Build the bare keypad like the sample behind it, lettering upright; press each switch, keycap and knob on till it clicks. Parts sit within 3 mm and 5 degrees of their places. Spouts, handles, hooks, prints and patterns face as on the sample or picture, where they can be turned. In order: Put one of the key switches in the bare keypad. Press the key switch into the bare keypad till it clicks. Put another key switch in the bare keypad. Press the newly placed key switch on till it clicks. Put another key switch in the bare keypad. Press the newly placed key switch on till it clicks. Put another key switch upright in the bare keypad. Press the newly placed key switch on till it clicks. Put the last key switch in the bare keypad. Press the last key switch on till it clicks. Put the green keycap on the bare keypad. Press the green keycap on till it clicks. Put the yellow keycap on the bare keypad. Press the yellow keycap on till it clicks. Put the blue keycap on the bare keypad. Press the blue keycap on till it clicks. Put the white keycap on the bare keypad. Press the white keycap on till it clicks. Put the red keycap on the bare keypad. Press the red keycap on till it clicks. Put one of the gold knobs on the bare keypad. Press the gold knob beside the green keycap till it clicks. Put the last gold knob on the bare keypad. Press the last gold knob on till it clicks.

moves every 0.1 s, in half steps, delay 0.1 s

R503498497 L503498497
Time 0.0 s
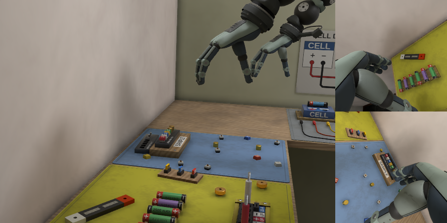C514 R577546555501600500401501487081t513490603i518589604m503590605r489590602e606449520 L528533455500600500599500513080t513510603i518411604m503411605r489410602e596473410

B502496497
B506487491
B510474483
B514463475
R498506513 B518455470
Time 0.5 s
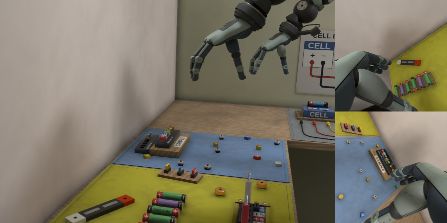C514 R578545563501600501400501491081t513490603i518589604m503590605r489590602e605449527 L525533466500600501600500509080t513510603i518411604m503411605r489410602e592473417

B519452468
B518452468
B516458472
B514466477
B509478485
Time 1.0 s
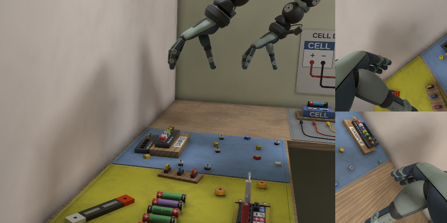C514 R579546600501600499400501503081t513490603i518589604m503590605r489590602e603449558 L515533510500600500600500497080t513510603i518411604m503411605r489410602e576473451

L503498489 B504490493
hold
hold
hold
hold
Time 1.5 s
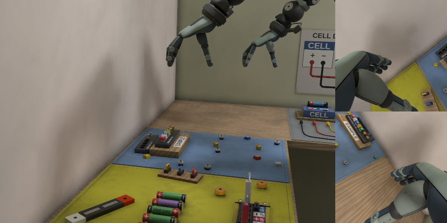C514 R580545603501600500400501505081t513490603i518589604m503590605r489590602e603449565 L515533514500600501600500495080t513510603i518411604m503411605r489410602e573472458

hold
hold
hold
hold
hold
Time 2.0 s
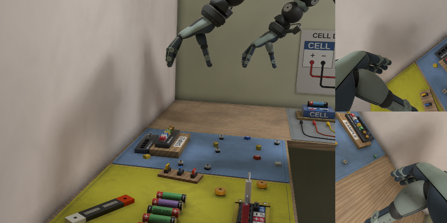C514 R580546605501600500400501505081t513490603i518589604m503590605r489590602e603449565 L514533516500600500600500495080t513510603i518411604m503411605r489410602e573473459

hold
Rm500497500
Ri498500500m500480498r500487501
Ri496500500m501457483r500463494
Ri496500500m502453463r502448471
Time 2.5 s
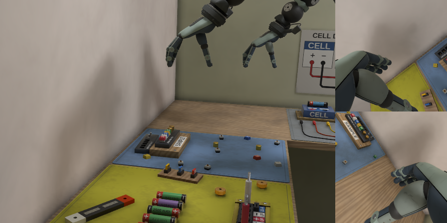C514 R580546605501600500400501505081t513490603i517589604m503576604r489582603e603449565 L514533516500600500600500495080t513510603i518411604m503411605r489410602e573473459

Ri497500500m501471463r502459456
Rm501489477r502483464
Rr501496483
Rm500499495r500499494
R501500498t500501500i500499500r500500496
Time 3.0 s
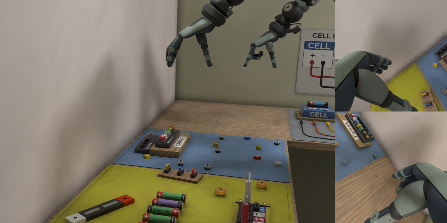C514 R580546605501600500400501505061t513489603i513589604m505536565r492533559e603449565 L514533516500600500600500495080t513510603i518411604m503411605r489410602e573473459

R493510492t500504501i500496501m500500498 L508498477e501488481
R485524484t500507501i500493501 L515498452e499474454
R471540473500498500500t500510501i500491501 L519498430
R460556464t500511500i500490500 L524498418e500466423
R453566460501496502500t500511500i500490500 L526498411e507466419
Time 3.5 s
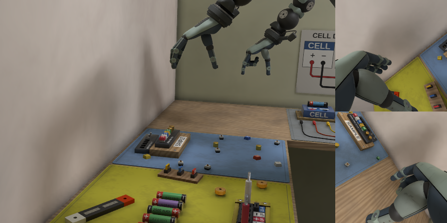C514 R575553601501600499400501504047t513498605i513580605m505536563r491534556e599452566 L517533504500600500600500495080t513510603i518411604m503411605r489410602e572468449

R450570458502494501500t500511500i500490500 L530498404
R448572457t500511500i500489500 L531498399
R447572455500496500500t500511500i500489500 L531498395
R449570455500494500500t500506500i500496500 L529500395
R448572457501494502500t500505499i500494499m500500499r500500499 L530500397
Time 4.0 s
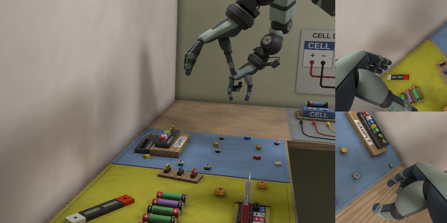C514 R560574589501600500400501499023t513515605i513563605m505536563r491534556e585464567 L525533477500600500600500495080t513510603i518411604m503411605r489410602e576461423

R450568458501496502500t500498500i499500500m501500500 L528498406e525510409
R455564461500496500500t499500500i500497500m501500500 L526498413
R466554470t500503500m500500501 L523500424
R480542483t501513498i502488498m499500499r500500499 L521498436
R491524492501500502500t500500501i500501500m499500500r500500501 L514498462
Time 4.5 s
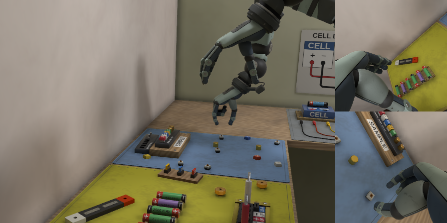C514 R548592580501600500400501496015t513520604i513558605m505536562r491534555e572481562 L532533452500600501600500495080t513510603i518411604m503411605r489410602e586464395

Rt500500501i499501501r500500501 L507498488
R502500501
hold
hold
hold
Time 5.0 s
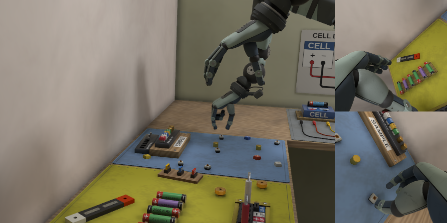C514 R547593580501600500400501496015t513520605i513559606m505536562r491534556e572482563 L532533451500600500600500495080t513510603i518411604m503411605r489410602e587464394

R504498499
R506496498 L503498497
hold
L504498499
hold
hold
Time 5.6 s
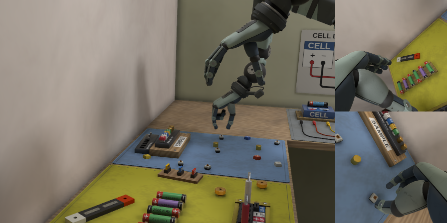C514 R548593579501600500400501496015t513520605i513559606m505536562r491534556e572482563 L533533450500600500600500495080t513510603i518411604m503411605r489410602e587464394

R500516500
R501532502
R501534502499500498500
R501530502
R502520499e490526495
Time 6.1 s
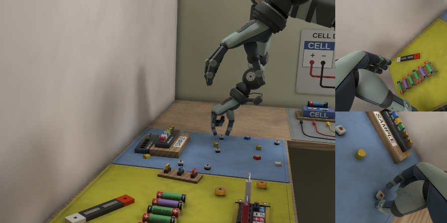C514 R547600580502600500400502496015t513520605i513559606m505536562r491534556e571487564 L533533450500600500600500495080t513510603i518411604m503411605r489410602e587464394

R502510499e494514495
R501504498
hold
hold
Rt500499499
Rt500503500i500497500
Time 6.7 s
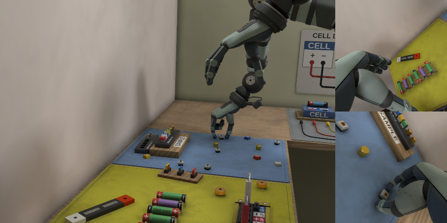C514 R547602580501600500400501496015t513520605i512558606m505536562r491534556e570490564 L533533450500600500600500495080t513510603i518411604m503411605r489410602e587464394

Rt500506500i501494500
Rt500505500
Rt500505500i501493500
Rt500505500i501492500
Rt500505500i501491499
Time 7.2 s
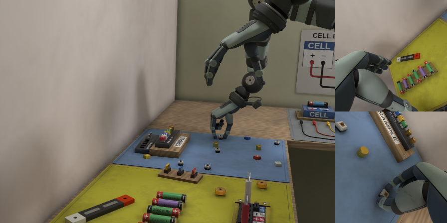C514 R547601580501600500400501496008t513526605i513555606m505536562r491534556e570490564 L533533450500600500600500495080t513510603i518411604m503411605r489410602e587464394

R506504500t500505500i501489499
Rt500501500i501492499
Rt500506498i501490497m500500499r500500499
Rt501511496i502487495m500500497r500500497
R504500501t501514495i502486494
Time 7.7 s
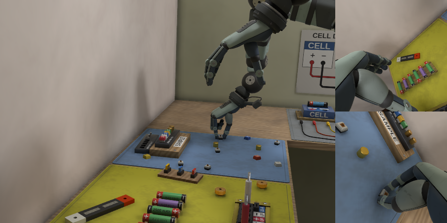C514 R547601580501600500400501496003t513528605i513550606m505536561r491534555e570490564 L533533450500600500600500495080t513510603i518411604m503411605r489410602e587464394

R502484499m500500497
R495464497t501512496i502488496m501500497r500500498
R479446485500502500500r500500498
R459438475500506500500m500500497r500500498
R437450462502508499500
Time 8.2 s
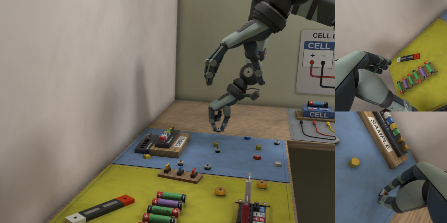C514 R543593578501600500400501497002t513529605i513550606m506537557r491534551e571484561 L533533451500600500600500495080t513510603i518411604m503411605r489410602e587464394

R422468454502508499500m500500497r500500498
R414482450500508500500
R412488451500510500500
R412490451501510502500m500501498r500501498
R415490452501508502500
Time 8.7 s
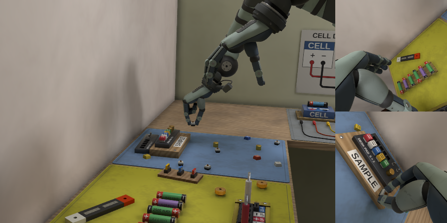C514 R520586565502600501400502506002t513529605i513550606m506537554r491534549e570478543 L532533450500600500600500495080t513510603i518411604m503411605r489410602e587464394

R417490452500508500500
R414492450500510500500
R412494451501510502500r500501499
R417498454501508502500
R425514458501508502500
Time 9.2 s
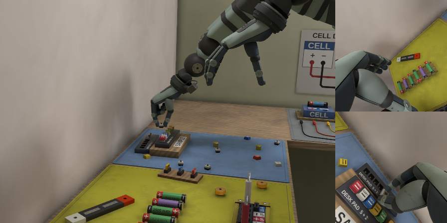C514 R496585552501600501401501514003t513529605i513550606m506538553r491536547e567484534 L533533450500600500600500495080t513510603i518411604m503411605r489410602e587464394

R437532464500506500500
R460540478500504500500
R483540491
R498522499
R502504501
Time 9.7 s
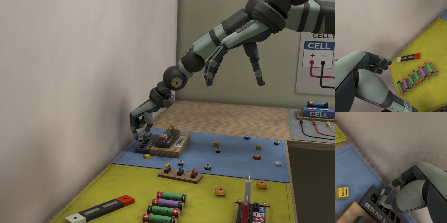C514 R483594545502600501402502518003t513529605i513550606m506538553r491536547e563501533 L532533450500600500600500495080t513510603i518411604m503411605r489410602e587464394

hold
hold
hold
hold
R502500501
R503500503
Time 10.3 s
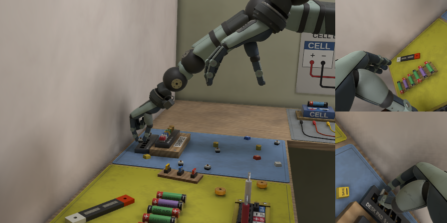C514 R483594545502600501402501518003t513529605i513550606m506538553r491536547e563501533 L533533450500600500600500495080t513510603i518411604m503411605r489410602e587464394

hold
R502498501t502512496
hold
hold
R504506499500504500500
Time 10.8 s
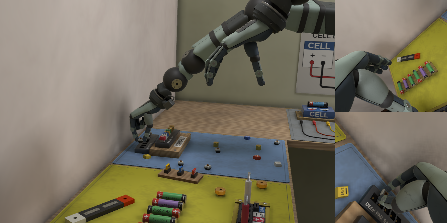C514 R483594546502600501402501518003t513529605i513550606m506538553r491536547e563502533 L533533450500600500600500495080t513510603i518411604m503411605r489410602e587464394

R506512498
R508516498501504502500
R506514498499504502500
R504510499
R502506501500500500500
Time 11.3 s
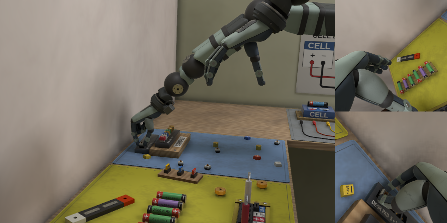C514 R484598545501600501402501522003t513529605i513550606m506538553r491536547e563504532 L533533450500600500600500495080t513510603i518411604m503411605r489410602e587464394

R502504501
hold
hold
Rt501510497i501491497
Rt500503499i500497499
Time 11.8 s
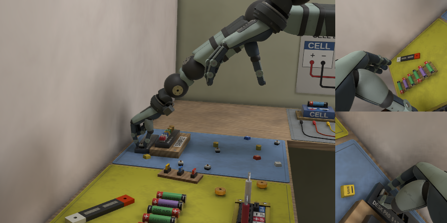C514 R484598545501600501402500522003t513528605i513549606m506538553r491536547e563505533 L533533450500600500600500495080t513510603i518411604m503411605r489410602e587464394

R504502501t500499500i500501500
hold
Ri500502500
Rt500500499
Rt500498500i499504500
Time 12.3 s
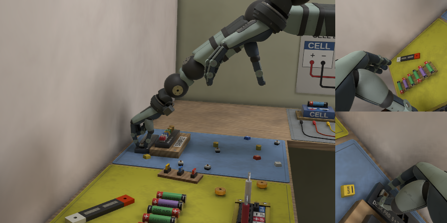C514 R484598545501600501402501522006t513526605i513550606m506538553r491536547e563505533 L533533450500600500600500495080t513510603i518411604m503411605r489410602e587464394

Rt500494500i499509500m500499502r500499502
Rt500493500i499511500m500498504r500498505
Rt500493500i499510500m500499506r500498505
Ri500505500r500499505
Rt500496500i500498500m500500505r500500504
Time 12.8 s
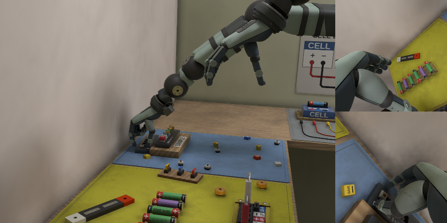C514 R484599545501600501402501522017t513520604i512561605m506536558r492534552e563505533 L533533450500600500600500495080t513510603i518411604m503411605r489410602e587464394

R504498501
R504490501r500500502
R502478501500498500500i500498500m500501501
R502474501500488500500t500502500
R505478503501474502500t500504500
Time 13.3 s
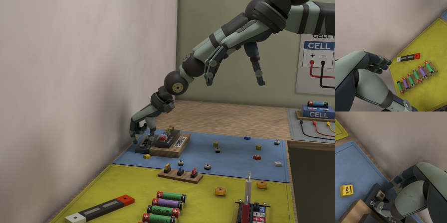C514 R484595545501600501402501518018t513517604i512558606m506537562r492534555e563501533 L533533450500600500600500495080t513510603i518411604m503411605r489410602e587464394

R508488506501464502500
R508494506500460500500
R510500505500460500500
R510500505500460500500
R510498505500460500500
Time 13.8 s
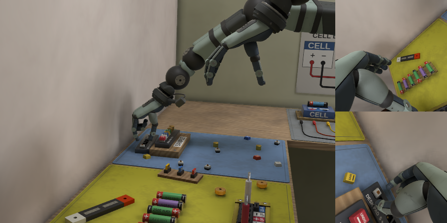C514 R486594547500600502402501481014t513521604i512558606m506537562r492534555e563502540 L533533450500600500600500495080t513510603i518411604m503411605r489410602e587464394

R509498503500458500500
R510500505500454500500
R510500505500454500500
R507500504500472500500
R505498503
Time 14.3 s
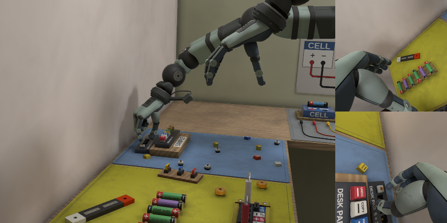C514 R487594548500600502416501446014t513521604i512558606m506537562r492534555e563509549 L533533450500600500600500495080t513510603i518411604m503411605r489410602e587464394

hold
R503496497498500501500
hold
R504498499500500500500
hold
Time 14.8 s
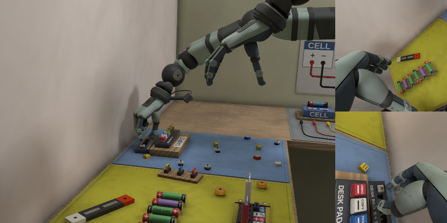C514 R487594548500600501416501445014t513521604i512558606m506537562r492534555e564510551 L533533450500600500600500495080t513510603i518411604m503411605r489410602e587464394

R504500499
R506506498
R508514498
R508516498
R506514500
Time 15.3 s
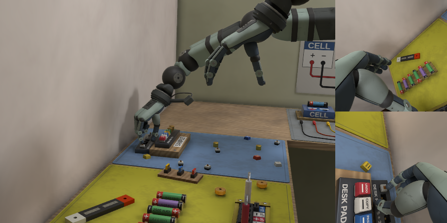C514 R488596547500600501416501445014t513521604i512558606m506537562r492534555e564511551 L533533450500600500600500495080t513510603i518411604m503411605r489410602e587464394

R507516502
R509518502
R509518502i501500500
R509520502
hold
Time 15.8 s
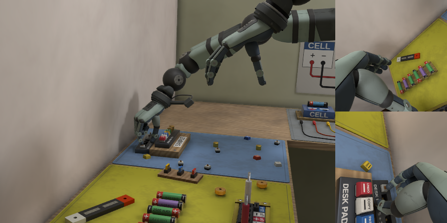C514 R487597547498600501416499445014t513521604i512557605m506537562r492534555e564513551 L533533450500600500600500495080t513510603i518411604m503411605r489410602e587464394

hold
R511504501t500499500i500503501
R509488502
R508472498501502498500i500502501
R510458491499506498500
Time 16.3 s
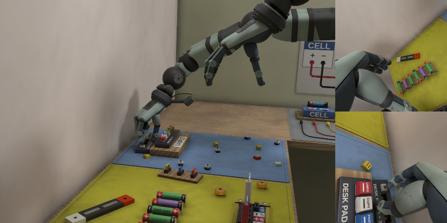C514 R488596548500600501416500445016t513520604i513559606m506537562r492534555e564512551 L532533450500600500600500495080t513510603i518411604m503411605r489410602e587464394

R520448477500514500500i500499500
R534446461500526500500e504412424
R549460446500534500500
R558482435502538499500
R563500431501540498500e527444421
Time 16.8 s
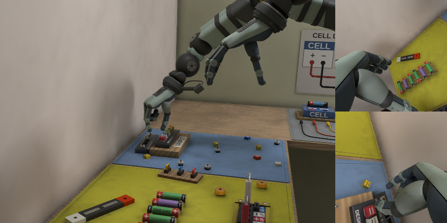C514 R496584538500600501406500465016t513520604i513559606m506537562r492534555e565490535 L533533450500600500600500496080t513510603i518411604m503411605r489410602e587464394

R564510433499540498500e525454451
R558522441500538500500e518474468
R548532450500532500500e506496479
R530536468500522500500e495514497
R514534485500514500500e488524510
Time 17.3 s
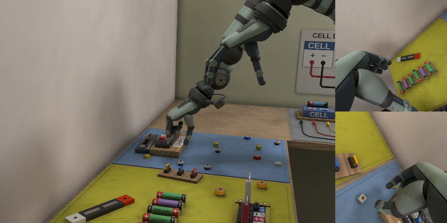C514 R511589521501600500400501498016t513520604i513559606m506537562r492534555e571480521 L533533450500600500600500495080t513510603i518411604m503411605r489410602e587464394

R505520496e490518509
R502506501
hold
hold
R502514499e491516513
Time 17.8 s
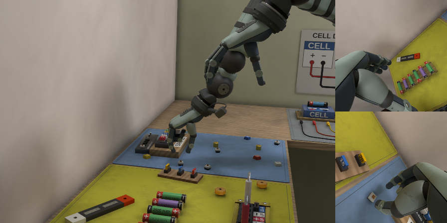C514 R511593519500600501400500503016t513520604i513559606m506537562r492534555e569483522 L533533450500600500600500495080t513510603i518411604m503411605r489410602e587464394

R504530499e484530524
R502534499e484532530
R501528502e487530525
R502518501e491522513
R504510499500500500500e495514506
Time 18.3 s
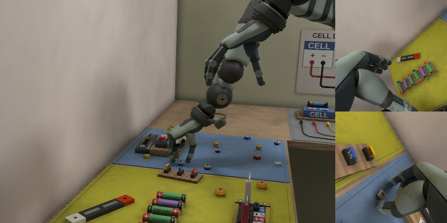C514 R512601519501600501400501503016t513520604i513559606m506537562r492534555e566488527 L532533450500600500600500495080t513510603i518411604m503411605r489410602e587464394

hold
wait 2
Rt500502500i500497500
Rt500505500i500494500
Ri500493500
Rt500504500i500493499
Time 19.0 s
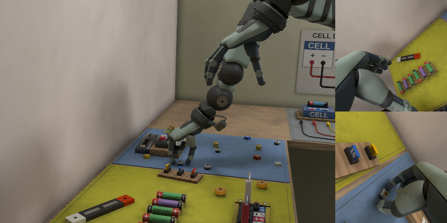C514 R512602519501600501400501503011t513523604i513555606m506537562r492534555e566490528 L533533450500600500600500495080t513510603i518411604m503411605r489410602e587464394

Rt500504500i501493500
Rt500504500i501494500
Rt500501500i500499500
Rt500504499i500495498
Rt501508497i502491496m500500498r500500498
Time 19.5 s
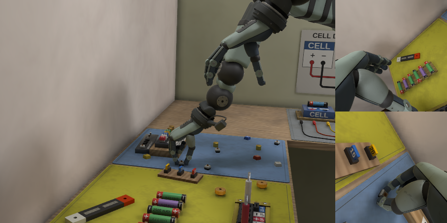C514 R512602519501600501400501503005t513525605i513550606m506537562r492534555e566490528 L533533450500600500600500495080t513510603i518411604m503411605r489410602e587464394

Rt501511496i502489495m500500497
R501496502i502490496r500500497
R499480504t501512497m500500497
R497460509500502500500r500500498
R482444524500504500500i501490497m500500497r500500498
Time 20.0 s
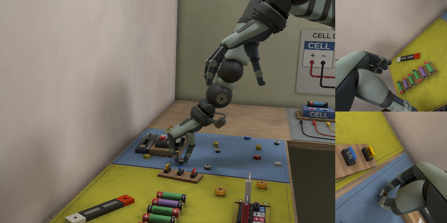C514 R511599520501600501400501503003t513527604i514548605m506537558r492534552e566488528 L532533450500600500600500495080t513510603i518411604m503411605r489410602e587464394

R466440541500506500500
R451452558500508500500m500500497r500500498
R438466571500510500500
R433480576500510500500t501510497i502488496m500500498r500501498
R433492576498508501500
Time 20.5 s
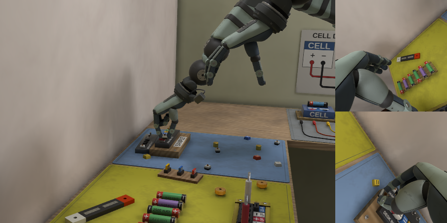C514 R498587534501600501401501510003t513527604i513549606m506537554r492534550e568482535 L533533450500600500600500495080t513510603i518411604m503411605r489410602e587464394

R439510570498508501500
R449528561500508500500m500501499r500501498
R470538538501506502500
R488538516501504502500
R499522502
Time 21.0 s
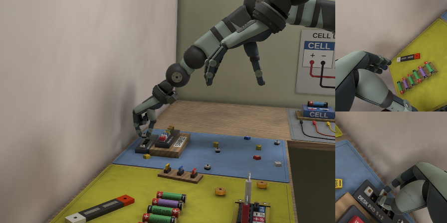C514 R485594549502600500401501517004t513527604i513548606m506538553r491536547e564499544 L532533450500600500600500495080t513510603i518411604m503411605r489410602e587464394

R502506499
hold
hold
R502504501
R502510501500502500500
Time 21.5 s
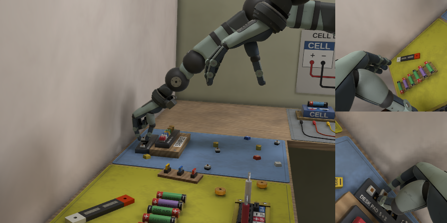C514 R485596549501600501402501517004t513527604i513548606m506538553r491536547e563500544 L533533450500600500600500495080t513510603i518411604m503411605r489410602e587464394

R502512501500504500500
R504510499
R504510499
R502506501
R502502501
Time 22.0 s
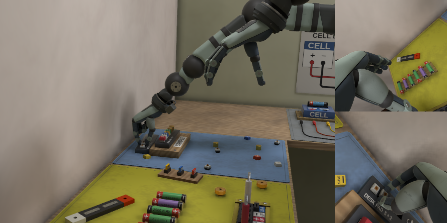C514 R485598549501600501402501519004t513527604i513548606m506538553r491536547e563503543 L533533450500600500600500495080t513510603i518411604m503411605r489410602e587464394

hold
hold
Rt501506498i501495498
Rt500501500i500501500
Rt500499500
Ri500501500
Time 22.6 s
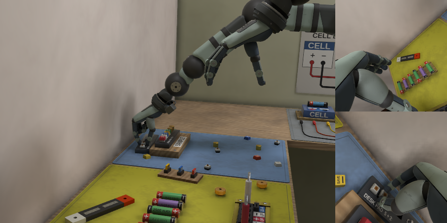C514 R485599549501600501402501519006t513525605i513548605m506538553r491536547e563503543 L533533450500600500600500495080t513510603i518411604m503411605r489410602e587464394

Ri500501500
Rt500499500i499502500
Rt500496500i499507500
Rt500493500i499511500m500501503r500499504
Rt500493500i499512500m500499505
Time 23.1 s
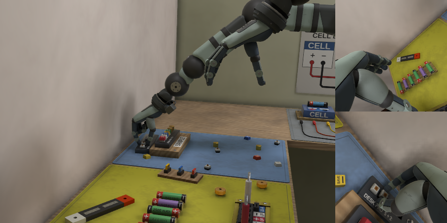C514 R485599549501600501402501519009t513523604i513552605m506538553r491535547e563503543 L533533450500600500600500495080t513510603i518411604m503411605r489410602e587464394

Rt500494500i499509500m500497505r500499505
Rt500495500i500501500m499498506r500499505
Ri500497500
Rm500501503r500500503
hold
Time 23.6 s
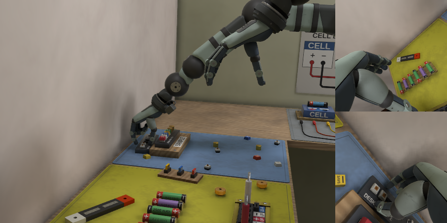C514 R485599549501600501402501519018t513518604i512559605m505536561r492534555e563503543 L533533450500600500600500495080t513510603i518411604m503411605r489410602e587464394

hold
hold
Rt500499500
hold
Rt500500501
hold
Rt500501501
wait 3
R502494501
R502484501t500501499
R502476501501494502500
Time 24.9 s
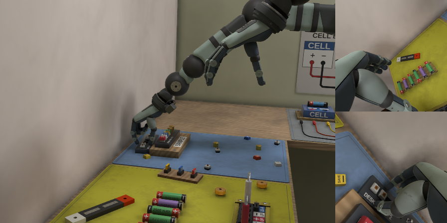C514 R485598550502600500402502519017t513518605i512558605m506537562r492534555e563503543 L532533450500600500600500495080t513510603i518411604m503411605r489410602e587464394

R507476502501480502500t500502499
R507482504501470502500t500502500
R510492505500462500500
R510496505500458500500
R510498505500458500500
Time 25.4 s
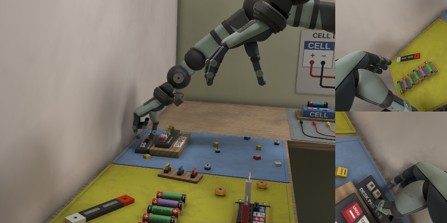C514 R486594550501600501400501494014t513521604i512558605m506537562r492534555e564498547 L533533450500600500600500495080t513510603i518411604m503411605r489410602e587464394

R509500503500460500500
R509498503500460500500
R512498505500456500500
R512500505498452501500
R510502505500462500500
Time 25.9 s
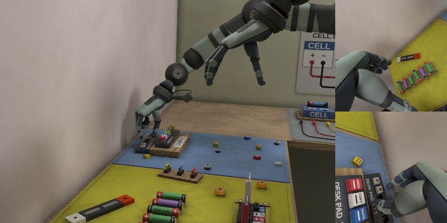C514 R488594551500600501411501454014t513521604i512558605m506537562r492534555e565503555 L533533450500600500600500495080t513510603i518411604m503411605r489410602e587464394

R507500502500482500500
hold
hold
hold
hold
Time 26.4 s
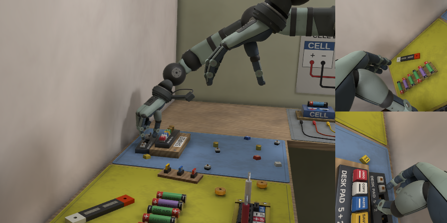C514 R489594552500600501418501443014t513521604i512558605m506537562r492534555e565508558 L533533450500600500600500495080t513510603i518411604m503411605r489410602e587464394

hold
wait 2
R503504497
R503512497
R504516499
R506514500
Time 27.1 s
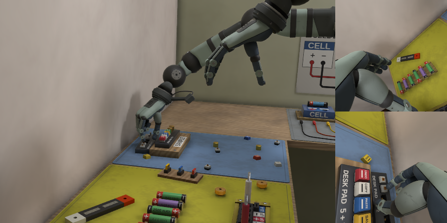C514 R489596552500600501418501443014t513521604i512558605m506537562r492534555e565509558 L533533450500600500600500495080t513510603i518411604m503411605r489410602e587464394

R509516502
R509520502
hold
R509520503i501500501
hold
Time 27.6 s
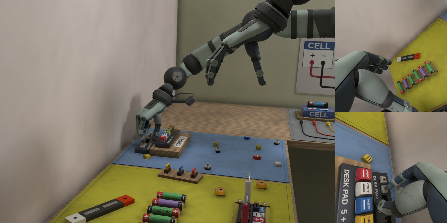C514 R489597551498600501418499443014t513521604i512557605m506537562r492534555e565511558 L533533450500600500600500495080t513510603i518411604m503411605r489410602e587464394

hold
hold
R509504502t500499500i500502501
R506488500i500503501
R504470499
R506452498500504500500
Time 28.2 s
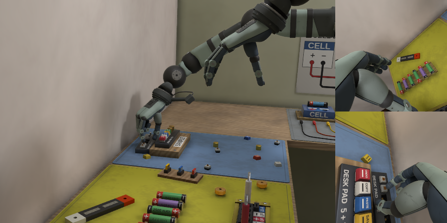C514 R489595552500600501418501443016t513520604i513559606m506537562r492534555e565510558 L532533450500600500600500495080t513510603i518411604m503411605r489410602e587464394

R524442497500512500500i500499500
R546444495500520500500
R574470495500526500500
R592500494499528498500
R601516495499528498500
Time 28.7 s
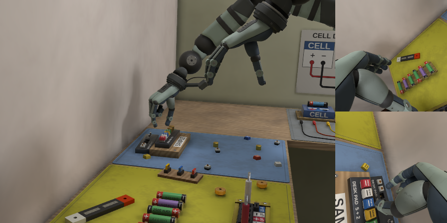C514 R501584551500600501409500458015t513520604i513559606m506537562r492534555e568487554 L533533450500600500600500495080t513510603i518411604m503411605r489410602e587464394

R603518495501528498500
R603518495499530498500
R602518493500530500500
R596516492500528500500
R588516493499524498500
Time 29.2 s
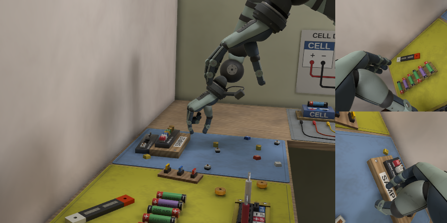C514 R528589549500600501401500485015t513520604i513559606m506537562r492534555e572475550 L533533450500600500600500495080t513510603i518411604m503411605r489410602e587464394

R565518495499516498500
R541520498500508500500
R520514498500504500500
hold
hold
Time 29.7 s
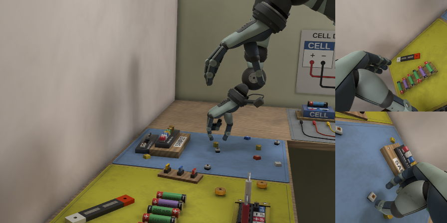C514 R540593548500600500400501496015t513520604i513559606m506537562r492534555e572475549 L532533450500600500600500495080t513510603i518411604m503411605r489410602e587464394

hold
R502516499
R501532498499498498500
R501534498
R502528499
R502520499
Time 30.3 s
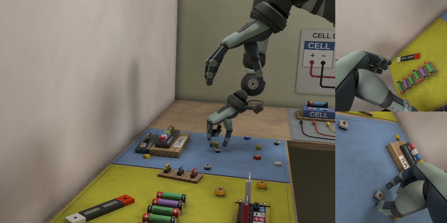C514 R540599547502600500400502495015t513520604i513559606m506537562r492534555e569480549 L533533450500600500600500495080t513510603i518411604m503411605r489410602e587464394

R502510499
R502504499
hold
hold
Ri500501499
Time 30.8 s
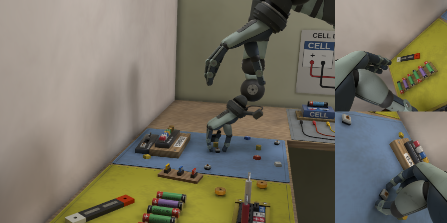C514 R540602547502600500400502495015t513520604i513559605m506537562r492534555e568483549 L533533450500600500600500495080t513510603i518411604m503411605r489410602e587464394

hold
Rt500503500i500495500
Rt500505500i500497500
Ri500496500
Rt500504500i500495500
Rt500504500
Rt499504500i500495500
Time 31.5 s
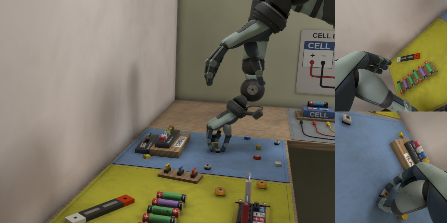C514 R540602547501600500400501495008t513525604i513554606m506537562r492534555e568483549 L533533450500600500600500495080t513510603i518411604m503411605r489410602e587464394

Rt500504500i501494500
Rt500504500i501494500
Rt501503499i501495498
Rt501507498i501492497m500500499r500500498
Rt501511496i502489495m500500497
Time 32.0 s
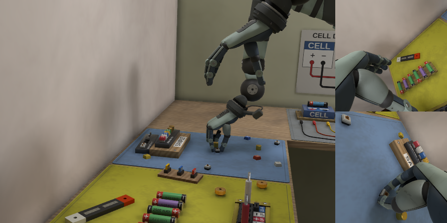C514 R540602547501600500400501495004t513527605i513550606m506537562r492534555e568483549 L533533450500600500600500495080t513510603i518411604m503411605r489410602e587464394

Rt501512496r500500497
R498490501t501512496i502489497m500500497
R490472503m500500497r500500498
R470458505500504500500r500500498
R443452506500506500500
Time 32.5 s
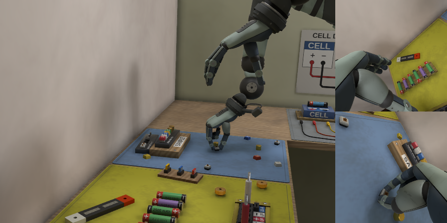C514 R539599548502600500400502495002t513529604i514550606m506537558r492534552e569481549 L532533450500600500600500495080t513510603i518411604m503411605r489410602e587464394

R419456507501508502500i501489496m500500497r500500498
R407466509500510500500
R401470511500512500500r500501498
R401470511501512502500m500500498r500501498
R399472511501512502500
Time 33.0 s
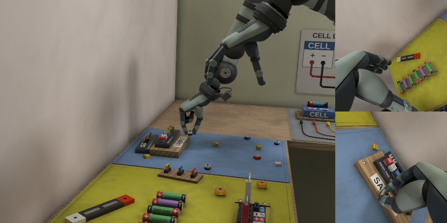C514 R517589550502600500400502503002t513529604i513550606m506537554r492534549e571476546 L533533450500600500600500495080t513510603i518411604m503411605r489410602e587464394

R399476511500512500500
R405496509500510500500m500501499r500501499
R419526507501510502500
R442544507501508502500
R472546504501504502500
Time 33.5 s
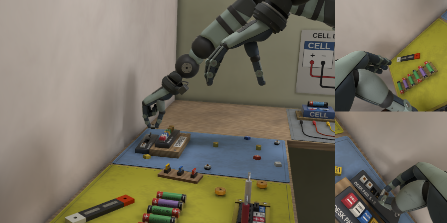C514 R490587553502600500401502514003t513529604i513550606m506538553r492536547e566490545 L533533450500600500600500495080t513510603i518411604m503411605r489410602e587464394

R492534502501502502500
R502514499
hold
hold
hold
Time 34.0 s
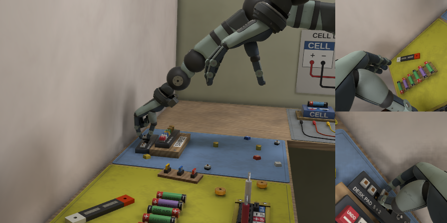C514 R486595553501600500401501516003t513529604i513550606m506538552r492536547e564499545 L533533450500600500600500495080t513510603i518411604m503411605r489410602e587464394

hold
hold
R501498502
hold
hold
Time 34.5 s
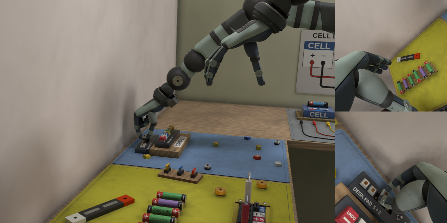C514 R485595553501600500401501516003t513529604i513550606m506538552r492536547e564499545 L533533450500600500600500495080t513510603i518411604m503411605r489410602e587464394

hold
R504506501500504500500
R504512501500508500500
R504514499500506500500
R504512501500504500500
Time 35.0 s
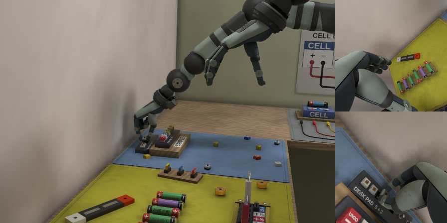C514 R486597553501600500402501520003t513529604i513550606m506538552r492536547e563500544 L533533450500600500600500495080t513510603i518411604m503411605r489410602e587464394

R504510501
R502506499
R504504499
hold
R504504499500500500500
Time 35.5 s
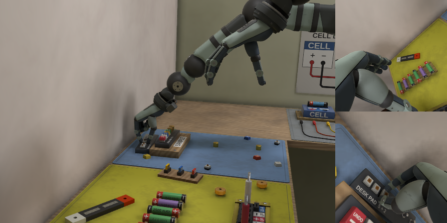C514 R486599554501600500402501521003t513528604i513549605m506538552r492536547e563502544 L533533450500600500600500495080t513510603i518411604m503411605r489410602e587464394

hold
Rt503511496
Rt502509497i501492497
Rt500503499i500497499
R504502501t499500500i500501500
Rt499500500
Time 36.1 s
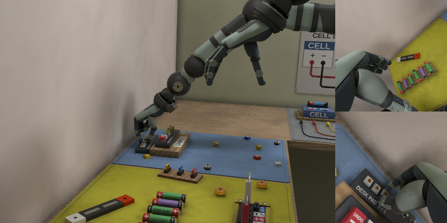C514 R486599554501600500402500521004t513527604i513550605m506538552r492536547e563502544 L533533450500600500600500495080t513510603i518411604m503411605r489410602e587464394

Rt499500500i500501500
Rt500499500i500502500
Rt500497500i500504500
Rt500493500i500508500m500499502r500499502
Rt500492500i499509500m500500504r500498505
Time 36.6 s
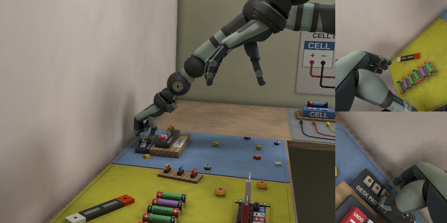C514 R486599554501600500402501521007t513526604i513552605m506538552r492536547e563502544 L533533450500600500600500495080t513510603i518411604m503411605r489410602e587464394

Rt500492500i499508500m500498506r500498505
R504500499i499504500m499499506r500499505
R504490499i500499500m499499506r500500504
R504480501500498500500i500497500
R503474503501488502500t499502500
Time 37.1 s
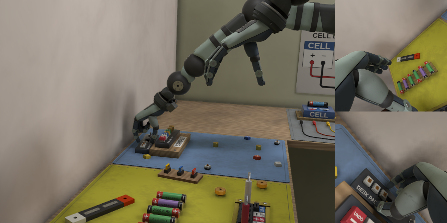C514 R486598553501600500402501521018t513518604i512560605m505536561r492534554e563502544 L532533450500600500600500495080t513510603i518411604m503411605r489410602e587464394

R506478505500474500500t500503500
R509488503500464500500t500503500
R510496505500460500500t500502500
R508498506500460500500
R508498506500460500500
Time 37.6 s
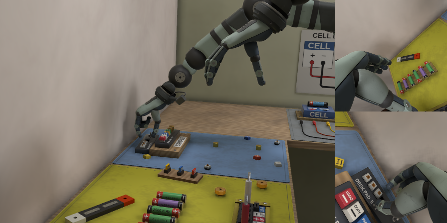C514 R487594554501600501400501492014t513520604i513558605m505536562r492534555e564498549 L533533450500600500600500495080t513510603i518411604m503411605r489410602e587464394

R510498505500458500500
R512500505500458500500
R509500503500456500500
R510500505500454500500
R509498503500470500500
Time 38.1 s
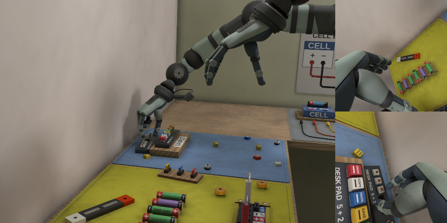C514 R489594556501600501412501452014t513521604i513558605m505536562r492534555e565505557 L533533450500600500600500495080t513510603i518411604m503411605r489410602e587464394

R504498501
hold
R504498499
hold
hold
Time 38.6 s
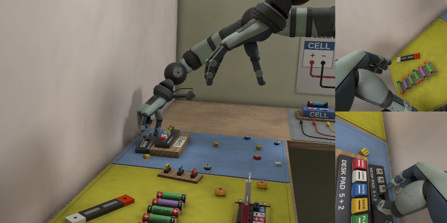C514 R490595556501600501417501445014t513521604i513558605m505536562r492534555e566509559 L533533450500600500600500495080t513510603i518411604m503411605r489410602e587464394

R502504499
R504512499
R506514498
R506514500
R507518502500500500500
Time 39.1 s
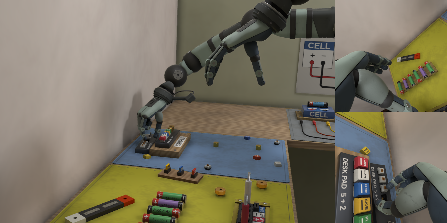C514 R490596556500600501417500445014t513521604i512557605m505536562r492534555e566511560 L533533450500600500600500495080t513510603i518411604m503411605r489410602e587464394

R509520502
R509522503
R509524503i500501501
hold
Ri500502502
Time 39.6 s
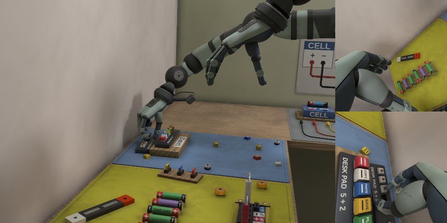C514 R489597556498600500417498444013t512521604i513556604m505536562r492534555e566512560 L533533450500600500600500496080t513510603i518411604m503411605r489410602e587464394

hold
Ri500503502
hold
R511520503t500499500i500504501
R509506502
R506490500i500504500
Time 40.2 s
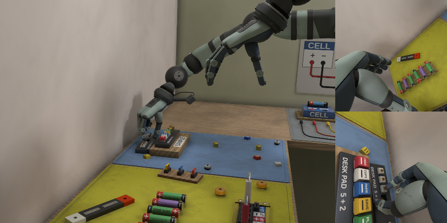C514 R489597556498600500417499445013t513521604i513557606m505536562r492534555e566512560 L533533450500600500600500495080t513510603i518411604m503411605r489410602e587464394

R506472498501502498500i500503500
R508456491500506500500
R522448477500520500500i500499499
R536446460499532498500
R551460445499544498500
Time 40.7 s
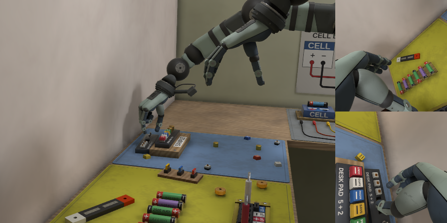C514 R491589554500600500413500451016t512520604i513561606m505536562r492534555e566498556 L532533451500600500600500495080t513510603i518411604m503411605r489410602e587464394

R562482436500554500500
R569496431502558499500
R571502431501556498500
R569506431499556498500
R567506432500558500500e516486428
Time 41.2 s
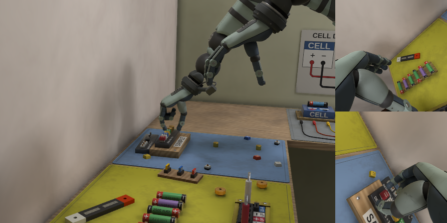C514 R507584537500600501400500498015t512520604i513559605m505536562r492534555e571476534 L533533450500600500600500496080t513510603i518411604m503411605r489410602e587464394

R567506432500558500500e509498452
R566510435500558500500e500514465
R560520443500552500500e490534472
R550528450500544500500e482550476
R532532468500532500500e480554487
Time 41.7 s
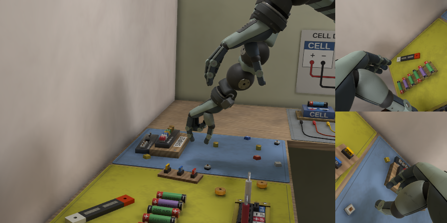C514 R527587516500600500415500552015t512520604i513559605m505536562r492534555e571479519 L533533450500600500600500495080t513510603i518411604m503411605r489410602e587464394

R517534487500518500500e481548499
R508522498e488530503
Re495512504
hold
hold
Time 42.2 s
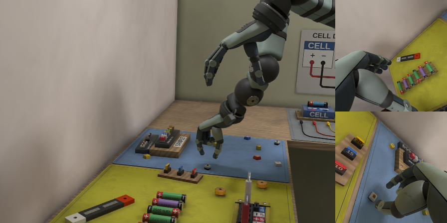C514 R530593513501600500422500562015t512520604i513559605m505536562r492534555e569486520 L532533450500600500600500495080t513510603i518411604m503411605r489410602e587464394

hold
hold
hold
R501500504
hold
hold
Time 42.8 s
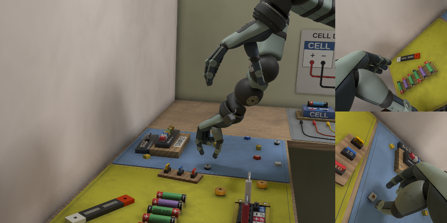C514 R530593513501600500422500562015t512520604i513559605m505536562r492534555e569486520 L533533450500600500600500495080t513510603i518411604m503411605r489410602e587464394

hold
R500514500500502500500e491522505
R499530498e484542511
R500534500e484548515
R502528499e488540514
R502518501500500500500e493524506
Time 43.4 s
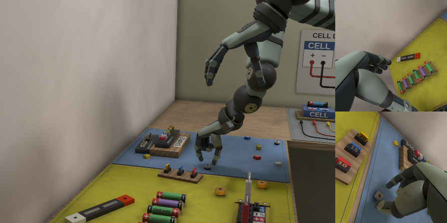C514 R529599513501600501422500563015t512520604i513559605m505536562r492534555e566492522 L533533450500600500600500495080t513510603i518411604m503411605r489410602e587464394

R502510501e496516501
hold
R502500501
hold
hold
Rt500501500
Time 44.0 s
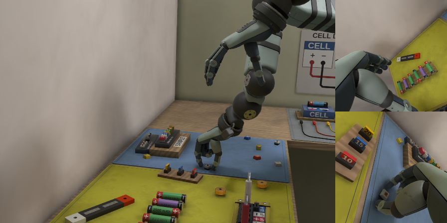C514 R529602512501600501422500563015t512520604i513559605m505536562r492534555e565496523 L533533450500600500600500495080t513510603i518411604m503411605r489410602e587464394

Rt500504500i499497500
hold
Rt500504500i500496500
Rt500504500i500496500
Ri500496500
Rt500504500i500496500
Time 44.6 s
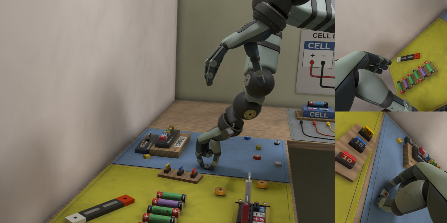C514 R529602513501600501422500563008t513525604i513555605m505536562r492534555e565496523 L533533450500600500600500495080t513510603i518411604m503411605r489410602e587464394

Rt500504500i501496500
Rt500504500i501495500
Rt500499500i500499500
Rt500504499i500496499
Rt501509497i501492497m500500498r500500498
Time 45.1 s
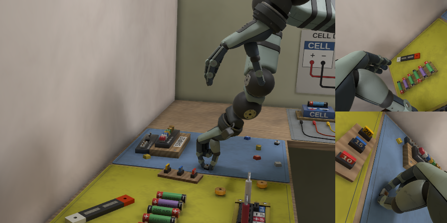C514 R529601513501600501422500563004t513527605i513552606m505536562r492534555e565496523 L533533450500600500600500495080t513510603i518411604m503411605r489410602e587464394

R501496502t501512496i501490496m500500497
R498482507r500500498
R489466514500498500500i502490497m500500497r500500498
R472458531500492500500r500500498
R455458551500484500500m500500497r500500498
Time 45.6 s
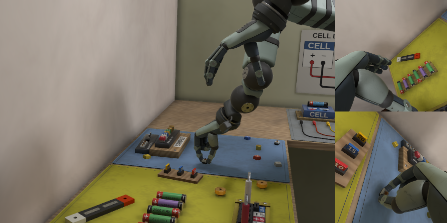C514 R527597514501600501421500561002t513530604i513551605m505536559r492534552e566493524 L533533450500600500600500495080t513510603i518411604m503411605r489410602e587464394

R444466565500480500500r500500498
R438472573500478500500
R434474574500478500500i501489496m500500498r500500498
R434474572500478500500
R434476574501478502500m500500498r500501498
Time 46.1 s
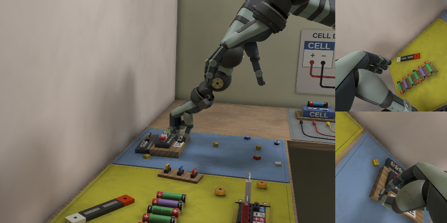C514 R510588533502600501411501545002t513530604i513551605m505536555r492534550e567485541 L532533450500600500600500495080t513510603i518411604m503411605r489410602e587464394

R434476574499476502500
R436480571498476501500
R437490569500478500500t502510497m500501499r500501499
R445518560500480500500
R458542548500482500500
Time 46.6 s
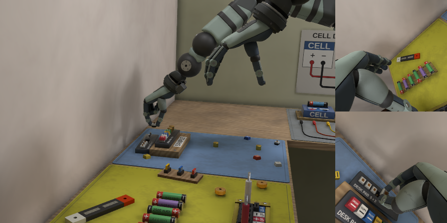C514 R491585553501600501403501525002t513529604i513551605m505537554r492536548e568487554 L533533450500600500600500495080t513510603i518411604m503411605r489410602e587464394

R475550528501488502500
R493544511501494502500
R502522501
R504504499
hold
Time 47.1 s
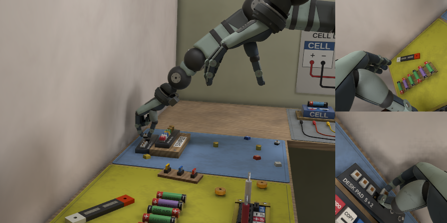C514 R486595558501600501401501517002t513529604i513550605m505537553r492536547e565500556 L533533450500600500600500495080t513510603i518411604m503411605r489410602e587464394

hold
hold
hold
hold
R503498497
hold
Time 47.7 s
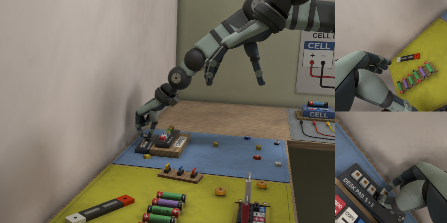C514 R487595558501600501401501517002t513529604i513550605m505537553r492536547e565500556 L533533450500600500600500495080t513510603i518411604m503411605r489410602e587464394

hold
hold
R502504501500498500500
R502510501500496500500
R503512503500496500500
R505510503
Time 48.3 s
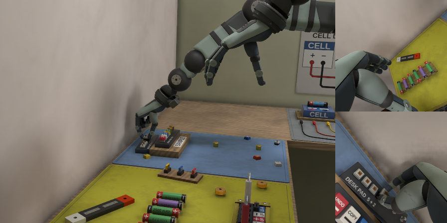C514 R487597558501600501401501515002t513529604i513550605m505537553r492536547e565501556 L533533450500600500600500495080t513510603i518411604m503411605r489410602e587464394

R504508501
R502506499
R502502499
hold
hold
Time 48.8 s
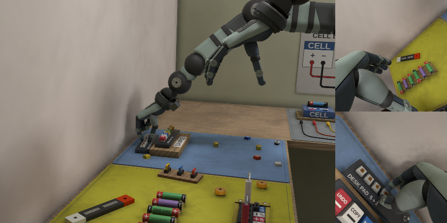C514 R487599558501600501401501515003t513529604i513550605m505537553r492536547e565503556 L533533450500600500600500495080t513510603i518411604m503411605r489410602e587464394

Rt500508498i501493498
Rt500503499i500498499
Rt500499500i500501500
hold
Rt500499500i500501500
Rt500499500
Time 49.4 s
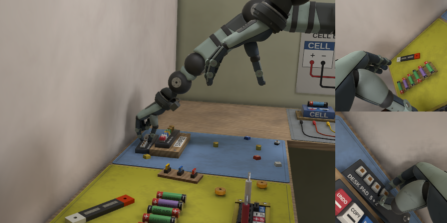C514 R487599558501600501401501515005t513528604i513552605m505537553r492536547e565503556 L533533450500600500600500495080t513510603i518411604m503411605r489410602e587464394

Rt500497500i500503500
Rt500493500i500506500m500500502r500499502
Rt500492500i500507500m500498504r500499504
Rt499492500i499507500m500499506r500499504
R502496499m500500505r500499505
R502488499t500496501i500500501m500501505r500499504
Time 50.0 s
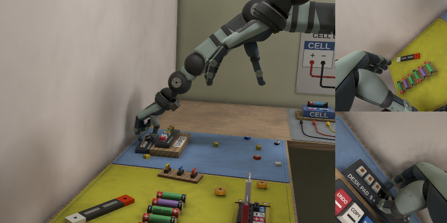C514 R487599558501600501401501515015t513521604i513560605m505536558r492535551e565503556 L533533450500600500600500495080t513510603i518411604m503411605r489410602e587464394

R502478499500498500500t500499501i500497501m500500502
R505474503500486500500t500502500i500497500m500500502r500500502
R507480504500474500500t500503500
R508488506500466500500
R507496504500460500500
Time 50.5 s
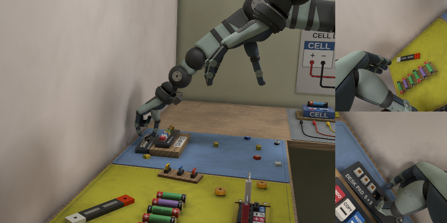C514 R487594558501600501400501504015t513519605i513558605m505536562r492534555e566499559 L533533450500600500600500495080t513510603i518411604m503411605r489410602e587464394

R508498506501458502500t500501500
R509498503500458500500
R510498505500458500500
R509498503498460501500
R510500505498456501500
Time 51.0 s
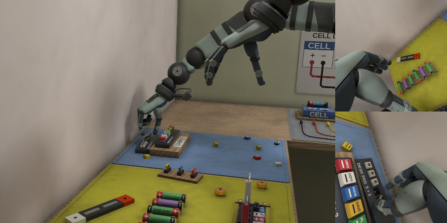C514 R489594560501600501406501465014t513521605i513558605m505536562r492534555e568502564 L533533450500600500600500495080t513510603i518411604m503411605r489410602e587464394

R509500503500454500500
R507500502500472500500
R504498501500490500500
hold
hold
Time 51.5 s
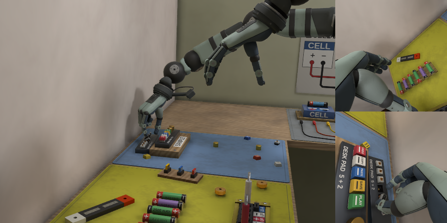C514 R490594561501600501421501439014t513521605i513558605m505536562r492534555e569511567 L532533450500600500600500495080t513510603i518411604m503411605r489410602e587464394

hold
hold
R499496498502518501500t500498500i500501500
R498494499507534504500
R498494499509542503500
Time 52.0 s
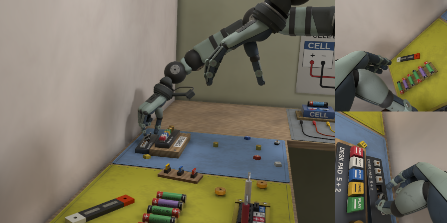C514 R490594561500600502416501446015t513520605i513558605m505536562r492534555e568508567 L532533450500600500600500495080t513510603i518411604m503411605r489410602e587464394

R496496499509546503500
R494500500510546505500
R494502500509544503500
R496508501509536502500
R498510501507526502500e492514481
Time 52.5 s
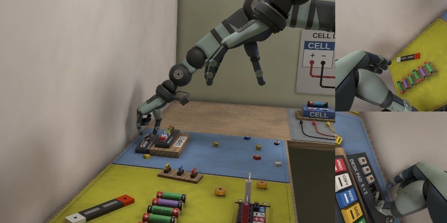C514 R488595562500599513401501488016t513519605i513559605m505536562r492534555e566499557 L533533450500600500600500495080t513510603i518411604m503411605r489410602e587464394

R499514498502514501500
R502516499
R502514499
R502508499
hold
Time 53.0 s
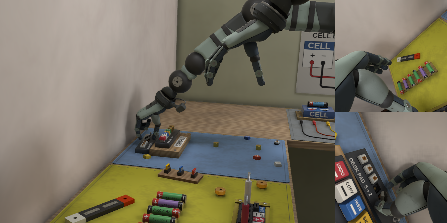C514 R487599561500599514400501494016t512519605i513559605m505536562r492534555e565502556 L533533450500600500600500495080t513510603i518411604m503411605r489410602e587464394

hold
R503500503t500504500i500497500
R504500505t500506500i500496500
Ri500496500
Rt500505500i500496500
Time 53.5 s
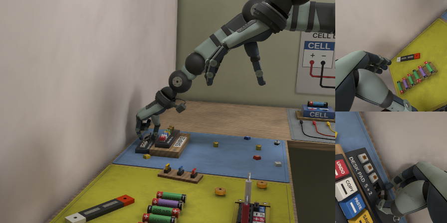C514 R487598562500599514400501494012t512522605i513557605m505536562r492534555e565503556 L533533450500600500600500495080t513510603i518411604m503411605r489410602e587464394

Rt501505500i500501500
Rt501505500
Rt501506500
Rt500506500
hold
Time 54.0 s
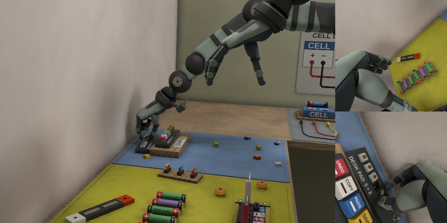C514 R487598562500599514400501494007t512527605i513557605m505537562r492534555e565503557 L533533450500600500600500495080t513510603i518411604m503411605r489410602e587464394

Rt500505498i500496499
Rt501508497i501493499m500500498r500500498
Ri501493499m500500497
Rt501508498r500500497
R500496500m500500497
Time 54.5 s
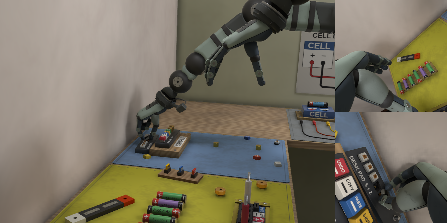C514 R487598562500599514400501494003t512529605i513553605m505537559r492534553e565503557 L533533450500600500600500495080t513510603i518411604m503411605r489410602e587464394

R502490499r500500498
R504476499498500501500m500500497r500500498
R508460498494500502500i500494498r500500498
R523446493483500499500i500493498r500501498
R544442485470500496500m500501499
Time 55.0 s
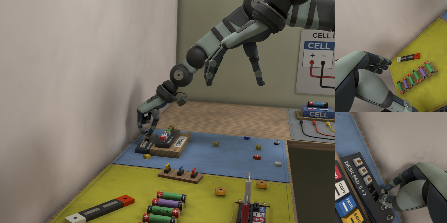C514 R488592561500599510400501494000t513533604i513551605m505537556r492534550e566498558 L532533450500600500600500495080t513510603i518411604m503411605r489410602e587464394

R565458472458500498500t500504498m500501498r500501498
R579482464453500497500t500504499i500498500
R582500461451500498500t499497502i499503502m500499507r500499506
R584510460449500496500t500498502i500501502m500499508
R586518460451500496500t500500501i500498501
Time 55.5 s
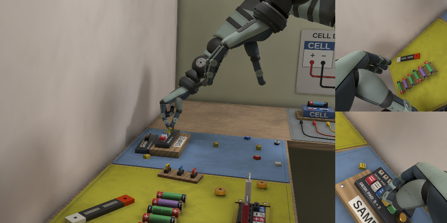C514 R508586551502595469400500495000t513536604i513549605m505536558r492534552e577487575 L533533450500600500600500495080t513510603i518411604m503411605r489410602e587464394

R584524460451500498500i501495500
R562524469462500499500t500502500i501494500
R528512488483500499500i501495499
Rt500504499i500495498
Rt501509497i501492497m500500497r500500498
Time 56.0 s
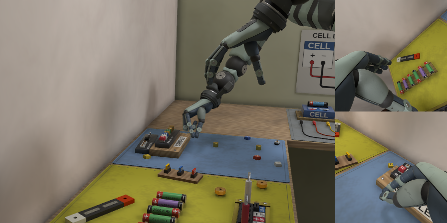C514 R523590543504581441400501495000t513535605i514545606m505536562r492534555e584496589 L533533451500600500600500495080t513510603i518411604m503411605r489410602e587464394

R501500498t500506498i500495498
Ri501495499r500500498
Rm500500498r500500498
Rm500500498r500500498
R502498499i501495498r500501498
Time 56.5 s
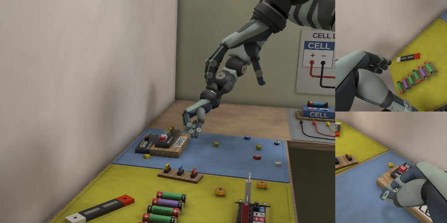C514 R523590543504581441400501495000t512536604i514545606m505537558r492534552e584496589 L533533450500600500600500495080t513510603i518411604m503411605r489410602e587464394

hold
Rt501504498
hold
R500496500i501496499
R495482504504500501500t500499500i500501500m500500501r500499501
R487470506511502501500t500489500i499509500m500500503r500499503
R472470510525504501500t500484500i498514500m500500504r500499504
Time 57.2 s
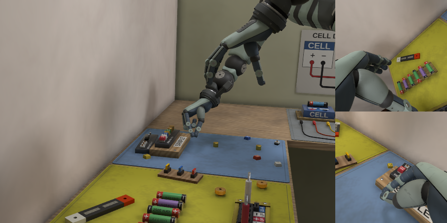C514 R522589543504581442400501495000t513536604i514545606m505537558r492535551e584495588 L533533450500600500600500495080t513510603i518411604m503411605r489410602e587464394

R459478516540506501500t500485500m500500504
R448488522552510501500t500491500i499508500m500500502r500500502
R440494524561510501500
R438498523564510498500t500499500
R438500523566512497500
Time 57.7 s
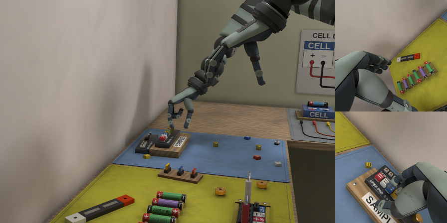C514 R509585550501598478400501502016t513520604i513559606m505536562r492534555e577483573 L533533450500600500600500496080t513510603i518411604m503411605r489410602e587464394

R440504524566512497500
R440510524563510496500
R444520521560510493500
R451530519555510494500
R470536511541508496500
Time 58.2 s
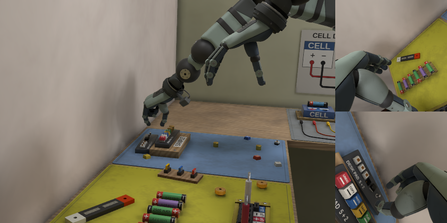C514 R492587559506592538401502512017t513519604i513560606m505536562r492534555e565492541 L533533450500600500600500496080t513510603i518411604m503411605r489410602e587464394

R487538506526504496500
R497524503514502498500
hold
hold
hold
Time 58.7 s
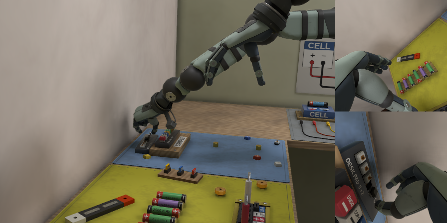C514 R487593561510581557401501517017t513519604i513560606m505536562r492534555e563511530 L533533450500600500600500495080t513510603i518411604m503411605r489410602e587464394

Rt500501500
hold
R505500503
hold
hold
hold
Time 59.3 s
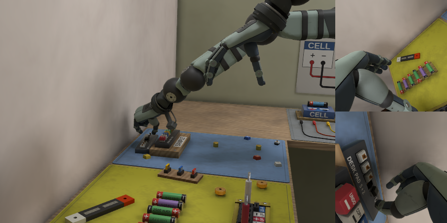C514 R487594561510581557401501516016t513520604i513560606m505536562r492534555e563511530 L533533450500600500600500496080t513510603i518411604m503411605r489410602e587464394

R502508501
R502518501
R502520501
R502514501
R502510501
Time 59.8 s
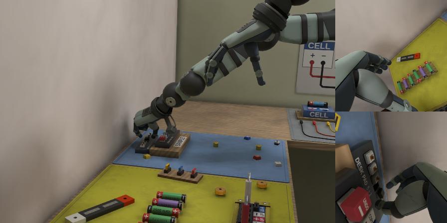C514 R487598561510581557401501517016t513520604i513560606m505536562r492534555e563515530 L533533450500600500600500495080t513510603i518411604m503411605r489410602e587464394

R502506501
hold
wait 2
Rt501502501i500496500
Rt501504500i500495500
Ri500494500
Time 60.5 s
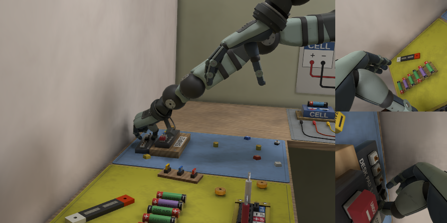C514 R487599561510581557401501516015t512520604i513559606m505536562r492534555e564517530 L533533450500600500600500495080t513510603i518411604m503411605r489410602e587464394

Rt501506500i500494500
Ri500499500
R504500501t501504500
Rt501505500
Rt501506500i500498499
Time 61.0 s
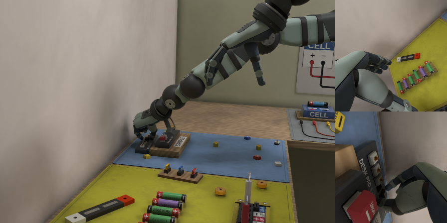C514 R487599561510581557401501516009t511525605i512556606m505536562r492534555e564517530 L533533450500600500600500495080t513510603i518411604m503411605r489410602e587464394

Ri500498499
Rt502502499i501495499
Rt502506498i501491498m500500499r500500499
Rt503510497i502487497m500500497r500500497
Rt502512496i502486496
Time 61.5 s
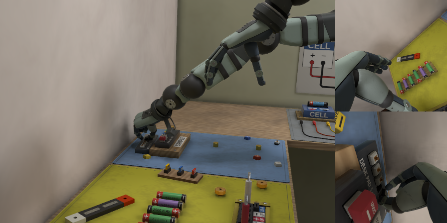C514 R487599561510581557401501516005t511528604i512555606m505536562r492534555e564517530 L533533450500600500600500495080t513510603i518411604m503411605r489410602e587464394

Rt503512496m500500497
Rm500500497r500500498
Ri502486496r500500498
R502502501498500501500i502490497m500500497r500500498
Rt502510497r500500498
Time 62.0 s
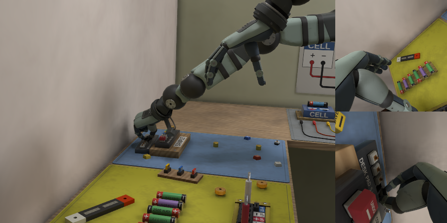C514 R487599561510581557401501517002t511530604i513552605m506537557r492534551e564517530 L533533450500600500600500495080t513510603i518411604m503411605r489410602e587464394

R502500501m500500497r500500498
R502498501r500501498
R502492501
R504488501m500501498r500501498
R504482501t502509497i501492497
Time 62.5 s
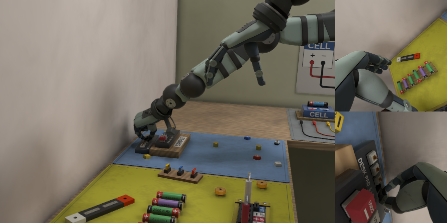C514 R487598561510582557401501516002t511530604i514551605m506537554r492535548e563516530 L533533450500600500600500495080t513510603i518411604m503411605r489410602e587464394

R504476501t501505499i500495499m500501499r500501499
R502478501t501502500i500499500m500500501r500501501
R502488501i499500500m500500502r500500502
Rt501502499i500497499
Rt500498501i499501501m499499509r500498507
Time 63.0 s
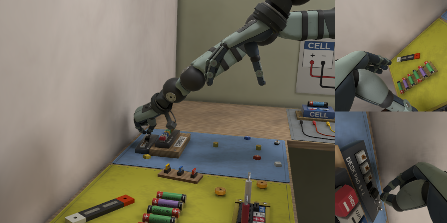C514 R487594561510582557401501516000t512535603i514547604m506538553r492536548e563511530 L533533450500600500600500495080t513510603i518411604m503411605r489410602e587464394

Rt500500502i500500502
Ri500499501r500499505
Rt500503500i500496500m500500502
R509492502498500501500t500494500i499504500
R517482501492500500500t500490500i499508500
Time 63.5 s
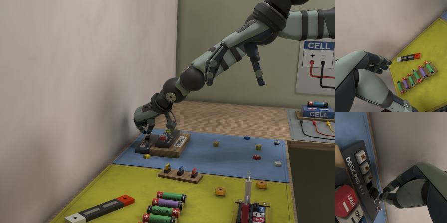C514 R487594561510582557401501517000t513535605i514546606m505536562r492534555e563511530 L533533450500600500600500495080t513510603i518411604m503411605r489410602e587464394

R522472504480500504500t500487500i499511500
R527466507464500506500t500487500i499512500
R531464507450500508500t500488500i500512500
R533464507440500509500t500488500i500511500
R530474504444500508500
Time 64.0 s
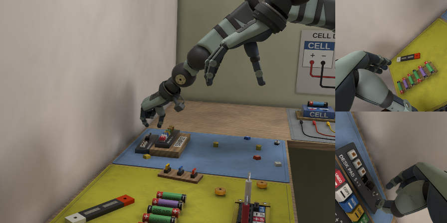C514 R492587561506594534401501516017t512519605i513560606m505536562r492534555e565492544 L533533450500600500600500495080t513510603i518411604m503411605r489410602e587464394

R526492503456500507500
R517502501472500504500
hold
hold
hold
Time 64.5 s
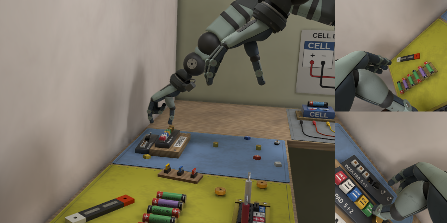C514 R498585561501600500401501516028t512511605i513567606m505536562r492534555e571485562 L533533450500600500600500495080t513510603i518411604m503411605r489410602e587464394

hold
Ri500502500
Rt500495501i500507501
Rt500487500i500514500
Rt500482499i500518498
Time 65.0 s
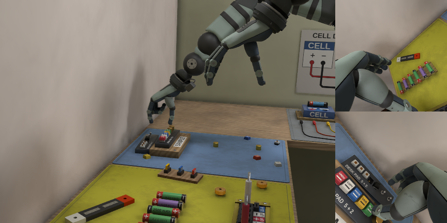C514 R498585561501600501401501516031t512510605i513570606m505536562r492534555e571485562 L533533450500600500600500495080t513510603i518411604m503411605r489410602e587464394

Rt500484498i500514498
Ri500508498
hold
hold
hold
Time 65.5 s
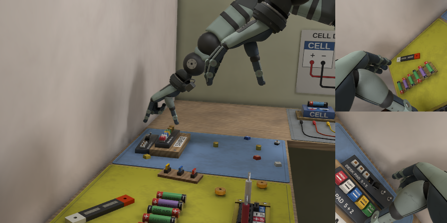C514 R498585561501600501401501516059t512490603i512586605m505536562r492534555e571485562 L533533450500600500600500495080t513510603i518411604m503411605r489410602e587464394

Rt500503501i500497501
Rt500506501i500493498
Rt500508499i500490494
Rt500510494i500490489
Rt500511489i500491488
Rt501511488i501491492
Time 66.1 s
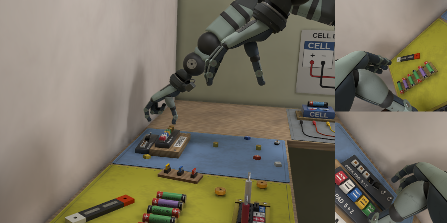C514 R498585561501600501401501516041t512501601i513573597m505536562r492534555e571485562 L533533450500600500600500495080t513510603i518411604m503411605r489410602e587464394

Rt501510491i501491496
Rt501510495i501491499
Rt501510498i501495500
Rt500505500i500496500
Ri500498500
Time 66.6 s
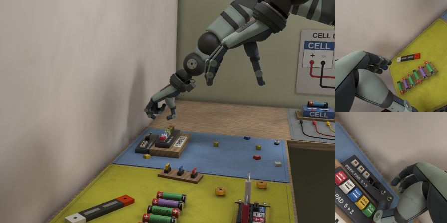C514 R498585561501600501401501516019t514517590i514561592m505536562r492534555e571485562 L533533450500600500600500495080t513510603i518411604m503411605r489410602e587464394

hold
Rt500501500
Rt500500499i500498499
R498498501t500503499i500496499m500500498r500500499
R490498503t501500500i500499500m500501500r500500501
R482500503t501501501i500502501m500500501
R474502504m500500501r500500501
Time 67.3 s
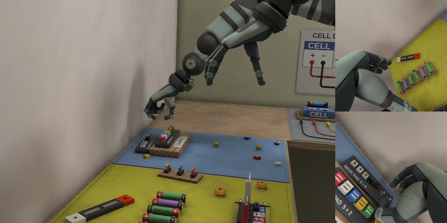C514 R496585561501600501401501516014t514520590i514557591m505537561r492534555e570486562 L533533450500600500600500495080t513510603i518411604m503411605r489410602e587464394

R470508503
R472512504
R480518504
R488526501
R494528500
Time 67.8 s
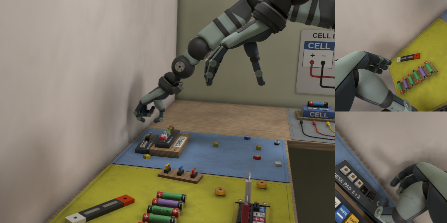C514 R489588562501600501401501516015t515520591i514559592m505537562r492534556e567493559 L532533450500600500600500495080t513510603i518411604m503411605r489410602e587464394

R500526500
R502518499
hold
hold
hold
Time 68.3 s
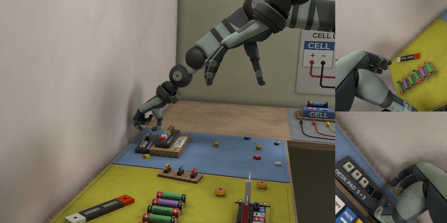C514 R488594562501600501401501516015t515520591i514559592m505537562r492534556e566499558 L533533450500600500600500495080t513510603i518411604m503411605r489410602e587464394

hold
hold
R502498499
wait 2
R502510499498494501500
R501522502498488501500
R502526506500488500500
R502522506500488500500
R502518501500492500500
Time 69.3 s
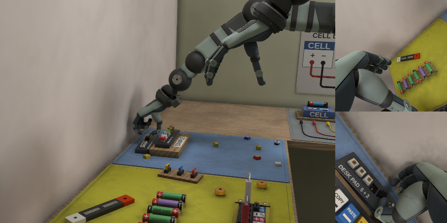C514 R487598562501600500400501510015t515520591i514559592m505537562r492534556e566503559 L533533450500600500600500495080t513510603i518411604m503411605r489410602e587464394

R502512501501494502500
R502508499
R502506499
hold
Rt500500499
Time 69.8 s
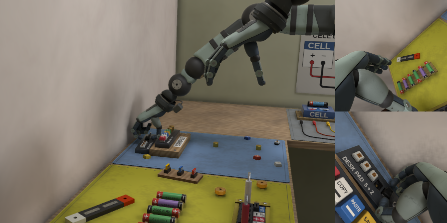C514 R487602563500600500400500505016t514520591i514559592m505537562r492534556e566507560 L533533450500600500600500495080t513510603i518411604m503411605r489410602e587464394

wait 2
R504500501t500501500i500499500
R504496501t500503500i500497499m500500499r500500499
R507496502500500500500t500504499i500496498m500500497r500500497
Rt500504499i500496499
Rt500503499m500500497r500500497
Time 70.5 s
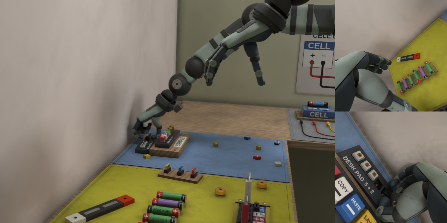C514 R488602563501600500400501505011t514523590i514556590m505537560r492534554e566506560 L532533450500600500600500495080t513510603i518411604m503411605r489410602e587464394

Rt500502500i500498500m500500497r500500498
R502500499t500498501i500502501m500500503r500500503
hold
Rr500500503
R504500499
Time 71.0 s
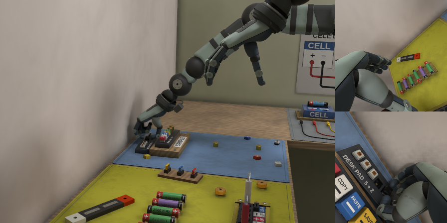C514 R488602563501600500400501505011t514523590i515556591m505536561r492534555e566506560 L533533450500600500600500495080t513510603i518411604m503411605r489410602e587464394

hold
Rt500498501
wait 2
Rt500503500i500497500
Rt500505500i500495500
hold
R502500501i500495500
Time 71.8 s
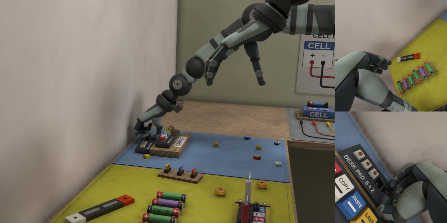C514 R488602563501600500400501505008t514525591i515554592m505536562r492534556e566506560 L533533450500600500600500495080t513510603i518411604m503411605r489410602e587464394

Ri501495500
Rt500502500i500497500
Rt500499499i500499499
Rt501502498i501497498m500500498r500500498
Rm500500497
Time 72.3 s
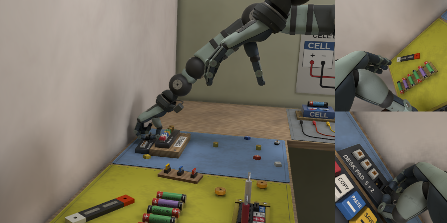C514 R488602563501600500400501505005t514526591i515551592m505536562r492534555e566506560 L533533450500600500600500496080t513510603i518411604m503411605r489410602e587464394

Rt501503499i501495499r500500497
Ri500496499m500500497
Rt500503499r500500498
Rt500504499i500496499m500500497r500500498
Rr500500498
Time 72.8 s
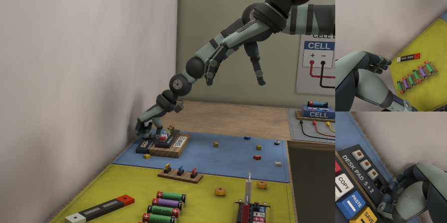C514 R488602563501600500400501505004t515527590i515549591m505537558r492534552e566506560 L533533450500600500600500495080t513510603i518411604m503411605r489410602e587464394

R502496499
R502494499m500501498r500501498
R502492499
R502488499
R502484499t501505498i501495497r500501499
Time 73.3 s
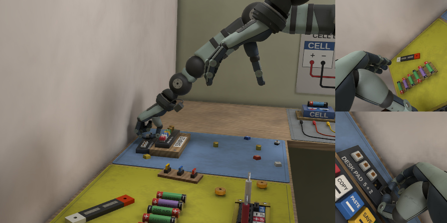C514 R488601563501600500400501505004t514527591i515549592m505538554r492535549e566505560 L532533450500600500600500495080t513510603i518411604m503411605r489410602e587464394

R502486499i501496498
hold
hold
Rt500503499m500500501r500500501
Ri500497498
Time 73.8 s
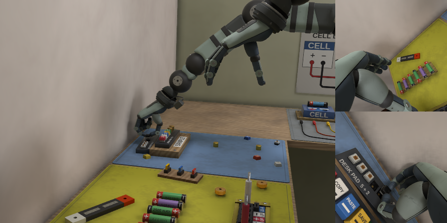C514 R488599563501600500400501505004t515527590i515549592m505538554r492536548e566504560 L533533450500600500600500495080t513510603i518411604m503411605r489410602e587464394

R504492499m500499502r500499502
R504480499
R504468499
R506460498502500499500
R516454491512498499500
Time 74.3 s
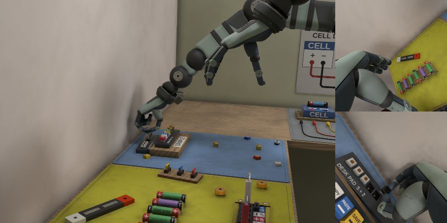C514 R488595563501600500400501505003t515527591i515549592m505537556r492535550e567500561 L533533450500600500600500495080t513510603i518411604m503411605r489410602e587464394

R535448477525496499500e507432473
R554456463533494499500
R573476451539494499500
R585496450546494499500i501496498
R585510450546494501500
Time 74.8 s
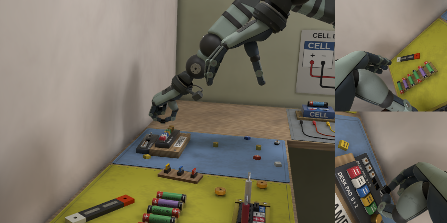C514 R501585555501596528400501500003t515527591i515549592m505536556r492535550e569483551 L533533450500600500600500496080t513510603i518411604m503411605r489410602e587464394

R583518450544492501500t500504499i501495498r500500499
R583522450544492501500i501495497m500501499r500501499
R576530454544494501500r500501498e492558411
R568542461540494501500m500501498e488584437
R546546474530496502500e489588462
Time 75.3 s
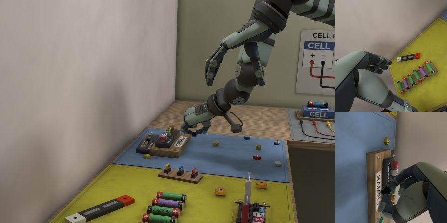C514 R523590543496576565400501493004t515527591i516549592m505537555r492535549e568486523 L533533450500600500600500495080t513510603i518411604m503411605r489410602e587464394

R527544486520498503500e490580482
R512534499511500501500e493556498
R505526503e496536501
R502518501
R501510502
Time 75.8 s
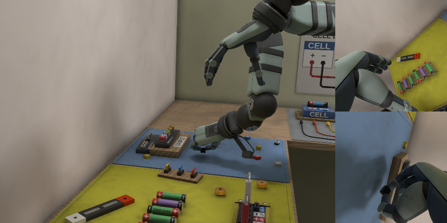C514 R528600540494566575400501491004t515527591i516549592m505538554r492536548e565504518 L532533450500600500600500495080t513510603i518411604m503411605r489410602e587464394

R501506502
hold
R502500501
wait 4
R501500504
hold
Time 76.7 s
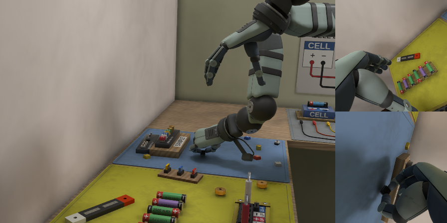C514 R528602540494566574400501491004t515527591i516549592m505538554r492536548e565506518 L533533450500600500600500495080t513510603i518411604m503411605r489410602e587464394

hold
R502498501
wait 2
R502500501
R502502501
R502504499
hold
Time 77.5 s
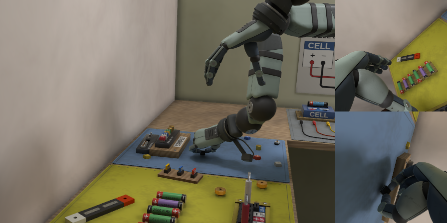C514 R528602540494566575400501491004t514527591i516549592m505538554r492536548e565506518 L533533450500600500600500495080t513510603i518411604m503411605r489410602e587464394

R502500499
hold
hold
hold
Rt500502499i500497499
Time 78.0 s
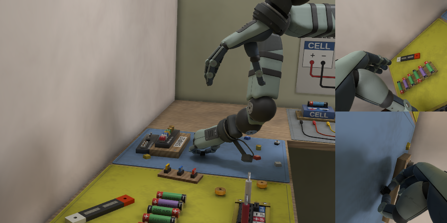C514 R528602540494566574400501491004t514527591i516549592m505538554r492536548e565506518 L533533450500600500600500495080t513510603i518411604m503411605r489410602e587464394

Rt500501500i500499500
R502500501t500499500i500501500
hold
Rt500498500i500502500
Rt500498500i500502500
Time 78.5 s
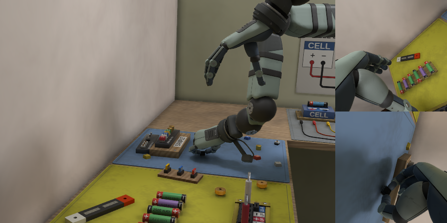C514 R528602540494567574400501491005t514526591i515549592m505538554r492536548e565506518 L533533450500600500600500495080t513510603i518411604m503411605r489410602e587464394

Rt500495500i500505500
Rt500493500i499509499m500499504r500499503
Rm500499506r500499505
Rt500497500m500499506
Rm500500504r500499504
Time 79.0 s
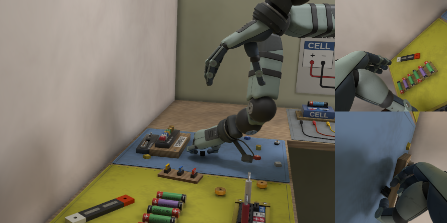C514 R528602540494566574400501491017t514519591i514559591m505536560r492534553e565506518 L533533450500600500600500495080t513510603i518411604m503411605r489410602e587464394

hold
hold
Rm500500501r500500501
hold
hold
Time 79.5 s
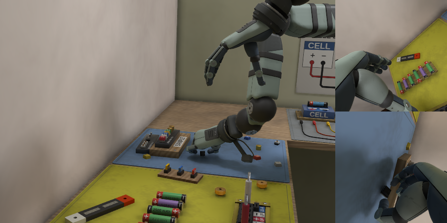C514 R528602540494566574400501491017t514519591i514560591m505537562r492534555e565506518 L533533450500600500600500495080t513510603i518411604m503411605r489410602e587464394

hold
hold
hold
hold
R502492501t500497499i499504500
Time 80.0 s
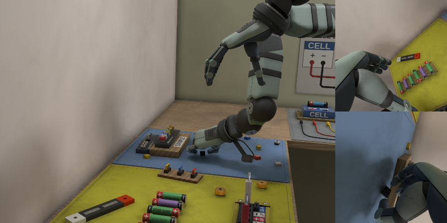C514 R528602540494566574400501491017t514519591i514560591m505537562r492534555e565506518 L533533450500600500600500495080t513510603i518411604m503411605r489410602e587464394

R502486501t499493500i499507500
R502482501494500500500i499507500
R503480503487500500500t499495500
R502480506472500498500
R502484506455500495500
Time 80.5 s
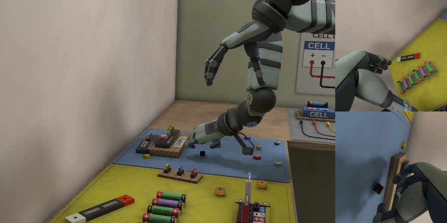C514 R528598540495575566400501491028t513511591i513567591m505537562r492534555e565498524 L533533450500600500600500495080t513510603i518411604m503411605r489410602e587464394

R502482508444500494500
R503482510438500495500
R503482510436500494500
R504484507436500494500
R504486505436500494500
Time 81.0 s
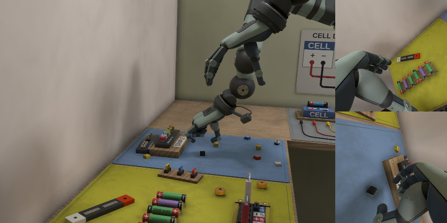C514 R529595540500599515400502491029t513511590i513567591m505537562r492534555e571483560 L533533450500600500600500495080t513510603i518411604m503411605r489410602e587464394

R504488505438500495500
R506490505449500496500
R507494504463498496500
R504496501480498497500
R502498499
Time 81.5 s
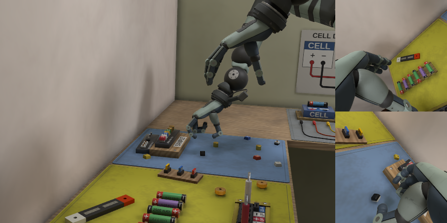C514 R530593540504597475400501491029t513511590i513567591m505537562r492534555e580486580 L533533450500600500600500495080t513510603i518411604m503411605r489410602e587464394

hold
hold
hold
hold
Rt500500501i499501502
Rt501497507i499506508
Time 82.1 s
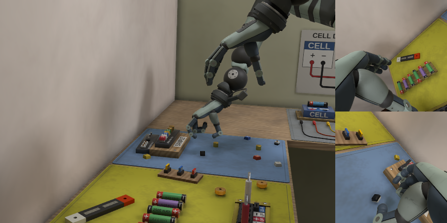C514 R530593539504597474400501490029t513511591i513568592m505537562r492534555e581487581 L533533450500600500600500495080t513510603i518411604m503411605r489410602e587464394

Rt502490512i499513512
Rt499483511i500516510
Rt500483506i501512505
hold
Rt500496500i501503499
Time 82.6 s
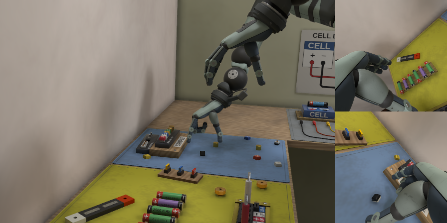C514 R530593539504597474400501490057t513493604i512587604m505537562r492534555e581487581 L533533450500600500600500495080t513510603i518411604m503411605r489410602e587464394

Rt499498499
hold
hold
Rt500499500
hold
hold
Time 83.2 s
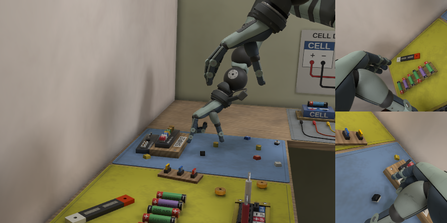C514 R530593539504597474400501490059t513489603i513585605m505537562r492534555e581487581 L533533450500600500600500495080t513510603i518411604m503411605r489410602e587464394

hold
Rt500501500i499500500
Rt500504501i500496500
Rt500507501i500493500
Rt500509501i500491500
Rt500511501i500491500
Rt500511500i500490500
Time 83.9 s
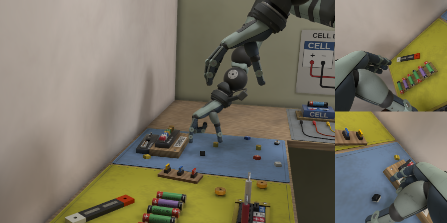C514 R530593539504597474400501490049t513496604i513578605m505537562r492534555e581487581 L533533450500600500600500495080t513510603i518411604m503411605r489410602e587464394

Rt500511500i500489500
Rt500511500i500489500
Rt500510500i500495500
Rt500509500i500495500
Rt500499500
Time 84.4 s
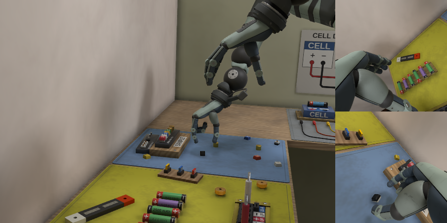C514 R530593539504597474400501490024t513514605i513563605m505537562r492534555e581487581 L533533450500600500600500495080t513510603i518411604m503411605r489410602e587464394

Rt500503499i500491498m500500498r500500498
Rt500501500i500498500m500500501r500500501
Rt500501500m500500501r500500501
Rt500505500i500497500m500501500r500501500
R500502500496502501500t500501500i500501500m500501500r499500500
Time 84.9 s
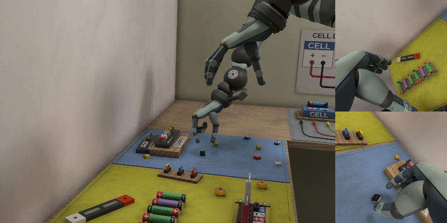C514 R530593539504597474400501490019t513516605i513559605m505536562r492534556e581487581 L533533450500600500600500495080t513510603i518411604m503411605r489410602e587464394

R498508501489502499500t500502500m500500501r500499500
R497512503474502497500m500500501r500499500
R497512505460504497500
R500512508451506498500
R500512508445506498500
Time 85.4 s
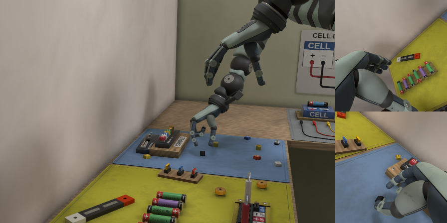C514 R529596539504585448400501494017t513518605i513559605m505537563r492533555e584498589 L533533450500600500600500495080t513510603i518411604m503411605r489410602e587464394

R502512506449506498500
R501512504462504499500
R501512502477502500500
R502516499490502501500
R503516497
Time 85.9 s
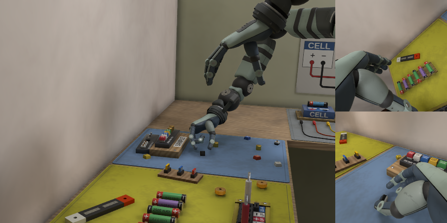C514 R528599540503566425400501497017t513518605i513559605m505537563r492533555e587512593 L533533450500600500600500495080t513510603i518411604m503411605r489410602e587464394

R503516497
R501510498
R502506499
hold
hold
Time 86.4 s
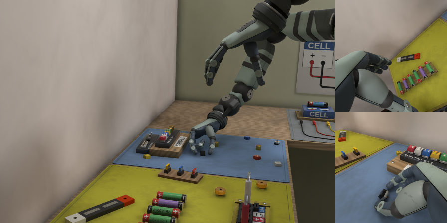C514 R528602540503566425400501497017t513518605i513559605m505537563r492533555e587515593 L533533450500600500600500495080t513510603i518411604m503411605r489410602e587464394

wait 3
R501498496
hold
hold
Rt500501500
Rt500504500i500497500
Rt500505500i500496500
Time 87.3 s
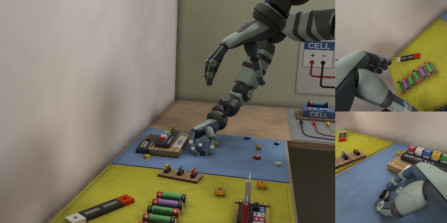C514 R528602539503566425400501497017t513519605i513559605m505537563r492533555e587515592 L533533450500600500600500495080t513510603i518411604m503411605r489410602e587464394

R502498501t500505500i500496500
Rt500505500i500495500
Ri500495500
Rt499504500i500495500
Rt499504500i500495500
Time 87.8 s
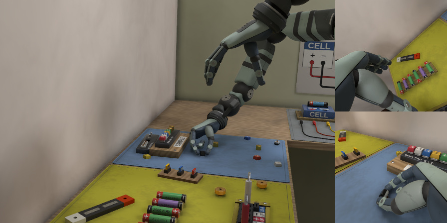C514 R528602540503566425400501497006t513526605i513552605m505537563r492533555e587515592 L533533450500600500600500495080t513510603i518411604m503411605r489410602e587464394

Rt500501500i500498500
Rt501504498i501495498m500500499r500501500
Rt501509497i501491497m500500497r500500498
Rt501510497
Rt501510497i501491497m500500497r500500497
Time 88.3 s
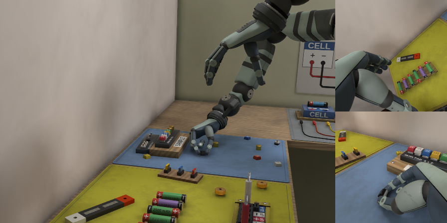C514 R528602540503566425400501497004t513528604i513550605m505537561r492534554e587515592 L533533450500600500600500495080t513510603i518411604m503411605r489410602e587464394

R501494498504500501500m500500497
R501486496513500500500r500500498
R502480493525500501500m500500497r500500498e496456499
R502480491540500501500
R502484491551500502500m500500498r500500498
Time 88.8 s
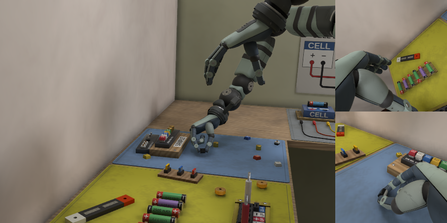C514 R528599539502575434400501498003t513528604i513550605m505537557r492534551e586509593 L533533450500600500600500496080t513510603i518411604m503411605r489410602e587464394

R503488489559500501500m500500498r500501498
R502492487563500500500
R502494487565498502500m500500498r500501498
R503498489565498502500
R503500489563500502500
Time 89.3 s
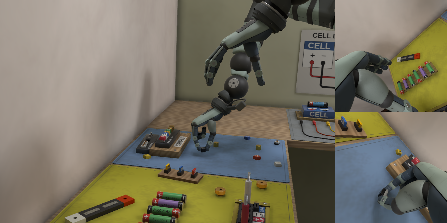C514 R529598538502600492400501497003t513528604i513550605m506537554r492535548e574488572 L533533450500600500600500496080t513510603i518411604m503411605r489410602e586464394

R502502487563500502500
R502504487563500502500m500500499r500501499
R503506489563502502500
R503510489563502502500
R503512491559502501500
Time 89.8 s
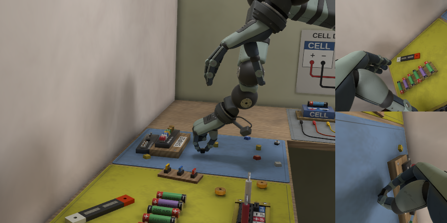C514 R528599537499586550400501496003t513528604i513550605m506537553r491536547e564493533 L533533450500600500600500496080t513510603i518411604m503411605r489410602e587464394

R506514492554502501500
R505514494542500502500
R503514497528500502500
R504510501515502500500
R503508503
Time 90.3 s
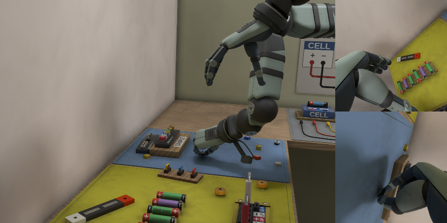C514 R528601536498565576400501497003t513528604i513550605m506537553r492536547e566507516 L533533450500600500600500495080t513510603i518411604m503411605r489410602e587464394

R503508503
hold
R503504503500500500500
hold
hold
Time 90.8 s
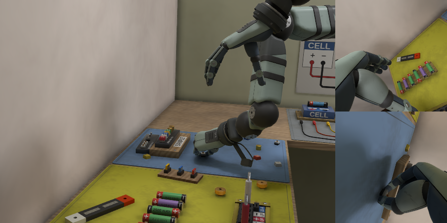C514 R528602536498564577400501497003t513528604i513550605m506537553r492536547e567509514 L533533450500600500600500496080t513510603i518411604m503411605r489410602e586464394

R503500503t501504499i501496499
Rt501500500i500501500
Rt500499500
Rt500499500
Rt500499500i500500499
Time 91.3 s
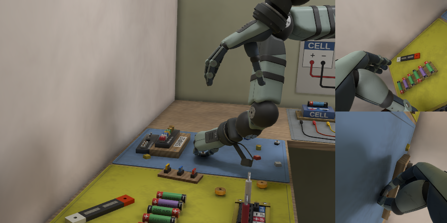C514 R528602537499564577400501497006t512527604i513552605m506537553r492536547e567509514 L533533450500600500600500495080t513510603i518411604m503411605r489410602e587464394

Rt500498500i500501500
Rt500494500i499506500m500500501r500500501
Rt500493500i499508500m500500503r500499504
Rt500495500i500506500m500499503r500498506
Rm500499506r500498506
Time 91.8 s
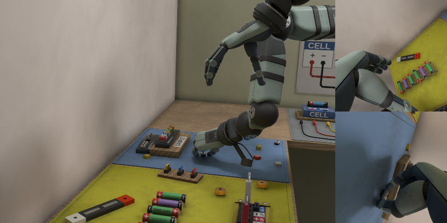C514 R528602537499564577400501497015t512520604i512559605m506537555r492535550e567509514 L533533450500600500600500495080t513510603i518411604m503411605r489410602e587464394

Rm500499506r500499505
Rm500500505
R502494501
R502486501m500500502
R501480502496500499500
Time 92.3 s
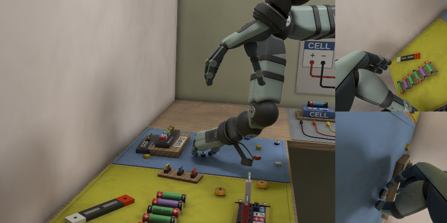C514 R528601536499564577400501497016t512519604i513559605m506536561r492534555e566509514 L533533450500600500600500495080t513510603i518411604m503411605r489410602e587464394

R501480504489500499500
R502482506475500499500
R504484505458500500500
R502482508446500499500
R503482510441500497500e504434634
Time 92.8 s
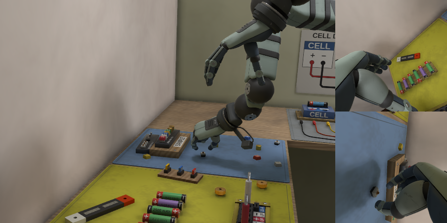C514 R529597537499581559400501497016t512519604i513559605m506536562r492534555e565497524 L533533450500600500600500495080t513510603i518411604m503411605r489410602e587464394

R503482510437500498500e519444649
R503484510437500498500e532464649
R503486510446500499500
R503488510458500500500
R502492506473500500500
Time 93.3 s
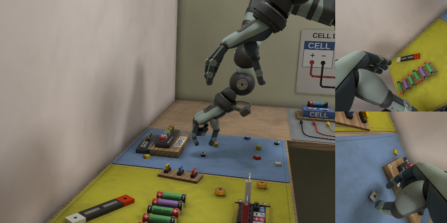C514 R529594537501600508400501497016t512519604i513559605m506536562r492534555e571484561 L533533450500600500600500495080t513510603i518411604m503411605r489410602e587464394

hold
hold
hold
hold
hold
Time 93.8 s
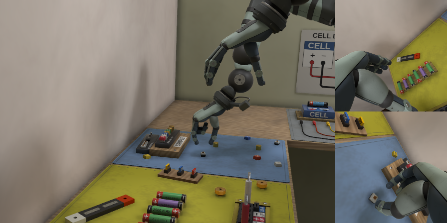C514 R529593537501600500400501497016t512519604i513559605m506536562r492534555e574484569 L532533450500600500600500496080t513510603i518411604m503411605r489410602e587464394

hold
R503500503
hold
hold
R502502499
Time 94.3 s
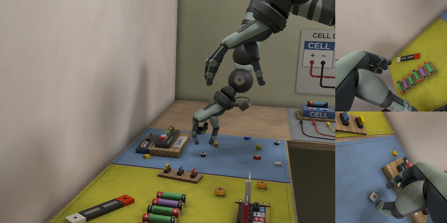C514 R529593538501600500400501497016t512519604i513559605m506536562r492534555e574484569 L533533450500600500600500495080t513510603i518411604m503411605r489410602e587464394

R502514499500498500500
R500528500500496500500
R500532500
R500528500500498500500
R502520499
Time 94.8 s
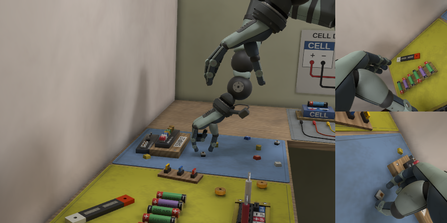C514 R529599538501600501400501495016t512519604i513559605m506536562r492534555e572488569 L533533450500600500600500495080t513510603i518411604m503411605r489410602e587464394

R504512499
hold
hold
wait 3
R499498498
hold
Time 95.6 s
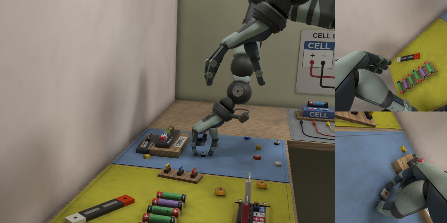C514 R529602538501600501400501495016t512519604i513559605m506536562r492534555e571491568 L533533450500600500600500495080t513510603i518411604m503411605r489410602e587464394

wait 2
Rt501503500i500497500
Rt501504500i500496500
Rt500504500i500496500
Rt500504500i500496500
Rt500503500i500496500
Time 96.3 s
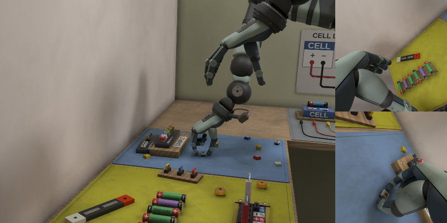C514 R529602537501600501400501495010t513523604i513556605m506536562r492534555e571491568 L533533450500600500600500495080t513510603i518411604m503411605r489410602e587464394

Rt500503500i500496500
Rt500503500i500495500
Rt500503500i501495500
Rt500504500i501495500
Rt500503499i500497499
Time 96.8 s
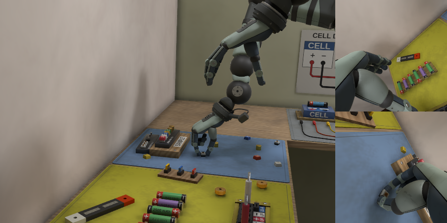C514 R529602537501600501400501495005t513526604i513550606m506536562r492534555e571491568 L533533450500600500600500495080t513510603i518411604m503411605r489410602e587464394

Rt501507498i501493497m500500498r500500498
Rt501511496i502489495m500500497
R502490499i502490496r500500497
R501472502t501511497i502490497m500500497
R489450505500502500500i501490497m500500497r500500498
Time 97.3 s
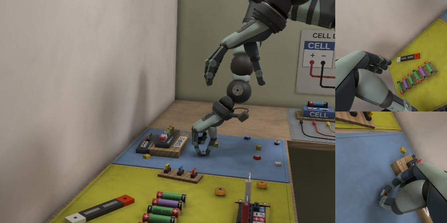C514 R528599538501600501400501495003t513528604i514549605m506536559r492534552e572489568 L532533450500600500600500495080t513510603i518411604m503411605r489410602e587464394

R476436511500506500500r500500498
R456438521500508500500m500500497r500500498
R433452534500510500500
R420470540500512500500m500500497r500501498e498506499
R414484542500512500500
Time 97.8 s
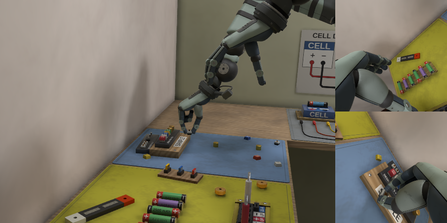C514 R516586544501600500400501502003t513528604i513549605m506536556r492534550e575481569 L533533450500600500600500495080t513510603i518411604m503411605r489410602e587464394

R414494542500512500500
R412498541501512502500m500501499r500501498
R419512537501510502500
R431530533500510500500
R451540525500508500500
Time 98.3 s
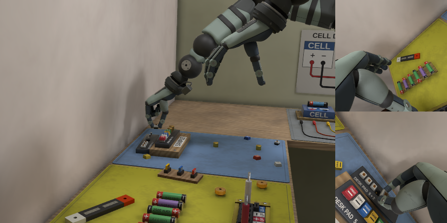C514 R492587555502600500401502513003t513528604i513549605m506537553r492535547e570490564 L533533450500600500600500495080t513510603i518411604m503411605r489410602e587464394

R475540514501504502500
R493530504
R500512500501502502500
hold
hold
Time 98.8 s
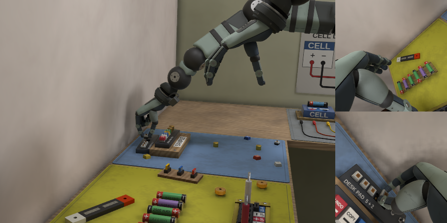C514 R487595557502600500401501516003t513528604i513549605m506537553r492535547e566502560 L533533450500600500600500495080t513510603i518411604m503411605r489410602e587464394

hold
R504504501
R505510503500502500500
R505512503
R502510501501502502500
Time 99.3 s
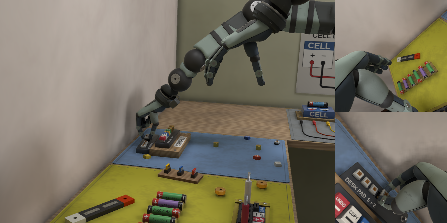C514 R487597558502600500401502517003t513528604i513549605m506537553r492535547e566503560 L533533450500600500600500495080t513510603i518411604m503411605r489410602e587464394

R502508501
R502506499
R502504499
hold
hold
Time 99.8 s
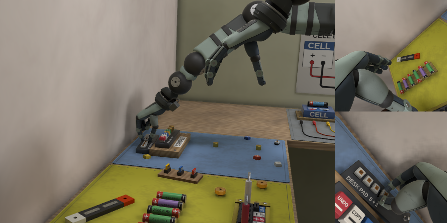C514 R487599558500600501402500518003t513528604i513549605m506537553r492535547e566505560 L533533450500600500600500495080t513510603i518411604m503411605r489410602e587464394

hold
R504502501t501505498i501495498
Rt499500500i500499500
R504500501t500499500i500501500
hold
Rt500499500i500501500
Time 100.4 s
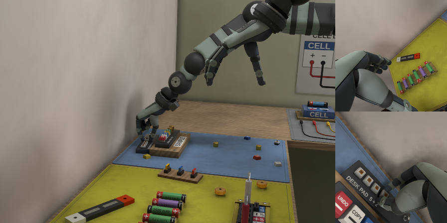C514 R487599558501600501402501518005t513526605i513550605m506537553r492535547e566505560 L533533450500600500600500495080t513510603i518411604m503411605r489410602e587464394

Ri499502500
Rt500495500i499506500
Rt500493500i499509500m500499504r500499504
Rt500493500i499509500
Rt500494500i500507500m500498504r500499505
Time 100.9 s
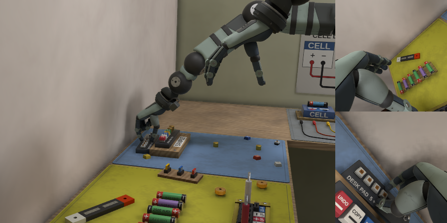C514 R487599558501600501402501518012t513521604i512556605m506536555r492535549e566505560 L533533450500600500600500495080t513510603i518411604m503411605r489410602e587464394

Ri500502500m499500505r500499505
Ri500498500m499501505
Ri500497500r500500503
Rt500499500
hold
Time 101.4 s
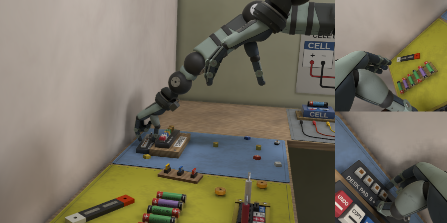C514 R487599558501600501402501518017t513518604i513558605m505537562r492534555e566505560 L533533450500600500600500495080t513510603i518411604m503411605r489410602e587464394

R502494499
R502482499t500500501
R504474501500494500500t500502500
R507476502500480500500t500503500
R507484504500468500500
R507494504500462500500
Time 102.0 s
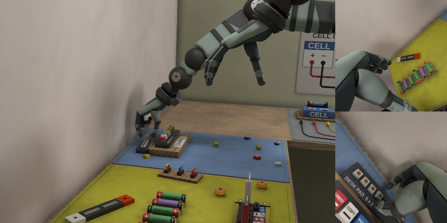C514 R488594558501600501400501507015t513520604i513558605m505537562r492534555e567500563 L533533450500600500600500495080t513510603i518411604m503411605r489410602e587464394

R509498503500460500500
R510498505500460500500
R510498505500458500500
R509498503500458500500
R509498503500456500500
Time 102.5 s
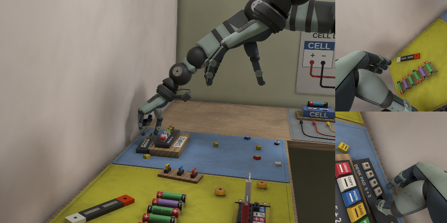C514 R489594559501600501404502473014t513521604i513558605m505537562r492534555e569502567 L533533450500600500600500495080t513510603i518411604m503411605r489410602e587464394

R512500505500454500500
R510500505501462502500
R507500502500480500500
hold
hold
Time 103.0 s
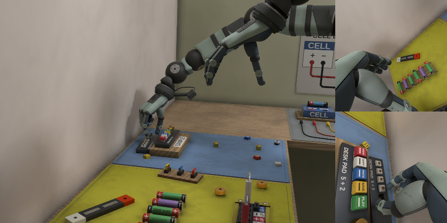C514 R491595561501600502419502441014t513521604i513558605m505537562r492534555e569508569 L533533450500600500600500495080t513510603i518411604m503411605r489410602e587464394

hold
hold
hold
R501496498
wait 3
R504506499
R504514501
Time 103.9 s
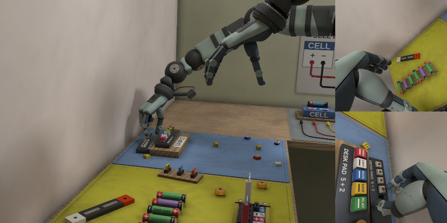C514 R491594560501600501419502442014t513521604i513558605m505537562r492534555e569508569 L533533450500600500600500495080t513510603i518411604m503411605r489410602e587464394

R504516501
R506514500
R508516500
R509518502
R509518502
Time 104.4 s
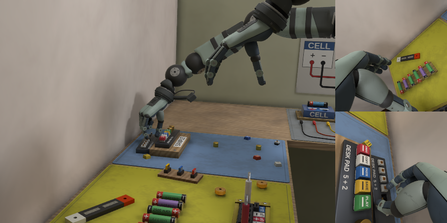C514 R491597560500600501419500441014t513521604i512558605m505537562r492534555e569511569 L533533450500600500600500495080t513510603i518411604m503411605r489410602e587464394

R509518502
Ri501499501
hold
hold
hold
R511504501t500499500i500501501
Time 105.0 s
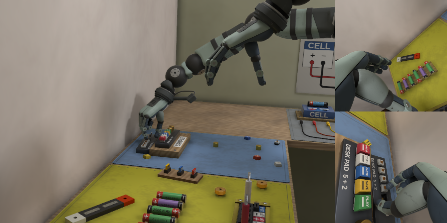C514 R491597561499600501419499441014t513521604i513557605m505537562r492534555e569512569 L533533450500600500600500495080t513510603i518411604m503411605r489410602e587464394

R508488500
R508472500
R514454498500500500500
R536444502500498500500i500500499
R559444503500496500500e528420531
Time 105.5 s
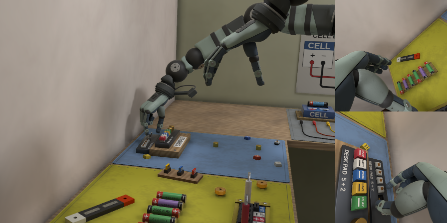C514 R493590561501600501419501441016t513520604i513559606m505537562r492534555e571499572 L532533450500600500600500495080t513510603i518411604m503411605r489410602e587464394

R581462505500494500500e539428541
R597484509500492500500
R602498507499492498500
R602502507499492498500
R604504507499492498500
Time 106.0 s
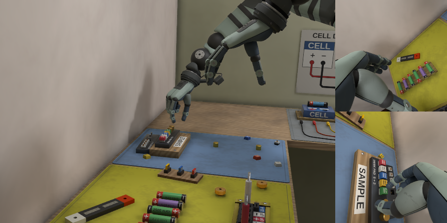C514 R514584562500600501422501437016t513520604i513559605m505537562r492534555e581485580 L533533450500600500600500495080t513510603i518411604m503411605r489410602e587464394

R604506507500492500500
R602506507500492500500
R602504507499492498500
R602504507499492498500
R600506508500492500500
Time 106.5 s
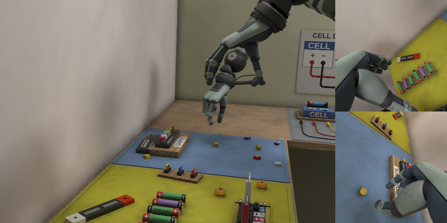C514 R543585564500600500427501431016t513520604i513559605m505537562r492534555e594477589 L533533450500600500600500495080t513510603i518411604m503411605r489410602e587464394

R602506507500492500500
R602506507499492498500
R602504507499492498500
R602506507499492498500
R596510507500494500500
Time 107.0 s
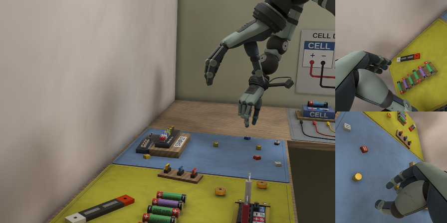C514 R571587566501600500433500426016t513520604i513559605m505537562r492534555e606473596 L533533450500600500600500495080t513510603i518411604m503411605r489410602e587464394

R585516506500494500500e531510520
R559524503
R534528500
R515518500
hold
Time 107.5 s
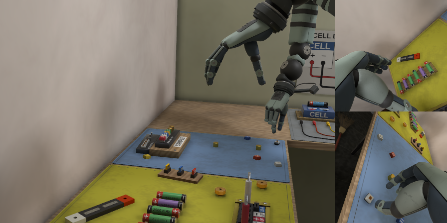C514 R590592568501600499436500423016t513520604i513559605m505537562r492534555e613477601 L533533450500600500600500495080t513510603i518411604m503411605r489410602e587464394

hold
hold
R501514498
R501532498
R504534499500502500500
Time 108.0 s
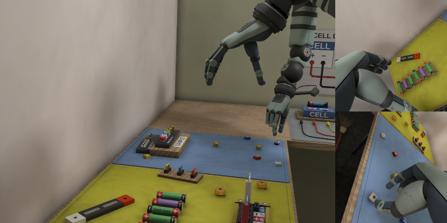C514 R590594568501600499436500423016t513520604i513559605m505537562r492534555e613479602 L533533450500600500600500495080t513510603i518411604m503411605r489410602e587464394

R504528499
R501520498
R501510498
hold
R501500498
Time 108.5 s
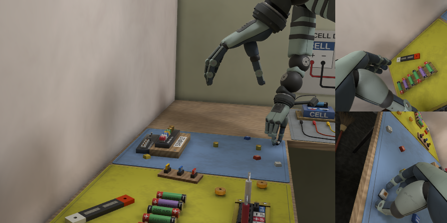C514 R590601568501600499435500424016t513520604i513559605m505537562r492534555e614487605 L533533450500600500600500495080t513510603i518411604m503411605r489410602e587464394

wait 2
Rt500501500i500499500
Rt500504500i500495500
hold
Rt500504500i500495500
Rt500504500i500495500
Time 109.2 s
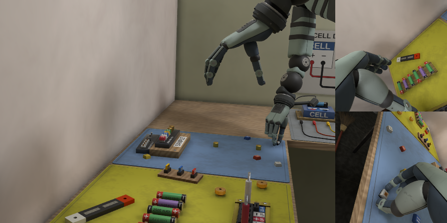C514 R590601567501600499435500424010t513523604i513555605m505537562r492534555e614487605 L533533450500600500600500495080t513510603i518411604m503411605r489410602e587464394

Ri500495500
Rt500504500i500495500
Rt500504500i501494500
Rt500502499i501496499
Rt500507498i501493497m500500498r500500498
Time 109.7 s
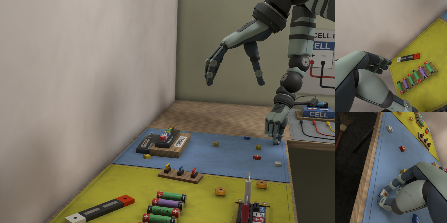C514 R590601567501600499435500424005t513526605i513550606m505537562r492534555e614487605 L533533450500600500600500495080t513510603i518411604m503411605r489410602e587464394

Rt501511496i502489495m500500497
Rr500500497
R502496499t502512497m500500497
R500478500502502499500r500500498
R491458498500504500500m500500497r500500498
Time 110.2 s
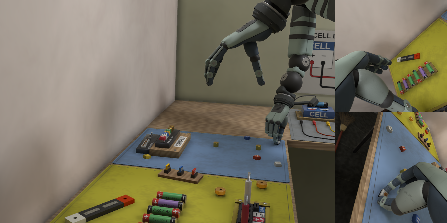C514 R590601568501600500435500424003t513527604i514548605m505537559r492534552e614487605 L533533450500600500600500495080t513510603i518411604m503411605r489410602e587464394

R465446496500510500500
R441442492500516500500m500500498r500500498
R419456493500524500500m500500498r500500498
R402476494500530500500e480490487
R396486493501530502500m500500498r500501498e467504487
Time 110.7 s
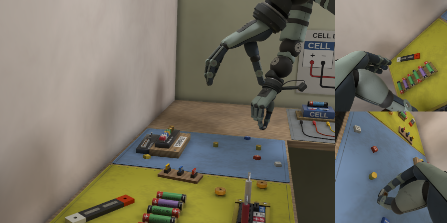C514 R575588567502600500424501435003t513527604i514549605m505537555r492534549e610475598 L533533450500600500600500496080t513510603i518411604m503411605r489410602e587464394

R396492493501530502500e455508482
R395494491500532500500
R395492491500532500500m500501499r500501499
R397492491501530502500
R395492491501532502500
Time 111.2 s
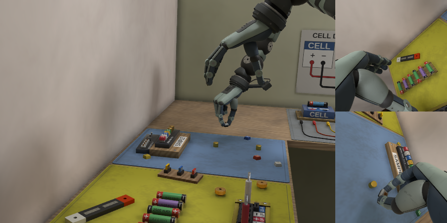C514 R545587565501600500408501460003t513527604i514549605m505538553r492535547e598476592 L533533450500600500600500495080t513510603i518411604m503411605r489410602e587464394

R397492491500532500500
R397492491500530500500
R397492491501530502500
R398492493501532502500
R398494493500532500500
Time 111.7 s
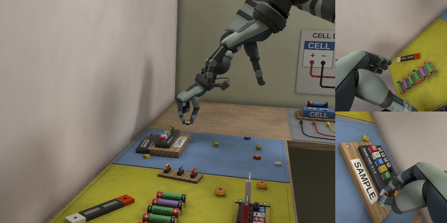C514 R515585564501600500401501489004t513527604i514549605m505538553r492536547e582479578 L533533450500600500600500495080t513510603i518411604m503411605r489410602e587464394

R398500493500530500500
R406516492501526502500
R421534494501522502500
R449542498501516502500
R479540500501508502500
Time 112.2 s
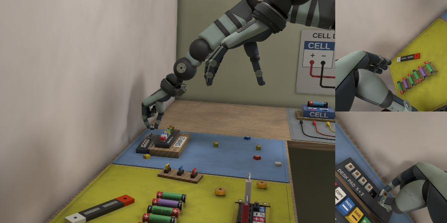C514 R490591562502600500401502514004t513527604i514549605m505538553r492536547e569493563 L532533450500600500600500496080t513510603i518411604m503411605r489410602e587464394

R496524501
hold
hold
hold
Rt503511496i501490497
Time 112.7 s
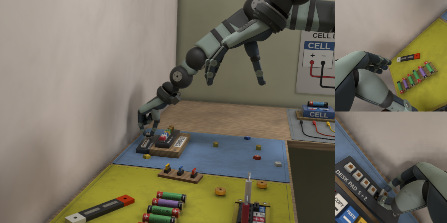C514 R488595562501600500401501516004t513527604i514549605m505538553r492536547e567500560 L533533450500600500600500495080t513510603i518411604m503411605r489410602e587464394

hold
R501498502
hold
R502498501
Rt500509497i502488496
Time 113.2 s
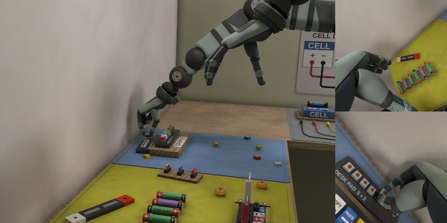C514 R488595562501600500401501516003t515528604i513550606m505538553r492536547e567500561 L533533450500600500600500495080t513510603i518411604m503411605r489410602e587464394

hold
hold
R504504501500494500500
R504510501500490500500
R504512501500490500500t499510497
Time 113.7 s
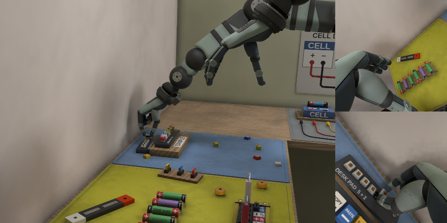C514 R488596563501600500401501513003t515528604i513549606m505538553r492536547e567501561 L533533450500600500600500495080t513510603i518411604m503411605r489410602e587464394

R504512501500490500500
R504510501
R504506501
hold
hold
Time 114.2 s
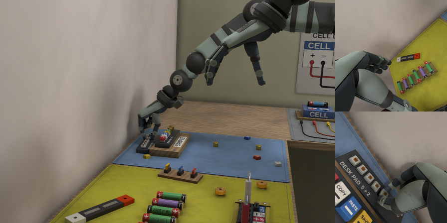C514 R488599563501600500400501508004t514528604i513549606m505538553r492536547e567503562 L533533450500600500600500495080t513510603i518411604m503411605r489410602e587464394

hold
Rt500505498i501495498
Rt500501500i500501500
Rt500499500
Ri500501500
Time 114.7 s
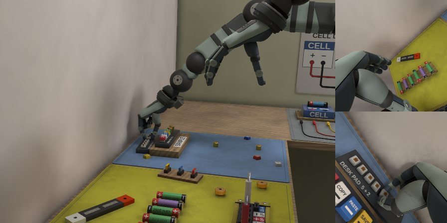C514 R488599563501600500400501508005t513526604i513550605m505538553r492536547e567503562 L533533450500600500600500495080t513510603i518411604m503411605r489410602e587464394

R502500499t500499500i500501500
Rt500499500i500502500
Rt500495500i499506500
Rt500493500i499510500m500500502r500499504
Rt500495500i499510500m500498504
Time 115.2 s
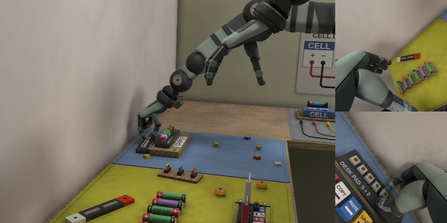C514 R488599563501600500400501508012t513522604i513554605m505538553r492535548e567503562 L533533450500600500600500495080t513510603i518411604m503411605r489410602e587464394

Ri499509500m500499507r500499505
Rt499501500i499505500m500500504r500499505
Ri500499500m500500505
Rt499502500i500496500m500500502
Rm500500502r500500501
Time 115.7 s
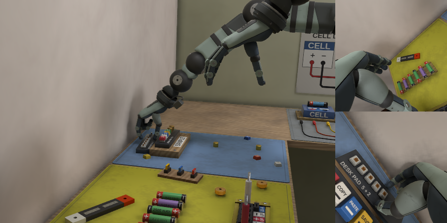C514 R488599563501600500400501508017t513520604i512561605m505537560r492534555e567503562 L533533450500600500600500495080t513510603i518411604m503411605r489410602e587464394

Rm500500501
R502494501
R502482501m500500501
R504474501501494502500
R506478500500480500500
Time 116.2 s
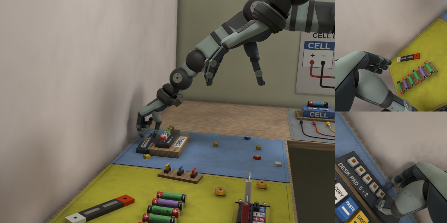C514 R488596563501600501400501506014t512521604i512558605m505537562r492534555e567501562 L532533450500600500600500495080t513510603i518411604m503411605r489410602e587464394

R507484504500468500500
R508492506500462500500
R508498506500460500500
R507500504500458500500
R507498504500458500500
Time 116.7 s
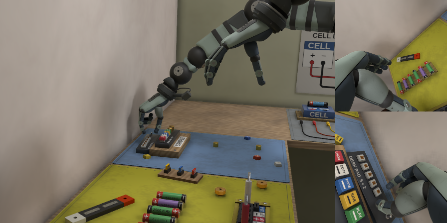C514 R490594564501600501403501475014t512521604i512558605m505537562r492534555e569501566 L533533450500600500600500495080t513510603i518411604m503411605r489410602e587464394

R509498502500460500500
R509498503500458500500
R510500505500454500500
R509500503500462500500
R507500502500482500500
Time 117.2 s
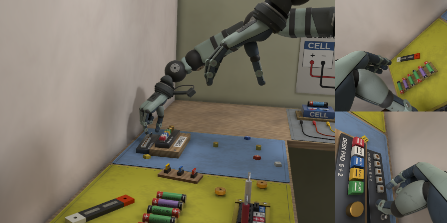C514 R491594565501600501422502438014t512521604i512558605m505537562r492534555e570511570 L533533450500600500600500495080t513510603i518411604m503411605r489410602e587464394

hold
R505496496498500501500
hold
R504498499
hold
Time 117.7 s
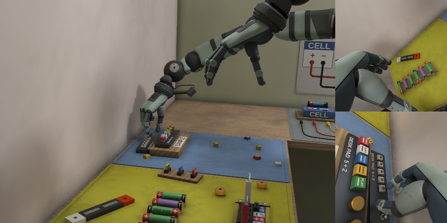C514 R492594566501600501425501434014t512521604i512558605m505537562r492534555e570514570 L533533450500600500600500495080t513510603i518411604m503411605r489410602e587464394

hold
hold
hold
R505496496
hold
hold
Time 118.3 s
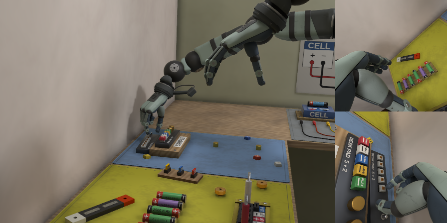C514 R492594565501600501425501434014t512521604i512558605m505537562r492534555e570514570 L533533450500600500600500495080t513510603i518411604m503411605r489410602e587464394

hold
R503506497
R503514497
R504514499
R506512500
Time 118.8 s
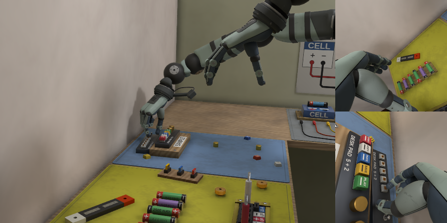C514 R491596565501600500425501434014t512521604i512558605m505537562r492534555e570516570 L533533450500600500600500495080t513510603i518411604m503411605r489410602e587464394

R508516500
R509520502502500499500i500499501
R511520501
R511520503
hold
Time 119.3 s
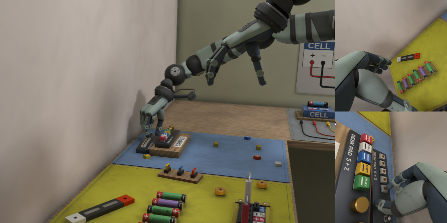C514 R491597565498600500425499434013t512521604i512557605m505537562r492534555e570518570 L533533450500600500600500496080t513510603i518411604m503411605r489410602e587464394

R511522503
hold
Ri500501501
R511518503t500498500i501503501
R509506502t500497500i501505501
R506490500
R506476500501504496500i500504500
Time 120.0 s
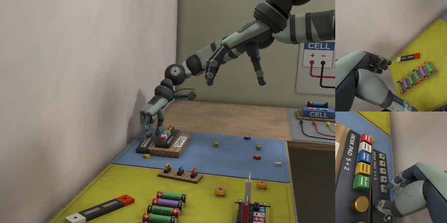C514 R491597565499600501425500434015t512520604i513558606m505537562r492534555e570517570 L533533450500600500600500495080t513510603i518411604m503411605r489410602e587464394

R507464504500512500500
R512462513500528500500i499500499
R516468520500542500500
R518478524502554499500i500499500e514436511
R517486528502560499500i500499500e515448510
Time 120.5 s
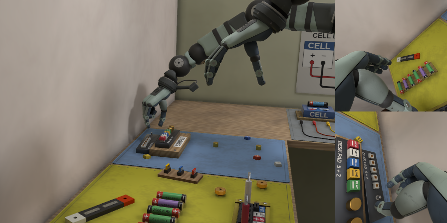C514 R493589568500600500413501451018t512518604i513561605m505537562r492534555e571501572 L533533450500600500600500495080t513510603i518411604m503411605r489410602e587464394

R517490530500564500500e508460500
R519492530500564500500
R519496530500562500500
R519498530500564500500
R519498530500564500500
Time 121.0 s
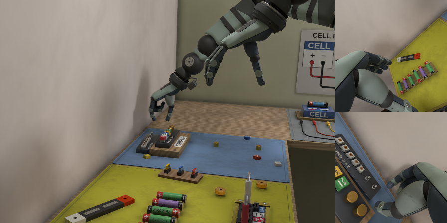C514 R498587577501600500400501509018t512518604i513560605m505537562r492534555e574489572 L533533450500600500600500495080t513510603i518411604m503411605r489410602e587464394

R518500532500564500500
R518502532500564500500
R520502532502564499500
R520500532502564499500
R519500530500564500500
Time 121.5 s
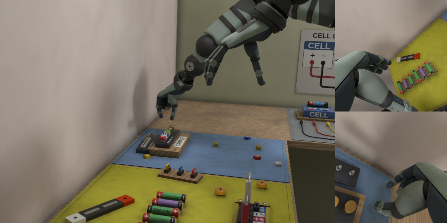C514 R503588586501600500424501565018t512518604i513560605m505537562r492534555e572489568 L533533450500600500600500495080t513510603i518411604m503411605r489410602e587464394

R520504532500566500500
R520506532500564500500
R519508528500562500500
R519514528502560499500
R514520521502546499500
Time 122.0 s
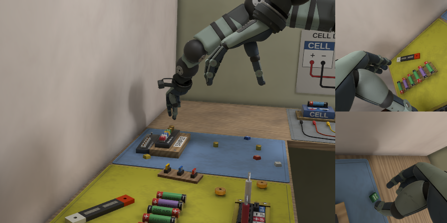C514 R507589594501600500477501597018t512518604i513560605m505537562r492534555e567499561 L533533450500600500600500495080t513510603i518411604m503411605r489410602e587464394

R510522512500530500500
R508514506500516500500
hold
hold
hold
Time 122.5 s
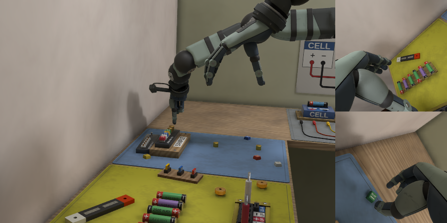C514 R509593598501600500503500600018t512518604i513560605m505537562r492534555e565512555 L533533450500600500600500495080t513510603i518411604m503411605r489410602e587464394

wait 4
R504498501
hold
hold
hold
R502516499500498500500
R500532500501494502500
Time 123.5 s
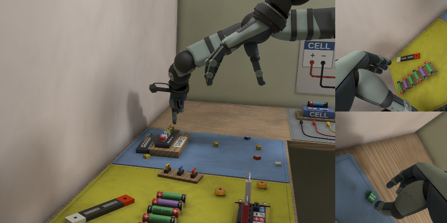C514 R509593598501600500502500600018t512518604i513560605m505537562r492534555e565512555 L533533450500600500600500495080t513510603i518411604m503411605r489410602e587464394

R502534499
R502526499500496500500
R501518498
R504510499
R506504498
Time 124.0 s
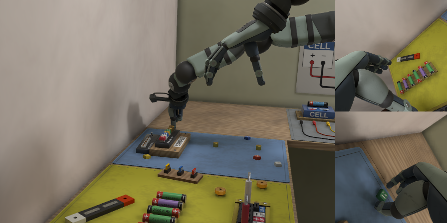C514 R508601598501600500498500600018t512518604i513560605m505537562r492534555e565520553 L533533450500600500600500495080t513510603i518411604m503411605r489410602e587464394

R506500498
hold
hold
Rt500502500i500497500
Rt500504500i500496500
Ri500496500
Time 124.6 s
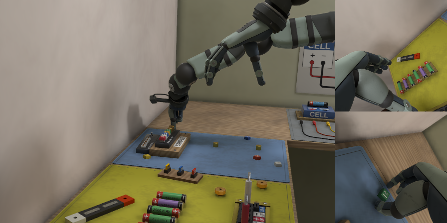C514 R508602598501600500498500600017t512519604i513560605m505537562r492534555e565521553 L533533450500600500600500495080t513510603i518411604m503411605r489410602e587464394

Rt500504500i500501500
Rt500504500
Rt500504500
Rt500504500i500499500
Rt500505500i499500500
Ri499500500
Rt500505500
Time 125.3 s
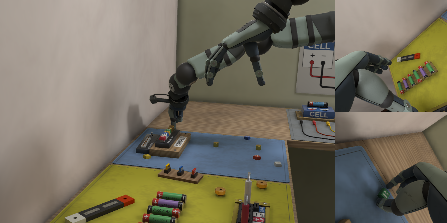C514 R508602598501600500498500600011t512524605i512559605m505537562r492534555e565521553 L533533450500600500600500495080t513510603i518411604m503411605r489410602e587464394

Rt500506500i501500500
hold
Rt500507499
Rt500507499
Rt500506499i499500500
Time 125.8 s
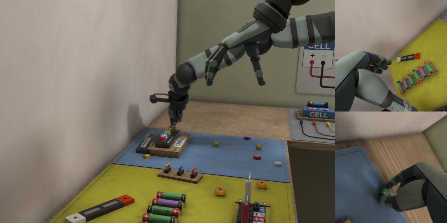C514 R508602598501600500498500600004t512531605i513559605m505537562r492534555e565521553 L533533450500600500600500495080t513510603i518411604m503411605r489410602e587464394

Rt500505500
Rt501502500i500499500
Rt501505498i501494499m500500499r500500499
Rt501508496i501490498m500500497r500500498
Rt501510495i501489497
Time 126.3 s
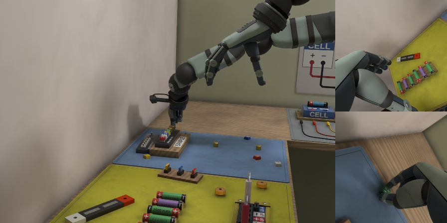C514 R508602598501600500498500600001t513534605i513558605m505537562r492534555e565521553 L533533450500600500600500495080t513510603i518411604m503411605r489410602e587464394

R504490499500498500500t501510496m500500497r500500498
R500472494500494500500i501490497m500500497r500500498
R495458485500480500500i501490498r500500498
R487454470500460500500m500500497r500500498
R478458454500446500500
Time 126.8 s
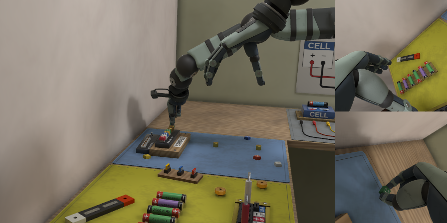C514 R507596595501600500487500599000t513534604i513557605m505537557r492534552e565512556 L532533450500600500600500495080t513510603i518411604m503411605r489410602e587464394

R473468443500438500500m500500498r500500498
R469480438500432500500m500500498r500500498
R467486437498430501500
R467488437498432501500m500501498r500501498
R467490437500432500500
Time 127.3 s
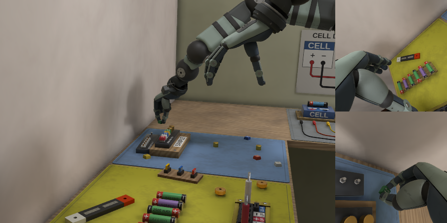C514 R497589578501600500427501568000t513534604i512557605m505537554r492534549e568494560 L533533450500600500600500495080t513510603i518411604m503411605r489410602e587464394

R467492437500432500500
R467496439498434501500
R473506450498446501500i502490497r500501499
R483522465500464500500
R492522479500478500500
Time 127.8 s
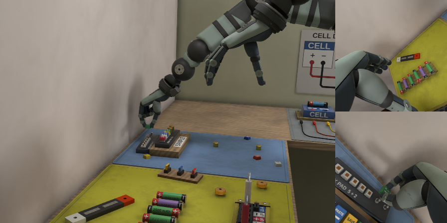C514 R489590564501600501403501523000t513534604i513557605m505538553r492535547e567494560 L533533450500600500600500495080t513510603i518411604m503411605r489410602e587464394

R498510492
hold
hold
R506506500
R508512500
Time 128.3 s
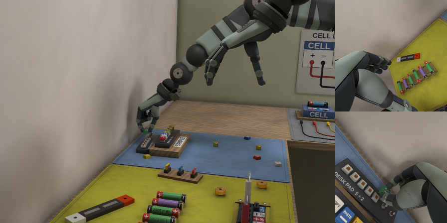C514 R488593562501600501401501517001t513534604i513557605m505538553r492536547e567497559 L533533450500600500600500495080t513510603i518411604m503411605r489410602e587464394

R509514502500502500500
R507512502
R506510500
R506506500
R504504501
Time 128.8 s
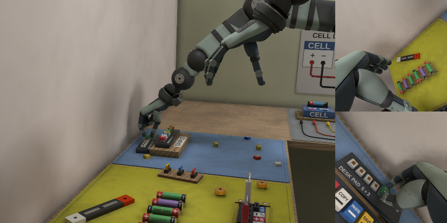C514 R489596562501600501402501517000t513534604i513557605m505538553r492536547e566499559 L533533450500600500600500495080t513510603i518411604m503411605r489410602e587464394

R504506501
hold
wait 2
Rt500505498i500495499
R504502499t500501500i500500501
Rt500499500i500501500
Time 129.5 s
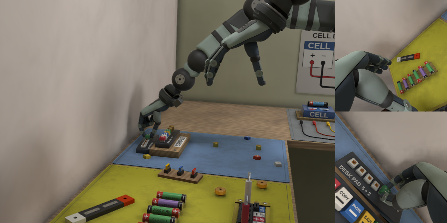C514 R490597562501600501402501517001t513534604i513557605m505538553r492536547e566500559 L533533450500600500600500495080t513510603i518411604m503411605r489410602e587464394

hold
Rt500499500i500501500
Rt500499500i500501500
Rt500497500i500503500
Rt500496500
Rt500498500i500503500
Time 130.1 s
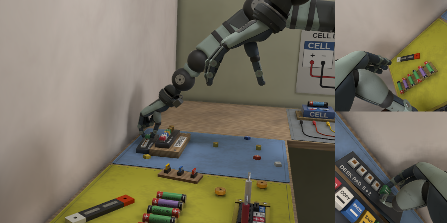C514 R490597562501600501402501517005t512532604i513560605m505538553r492536547e566500559 L533533450500600500600500495080t513510603i518411604m503411605r489410602e587464394

Ri500501500
Rt500497500m500499504r500499503
Rt500492500i500499500m500500505r500499504
Rm500500505r500499504
Ri500498500m500500505r500499505
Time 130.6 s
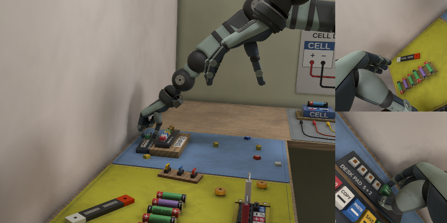C514 R490597562501600501402501517010t512527604i513562605m505537556r492535549e566500559 L533533450500600500600500495080t513510603i518411604m503411605r489410602e587464394

Ri500498500m500499504r500499504
R502490501i500497500m500499503r500499504
R502480501m500500502r500500502
R504476501500496500500
R508478500500488500500e508490519
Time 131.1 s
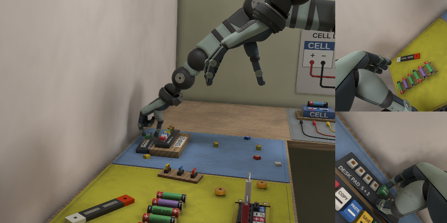C514 R490595562501600500402501517013t512522604i513559605m505536561r492533555e567498559 L533533450500600500600500495080t513510603i518411604m503411605r489410602e587464394

R509486502500480500500i499499500e509496522
R509494503500476500500e505502517
R509498502500472500500e503504512
R511500503500470500500
R509500502500478500500
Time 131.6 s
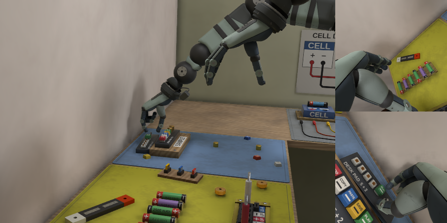C514 R491593563501600501400501498013t512522604i512558605m505537562r492534555e569496564 L533533450500600500600500495080t513510603i518411604m503411605r489410602e587464394

R504500501499490502500
R504498499
R504498499500500500500
hold
R502502499
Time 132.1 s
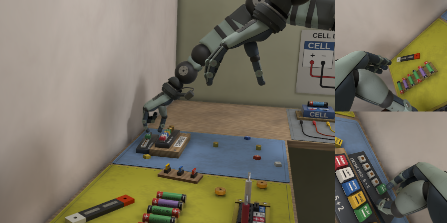C514 R492593563501600500401501488013t512522604i512558605m505537562r492534555e569496566 L533533450500600500600500495080t513510603i518411604m503411605r489410602e587464394

R502510501
R502512501
R502508499500498500500
R504504499500496500500
R504506501499494498500
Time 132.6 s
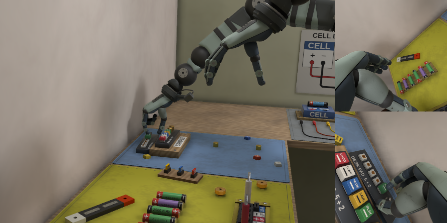C514 R492595563500600500401500487013t512522604i512557605m505537562r492534555e569498566 L533533450500600500600500495080t513510603i518411604m503411605r489410602e587464394

R504506501499494498500i500500501
hold
hold
Ri501501501
hold
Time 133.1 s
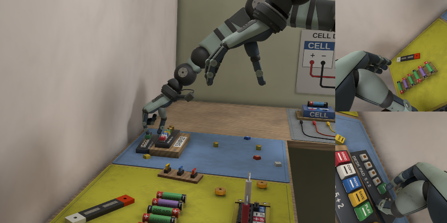C514 R492594563500600500401500484013t512522604i512557605m505537562r492534555e569499566 L533533450500600500600500495080t513510603i518411604m503411605r489410602e587464394

R506510500i501502500
R509518502i500502500
R511522501
R511522501
R511522501
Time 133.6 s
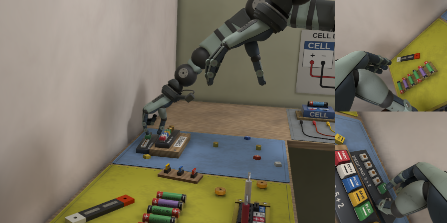C514 R492595564499600500401499484013t512522604i513557605m505537562r492534555e569499567 L533533450500600500600500495080t513510603i518411604m503411605r489410602e587464394

hold
Ri500502501
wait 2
R513526502
R513530502i500503501
R515530502
hold
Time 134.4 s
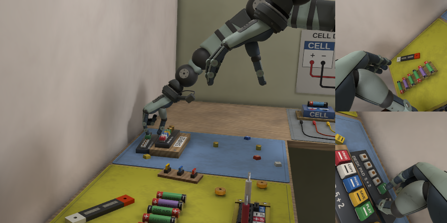C514 R492595564498600500401498484013t512522604i513557605m505537562r492534555e569500567 L533533450500600500600500495080t513510603i518411604m503411605r489410602e586464394

R513530502
hold
hold
R515534502
R516536504
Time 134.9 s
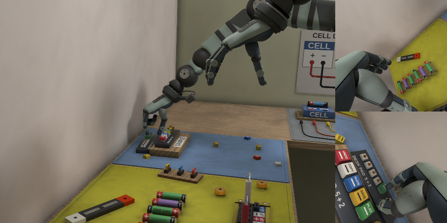C514 R492595564497600500401497484013t512522604i513557605m505537562r492534555e569500567 L533533450500600500600500495080t513510603i518411604m503411605r489410602e586464394

R518538503i499503501
hold
R499502502500500500500t501499501i500503501
hold
Rt500499500
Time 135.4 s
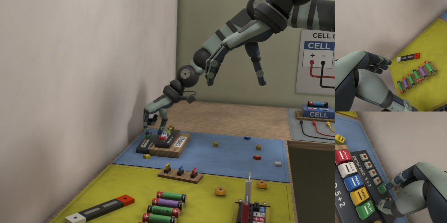C514 R491595564496600499401496484014t513521605i513558606m505537562r492534555e569500567 L532533450500600500600500496080t513510603i518411604m503411605r489410602e586464394

Ri500502500
hold
hold
hold
R502498499i499500499
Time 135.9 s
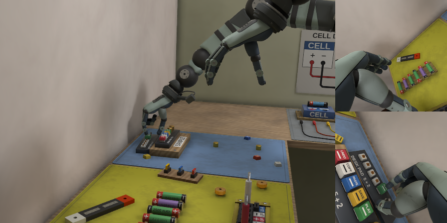C514 R492595564496600500401496484015t512520604i513559606m505537562r492534555e569499567 L533533450500600500600500495080t513510603i518411604m503411605r489410602e587464394

R504494499
R506492498i499500500
R507492496i500499500
R507494496
hold
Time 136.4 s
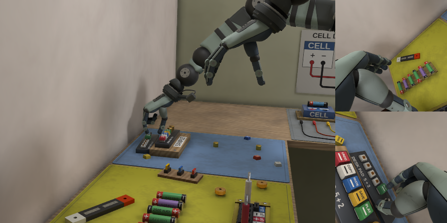C514 R492594563497600500401497484015t512521604i512559605m505537562r492534555e570498567 L533533450500600500600500495080t513510603i518411604m503411605r489410602e587464394

hold
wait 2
R504504501
R504510501
R504512501
R504512501
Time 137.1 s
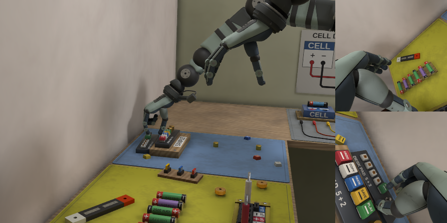C514 R493595563497600500401497484015t512521604i512558605m505537562r492534555e570498568 L533533450500600500600500495080t513510603i518411604m503411605r489410602e587464394

R509518502i500500501
R509522502
R509524502
R509526503
R511526503
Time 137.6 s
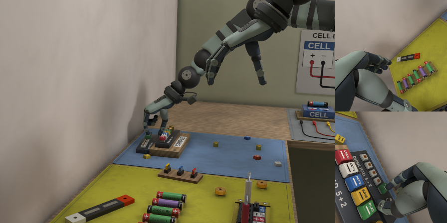C514 R492595563494600499401494484014t512521604i512557605m505537562r492534555e569499568 L533533450500600500600500495080t513510603i518411604m503411605r489410602e587464394

hold
Ri501502501
hold
Ri501503501
R511528503
R513530502
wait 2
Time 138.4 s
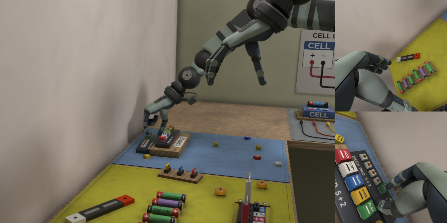C514 R492595564493600499401493484014t512521604i513557605m505537562r492534555e570500568 L533533450500600500600500495080t513510603i518411604m503411605r489410602e586464394

Ri500503501
hold
R511528501t500498500i499506501
R511510501
R508490500i499507502
R502474493500504494500
R501462481501512496500i500501500
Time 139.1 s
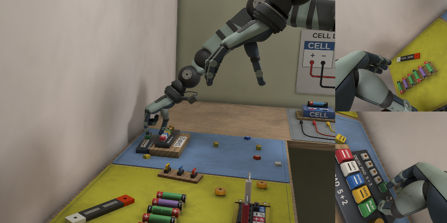C514 R493595564496600499401496484017t512520604i512562606m505537562r492534555e570498568 L532533450500600500600500496080t513510603i518411604m503411605r489410602e587464394

R500464465499528498500i500497499
R498472451499544498500i500496499
R494482439499554496500
R492490431499562496500
R490496432499566498500
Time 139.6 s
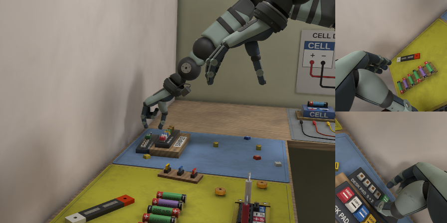C514 R492587553499600499401499516018t512519604i512561606m505537562r492534555e568490558 L533533450500600500600500495080t513510603i518411604m503411605r489410602e587464394

R493500433499566498500
R494508439501562498500
R496518445501558498500
R499528463501546498500
R500534479499532498500
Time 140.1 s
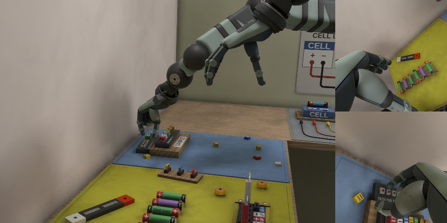C514 R489589535501600500427501569018t512519604i512560606m505537562r492534555e563502531 L533533450500600500600500496080t513510603i518411604m503411605r489410602e587464394

R502520493500516500500
hold
R503496503
hold
hold
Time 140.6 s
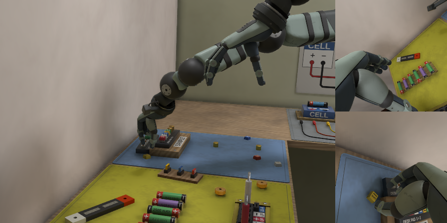C514 R488594532502600500439502579018t512519604i512560606m505537562r492534555e565516522 L533533450500600500600500495080t513510603i518411604m503411605r489410602e587464394

hold
hold
R506498505
R506498507
hold
hold
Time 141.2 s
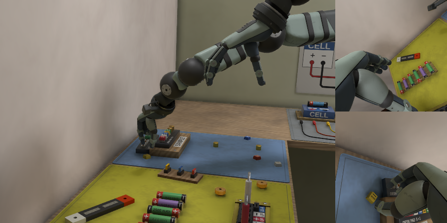C514 R488593532502600500439501579018t512519604i512560606m505537562r492534555e565515522 L533533450500600500600500495080t513510603i518411604m503411605r489410602e587464394

hold
R505516503
R504530501501502502500
R504532499
R504526499
R504518501
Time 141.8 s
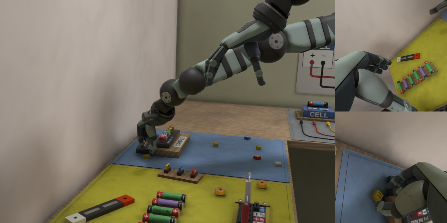C514 R488600532501600500439501579018t512519604i512560606m505537562r492534555e567526519 L533533450500600500600500495080t513510603i518411604m503411605r489410602e587464394

R504510501
hold
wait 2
Ri501500499
Rt500501500i500497499
Rt500504500i500495500
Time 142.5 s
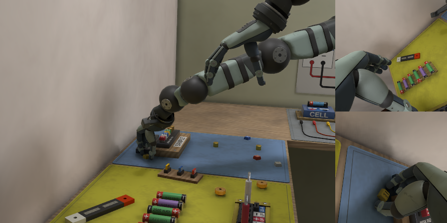C514 R488602532501600500439500579017t512519604i513560605m505537562r492534555e568528519 L533533450500600500600500495080t513510603i518411604m503411605r489410602e587464394

Ri500497500
Rt500504500i500496500
Rt500504500i500495500
Rt500504500
Ri501495500
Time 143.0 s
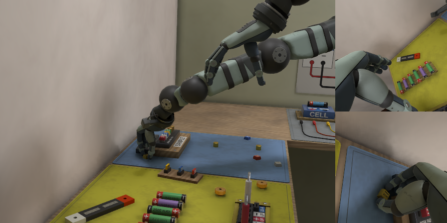C514 R488602532501600500439500579010t512524604i512556605m505537562r492534555e568528519 L533533450500600500600500495080t513510603i518411604m503411605r489410602e587464394

R507500502t500503500i501494500
Rt500503500i501494500
Rt500504500i501494500
R507500502500500500500t500502500i500496499
Rt501506498i501492497m500500499r500500499
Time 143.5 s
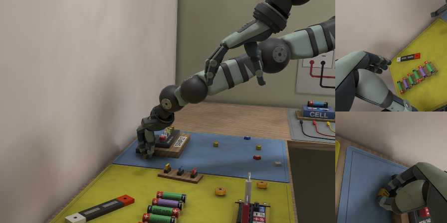C514 R488602532501600500439500579005t513527605i513552607m505537562r492534555e568528519 L533533450500600500600500495080t513510603i518411604m503411605r489410602e587464394

Rt501510496i502488495m500500497r500500497
Rt501511496
R507496502t501512496i502489496m500500497
R507480502500504500500m500500497r500500498
R507458504500510500500r500500498
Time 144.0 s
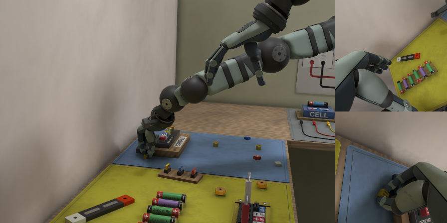C514 R488601532501600500440500580004t512527604i513550605m505537558r492534552e568527519 L533533450500600500600500495080t513510603i518411604m503411605r489410602e587464394

R516442504500526500500m500500497r500500498
R531436505498544501500
R555446509498558501500m500500498r500500498
R575466513500564500500m500500498
R584494515500566500500
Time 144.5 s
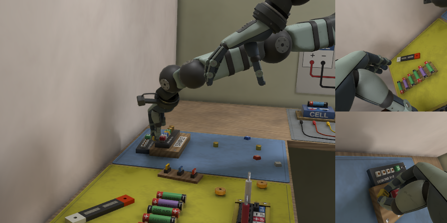C514 R496588533501600500474501596004t512527604i514550605m506537555r492534550e567521515 L533533450500600500600500495080t513510603i518411604m503411605r489410602e587464394

R586512516500568500500t502512497m500501498r500501498e499484496
R589522518499568498500e494474502
R587522518499566498500e496478514
R584524515500562500500e491480517
R577528513500558500500r500501499e490484524
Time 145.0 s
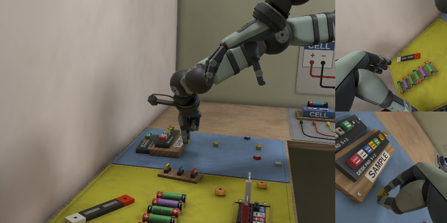C514 R518592537500600499537500593004t513527604i513550605m506538553r492535547e567516515 L533533450500600500600500496080t513510603i518411604m503411605r489410602e587464394

R555530511500542500500e494496521
R536532508499524498500e497506509
R520526504499512498500
R509518502
R502514501
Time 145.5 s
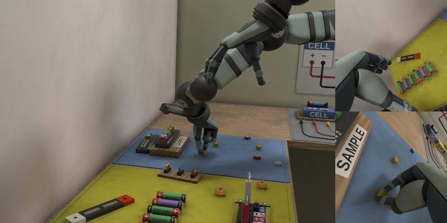C514 R528600538501600500561500579004t513527604i513550605m506538553r492536547e565515520 L533533450500600500600500495080t513510603i518411604m503411605r489410602e587464394

R502510501e503506495
Re501498498
hold
R505500503
hold
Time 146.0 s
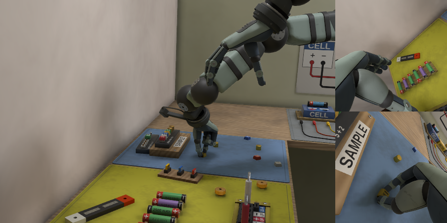C514 R528601538501600500561500579004t513527604i513550605m506538553r492536547e565515519 L533533450500600500600500495080t513510603i518411604m503411605r489410602e587464394

Rt501509498i501492498
Rt500503499i500497499
Rt500499500i500500499
Ri500500499
Rt500499500i500501500
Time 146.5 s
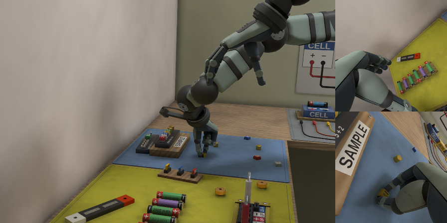C514 R528602538501600500561500579006t513526605i513551605m506538553r492536547e565515519 L533533450500600500600500495080t513510603i518411604m503411605r489410602e587464394

Rt500499500
Rt500497500i500503500
Rt500493500i500507500m500499502r500499503
Rt500493500i500510500m500499503r500498505
Rt500493500i499510500m500498506r500498506
Rt500497500m500499506r500499505
Ri499504500m500500505r500500504
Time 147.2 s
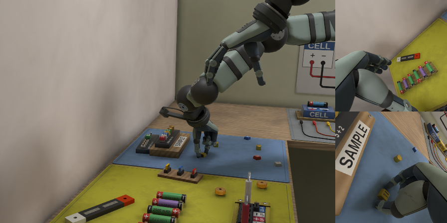C514 R528602538501600500561500579019t512518605i513562605m506536557r492534552e565515519 L533533450500600500600500495080t513510603i518411604m503411605r489410602e587464394

Rt500501500i500502500m500501504
R504492501t500502500
R504484501t501507499i501495500m500500501
R503476503t501510498i501490499m500500497r500500498e501474502
R503474503500498500500t500499500i500500501m499500500r500500501
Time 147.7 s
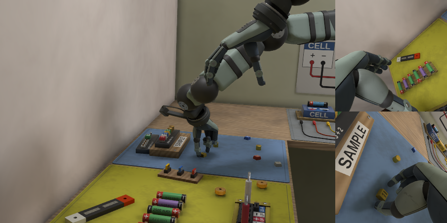C514 R528600538501600500561500579018t513520604i513564605m506537562r492534555e565513519 L533533450500600500600500495080t513510603i518411604m503411605r489410602e587464394

R505478503500488500500i499500501m500500501r500500501
R505486503500476500500
R503494503500460500500m500500501
R502496501500446500500
R502496499498438501500t500499500i500500499
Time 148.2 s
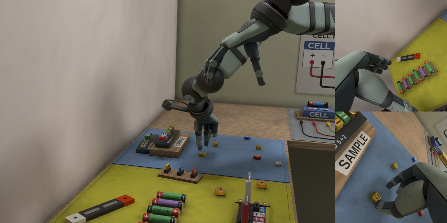C514 R528596538501600500545500589017t513519604i512560606m506537562r492534555e565503521 L533533450500600500600500495080t513510603i518411604m503411605r489410602e587464394

R502496501498434501500
R504498501500432500500
R502498501500432500500
R501496502500434500500
R502496501501434502500e505472517
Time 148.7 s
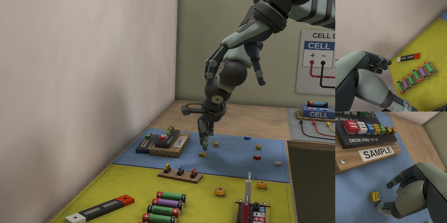C514 R529595538501600500484501599017t513519604i512560605m505537563r492534556e566491524 L533533450500600500600500495080t513510603i518411604m503411605r489410602e587464394

R502496501499434502500
R500498500498432501500
R501498502500432500500
R502496501500434500500
R501496502500434500500
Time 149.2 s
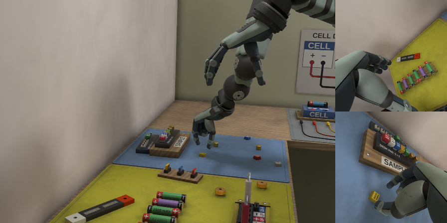C514 R529595538502600500427501568018t513519604i512560605m505537563r492534556e568482529 L533533450500600500600500495080t513510603i518411604m503411605r489410602e587464394

R501496502500434500500
R501496502500432500500
R502498501498432501500
R502496501498432501500
R500496500500432500500
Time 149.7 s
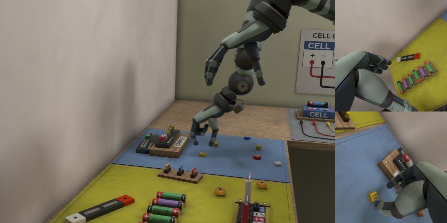C514 R529594538502600500401502511018t513519604i512560605m505537563r492534556e570478542 L533533450500600500600500495080t513510603i518411604m503411605r489410602e587464394

R500498500500432500500
R502498499500432500500
R502496499498432501500
R502496499498434501500
R502496499500438500500
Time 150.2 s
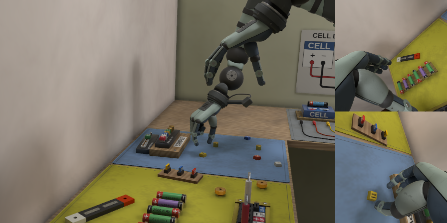C514 R528594539502600501417502444018t513519604i512560605m505537563r492534556e570481555 L533533450500600500600500495080t513510603i518411604m503411605r489410602e587464394

R502496499500446500500
R504498499500468500500
hold
hold
hold
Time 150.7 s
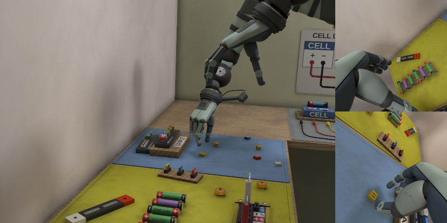C514 R529593539501600501439502421018t513519604i512560605m505537563r492534556e569483556 L533533450500600500600500495080t513510603i518411604m503411605r489410602e587464394

hold
R499500498
R498500494
hold
hold
hold
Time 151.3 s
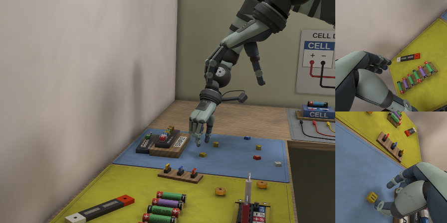C514 R528593538501600501439502421018t513519604i512560605m505537563r492534556e569484556 L533533450500600500600500495080t513510603i518411604m503411605r489410602e587464394

R504514501
R504530501
R502534499498500501500
R502528499
R502518499
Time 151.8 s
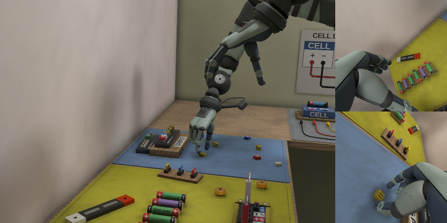C514 R528600538501600500439501421018t512519604i512560605m505537563r492534556e568488557 L533533450500600500600500495080t513510603i518411604m503411605r489410602e587464394

R502510499
hold
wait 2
Rt500503500i500498500
Rt500505500i500496500
hold
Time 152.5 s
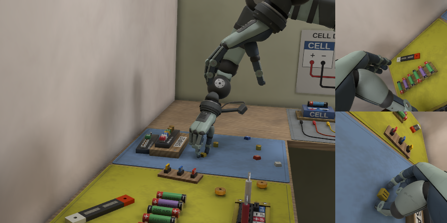C514 R528602538501600500439501421016t513520604i512559605m505537563r492534556e567491557 L533533450500600500600500495080t513510603i518411604m503411605r489410602e587464394

Rt500504500i500496500
Rt500504500i500496500
Ri500496500
Rt500504500i500496500
Rt500504500i501496500
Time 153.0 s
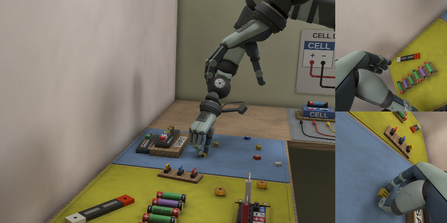C514 R528602538501600500439501421008t513526604i513554605m505537562r492534556e567491557 L533533450500600500600500495080t513510603i518411604m503411605r489410602e587464394

Rt500504500i501496500
Rt500502499i500498499
Rt501506498i501494498m500500498r500500499
Rt501510496i501490496m500500497r500500497
R501490502
R499472502500502500500t501510497i502490497m500500497
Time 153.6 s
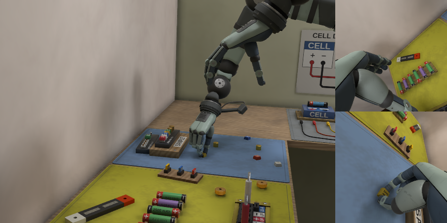C514 R528602538501600500439501421003t513528604i513551605m505537560r492534554e567491557 L533533450500600500600500495080t513510603i518411604m503411605r489410602e587464394

R489456505500514500500r500500498
R475444514500528500500m500500497r500500498
R455444524500542500500i501490497r500500498
R434454532500552500500
R422466538500556500500m500500498r500500498
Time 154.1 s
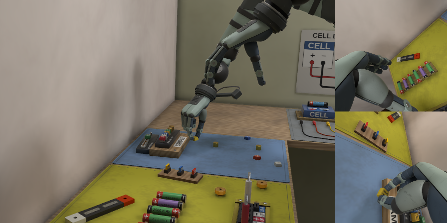C514 R518588543501600500418501443003t513528604i513551605m505537557r492534551e571480556 L533533450500600500600500495080t513510603i518411604m503411605r489410602e587464394

R416476540502556499500
R416482540502556499500
R416486541500558500500m500500498r500501498
R420500538501556502500
R431520535501552502500
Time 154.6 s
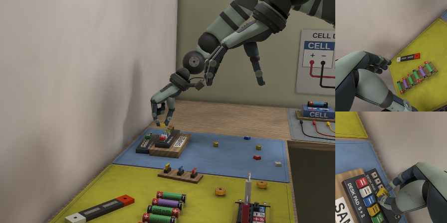C514 R496584554502600500401502489003t513528604i513551605m505537554r492534548e569483554 L533533450500600500600500495080t513510603i518411604m503411605r489410602e587464394

R451534525500540500500
R474540512500524500500m500501499r500501499
R493530504500512500500
R500512500
hold
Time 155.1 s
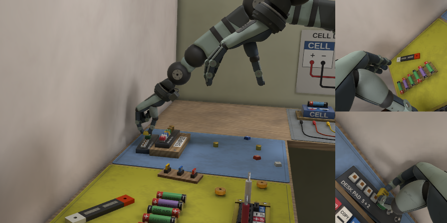C514 R487593558502600499401503516004t513528604i513551605m505538553r492536547e565496550 L532533450500600500600500495080t513510603i518411604m503411605r489410602e587464394

R504498499502500501500
hold
hold
R504506501
R505514503
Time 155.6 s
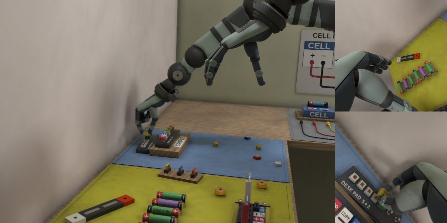C514 R487593558502600500401502516004t513528604i513551605m505538553r492536547e565497550 L533533450500600500600500495080t513510603i518411604m503411605r489410602e587464394

R505514503
R504512501
R504508499
R504506499
R502504501500498500500
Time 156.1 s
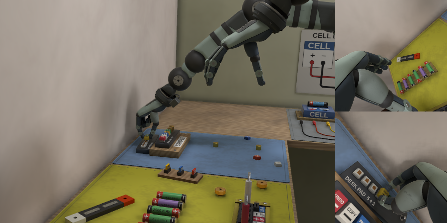C514 R487597558502600500401502516004t513528604i513551605m505538553r492536547e564500550 L533533450500600500600500495080t513510603i518411604m503411605r489410602e587464394

R502504501
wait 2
Rt501508498i501493498
Rt500503499i500498499
Rt500499500i500501500
hold
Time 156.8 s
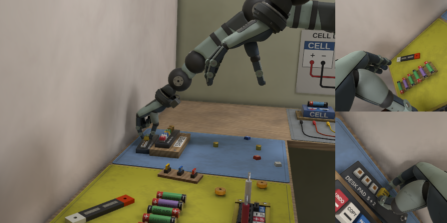C514 R487597558502600500401502515004t513528604i513551605m505538553r492536547e564500550 L533533450500600500600500495080t513510603i518411604m503411605r489410602e587464394

Rt500499500i500501500
R504500499t500499500i500501500
Rt500497500i500503500
Rt500496500i500505500
hold
Ri500502500m500499504r500499503
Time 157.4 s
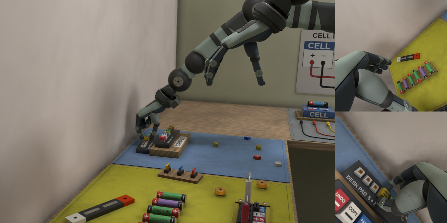C514 R487597558502600500401502515010t513524604i513555605m505538553r492536547e564500550 L533533450500600500600500495080t513510603i518411604m503411605r489410602e587464394

Rt500499500m500500505r500498505
Rt500499500m500500505r500498507
Rm500500505
Rm500499503r500500504
R502498501m500499503
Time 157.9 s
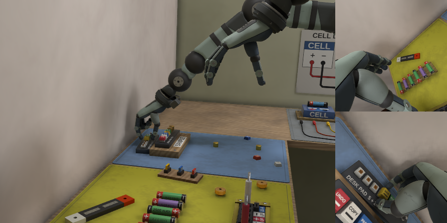C514 R487597558502600500401502515013t513522604i513557605m505537559r492533553e564500550 L533533450500600500600500495080t513510603i518411604m503411605r489410602e587464394

Rm500500502
hold
hold
R502498501
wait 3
R504486499
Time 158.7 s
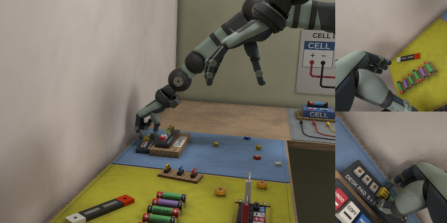C514 R487597559502600500401502515013t513522604i513557605m505537562r492534555e564500550 L533533450500600500600500495080t513510603i518411604m503411605r489410602e587464394

R504476499
R506476500500492500500
R513482500500482500500
R515490502500476500500
R515496502500474500500
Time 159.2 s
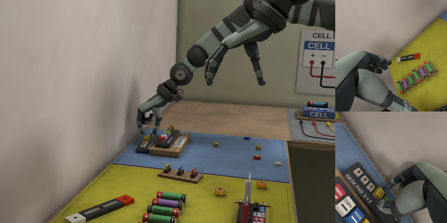C514 R489592559502600501400502503013t513522604i513557605m505537562r492534555e565495553 L533533450500600500600500495080t513510603i518411604m503411605r489410602e587464394

R515500502500472500500
R515500502500472500500
R511500501500484500500
R506500498
hold
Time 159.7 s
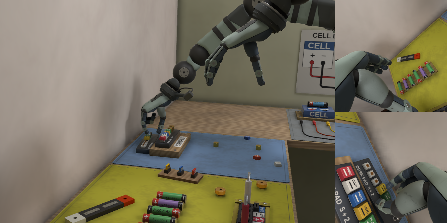C514 R492593559502600501401502485013t513522604i513557605m505537562r492534555e566495556 L533533450500600500600500495080t513510603i518411604m503411605r489410602e587464394

hold
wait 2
R502506501
R502514501
R502514501
R505514503
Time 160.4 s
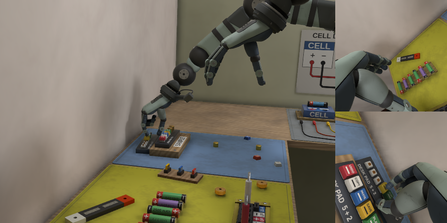C514 R491595559502600501401502485012t513522604i513556605m505537562r492534555e566497556 L533533450500600500600500495080t513510603i518411604m503411605r489410602e587464394

R507520502i499502501
R509522503
R510524505i499504501
hold
R510524505i499505502
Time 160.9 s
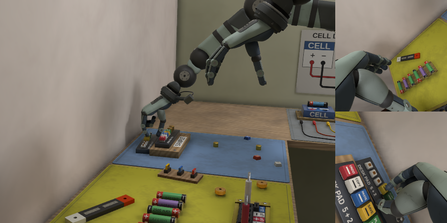C514 R491595559500600500401500485012t513522604i513555604m505537562r492534555e566498556 L533533450500600500600500496080t513510603i518411604m503411605r489410602e587464394

hold
Ri499506502
Ri498507502
hold
R510528505i498508502
R512530507
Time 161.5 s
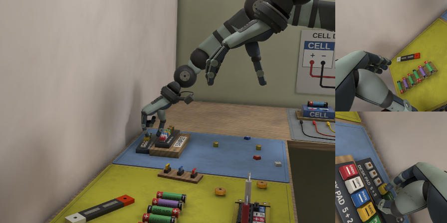C514 R491595559499600500401499485012t513522604i513555605m506537562r492534555e566498556 L533533450500600500600500495080t513510603i518411604m503411605r489410602e586464394

R512530507
Ri499509501
Ri499510501
hold
R511526507t500498500i499511501
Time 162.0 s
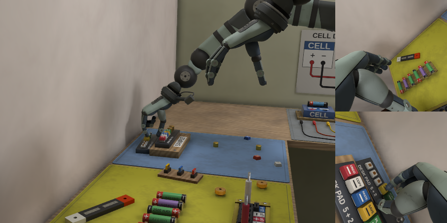C514 R491595559499600500401499485012t513522604i513555605m505537562r492534555e566499556 L533533450500600500600500495080t513510603i518411604m503411605r489410602e586464394

R510510505t500497500i499514501
R509490503i499514501
R509472503501500496500i499512501
R520456504500498500500t500496501i500501501
R550454512500490500500t500498501i501493500
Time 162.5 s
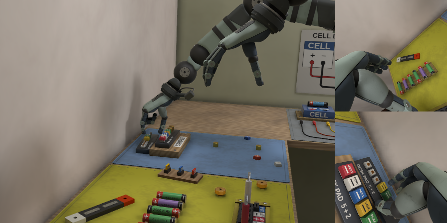C514 R493590560502600500401502485022t513519604i512569606m505537562r492534555e567491557 L532533450500600500600500495080t513510603i518411604m503411605r489410602e587464394

R575460522500484500500i501491499
R589476526500480500500t500501500
R596492528499476498500
R599500531499474498500
R599502531500474500500
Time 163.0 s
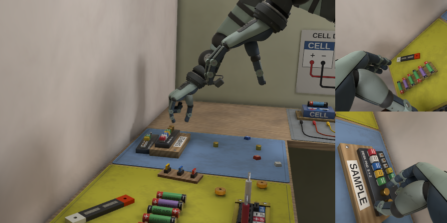C514 R515585566502600501406502467018t513518605i513561605m505537562r492534555e574479563 L533533450500600500600500495080t513510603i518411604m503411605r489410602e587464394

R600502529500474500500
R602500528499474498500
R600500529499474498500
R598500529500474500500
R598502529500474500500
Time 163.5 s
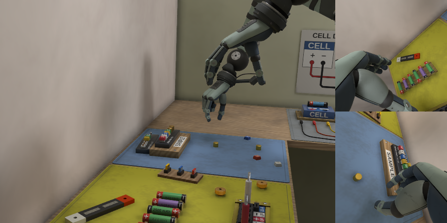C514 R545585575501600501418502443018t513519605i513561605m505537562r492534555e584474577 L533533450500600500600500495080t513510603i518411604m503411605r489410602e587464394

R598506529500476500500
R593516527499478498500
R580524522499480498500
R554532513500486500500
R529536506500492500500
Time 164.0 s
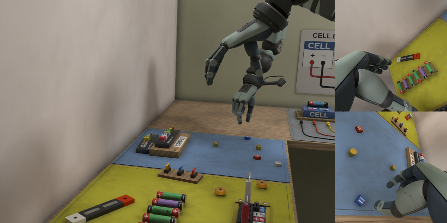C514 R567589581502600500430501429018t513519605i513561605m505537562r492534555e589477585 L533533450500600500600500495080t513510603i518411604m503411605r489410602e587464394

R511524503
hold
hold
hold
hold
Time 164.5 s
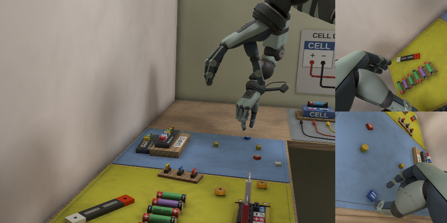C514 R569593582502600500431501427018t513519605i513561605m505537562r492534555e588482587 L533533450500600500600500495080t513510603i518411604m503411605r489410602e587464394

R501498498
R499498496
hold
hold
hold
R503516497
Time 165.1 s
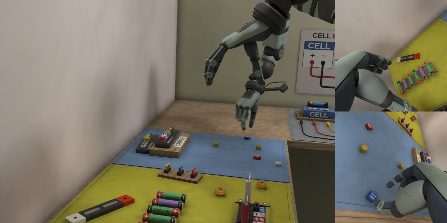C514 R569593581502600500431501427018t513519605i513561605m505537562r492534555e588481587 L533533450500600500600500495080t513510603i518411604m503411605r489410602e587464394

R505532494
R505534496501500502500
R503526497
R503518497
R501510498
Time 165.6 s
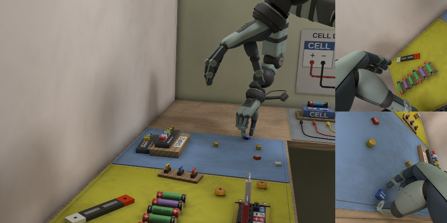C514 R569601581501600500431501427018t513519605i513561605m505537562r492534555e587488589 L533533450500600500600500495080t513510603i518411604m503411605r489410602e587464394

R501504498
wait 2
Rt500504500i500497500
Rt500505500i500496500
Rt500506500i500496500
Rt500506500i500496500
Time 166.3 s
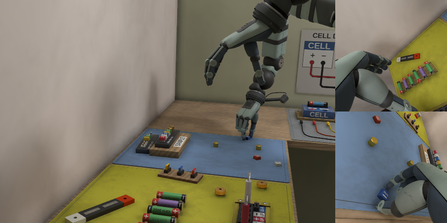C514 R569602581501600501431501427015t512520605i513559605m505537562r492534555e587489590 L533533450500600500600500495080t513510603i518411604m503411605r489410602e587464394

Rt500506499i500496500
Rt500506499i500496500
Rt500506499i500496500
Rt500504500i500496500
Rt500502499i500497499
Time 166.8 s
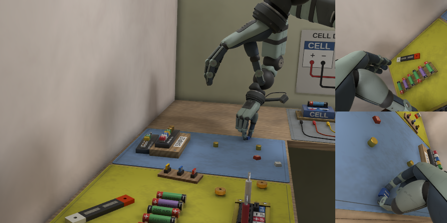C514 R569602580501600500431501427005t512528604i513554606m505537562r492534555e587489590 L533533450500600500600500496080t513510603i518411604m503411605r489410602e587464394

Rt501505498i501493498m500500499r500500498
Rt502510496i502489496m500500497
Rr500500497
R498490499t501510497m500500497
R493474496500502500500m500500497r500500498
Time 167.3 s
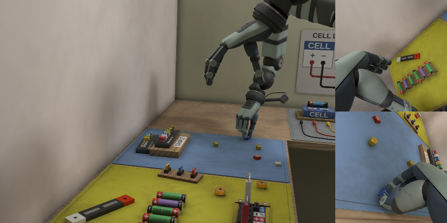C514 R569602581501600500431501427003t513529604i513552605m506537560r492534553e587489590 L533533450500600500600500495080t513510603i518411604m503411605r489410602e587464394

R474462489500508500500i501490497r500500498
R446458480500514500500m500500497r500500498
R425464472500522500500
R413474467500528500500m500500498r500500498
R409480467500532500500m500500498r500500498
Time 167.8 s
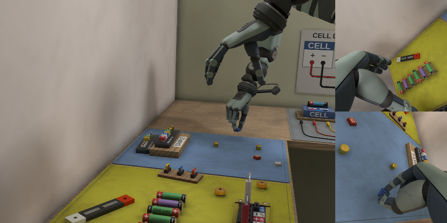C514 R558593577501600500424501435003t513529604i513552605m506537556r492534550e585481584 L533533450500600500600500495080t513510603i518411604m503411605r489410602e587464394

R407482467500534500500
R407482467500532500500
R406482465500532500500m500501499r500501499
R409482467500534500500
R409482467501534502500
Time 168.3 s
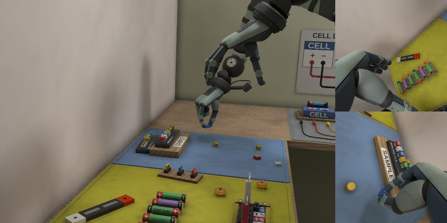C514 R529588567502600500407502464004t513529604i513552605m506538553r492534548e577477568 L533533450500600500600500495080t513510603i518411604m503411605r489410602e587464394

R407482467501534502500
R409484468500534500500r500501499
R407484467500534500500
R407486467500532500500
R414498469500530500500
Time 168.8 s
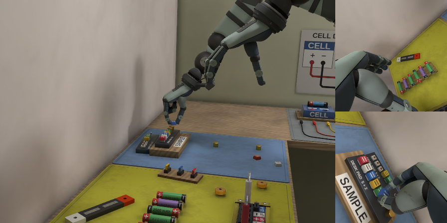C514 R505585560502600500400502493004t513529604i513552605m506538553r492536547e571480557 L533533450500600500600500496080t513510603i518411604m503411605r489410602e587464394

R421518471500528500500
R442534480501522502500
R470540490501512502500
R491530498
R500512500501502502500
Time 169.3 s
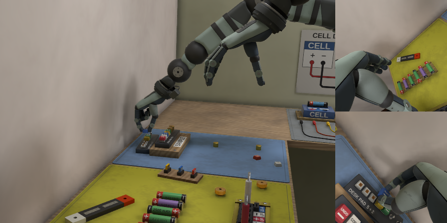C514 R486591553502600500401502515004t513529604i513552605m506538553r492536547e564495547 L532533450500600500600500495080t513510603i518411604m503411605r489410602e587464394

hold
hold
R504500501
R504504501
R505510503502498499500
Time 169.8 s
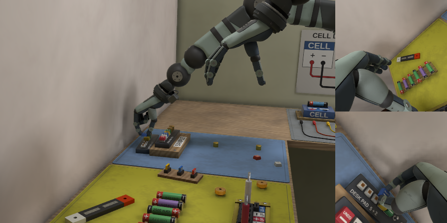C514 R486592553501600500401501516004t513529604i513552605m506538553r492536547e564497547 L533533450500600500600500495080t513510603i518411604m503411605r489410602e587464394

R505514503502496499500
R506514500
R504510501501498502500
R504508501
R504506501t500509497
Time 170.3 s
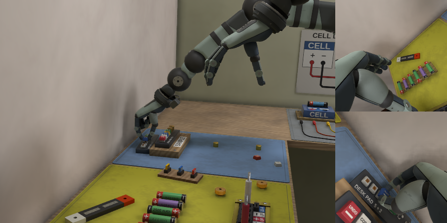C514 R487596554501600501401501513004t513529604i513552605m506538553r492536547e564500547 L533533450500600500600500495080t513510603i518411604m503411605r489410602e587464394

R504504501
hold
R502504501
hold
hold
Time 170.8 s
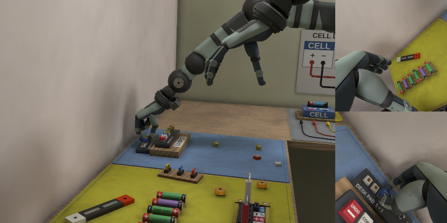C514 R487597554501600501401501513004t512528604i513551605m506538553r492536547e564500547 L533533450500600500600500495080t513510603i518411604m503411605r489410602e587464394

Rt500508498i501493498
R504502501t500503499i500497499
Rt500499500i500501500
hold
Rt500499500i500501500
Rt500499500i500501500
Rt500497500i500503500
Rt500496500i500503500
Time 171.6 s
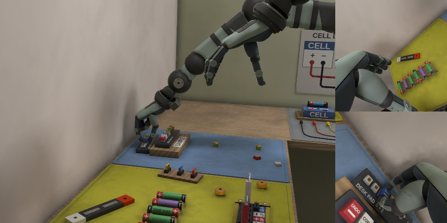C514 R487597554501600501401501513007t512526604i513554605m506538553r492536547e564500547 L533533450500600500600500495080t513510603i518411604m503411605r489410602e587464394

Rt500497500i500503500
Rt500498500i500501500m500499502r500499502
R502496499m500499505r500499504
Rt500498500m500498506r500499505
Rm500499506r500499505
Ri500501500m500500502r500499505
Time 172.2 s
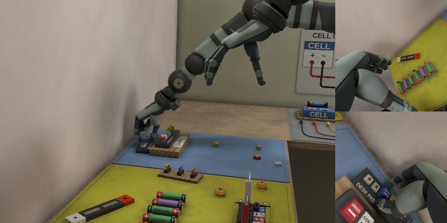C514 R487597554501600501401501513012t512523604i513557605m506537557r492535550e564500547 L533533450500600500600500495080t513510603i518411604m503411605r489410602e587464394

Rm500500502
Rm499500502
hold
hold
R504498501
hold
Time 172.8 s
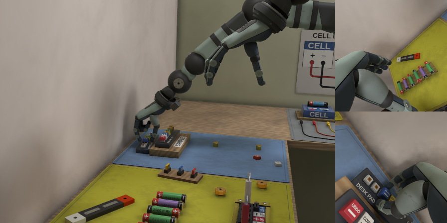C514 R487597554501600501401501513013t512521604i513558605m505536562r492534555e564500547 L533533450500600500600500495080t513510603i518411604m503411605r489410602e587464394

hold
R502498501
hold
R502492501
R502480499
R504476501500492500500
R509480502500482500500
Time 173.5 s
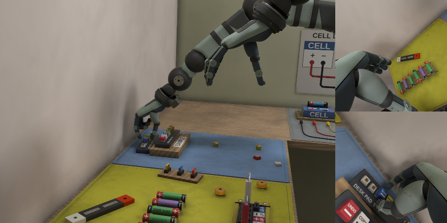C514 R487595554501600501401501512013t512521604i513558605m505536562r492534555e564498547 L533533450500600500600500495080t513510603i518411604m503411605r489410602e587464394

R509486503500472500500
R509494503500466500500
R510498505500466500500
R510498505500466500500
R510498505500462500500
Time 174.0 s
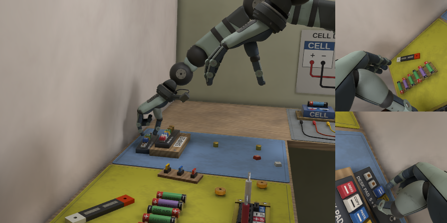C514 R489593555501600502401501484013t512521604i513558605m505536562r492534555e565496552 L533533450500600500600500495080t513510603i518411604m503411605r489410602e587464394

R511500503500460500500
R510500505500468500500
R507498502
hold
R501498498501500502500
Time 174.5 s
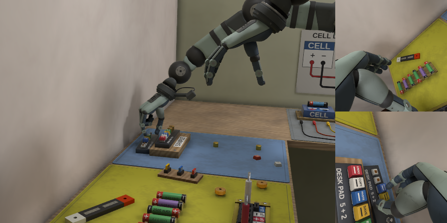C514 R491593556501600502409502459013t512521604i513558605m505536562r492534555e566500557 L533533450500600500600500495080t513510603i518411604m503411605r489410602e587464394

hold
hold
R502506501
R502514501
R502516501
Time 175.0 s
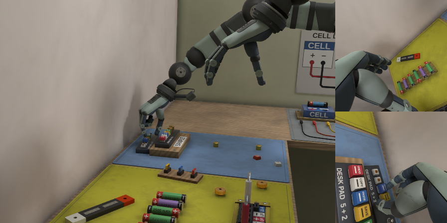C514 R490594556500600502409501459013t512521604i513558605m505536562r492534555e566501557 L533533450500600500600500495080t513510603i518411604m503411605r489410602e587464394

R504516501
R507520502i499501501
R509524503
R510524505
R510526505i499502501
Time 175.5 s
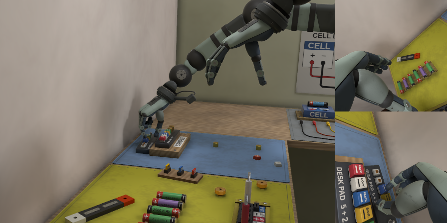C514 R490595556498600502409499459012t512521604i513556605m505536562r492534555e566503558 L533533450500600500600500496080t513510603i518411604m503411605r489410602e587464394

hold
Ri499503501
Ri499504502
hold
Ri500505502
R511530507
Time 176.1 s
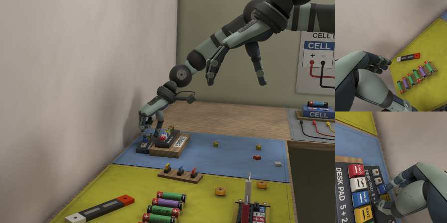C514 R490595556497600501409498459012t512521604i513555605m505536562r492534555e566503558 L533533450500600500600500495080t513510603i518411604m503411605r489410602e586464394

R511532507i500506501
Ri499506501
Ri499507501
hold
hold
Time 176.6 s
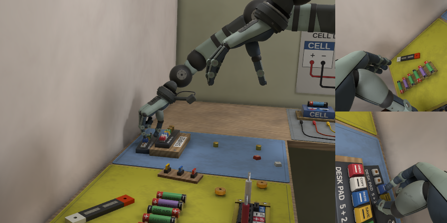C514 R490595556497600501409498459012t512521604i513556605m505536562r492534555e566504558 L533533450500600500600500495080t513510603i518411604m503411605r489410602e586464394

R512534507i498507501
R512536507i498508501
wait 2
Ri499508501
Ri499509502
hold
R513536509
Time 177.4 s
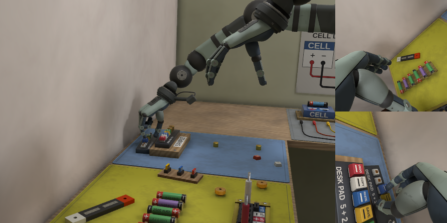C514 R490595556496600501409497459013t512521604i513556604m505536562r492534555e566504558 L533533450500600500600500496080t513510603i518411604m503411605r489410602e586464394

R515538508i498510502
hold
hold
R511538507
hold
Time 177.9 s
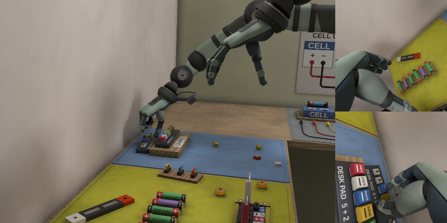C514 R490595556496600501409497459013t512521604i513557605m505536562r492534555e566504559 L533533450500600500600500495080t513510603i518411604m503411605r489410602e586464394

hold
R513540509
R513542509
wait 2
R513544509i499509502
hold
R514546511503502489500i499510502
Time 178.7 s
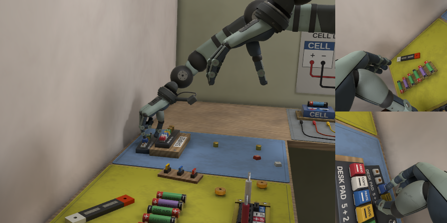C514 R490595556496600501409496459013t512521604i513557605m505536562r492534555e566505559 L533533450500600500600500495080t513510603i518411604m503411605r489410602e586464394

hold
hold
R517518508
R518496505
R504490499
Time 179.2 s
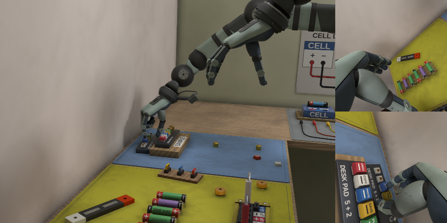C514 R492595556499600501409500459016t512521604i512564607m505536562r492534555e566501558 L533533450500600500600500495080t513510603i518411604m503411605r489410602e586464394

R493488496i499502500
R496488495i500498499
Ri501493499
Ri501493499
Ri500494499
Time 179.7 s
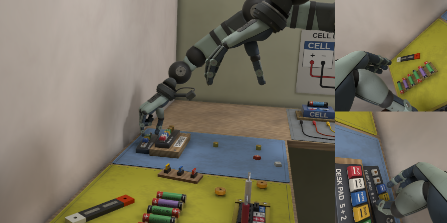C514 R490593556501600502409501460016t512521604i512562606m505536562r492534555e566500557 L533533450500600500600500495080t513510603i518411604m503411605r489410602e587464394

Ri500497499
hold
R504500499
R504500499
hold
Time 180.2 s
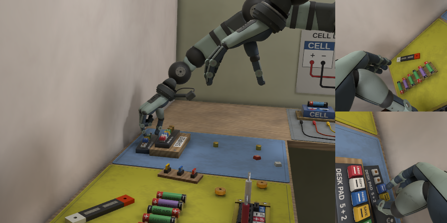C514 R490593556501600502409501460014t512521604i513558605m505536562r492534555e566500557 L533533450500600500600500495080t513510603i518411604m503411605r489410602e587464394

hold
R502506499
R502510499
R504512501
R505514503
R507518504
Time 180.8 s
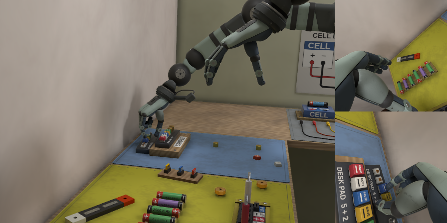C514 R490595556500600502409501459013t512521604i513557605m505536562r492534555e565502558 L533533450500600500600500495080t513510603i518411604m503411605r489410602e587464394

R507522504
R507524504
R508524506i500501501
hold
R510524505i499502502
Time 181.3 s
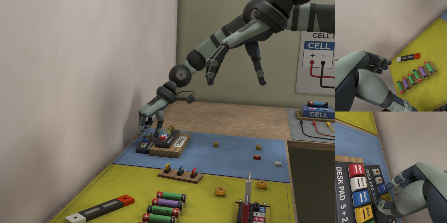C514 R490595556498600501409499459013t512521604i513556604m505536562r492534555e565504558 L533533450500600500600500496080t513510603i518411604m503411605r489410602e587464394

Ri499503502
hold
Ri499504501
R511530507i499505501
R512534507
R512536507i499506502
hold
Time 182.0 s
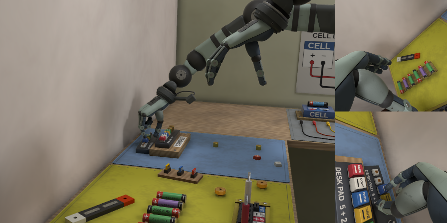C514 R490595556497600501409498459012t512521604i513555605m505536562r492534555e566504558 L533533450500600500600500495080t513510603i518411604m503411605r489410602e586464394

Ri498507502
R513536509i498508501
hold
R513538509i498509501
R513538509i498509502
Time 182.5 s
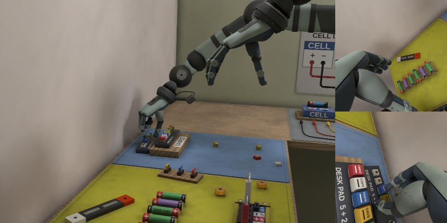C514 R489595556497600501409498459012t512521604i513555605m505536562r492534555e566505558 L533533450500600500600500496080t513510603i518411604m503411605r489410602e586464394

Ri498510502
hold
Ri499511502
hold
Ri499512502
R513540509i498512502
R513542509i498512502
Ri498513502
hold
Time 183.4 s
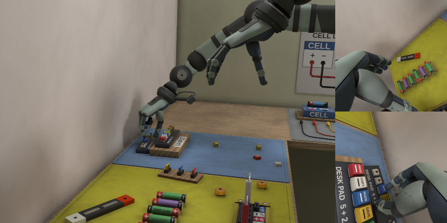C514 R490595556497600501409497459012t512521604i513556605m505536562r492534555e566505558 L533533450500600500600500495080t513510603i518411604m503411605r489410602e586464394

hold
R513544509i498513502
R514546511i498514502
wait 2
Ri497514502
hold
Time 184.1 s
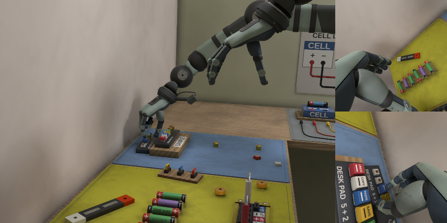C514 R490595556496600501409497459013t512521604i513557605m505536562r492534555e566505559 L534533450500600500600500495080t513510603i518411604m503411605r489410602e586464394

R513542509t500498501i497517501
R515520508t501497500i498518500
R516494506
R513472502502500493500i499513499
R517452495501496498500t500498501i500499500
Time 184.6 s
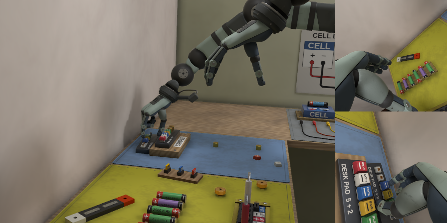C514 R492594557500600501409501459022t513519604i511572606m505536562r492534555e566501558 L532533450500600500600500495080t513510603i518411604m503411605r489410602e586464394

R543442483502486499500i502489500
R567446472502474499500i502488499
R584472467500466500500i501491499
R592496464499462498500
R594508464499460498500
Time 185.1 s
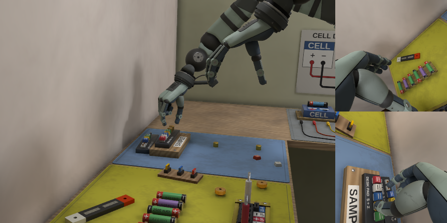C514 R510583549500600502422501438018t513518605i513561605m505536562r492534555e570482556 L533533450500600500600500495080t513510603i518411604m503411605r489410602e587464394

R596512463499458498500
R597512463499458498500
R599510460499458498500
R597510461499458498500
R597512463499458498500
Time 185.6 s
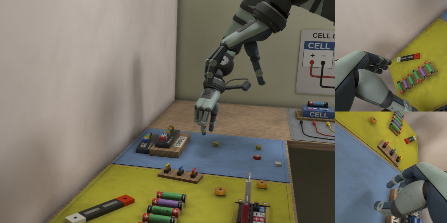C514 R537586539500600502453502412018t513518605i513561605m505536562r492534555e571477552 L533533450500600500600500495080t513510603i518411604m503411605r489410602e587464394

R597514461499458498500
R597514463500458500500
R597512463500458500500
R595510461499460498500
R593510462499464498500
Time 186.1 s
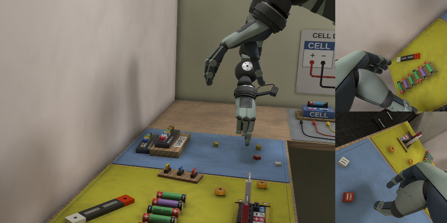C514 R563589528500600501490501400018t513518605i513561605m505536562r492534555e570477545 L533533450500600500600500496080t513510603i518411604m503411605r489410602e587464394

R586512466499468498500
R564516477499478498500
R542518486500490500500
R521512494500496500500
R508504498
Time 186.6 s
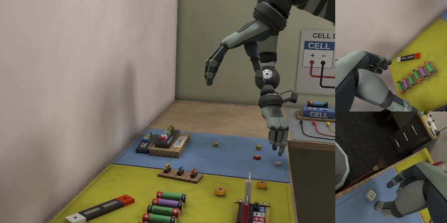C514 R578593522501600501508501400018t513518605i513561605m505536562r492534555e568480540 L533533450500600500600500495080t513510603i518411604m503411605r489410602e587464394

hold
hold
R502516499
R502530501498502501500
R502532501
R502528501
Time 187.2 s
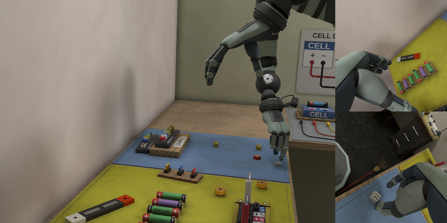C514 R579597522501600500507500400018t513518605i513561605m505536562r492534555e566486541 L533533450500600500600500495080t513510603i518411604m503411605r489410602e587464394

R504520501
R502510499
R502504499
hold
hold
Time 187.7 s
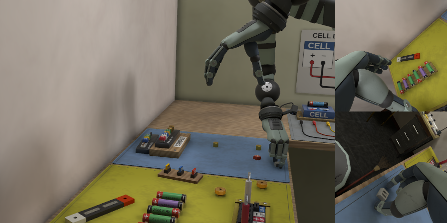C514 R579601522501600500508500400018t513518605i513561605m505536562r492534555e565489542 L533533450500600500600500495080t513510603i518411604m503411605r489410602e587464394

Rt500503499i500499500
Rt500506499i500495500
Rt500506500
Rt500504500i500495500
Rt500503500i500495500
Rt500504500i500495500
Rt500504500i500495500
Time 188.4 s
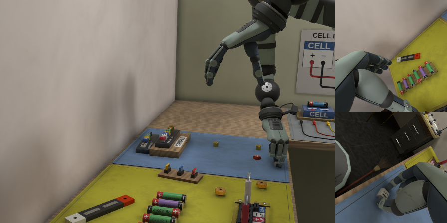C514 R579601522501600500508500400009t513524604i513555605m505536562r492534555e565489542 L533533450500600500600500495080t513510603i518411604m503411605r489410602e587464394

Rt500504500i500495500
Rt500501500i500498500
Rt500505498i501495498
Rt501509497i502491497m500500498r500500498
Rt501511496i502489496m501500497
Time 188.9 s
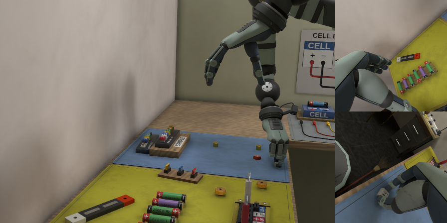C514 R579601522501600500507500400005t513527605i513552606m505536562r492534555e565489542 L533533450500600500600500495080t513510603i518411604m503411605r489410602e587464394

R500496500r500500497
R494484502500502500500t501511497i501489496m500500497
R485468506500506500500m500500497r500500498
R462464513500516500500r500500498
R437466519500528500500m500500497r500500498
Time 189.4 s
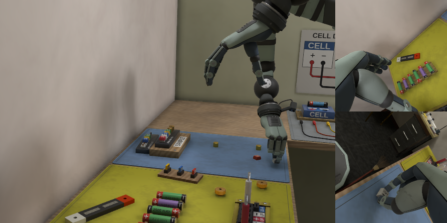C514 R577598522501600500505500400003t513528604i513550605m505536558r492534552e567485542 L533533450500600500600500495080t513510603i518411604m503411605r489410602e587464394

R418472524500542500500
R410480529500550500500m500500498r500500498
R407484530500554500500
R406486528500556500500m500501498r500501498
R407486525500554500500
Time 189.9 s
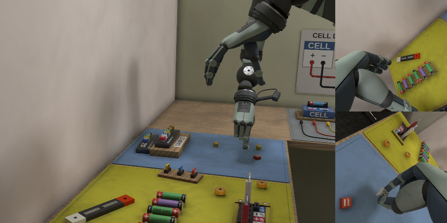C514 R551591530502600500461501408003t513528604i513550605m506537554r492534549e570478549 L533533450500600500600500495080t513510603i518411604m503411605r489410602e587464394

R408484527501554502500
R410484527501554502500
R408484527500556500500r499501499
R407484525500556500500
R410486527500554500500
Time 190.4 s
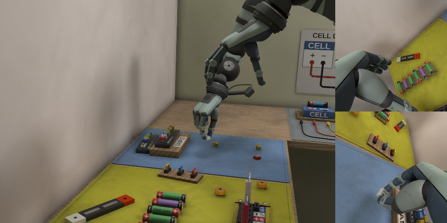C514 R525587538502600500420501441004t513528604i513550605m506538553r491535547e571477549 L533533450500600500600500495080t513510603i518411604m503411605r489410602e587464394

R410486527500554500500
R408486527502556499500
R408488527502556501500
R409492525501554502500
R419510524500546500500
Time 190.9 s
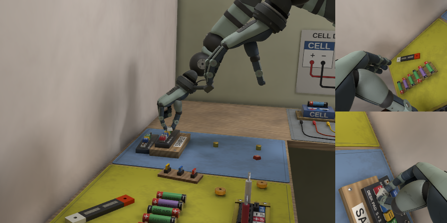C514 R501584545502600500401502484004t513528604i513550605m506538553r491536547e569480545 L533533450500600500600500496080t513510603i518411604m503411605r489410602e587464394

R431530520500538500500
R458540513500526500500
R485538506501514502500
R499522502
hold
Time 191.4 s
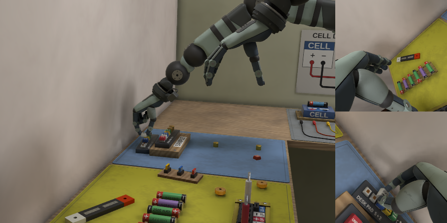C514 R485592549502600500401502516004t513528604i513550605m506538553r491536547e564496543 L532533450500600500600500495080t513510603i518411604m503411605r489410602e587464394

hold
hold
R502508501
R504514501
R504514501500498500500
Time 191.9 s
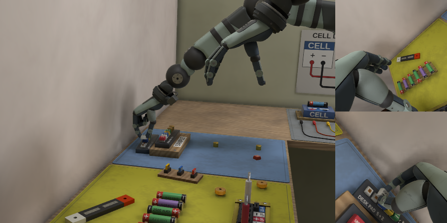C514 R485593549502600500401502516004t513528604i513550605m506538553r491536547e564498542 L533533450500600500600500495080t513510603i518411604m503411605r489410602e587464394

R502510501
R504508501
R504506501
R502504501500498500500
R502504501
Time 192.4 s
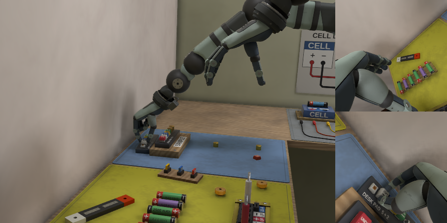C514 R486597550502600500401502515004t513528604i513550605m506538553r491536547e563500543 L533533450500600500600500495080t513510603i518411604m503411605r489410602e587464394

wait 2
Rt501506499i501495499
Rt500501500i500500501
Rt500499500i500501500
R504502501
Ri500501499
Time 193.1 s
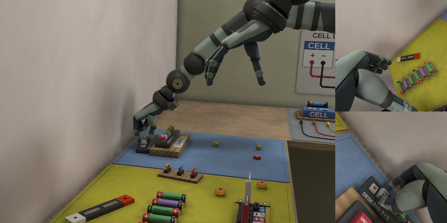C514 R485597550502600500401502514006t513527605i513552606m506537553r491536547e563501543 L533533450500600500600500495080t513510603i518411604m503411605r489410602e587464394

Rt500499500i500501500
Rt500494500i500505500m500500501
Ri499506500m500498503r500499504
Ri499506500m500499506
Rt500499500i500502500m500499506r500500505
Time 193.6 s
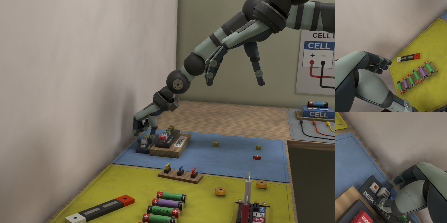C514 R486597550502600500401502514013t513521605i513557605m506536555r491535549e563501543 L533533450500600500600500495080t513510603i518411604m503411605r489410602e587464394

Rm500500505r501499505
Ri500499500m500501504
Ri500499500m500500502
Rm500501502r500500501
hold
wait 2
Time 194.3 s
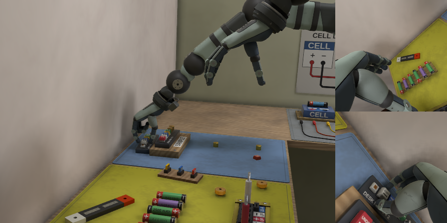C514 R486597550502600500401502514014t513521605i513558605m506537562r492534555e563501543 L533533450500600500600500495080t513510603i518411604m503411605r489410602e587464394

hold
R502496501
hold
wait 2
R502488499
R504478499
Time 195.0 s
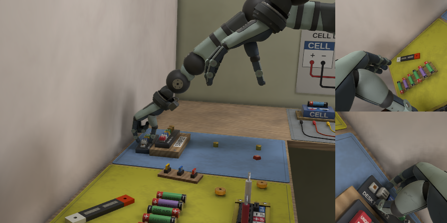C514 R486597550502600500401502514014t513521605i513558605m506537563r492534555e563501543 L533533450500600500600500495080t513510603i518411604m503411605r489410602e587464394

R506476500500488500500
R509484502500476500500
R510490505500470500500
R512498505500466500500
R512498505500464500500
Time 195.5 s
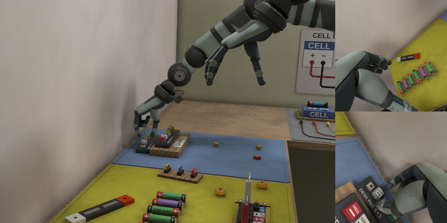C514 R487592550502600500400502492014t513521605i513558605m506537563r492534555e564497547 L533533450500600500600500495080t513510603i518411604m503411605r489410602e587464394

R513498502500462500500
R513500502500462500500
R511500503500462500500
R507500504500476500500
hold
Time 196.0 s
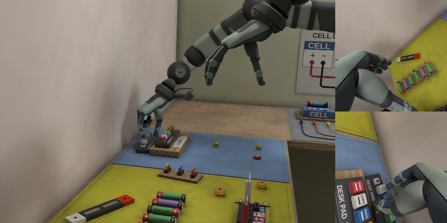C514 R489593551502600501408502462014t513521605i513558605m506537563r492534555e565500552 L533533450500600500600500495080t513510603i518411604m503411605r489410602e587464394

R504498499
hold
R504498499
R504504501
R503512503
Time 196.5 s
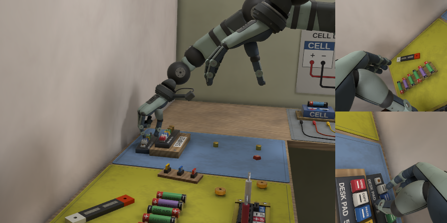C514 R490593551502600501408502460014t513521605i513558605m506537563r492534555e565500553 L533533450500600500600500495080t513510603i518411604m503411605r489410602e587464394

R505514503
R505514503
R507518504
R510522505
R510524505
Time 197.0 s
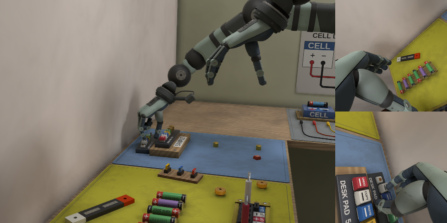C514 R490595551500600501408500460014t513521605i513557605m506537563r492534555e565502554 L533533450500600500600500495080t513510603i518411604m503411605r489410602e587464394

hold
Ri499501501
R510522505
hold
hold
R510526505i500502502
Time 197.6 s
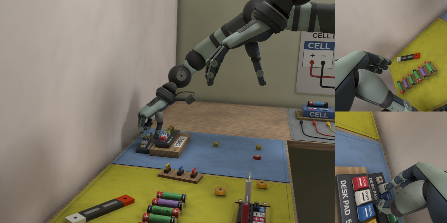C514 R490595551499600500408500460013t513521605i512557605m506537563r492534555e565503554 L533533450500600500600500496080t513510603i518411604m503411605r489410602e587464394

R511528507
hold
Ri499504501
hold
hold
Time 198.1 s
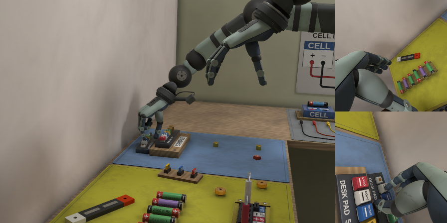C514 R490595551499600500408499460013t513521605i513556606m506537563r492534555e565503554 L533533450500600500600500496080t513510603i518411604m503411605r489410602e586464394

R512510505t500499500i499506501
R511488503t500497500i499508500
R508470500
R513454496i500501499
R539446491500498500500i500498500
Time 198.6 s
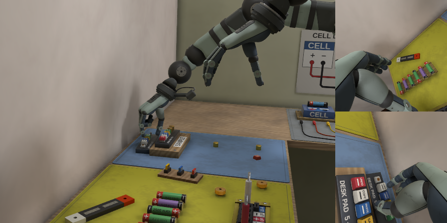C514 R491590552502600501408502461019t512518605i512563606m506537563r492534555e565495553 L532533451500600500600500495080t513510603i518411604m503411605r489410602e587464394

R564450485
R584472481500496500500
R596494480
R600508479499496498500
R600512479
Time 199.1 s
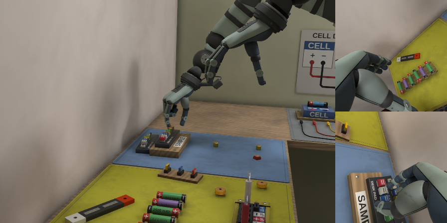C514 R511583547501600501409501458018t512518605i512561606m506537563r492534555e570479550 L533533450500600500600500495080t513510603i518411604m503411605r489410602e587464394

R600514479500496500500
R600514479500496500500
R600514479499496498500
R598514479499496498500
R598514479500496500500
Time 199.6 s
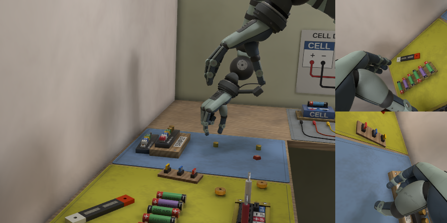C514 R539587541502600501411502455018t512518605i512561606m506537563r492534555e573472548 L533533450500600500600500495080t513510603i518411604m503411605r489410602e587464394

R598512479500496500500
R594512480499496498500
R587514483
R563516488
R541518492500498500500
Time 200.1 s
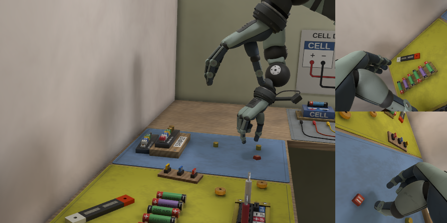C514 R565591535502600501412502452018t512518605i512561606m506537563r492534555e572477556 L533533450500600500600500495080t513510603i518411604m503411605r489410602e587464394

R522512496
hold
hold
hold
R502518499498500501500
R501534498498502501500e485544505
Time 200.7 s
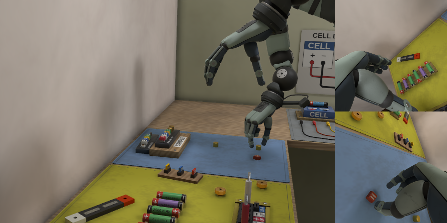C514 R567593535502600501413502452018t512518605i512561606m506537563r492534555e571480558 L533533450500600500600500495080t513510603i518411604m503411605r489410602e587464394

R501534498499502502500e484544501
R501528498
R502520499
R504512499
hold
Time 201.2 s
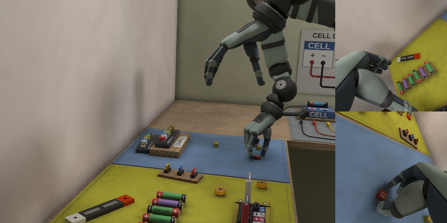C514 R567601534501600500412501452018t512518605i512561606m506537563r492534555e568491560 L532533450500600500600500495080t513510603i518411604m503411605r489410602e587464394

hold
Ri501499499
hold
Rt500502500i500496500
Rt500505500i500496500
Rt500505500i500496500
Rt500505500i500494500
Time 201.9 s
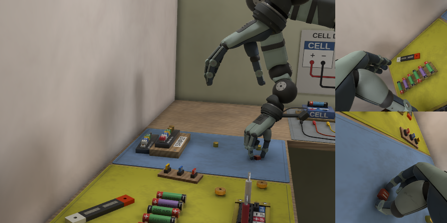C514 R567601534501600500412501452014t513521605i513557605m506537563r492534555e568491560 L533533450500600500600500495080t513510603i518411604m503411605r489410602e587464394

Rt500505500
Rt500504500i500495500
Rt500505500i501494500
Rt500505500i501494500
Rt500503499i500496499
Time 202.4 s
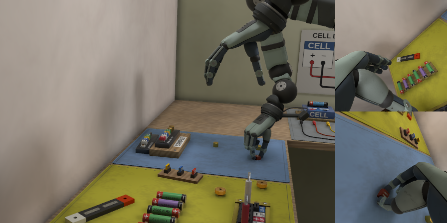C514 R567601534501600500412501452005t513526605i513551606m506537563r492534555e568491560 L533533450500600500600500495080t513510603i518411604m503411605r489410602e587464394

Rt501508497i501492497m500500498r500500499
Rt501512496i502488495m500500497r500500497
Ri502489496
R500498500t501513496i502488496m500500497
R492482502500502500500i502489496r500500498
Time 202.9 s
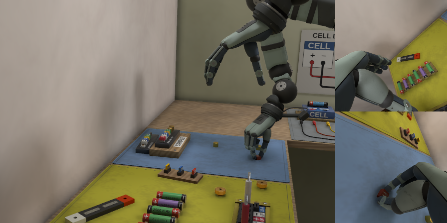C514 R567601534501600500412501452004t513527605i513550605m506537560r492534552e568491560 L533533450500600500600500495080t513510603i518411604m503411605r489410602e587464394

R480464504500504500500m500500497r500500498
R454458507500508500500
R426460510500514500500m500500497r500500498
R407468511500520500500
R399476511500524500500
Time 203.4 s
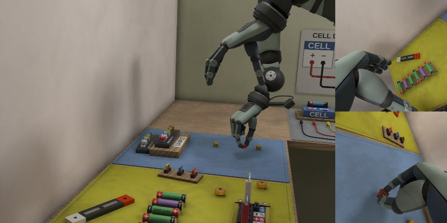C514 R554593536501600499408501460004t512527604i513550605m506537556r492534550e570478552 L533533450500600500600500495080t513510603i518411604m503411605r489410602e587464394

R395480512500526500500m500500498r500501498
R395482512500526500500
R396480514500526500500
R398480514500526500500
R398482514500526500500t502512496m500501499r500501499
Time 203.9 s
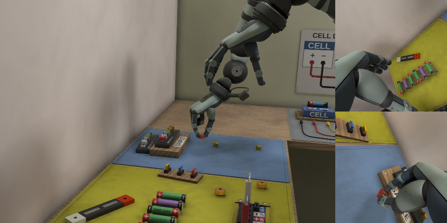C514 R524587540502600500401501483004t512527604i513550605m506537554r492535548e571473540 L533533450500600500600500495080t513510603i518411604m503411605r489410602e587464394

R397482512500526500500
R398482514500524500500
R400486513501524502500
R403504512501522502500
R415522510502520499500
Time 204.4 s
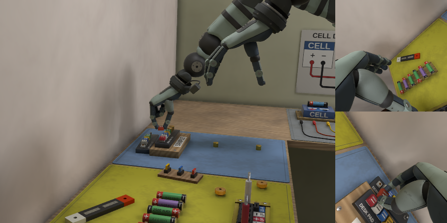C514 R495584543502600499400502507004t513528604i513550605m506538553r492536547e568481538 L533533450500600500600500495080t513510603i518411604m503411605r489410602e587464394

R446536508500514500500
R478538502501506502500
R494524502
hold
hold
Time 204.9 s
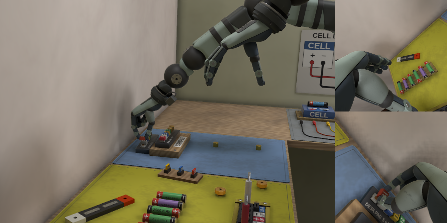C514 R484592545502600500401502516004t513528604i513550605m506538553r492536547e563497538 L533533450500600500600500495080t513510603i518411604m503411605r489410602e587464394

hold
R502506501
R502514501
R503516503
R503512503
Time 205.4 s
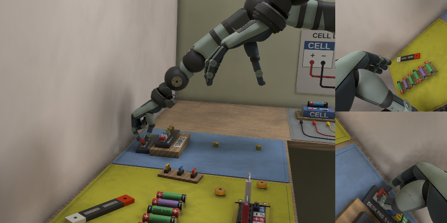C514 R484594545502600500401502516004t513528604i513550605m506538553r492536547e563499538 L533533450500600500600500495080t513510603i518411604m503411605r489410602e587464394

R502510501
R502506501
R502504501
R502504501500498500500
hold
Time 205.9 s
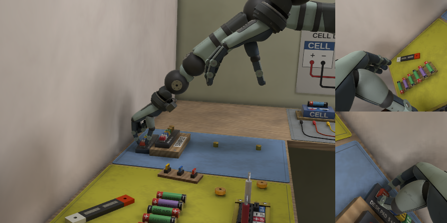C514 R484597545502600500401502515004t513527604i513550605m506538553r492536547e563501538 L533533450500600500600500495080t513510603i518411604m503411605r489410602e587464394

hold
Rt501506498i501494498
Rt500501500i500500501
Rt500499500i500501500
hold
Rt500499500i500501499
Ri500502500
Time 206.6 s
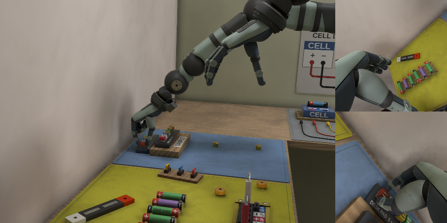C514 R484597545502600500401502515007t513525605i513551606m506538553r492536547e563502539 L533533450500600500600500495080t513510603i518411604m503411605r489410602e587464394

R504500501t500495500i499506500m500500501
Rt500494500i499507500m500501503r500499504
R502498499t499496500m500499505r500498506
Rt500499500i500502500m500497505r500498507
Rt500501500m499498504
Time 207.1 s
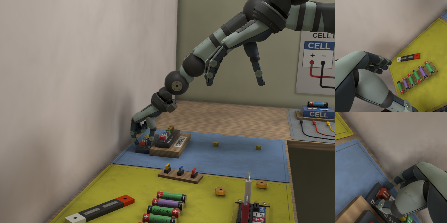C514 R485597545502600500401502515016t513520605i513558605m506538556r492534550e563502539 L533533450500600500600500495080t513510603i518411604m503411605r489410602e587464394

Ri500499500m499500504r500500503
hold
Rm500500502
Rm500500502
R502492501
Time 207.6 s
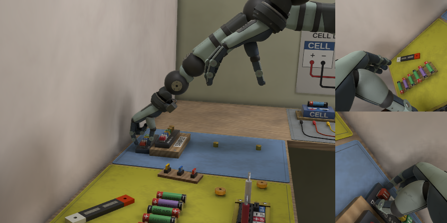C514 R485597545502600500401502515014t513521605i513558605m505537561r492534555e563502539 L533533450500600500600500495080t513510603i518411604m503411605r489410602e587464394

R502480501
R504476501500494500500
R509480502500482500500
R512486505501472502500
R512494505501468502500
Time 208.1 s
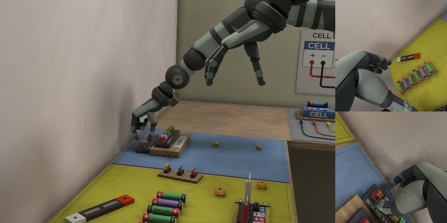C514 R485593545502600501400502505014t513521605i513558605m505537562r492534555e563498540 L533533450500600500600500495080t513510603i518411604m503411605r489410602e587464394

R512498505500466500500
R512500505500464500500
R512500505500462500500
R514500506500460500500
R511498503498468501500
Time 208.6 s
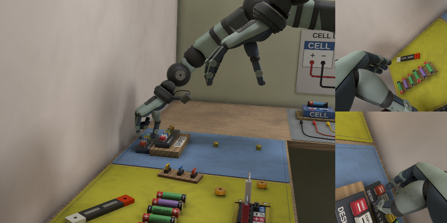C514 R488593547501600502404502471014t513521605i513558605m505537562r492534555e564498546 L533533450500600500600500495080t513510603i518411604m503411605r489410602e587464394

R507498502
R504498501500496500500
hold
hold
hold
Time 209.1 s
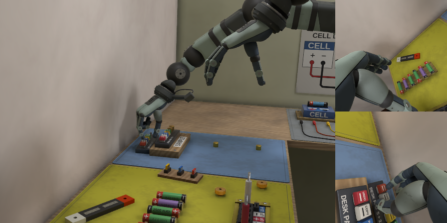C514 R489593547501600501408502460014t513521605i513558605m505537562r492534555e564500549 L533533450500600500600500495080t513510603i518411604m503411605r489410602e587464394

R502508501
R503514503
R505516503
R507516502
R509520503
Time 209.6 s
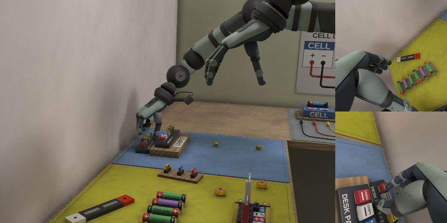C514 R489595547500600501408501460013t513521605i513557605m505537562r492534555e564502550 L533533450500600500600500495080t513510603i518411604m503411605r489410602e587464394

R509524503
R508526506501502496500i500501501
R510526505
hold
Ri499503501
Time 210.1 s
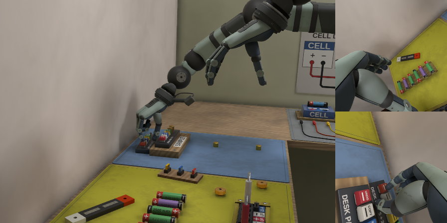C514 R489595547499600500408499461013t513521605i513556605m505537562r492534555e564503550 L533533450500600500600500496080t513510603i518411604m503411605r489410602e586464394

hold
Ri499504502
hold
R512528507i499505502
R511532507i499505501
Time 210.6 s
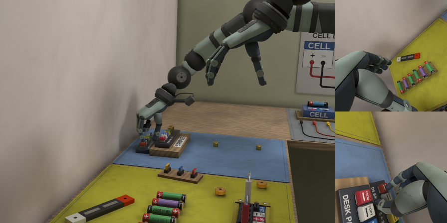C514 R489595547499600500408499461013t513521605i513556606m505537562r492534555e564503550 L533533450500600500600500495080t513510603i518411604m503411605r489410602e586464394

hold
R512532507
Ri499506501
hold
R512528507t500499500i499507501
R512510505t500498500i499509501
R509490503i499509501
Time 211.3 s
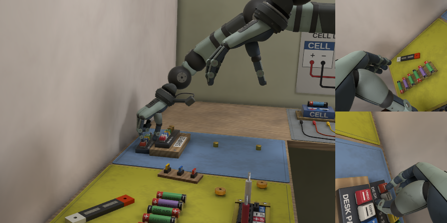C514 R489595547499600500408500461015t513520605i512559606m505537563r492534555e564502550 L533533450500600500600500495080t513510603i518411604m503411605r489410602e586464394

R507474502i500507500
R513458500501504498500i500501500
R537448506500510500500i501496499
R560452513500518500500i500495500
R579474520500524500500
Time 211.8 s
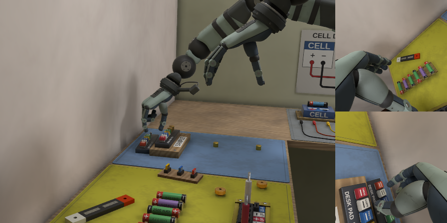C514 R495586549501600500406501466018t513519605i513563606m505537563r492534555e565491548 L533533450500600500600500495080t513510603i518411604m503411605r489410602e587464394

R590498523500528500500i500498500
R593512527499528498500e515462487
R593516525499528498500
R595518524500530500500
R595518524500528500500
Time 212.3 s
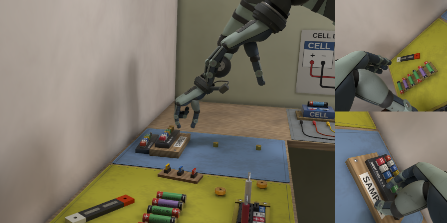C514 R519586555501600500400501493017t513519605i513560606m505537563r492534555e571476545 L532533450500600500600500495080t513510603i518411604m503411605r489410602e587464394

R590516523499526498500
R580516522499522498500
R559518516500516500500
R538520510500510500500
R518514505
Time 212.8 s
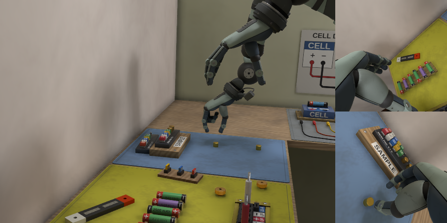C514 R540591560501600500401501513017t513519605i513560606m505537563r492534555e572474548 L533533450500600500600500495080t513510603i518411604m503411605r489410602e587464394

R506504500
hold
hold
R501516498
R499532496502500499500
R499534498
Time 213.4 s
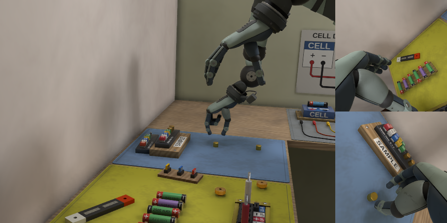C514 R541594560502600500401502514017t513519605i513560606m505537563r492534555e571477548 L533533450500600500600500495080t513510603i518411604m503411605r489410602e587464394

R499526498501500502500
R501518498
R504512499
hold
hold
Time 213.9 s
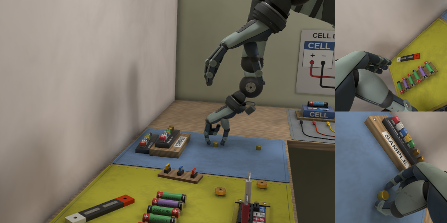C514 R541601560501600500401501514017t513519605i513560606m505537563r492534555e568483548 L533533450500600500600500495080t513510603i518411604m503411605r489410602e587464394

hold
Rt500504500i500496500
Rt500505500i500494500
Rt500505500i500494500
Rt500505500i500494500
Rt500504500i501494500
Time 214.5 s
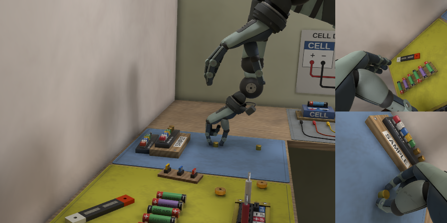C514 R541601560501600500401501514008t513524605i513554606m505537563r492534555e568483548 L533533450500600500600500495080t513510603i518411604m503411605r489410602e587464394

Rt500505500i501494500
Rt500501499i500497499
Rt500505498i500494498m500500499
Rt501510497i501490497m500500497r500500498
Rt501512497i502490497
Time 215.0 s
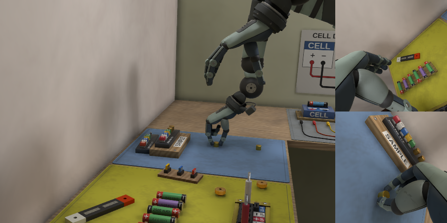C514 R541601560501600500401501514005t513526604i513550606m505537562r492534555e568483548 L533533450500600500600500495080t513510603i518411604m503411605r489410602e587464394

R500490500m500500497r500500497
R496472501t501511497i502489496m500500497
R483454505r500500498
R459442508t501511497m500500497r500500498
R436448511t501512496i501489496r500500498
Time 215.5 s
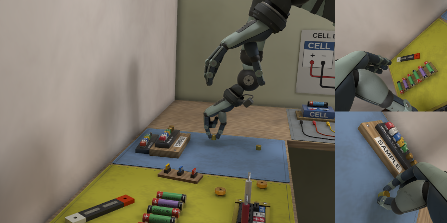C514 R537594561501600500401501514004t513527604i514549606m505537558r492534551e570478548 L533533450500600500600500495080t513510603i518411604m503411605r489410602e587464394

R416464512m500500498r500500498
R405476516500502500500m500500498r500500498
R403484516
R403488516m500500498r500501498
R403490516500502500500
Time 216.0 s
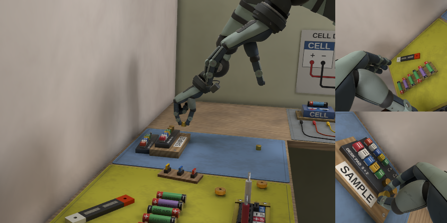C514 R512586565502600500401502515004t513527604i513549606m505537555r492534549e570477547 L532533450500600500600500495080t513510603i518411604m503411605r489410602e587464394

R408496515
R414508513
R432520510m500501499r500501499
R461530508
R484526503
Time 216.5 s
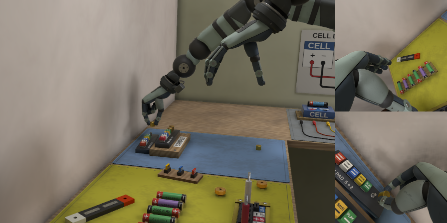C514 R490589568502600500401502516004t513527604i513549606m505538553r492535547e566492550 L532533450500600500600500495080t513510603i518411604m503411605r489410602e587464394

R498510501
R502500499
hold
hold
hold
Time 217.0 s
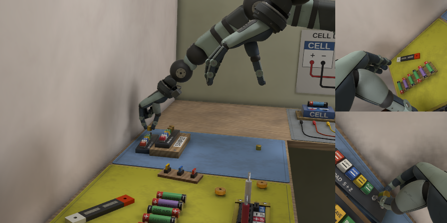C514 R488592569502600500401502516004t513527604i513549606m505538553r492536547e565497551 L533533450500600500600500495080t513510603i518411604m503411605r489410602e587464394

R502506499
R501514498
R501514498
R504512499
R504512499
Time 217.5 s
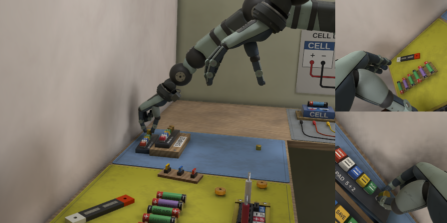C514 R488595568502600500401502516004t513527604i513549606m505538553r492536547e564499551 L533533450500600500600500495080t513510603i518411604m503411605r489410602e587464394

R502510499
R502506499
R502504499
R502502499
hold
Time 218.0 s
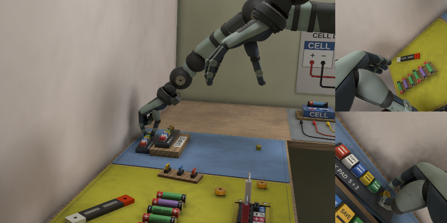C514 R488597568502600500401502516004t513527604i513549605m505538553r492536547e564502551 L533533450500600500600500495080t513510603i518411604m503411605r489410602e587464394

hold
Rt501506498i501494498
Rt500501500i500500501
Rt500499500i500501500
hold
Rt500499500i500501499
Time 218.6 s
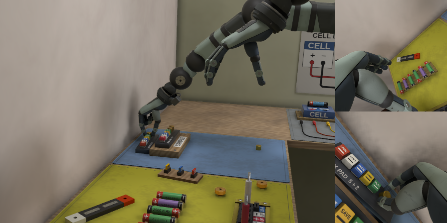C514 R488597568502600500401502516006t513526605i513551606m505538553r492536547e564502551 L533533450500600500600500495080t513510603i518411604m503411605r489410602e587464394

hold
Rt500495500i499506500m500500501
Rt500494500i499506500m500500502r500499504
Rt500496500m500499506r500498505
Rt500499500i500502500m500499507r500498506
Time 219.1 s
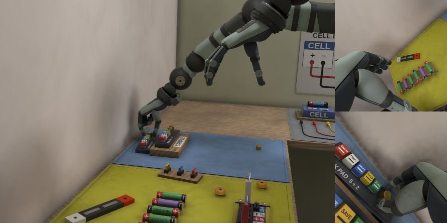C514 R488598568502600500401502516014t513520605i512556605m505538554r492535549e564502551 L533533450500600500600500495080t513510603i518411604m503411605r489410602e587464394

Rt500501500m500500504r500499505
Rm500501503r500500504
Rm500500502
Rm500500502
hold
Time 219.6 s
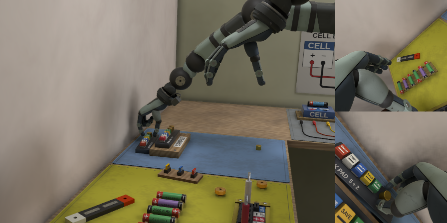C514 R488597568502600500401502516014t513521605i513558605m505537561r492534555e564502551 L533533450500600500600500495080t513510603i518411604m503411605r489410602e587464394

Rm500500501
hold
R504490499
R504478499
R506474500
R515476500
R523486500
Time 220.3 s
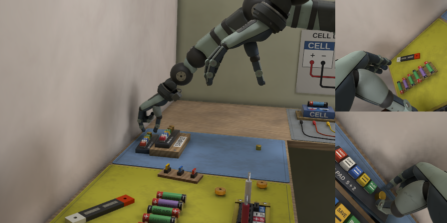C514 R489594568502600500401502516014t513521605i513557605m505537562r492534555e564498551 L533533450500600500600500495080t513510603i518411604m503411605r489410602e587464394

R525494499
R520498498
hold
hold
hold
hold
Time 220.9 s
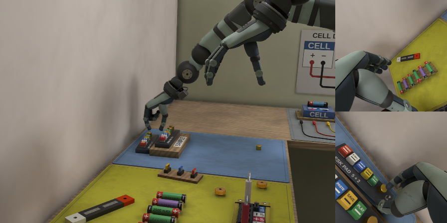C514 R493592568502600500401502516014t513521605i513557605m505537562r492534555e565493550 L533533450500600500600500495080t513510603i518411604m503411605r489410602e587464394

R502508501
R503516503
R505516503
R507516502
R509522502
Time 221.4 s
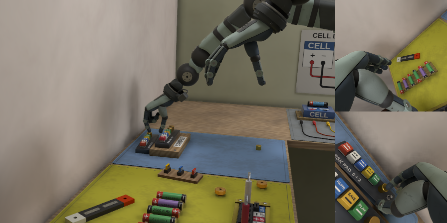C514 R493594569501600500401501516013t513521605i513556605m505537562r492534555e565495551 L533533450500600500600500495080t513510603i518411604m503411605r489410602e587464394

R511526503499502496500i500502500
R511528503
hold
R513526502i499503502
hold
Ri499504502
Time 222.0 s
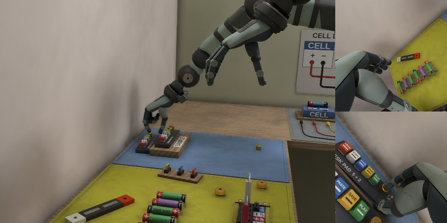C514 R493595569499600500401499516013t513521605i513556604m505537562r492534555e565496551 L533533450500600500600500496080t513510603i518411604m503411605r489410602e586464394

hold
R511524503t500499500i500506501
R509510502t500498500i500508501
R506490500
R508472500501498496500i499507501
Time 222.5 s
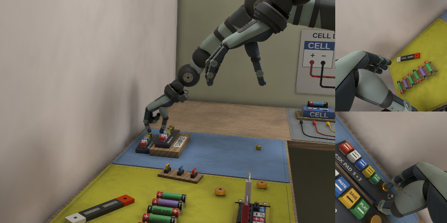C514 R494594569501600500401501517016t512520605i513559605m505537562r492534555e565496551 L533533450500600500600500495080t513510603i518411604m503411605r489410602e586464394

R514454498499496498500i499502500
R539446492500490500500i500497500
R567450488500482500500
R587472485500474500500e520446496
R596494486500470500500
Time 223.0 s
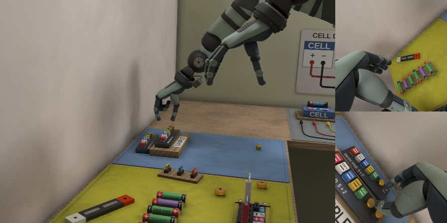C514 R504583567502600500400502506018t512519605i513561606m505537562r492534555e569482550 L533533450500600500600500495080t513510603i518411604m503411605r489410602e587464394

R600506485500470500500i500499499
R600512485499470498500
R602512484499468498500
R604512484500468500500
R602512484500468500500
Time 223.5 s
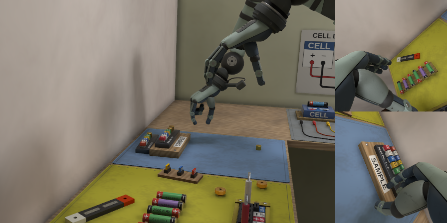C514 R535586562502600501404502473017t512519605i513560605m505537562r492534555e574473555 L533533450500600500600500495080t513510603i518411604m503411605r489410602e587464394

R602512484499468498500
R602512484499468498500
R602514484500470500500
R595512484500472500500
R590512486500474500500
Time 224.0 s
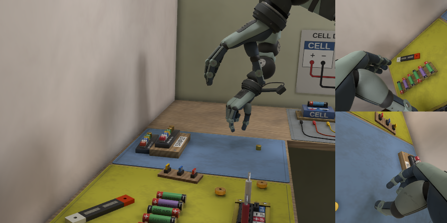C514 R560589557502600501414502450017t512519605i513560605m505537562r492534555e576475564 L533533450500600500600500495080t513510603i518411604m503411605r489410602e587464394

R568516490500482500500
R544518493500490500500
R522512496
hold
hold
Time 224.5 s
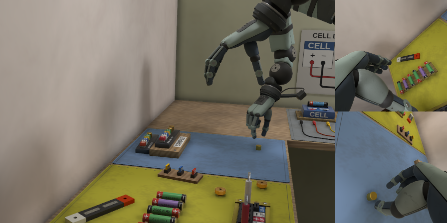C514 R573592555502600501420502440017t512519605i513560605m505537562r492534555e578481573 L533533450500600500600500495080t513510603i518411604m503411605r489410602e587464394

hold
hold
R501514498
R503530497498500501500
R503534497
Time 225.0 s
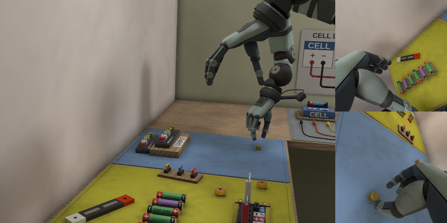C514 R573596555502600500420501440017t512519605i513560605m505537562r492534555e577485575 L533533450500600500600500495080t513510603i518411604m503411605r489410602e587464394

R501528498
R504520499
R504510499
R501504498
hold
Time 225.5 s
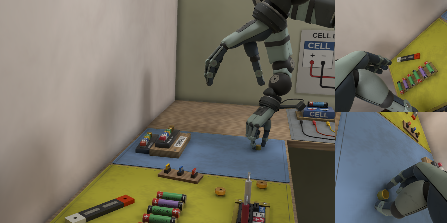C514 R573601555501600500420501440017t512519605i513560605m505537562r492534555e576490576 L533533450500600500600500495080t513510603i518411604m503411605r489410602e587464394

hold
Rt500502500
Rt500505500i500496500
Rt500505500
Rt500505500
Rt500504500i500496500
Rt500504500
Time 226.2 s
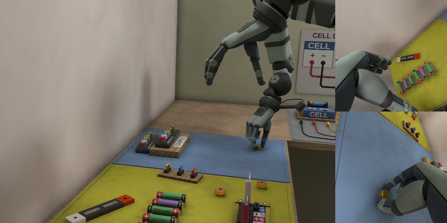C514 R573601555502600500420501440011t513524605i513556605m505537562r492534555e576490576 L533533450500600500600500495080t513510603i518411604m503411605r489410602e587464394

Rt500504500i500496500
Rt500505500i500496500
Rt500501500i500499500
Rt501505498i501496498r500500499
Rt501509497i502491497m500500497r500500498
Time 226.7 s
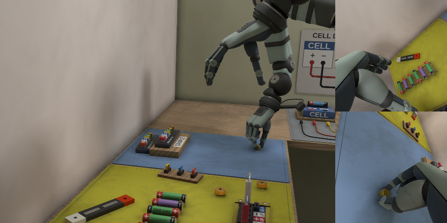C514 R573601555501600500420501440006t513527605i513553605m505537562r492534555e576490576 L533533450500600500600500495080t513510603i518411604m503411605r489410602e587464394

Rt501511496i502490497r500500497
R502496499
R496482501500502500500i501490497m500500497r500500498
R485468505500504500500r500500498
R459464510500508500500m500500497r500500498
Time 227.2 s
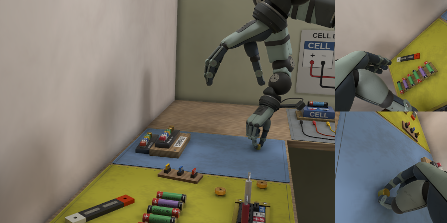C514 R572599555502600500420501440003t513529604i514553605m505537559r492534552e576488576 L533533450500600500600500495080t513510603i518411604m503411605r489410602e587464394

R434466515500514500500
R418472518500522500500m500500498r500500498
R410480520500526500500
R406482522502528501500m500500498r500501498e488482453
R408482521501528502500e487490456
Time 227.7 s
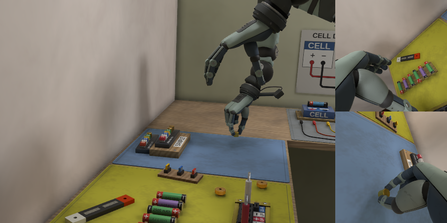C514 R551591560502600500410501456003t513529604i513552605m506537555r492534549e575477564 L532533450500600500600500496080t513510603i518411604m503411605r489410602e587464394

R406480522500528500500e490494465
R406482522500528500500e491498471
R407482523500528500500t502510497m500501499r500501499
R408482521500528500500
R408482521501528502500
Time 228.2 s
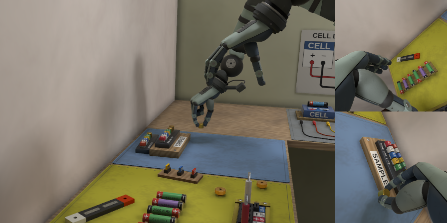C514 R527587566502600500402502479004t513529604i513552605m506538553r492535548e573477557 L533533450500600500600500495080t513510603i518411604m503411605r489410602e587464394

R407482523501528502500
R406484522500528500500
R408490521500528500500
R418510520502524499500
R430526517502520501500
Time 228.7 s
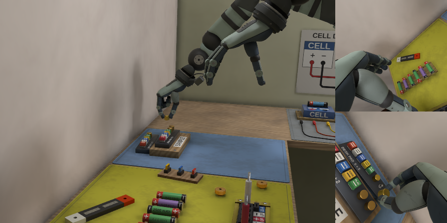C514 R500583572502600499400502505004t513529604i513552605m506538553r492536547e569484554 L533533450500600500600500495080t513510603i518411604m503411605r489410602e587464394

R457536511501514502500
R483536505
R497520503501502502500
R502504501
R504498499
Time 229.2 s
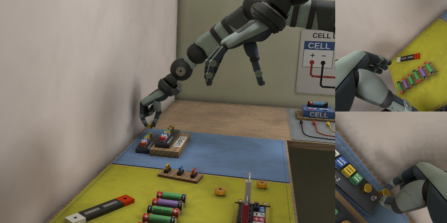C514 R489592575502600500401502516004t513529604i513552605m506538553r492536547e565498555 L532533450500600500600500495080t513510603i518411604m503411605r489410602e587464394

hold
hold
hold
R504506499
R506514498
R506516498
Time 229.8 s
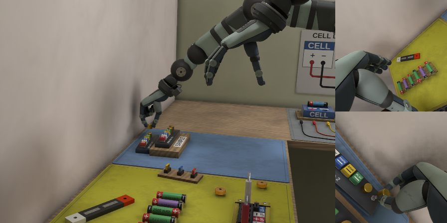C514 R489593575502600500401502516004t513529604i513552605m506538553r492536547e565498555 L533533450500600500600500495080t513510603i518411604m503411605r489410602e587464394

R506514498
R504512499
R504508499
R504506499
R504506499
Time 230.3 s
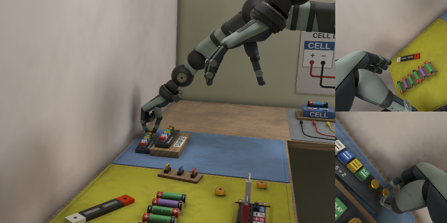C514 R490597575502600500401502516004t513529604i513552605m506538553r492536547e565501555 L533533450500600500600500495080t513510603i518411604m503411605r489410602e587464394

hold
R502502499
hold
hold
Rt501507498i501493498
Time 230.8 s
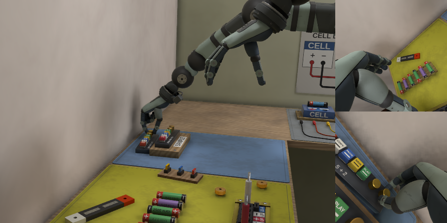C514 R490597575502600500401502516004t513529604i513552605m506538553r492536547e565502555 L533533450500600500600500495080t513510603i518411604m503411605r489410602e587464394

R502500499t500502499i500497499
Rt500499500i500501500
hold
Ri500501500
R504498499t500499500i500501500
Rt500497500i500503500
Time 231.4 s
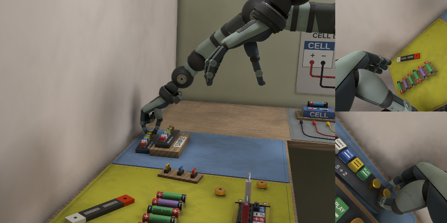C514 R490598575502600500401502516007t513527604i513554605m506538553r492536547e565502555 L533533450500600500600500495080t513510603i518411604m503411605r489410602e587464394

Rt500496500i500504500
Ri500503500m500499501r500500501
Rt500497500i500501500m500499504r500499504
Rm500500505
Rm500500505r500499505
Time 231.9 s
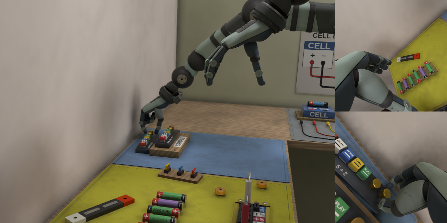C514 R490597575502600500401502516012t513523604i513557605m506537555r492535550e565502555 L533533450500600500600500495080t513510603i518411604m503411605r489410602e587464394

Rt500499500m500500505r500499504
Rm500500502r500499504
Rm500500502
R502496499
R502486499m500499502
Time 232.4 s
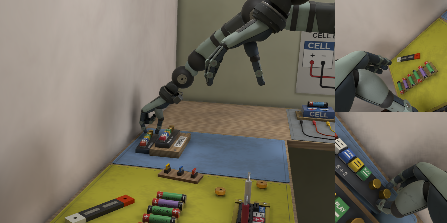C514 R490597575502600500401502516013t512522604i513557605m506537561r492534555e565502555 L533533450500600500600500495080t513510603i518411604m503411605r489410602e587464394

R504474499
R510474499
R518480499
R520490498
R520498496
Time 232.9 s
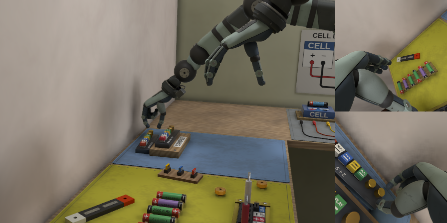C514 R492592575502600500401502516013t512522604i513557605m506536562r492534555e566496555 L533533450500600500600500495080t513510603i518411604m503411605r489410602e587464394

R514500498
hold
hold
hold
R502506499
R502512499
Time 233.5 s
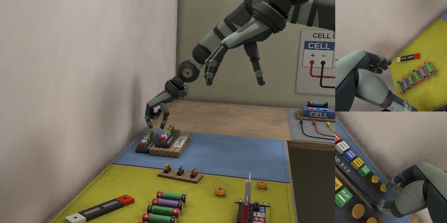C514 R494593574502600500401502516013t512522604i513557605m506536562r492534555e566494554 L533533450500600500600500495080t513510603i518411604m503411605r489410602e587464394

R504516501
R505514503
R509520502i499501501
R511524503i499502501
R511526503
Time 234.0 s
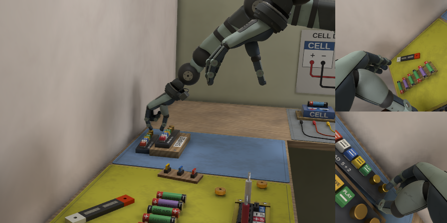C514 R494595574500600500401500516012t512522604i513556604m506536562r492534555e566497555 L533533450500600500600500495080t513510603i518411604m503411605r489410602e587464394

hold
R511526503i499503501
Ri499504502
hold
Ri499505502
R511524503t500498500i499507501
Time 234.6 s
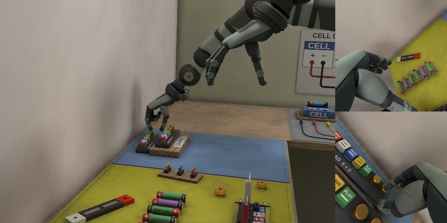C514 R494595574499600500401499516012t512522604i513555605m506536562r492534555e565497555 L533533450500600500600500496080t513510603i518411604m503411605r489410602e587464394

R509508502t500494500i500512501
R506490500t500492501i500516501
R507474496t500494500i500516500
R512460486i500506499
R529450471i500497500
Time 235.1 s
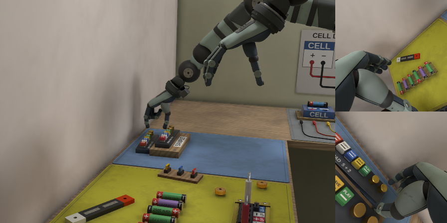C514 R495592574502600500401502516027t512514605i512571606m506536562r492534555e566493554 L532533451500600500600500495080t513510603i518411604m503411605r489410602e587464394

R541446456i500494500
R543446450
R542450452
R535468463
R524486474499502498500
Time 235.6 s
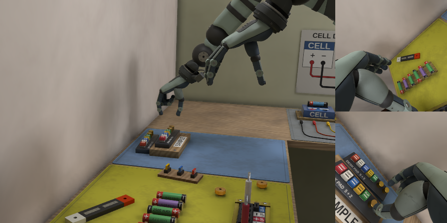C514 R505578562501600500401501516025t512514604i512566606m506536562r492534555e571475546 L533533450500600500600500495080t513510603i518411604m503411605r489410602e587464394

R512496486
R505498496500500500500
hold
hold
hold
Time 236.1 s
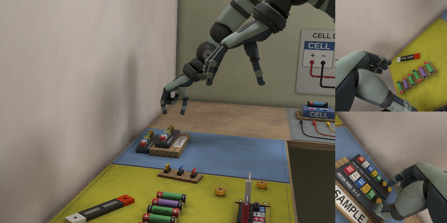C514 R507577559502600500401502517025t512514604i512566606m506536562r492534555e573472543 L533533450500600500600500495080t513510603i518411604m503411605r489410602e587464394

hold
hold
R502500499
hold
hold
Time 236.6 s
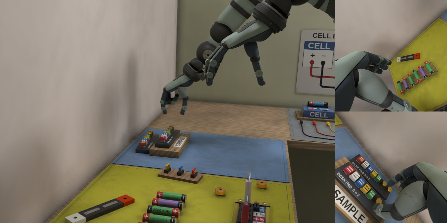C514 R507577559502600500401502517025t512514604i512566606m506536562r492534555e573472543 L533533450500600500600500495080t513510603i518411604m503411605r489410602e587464394

done
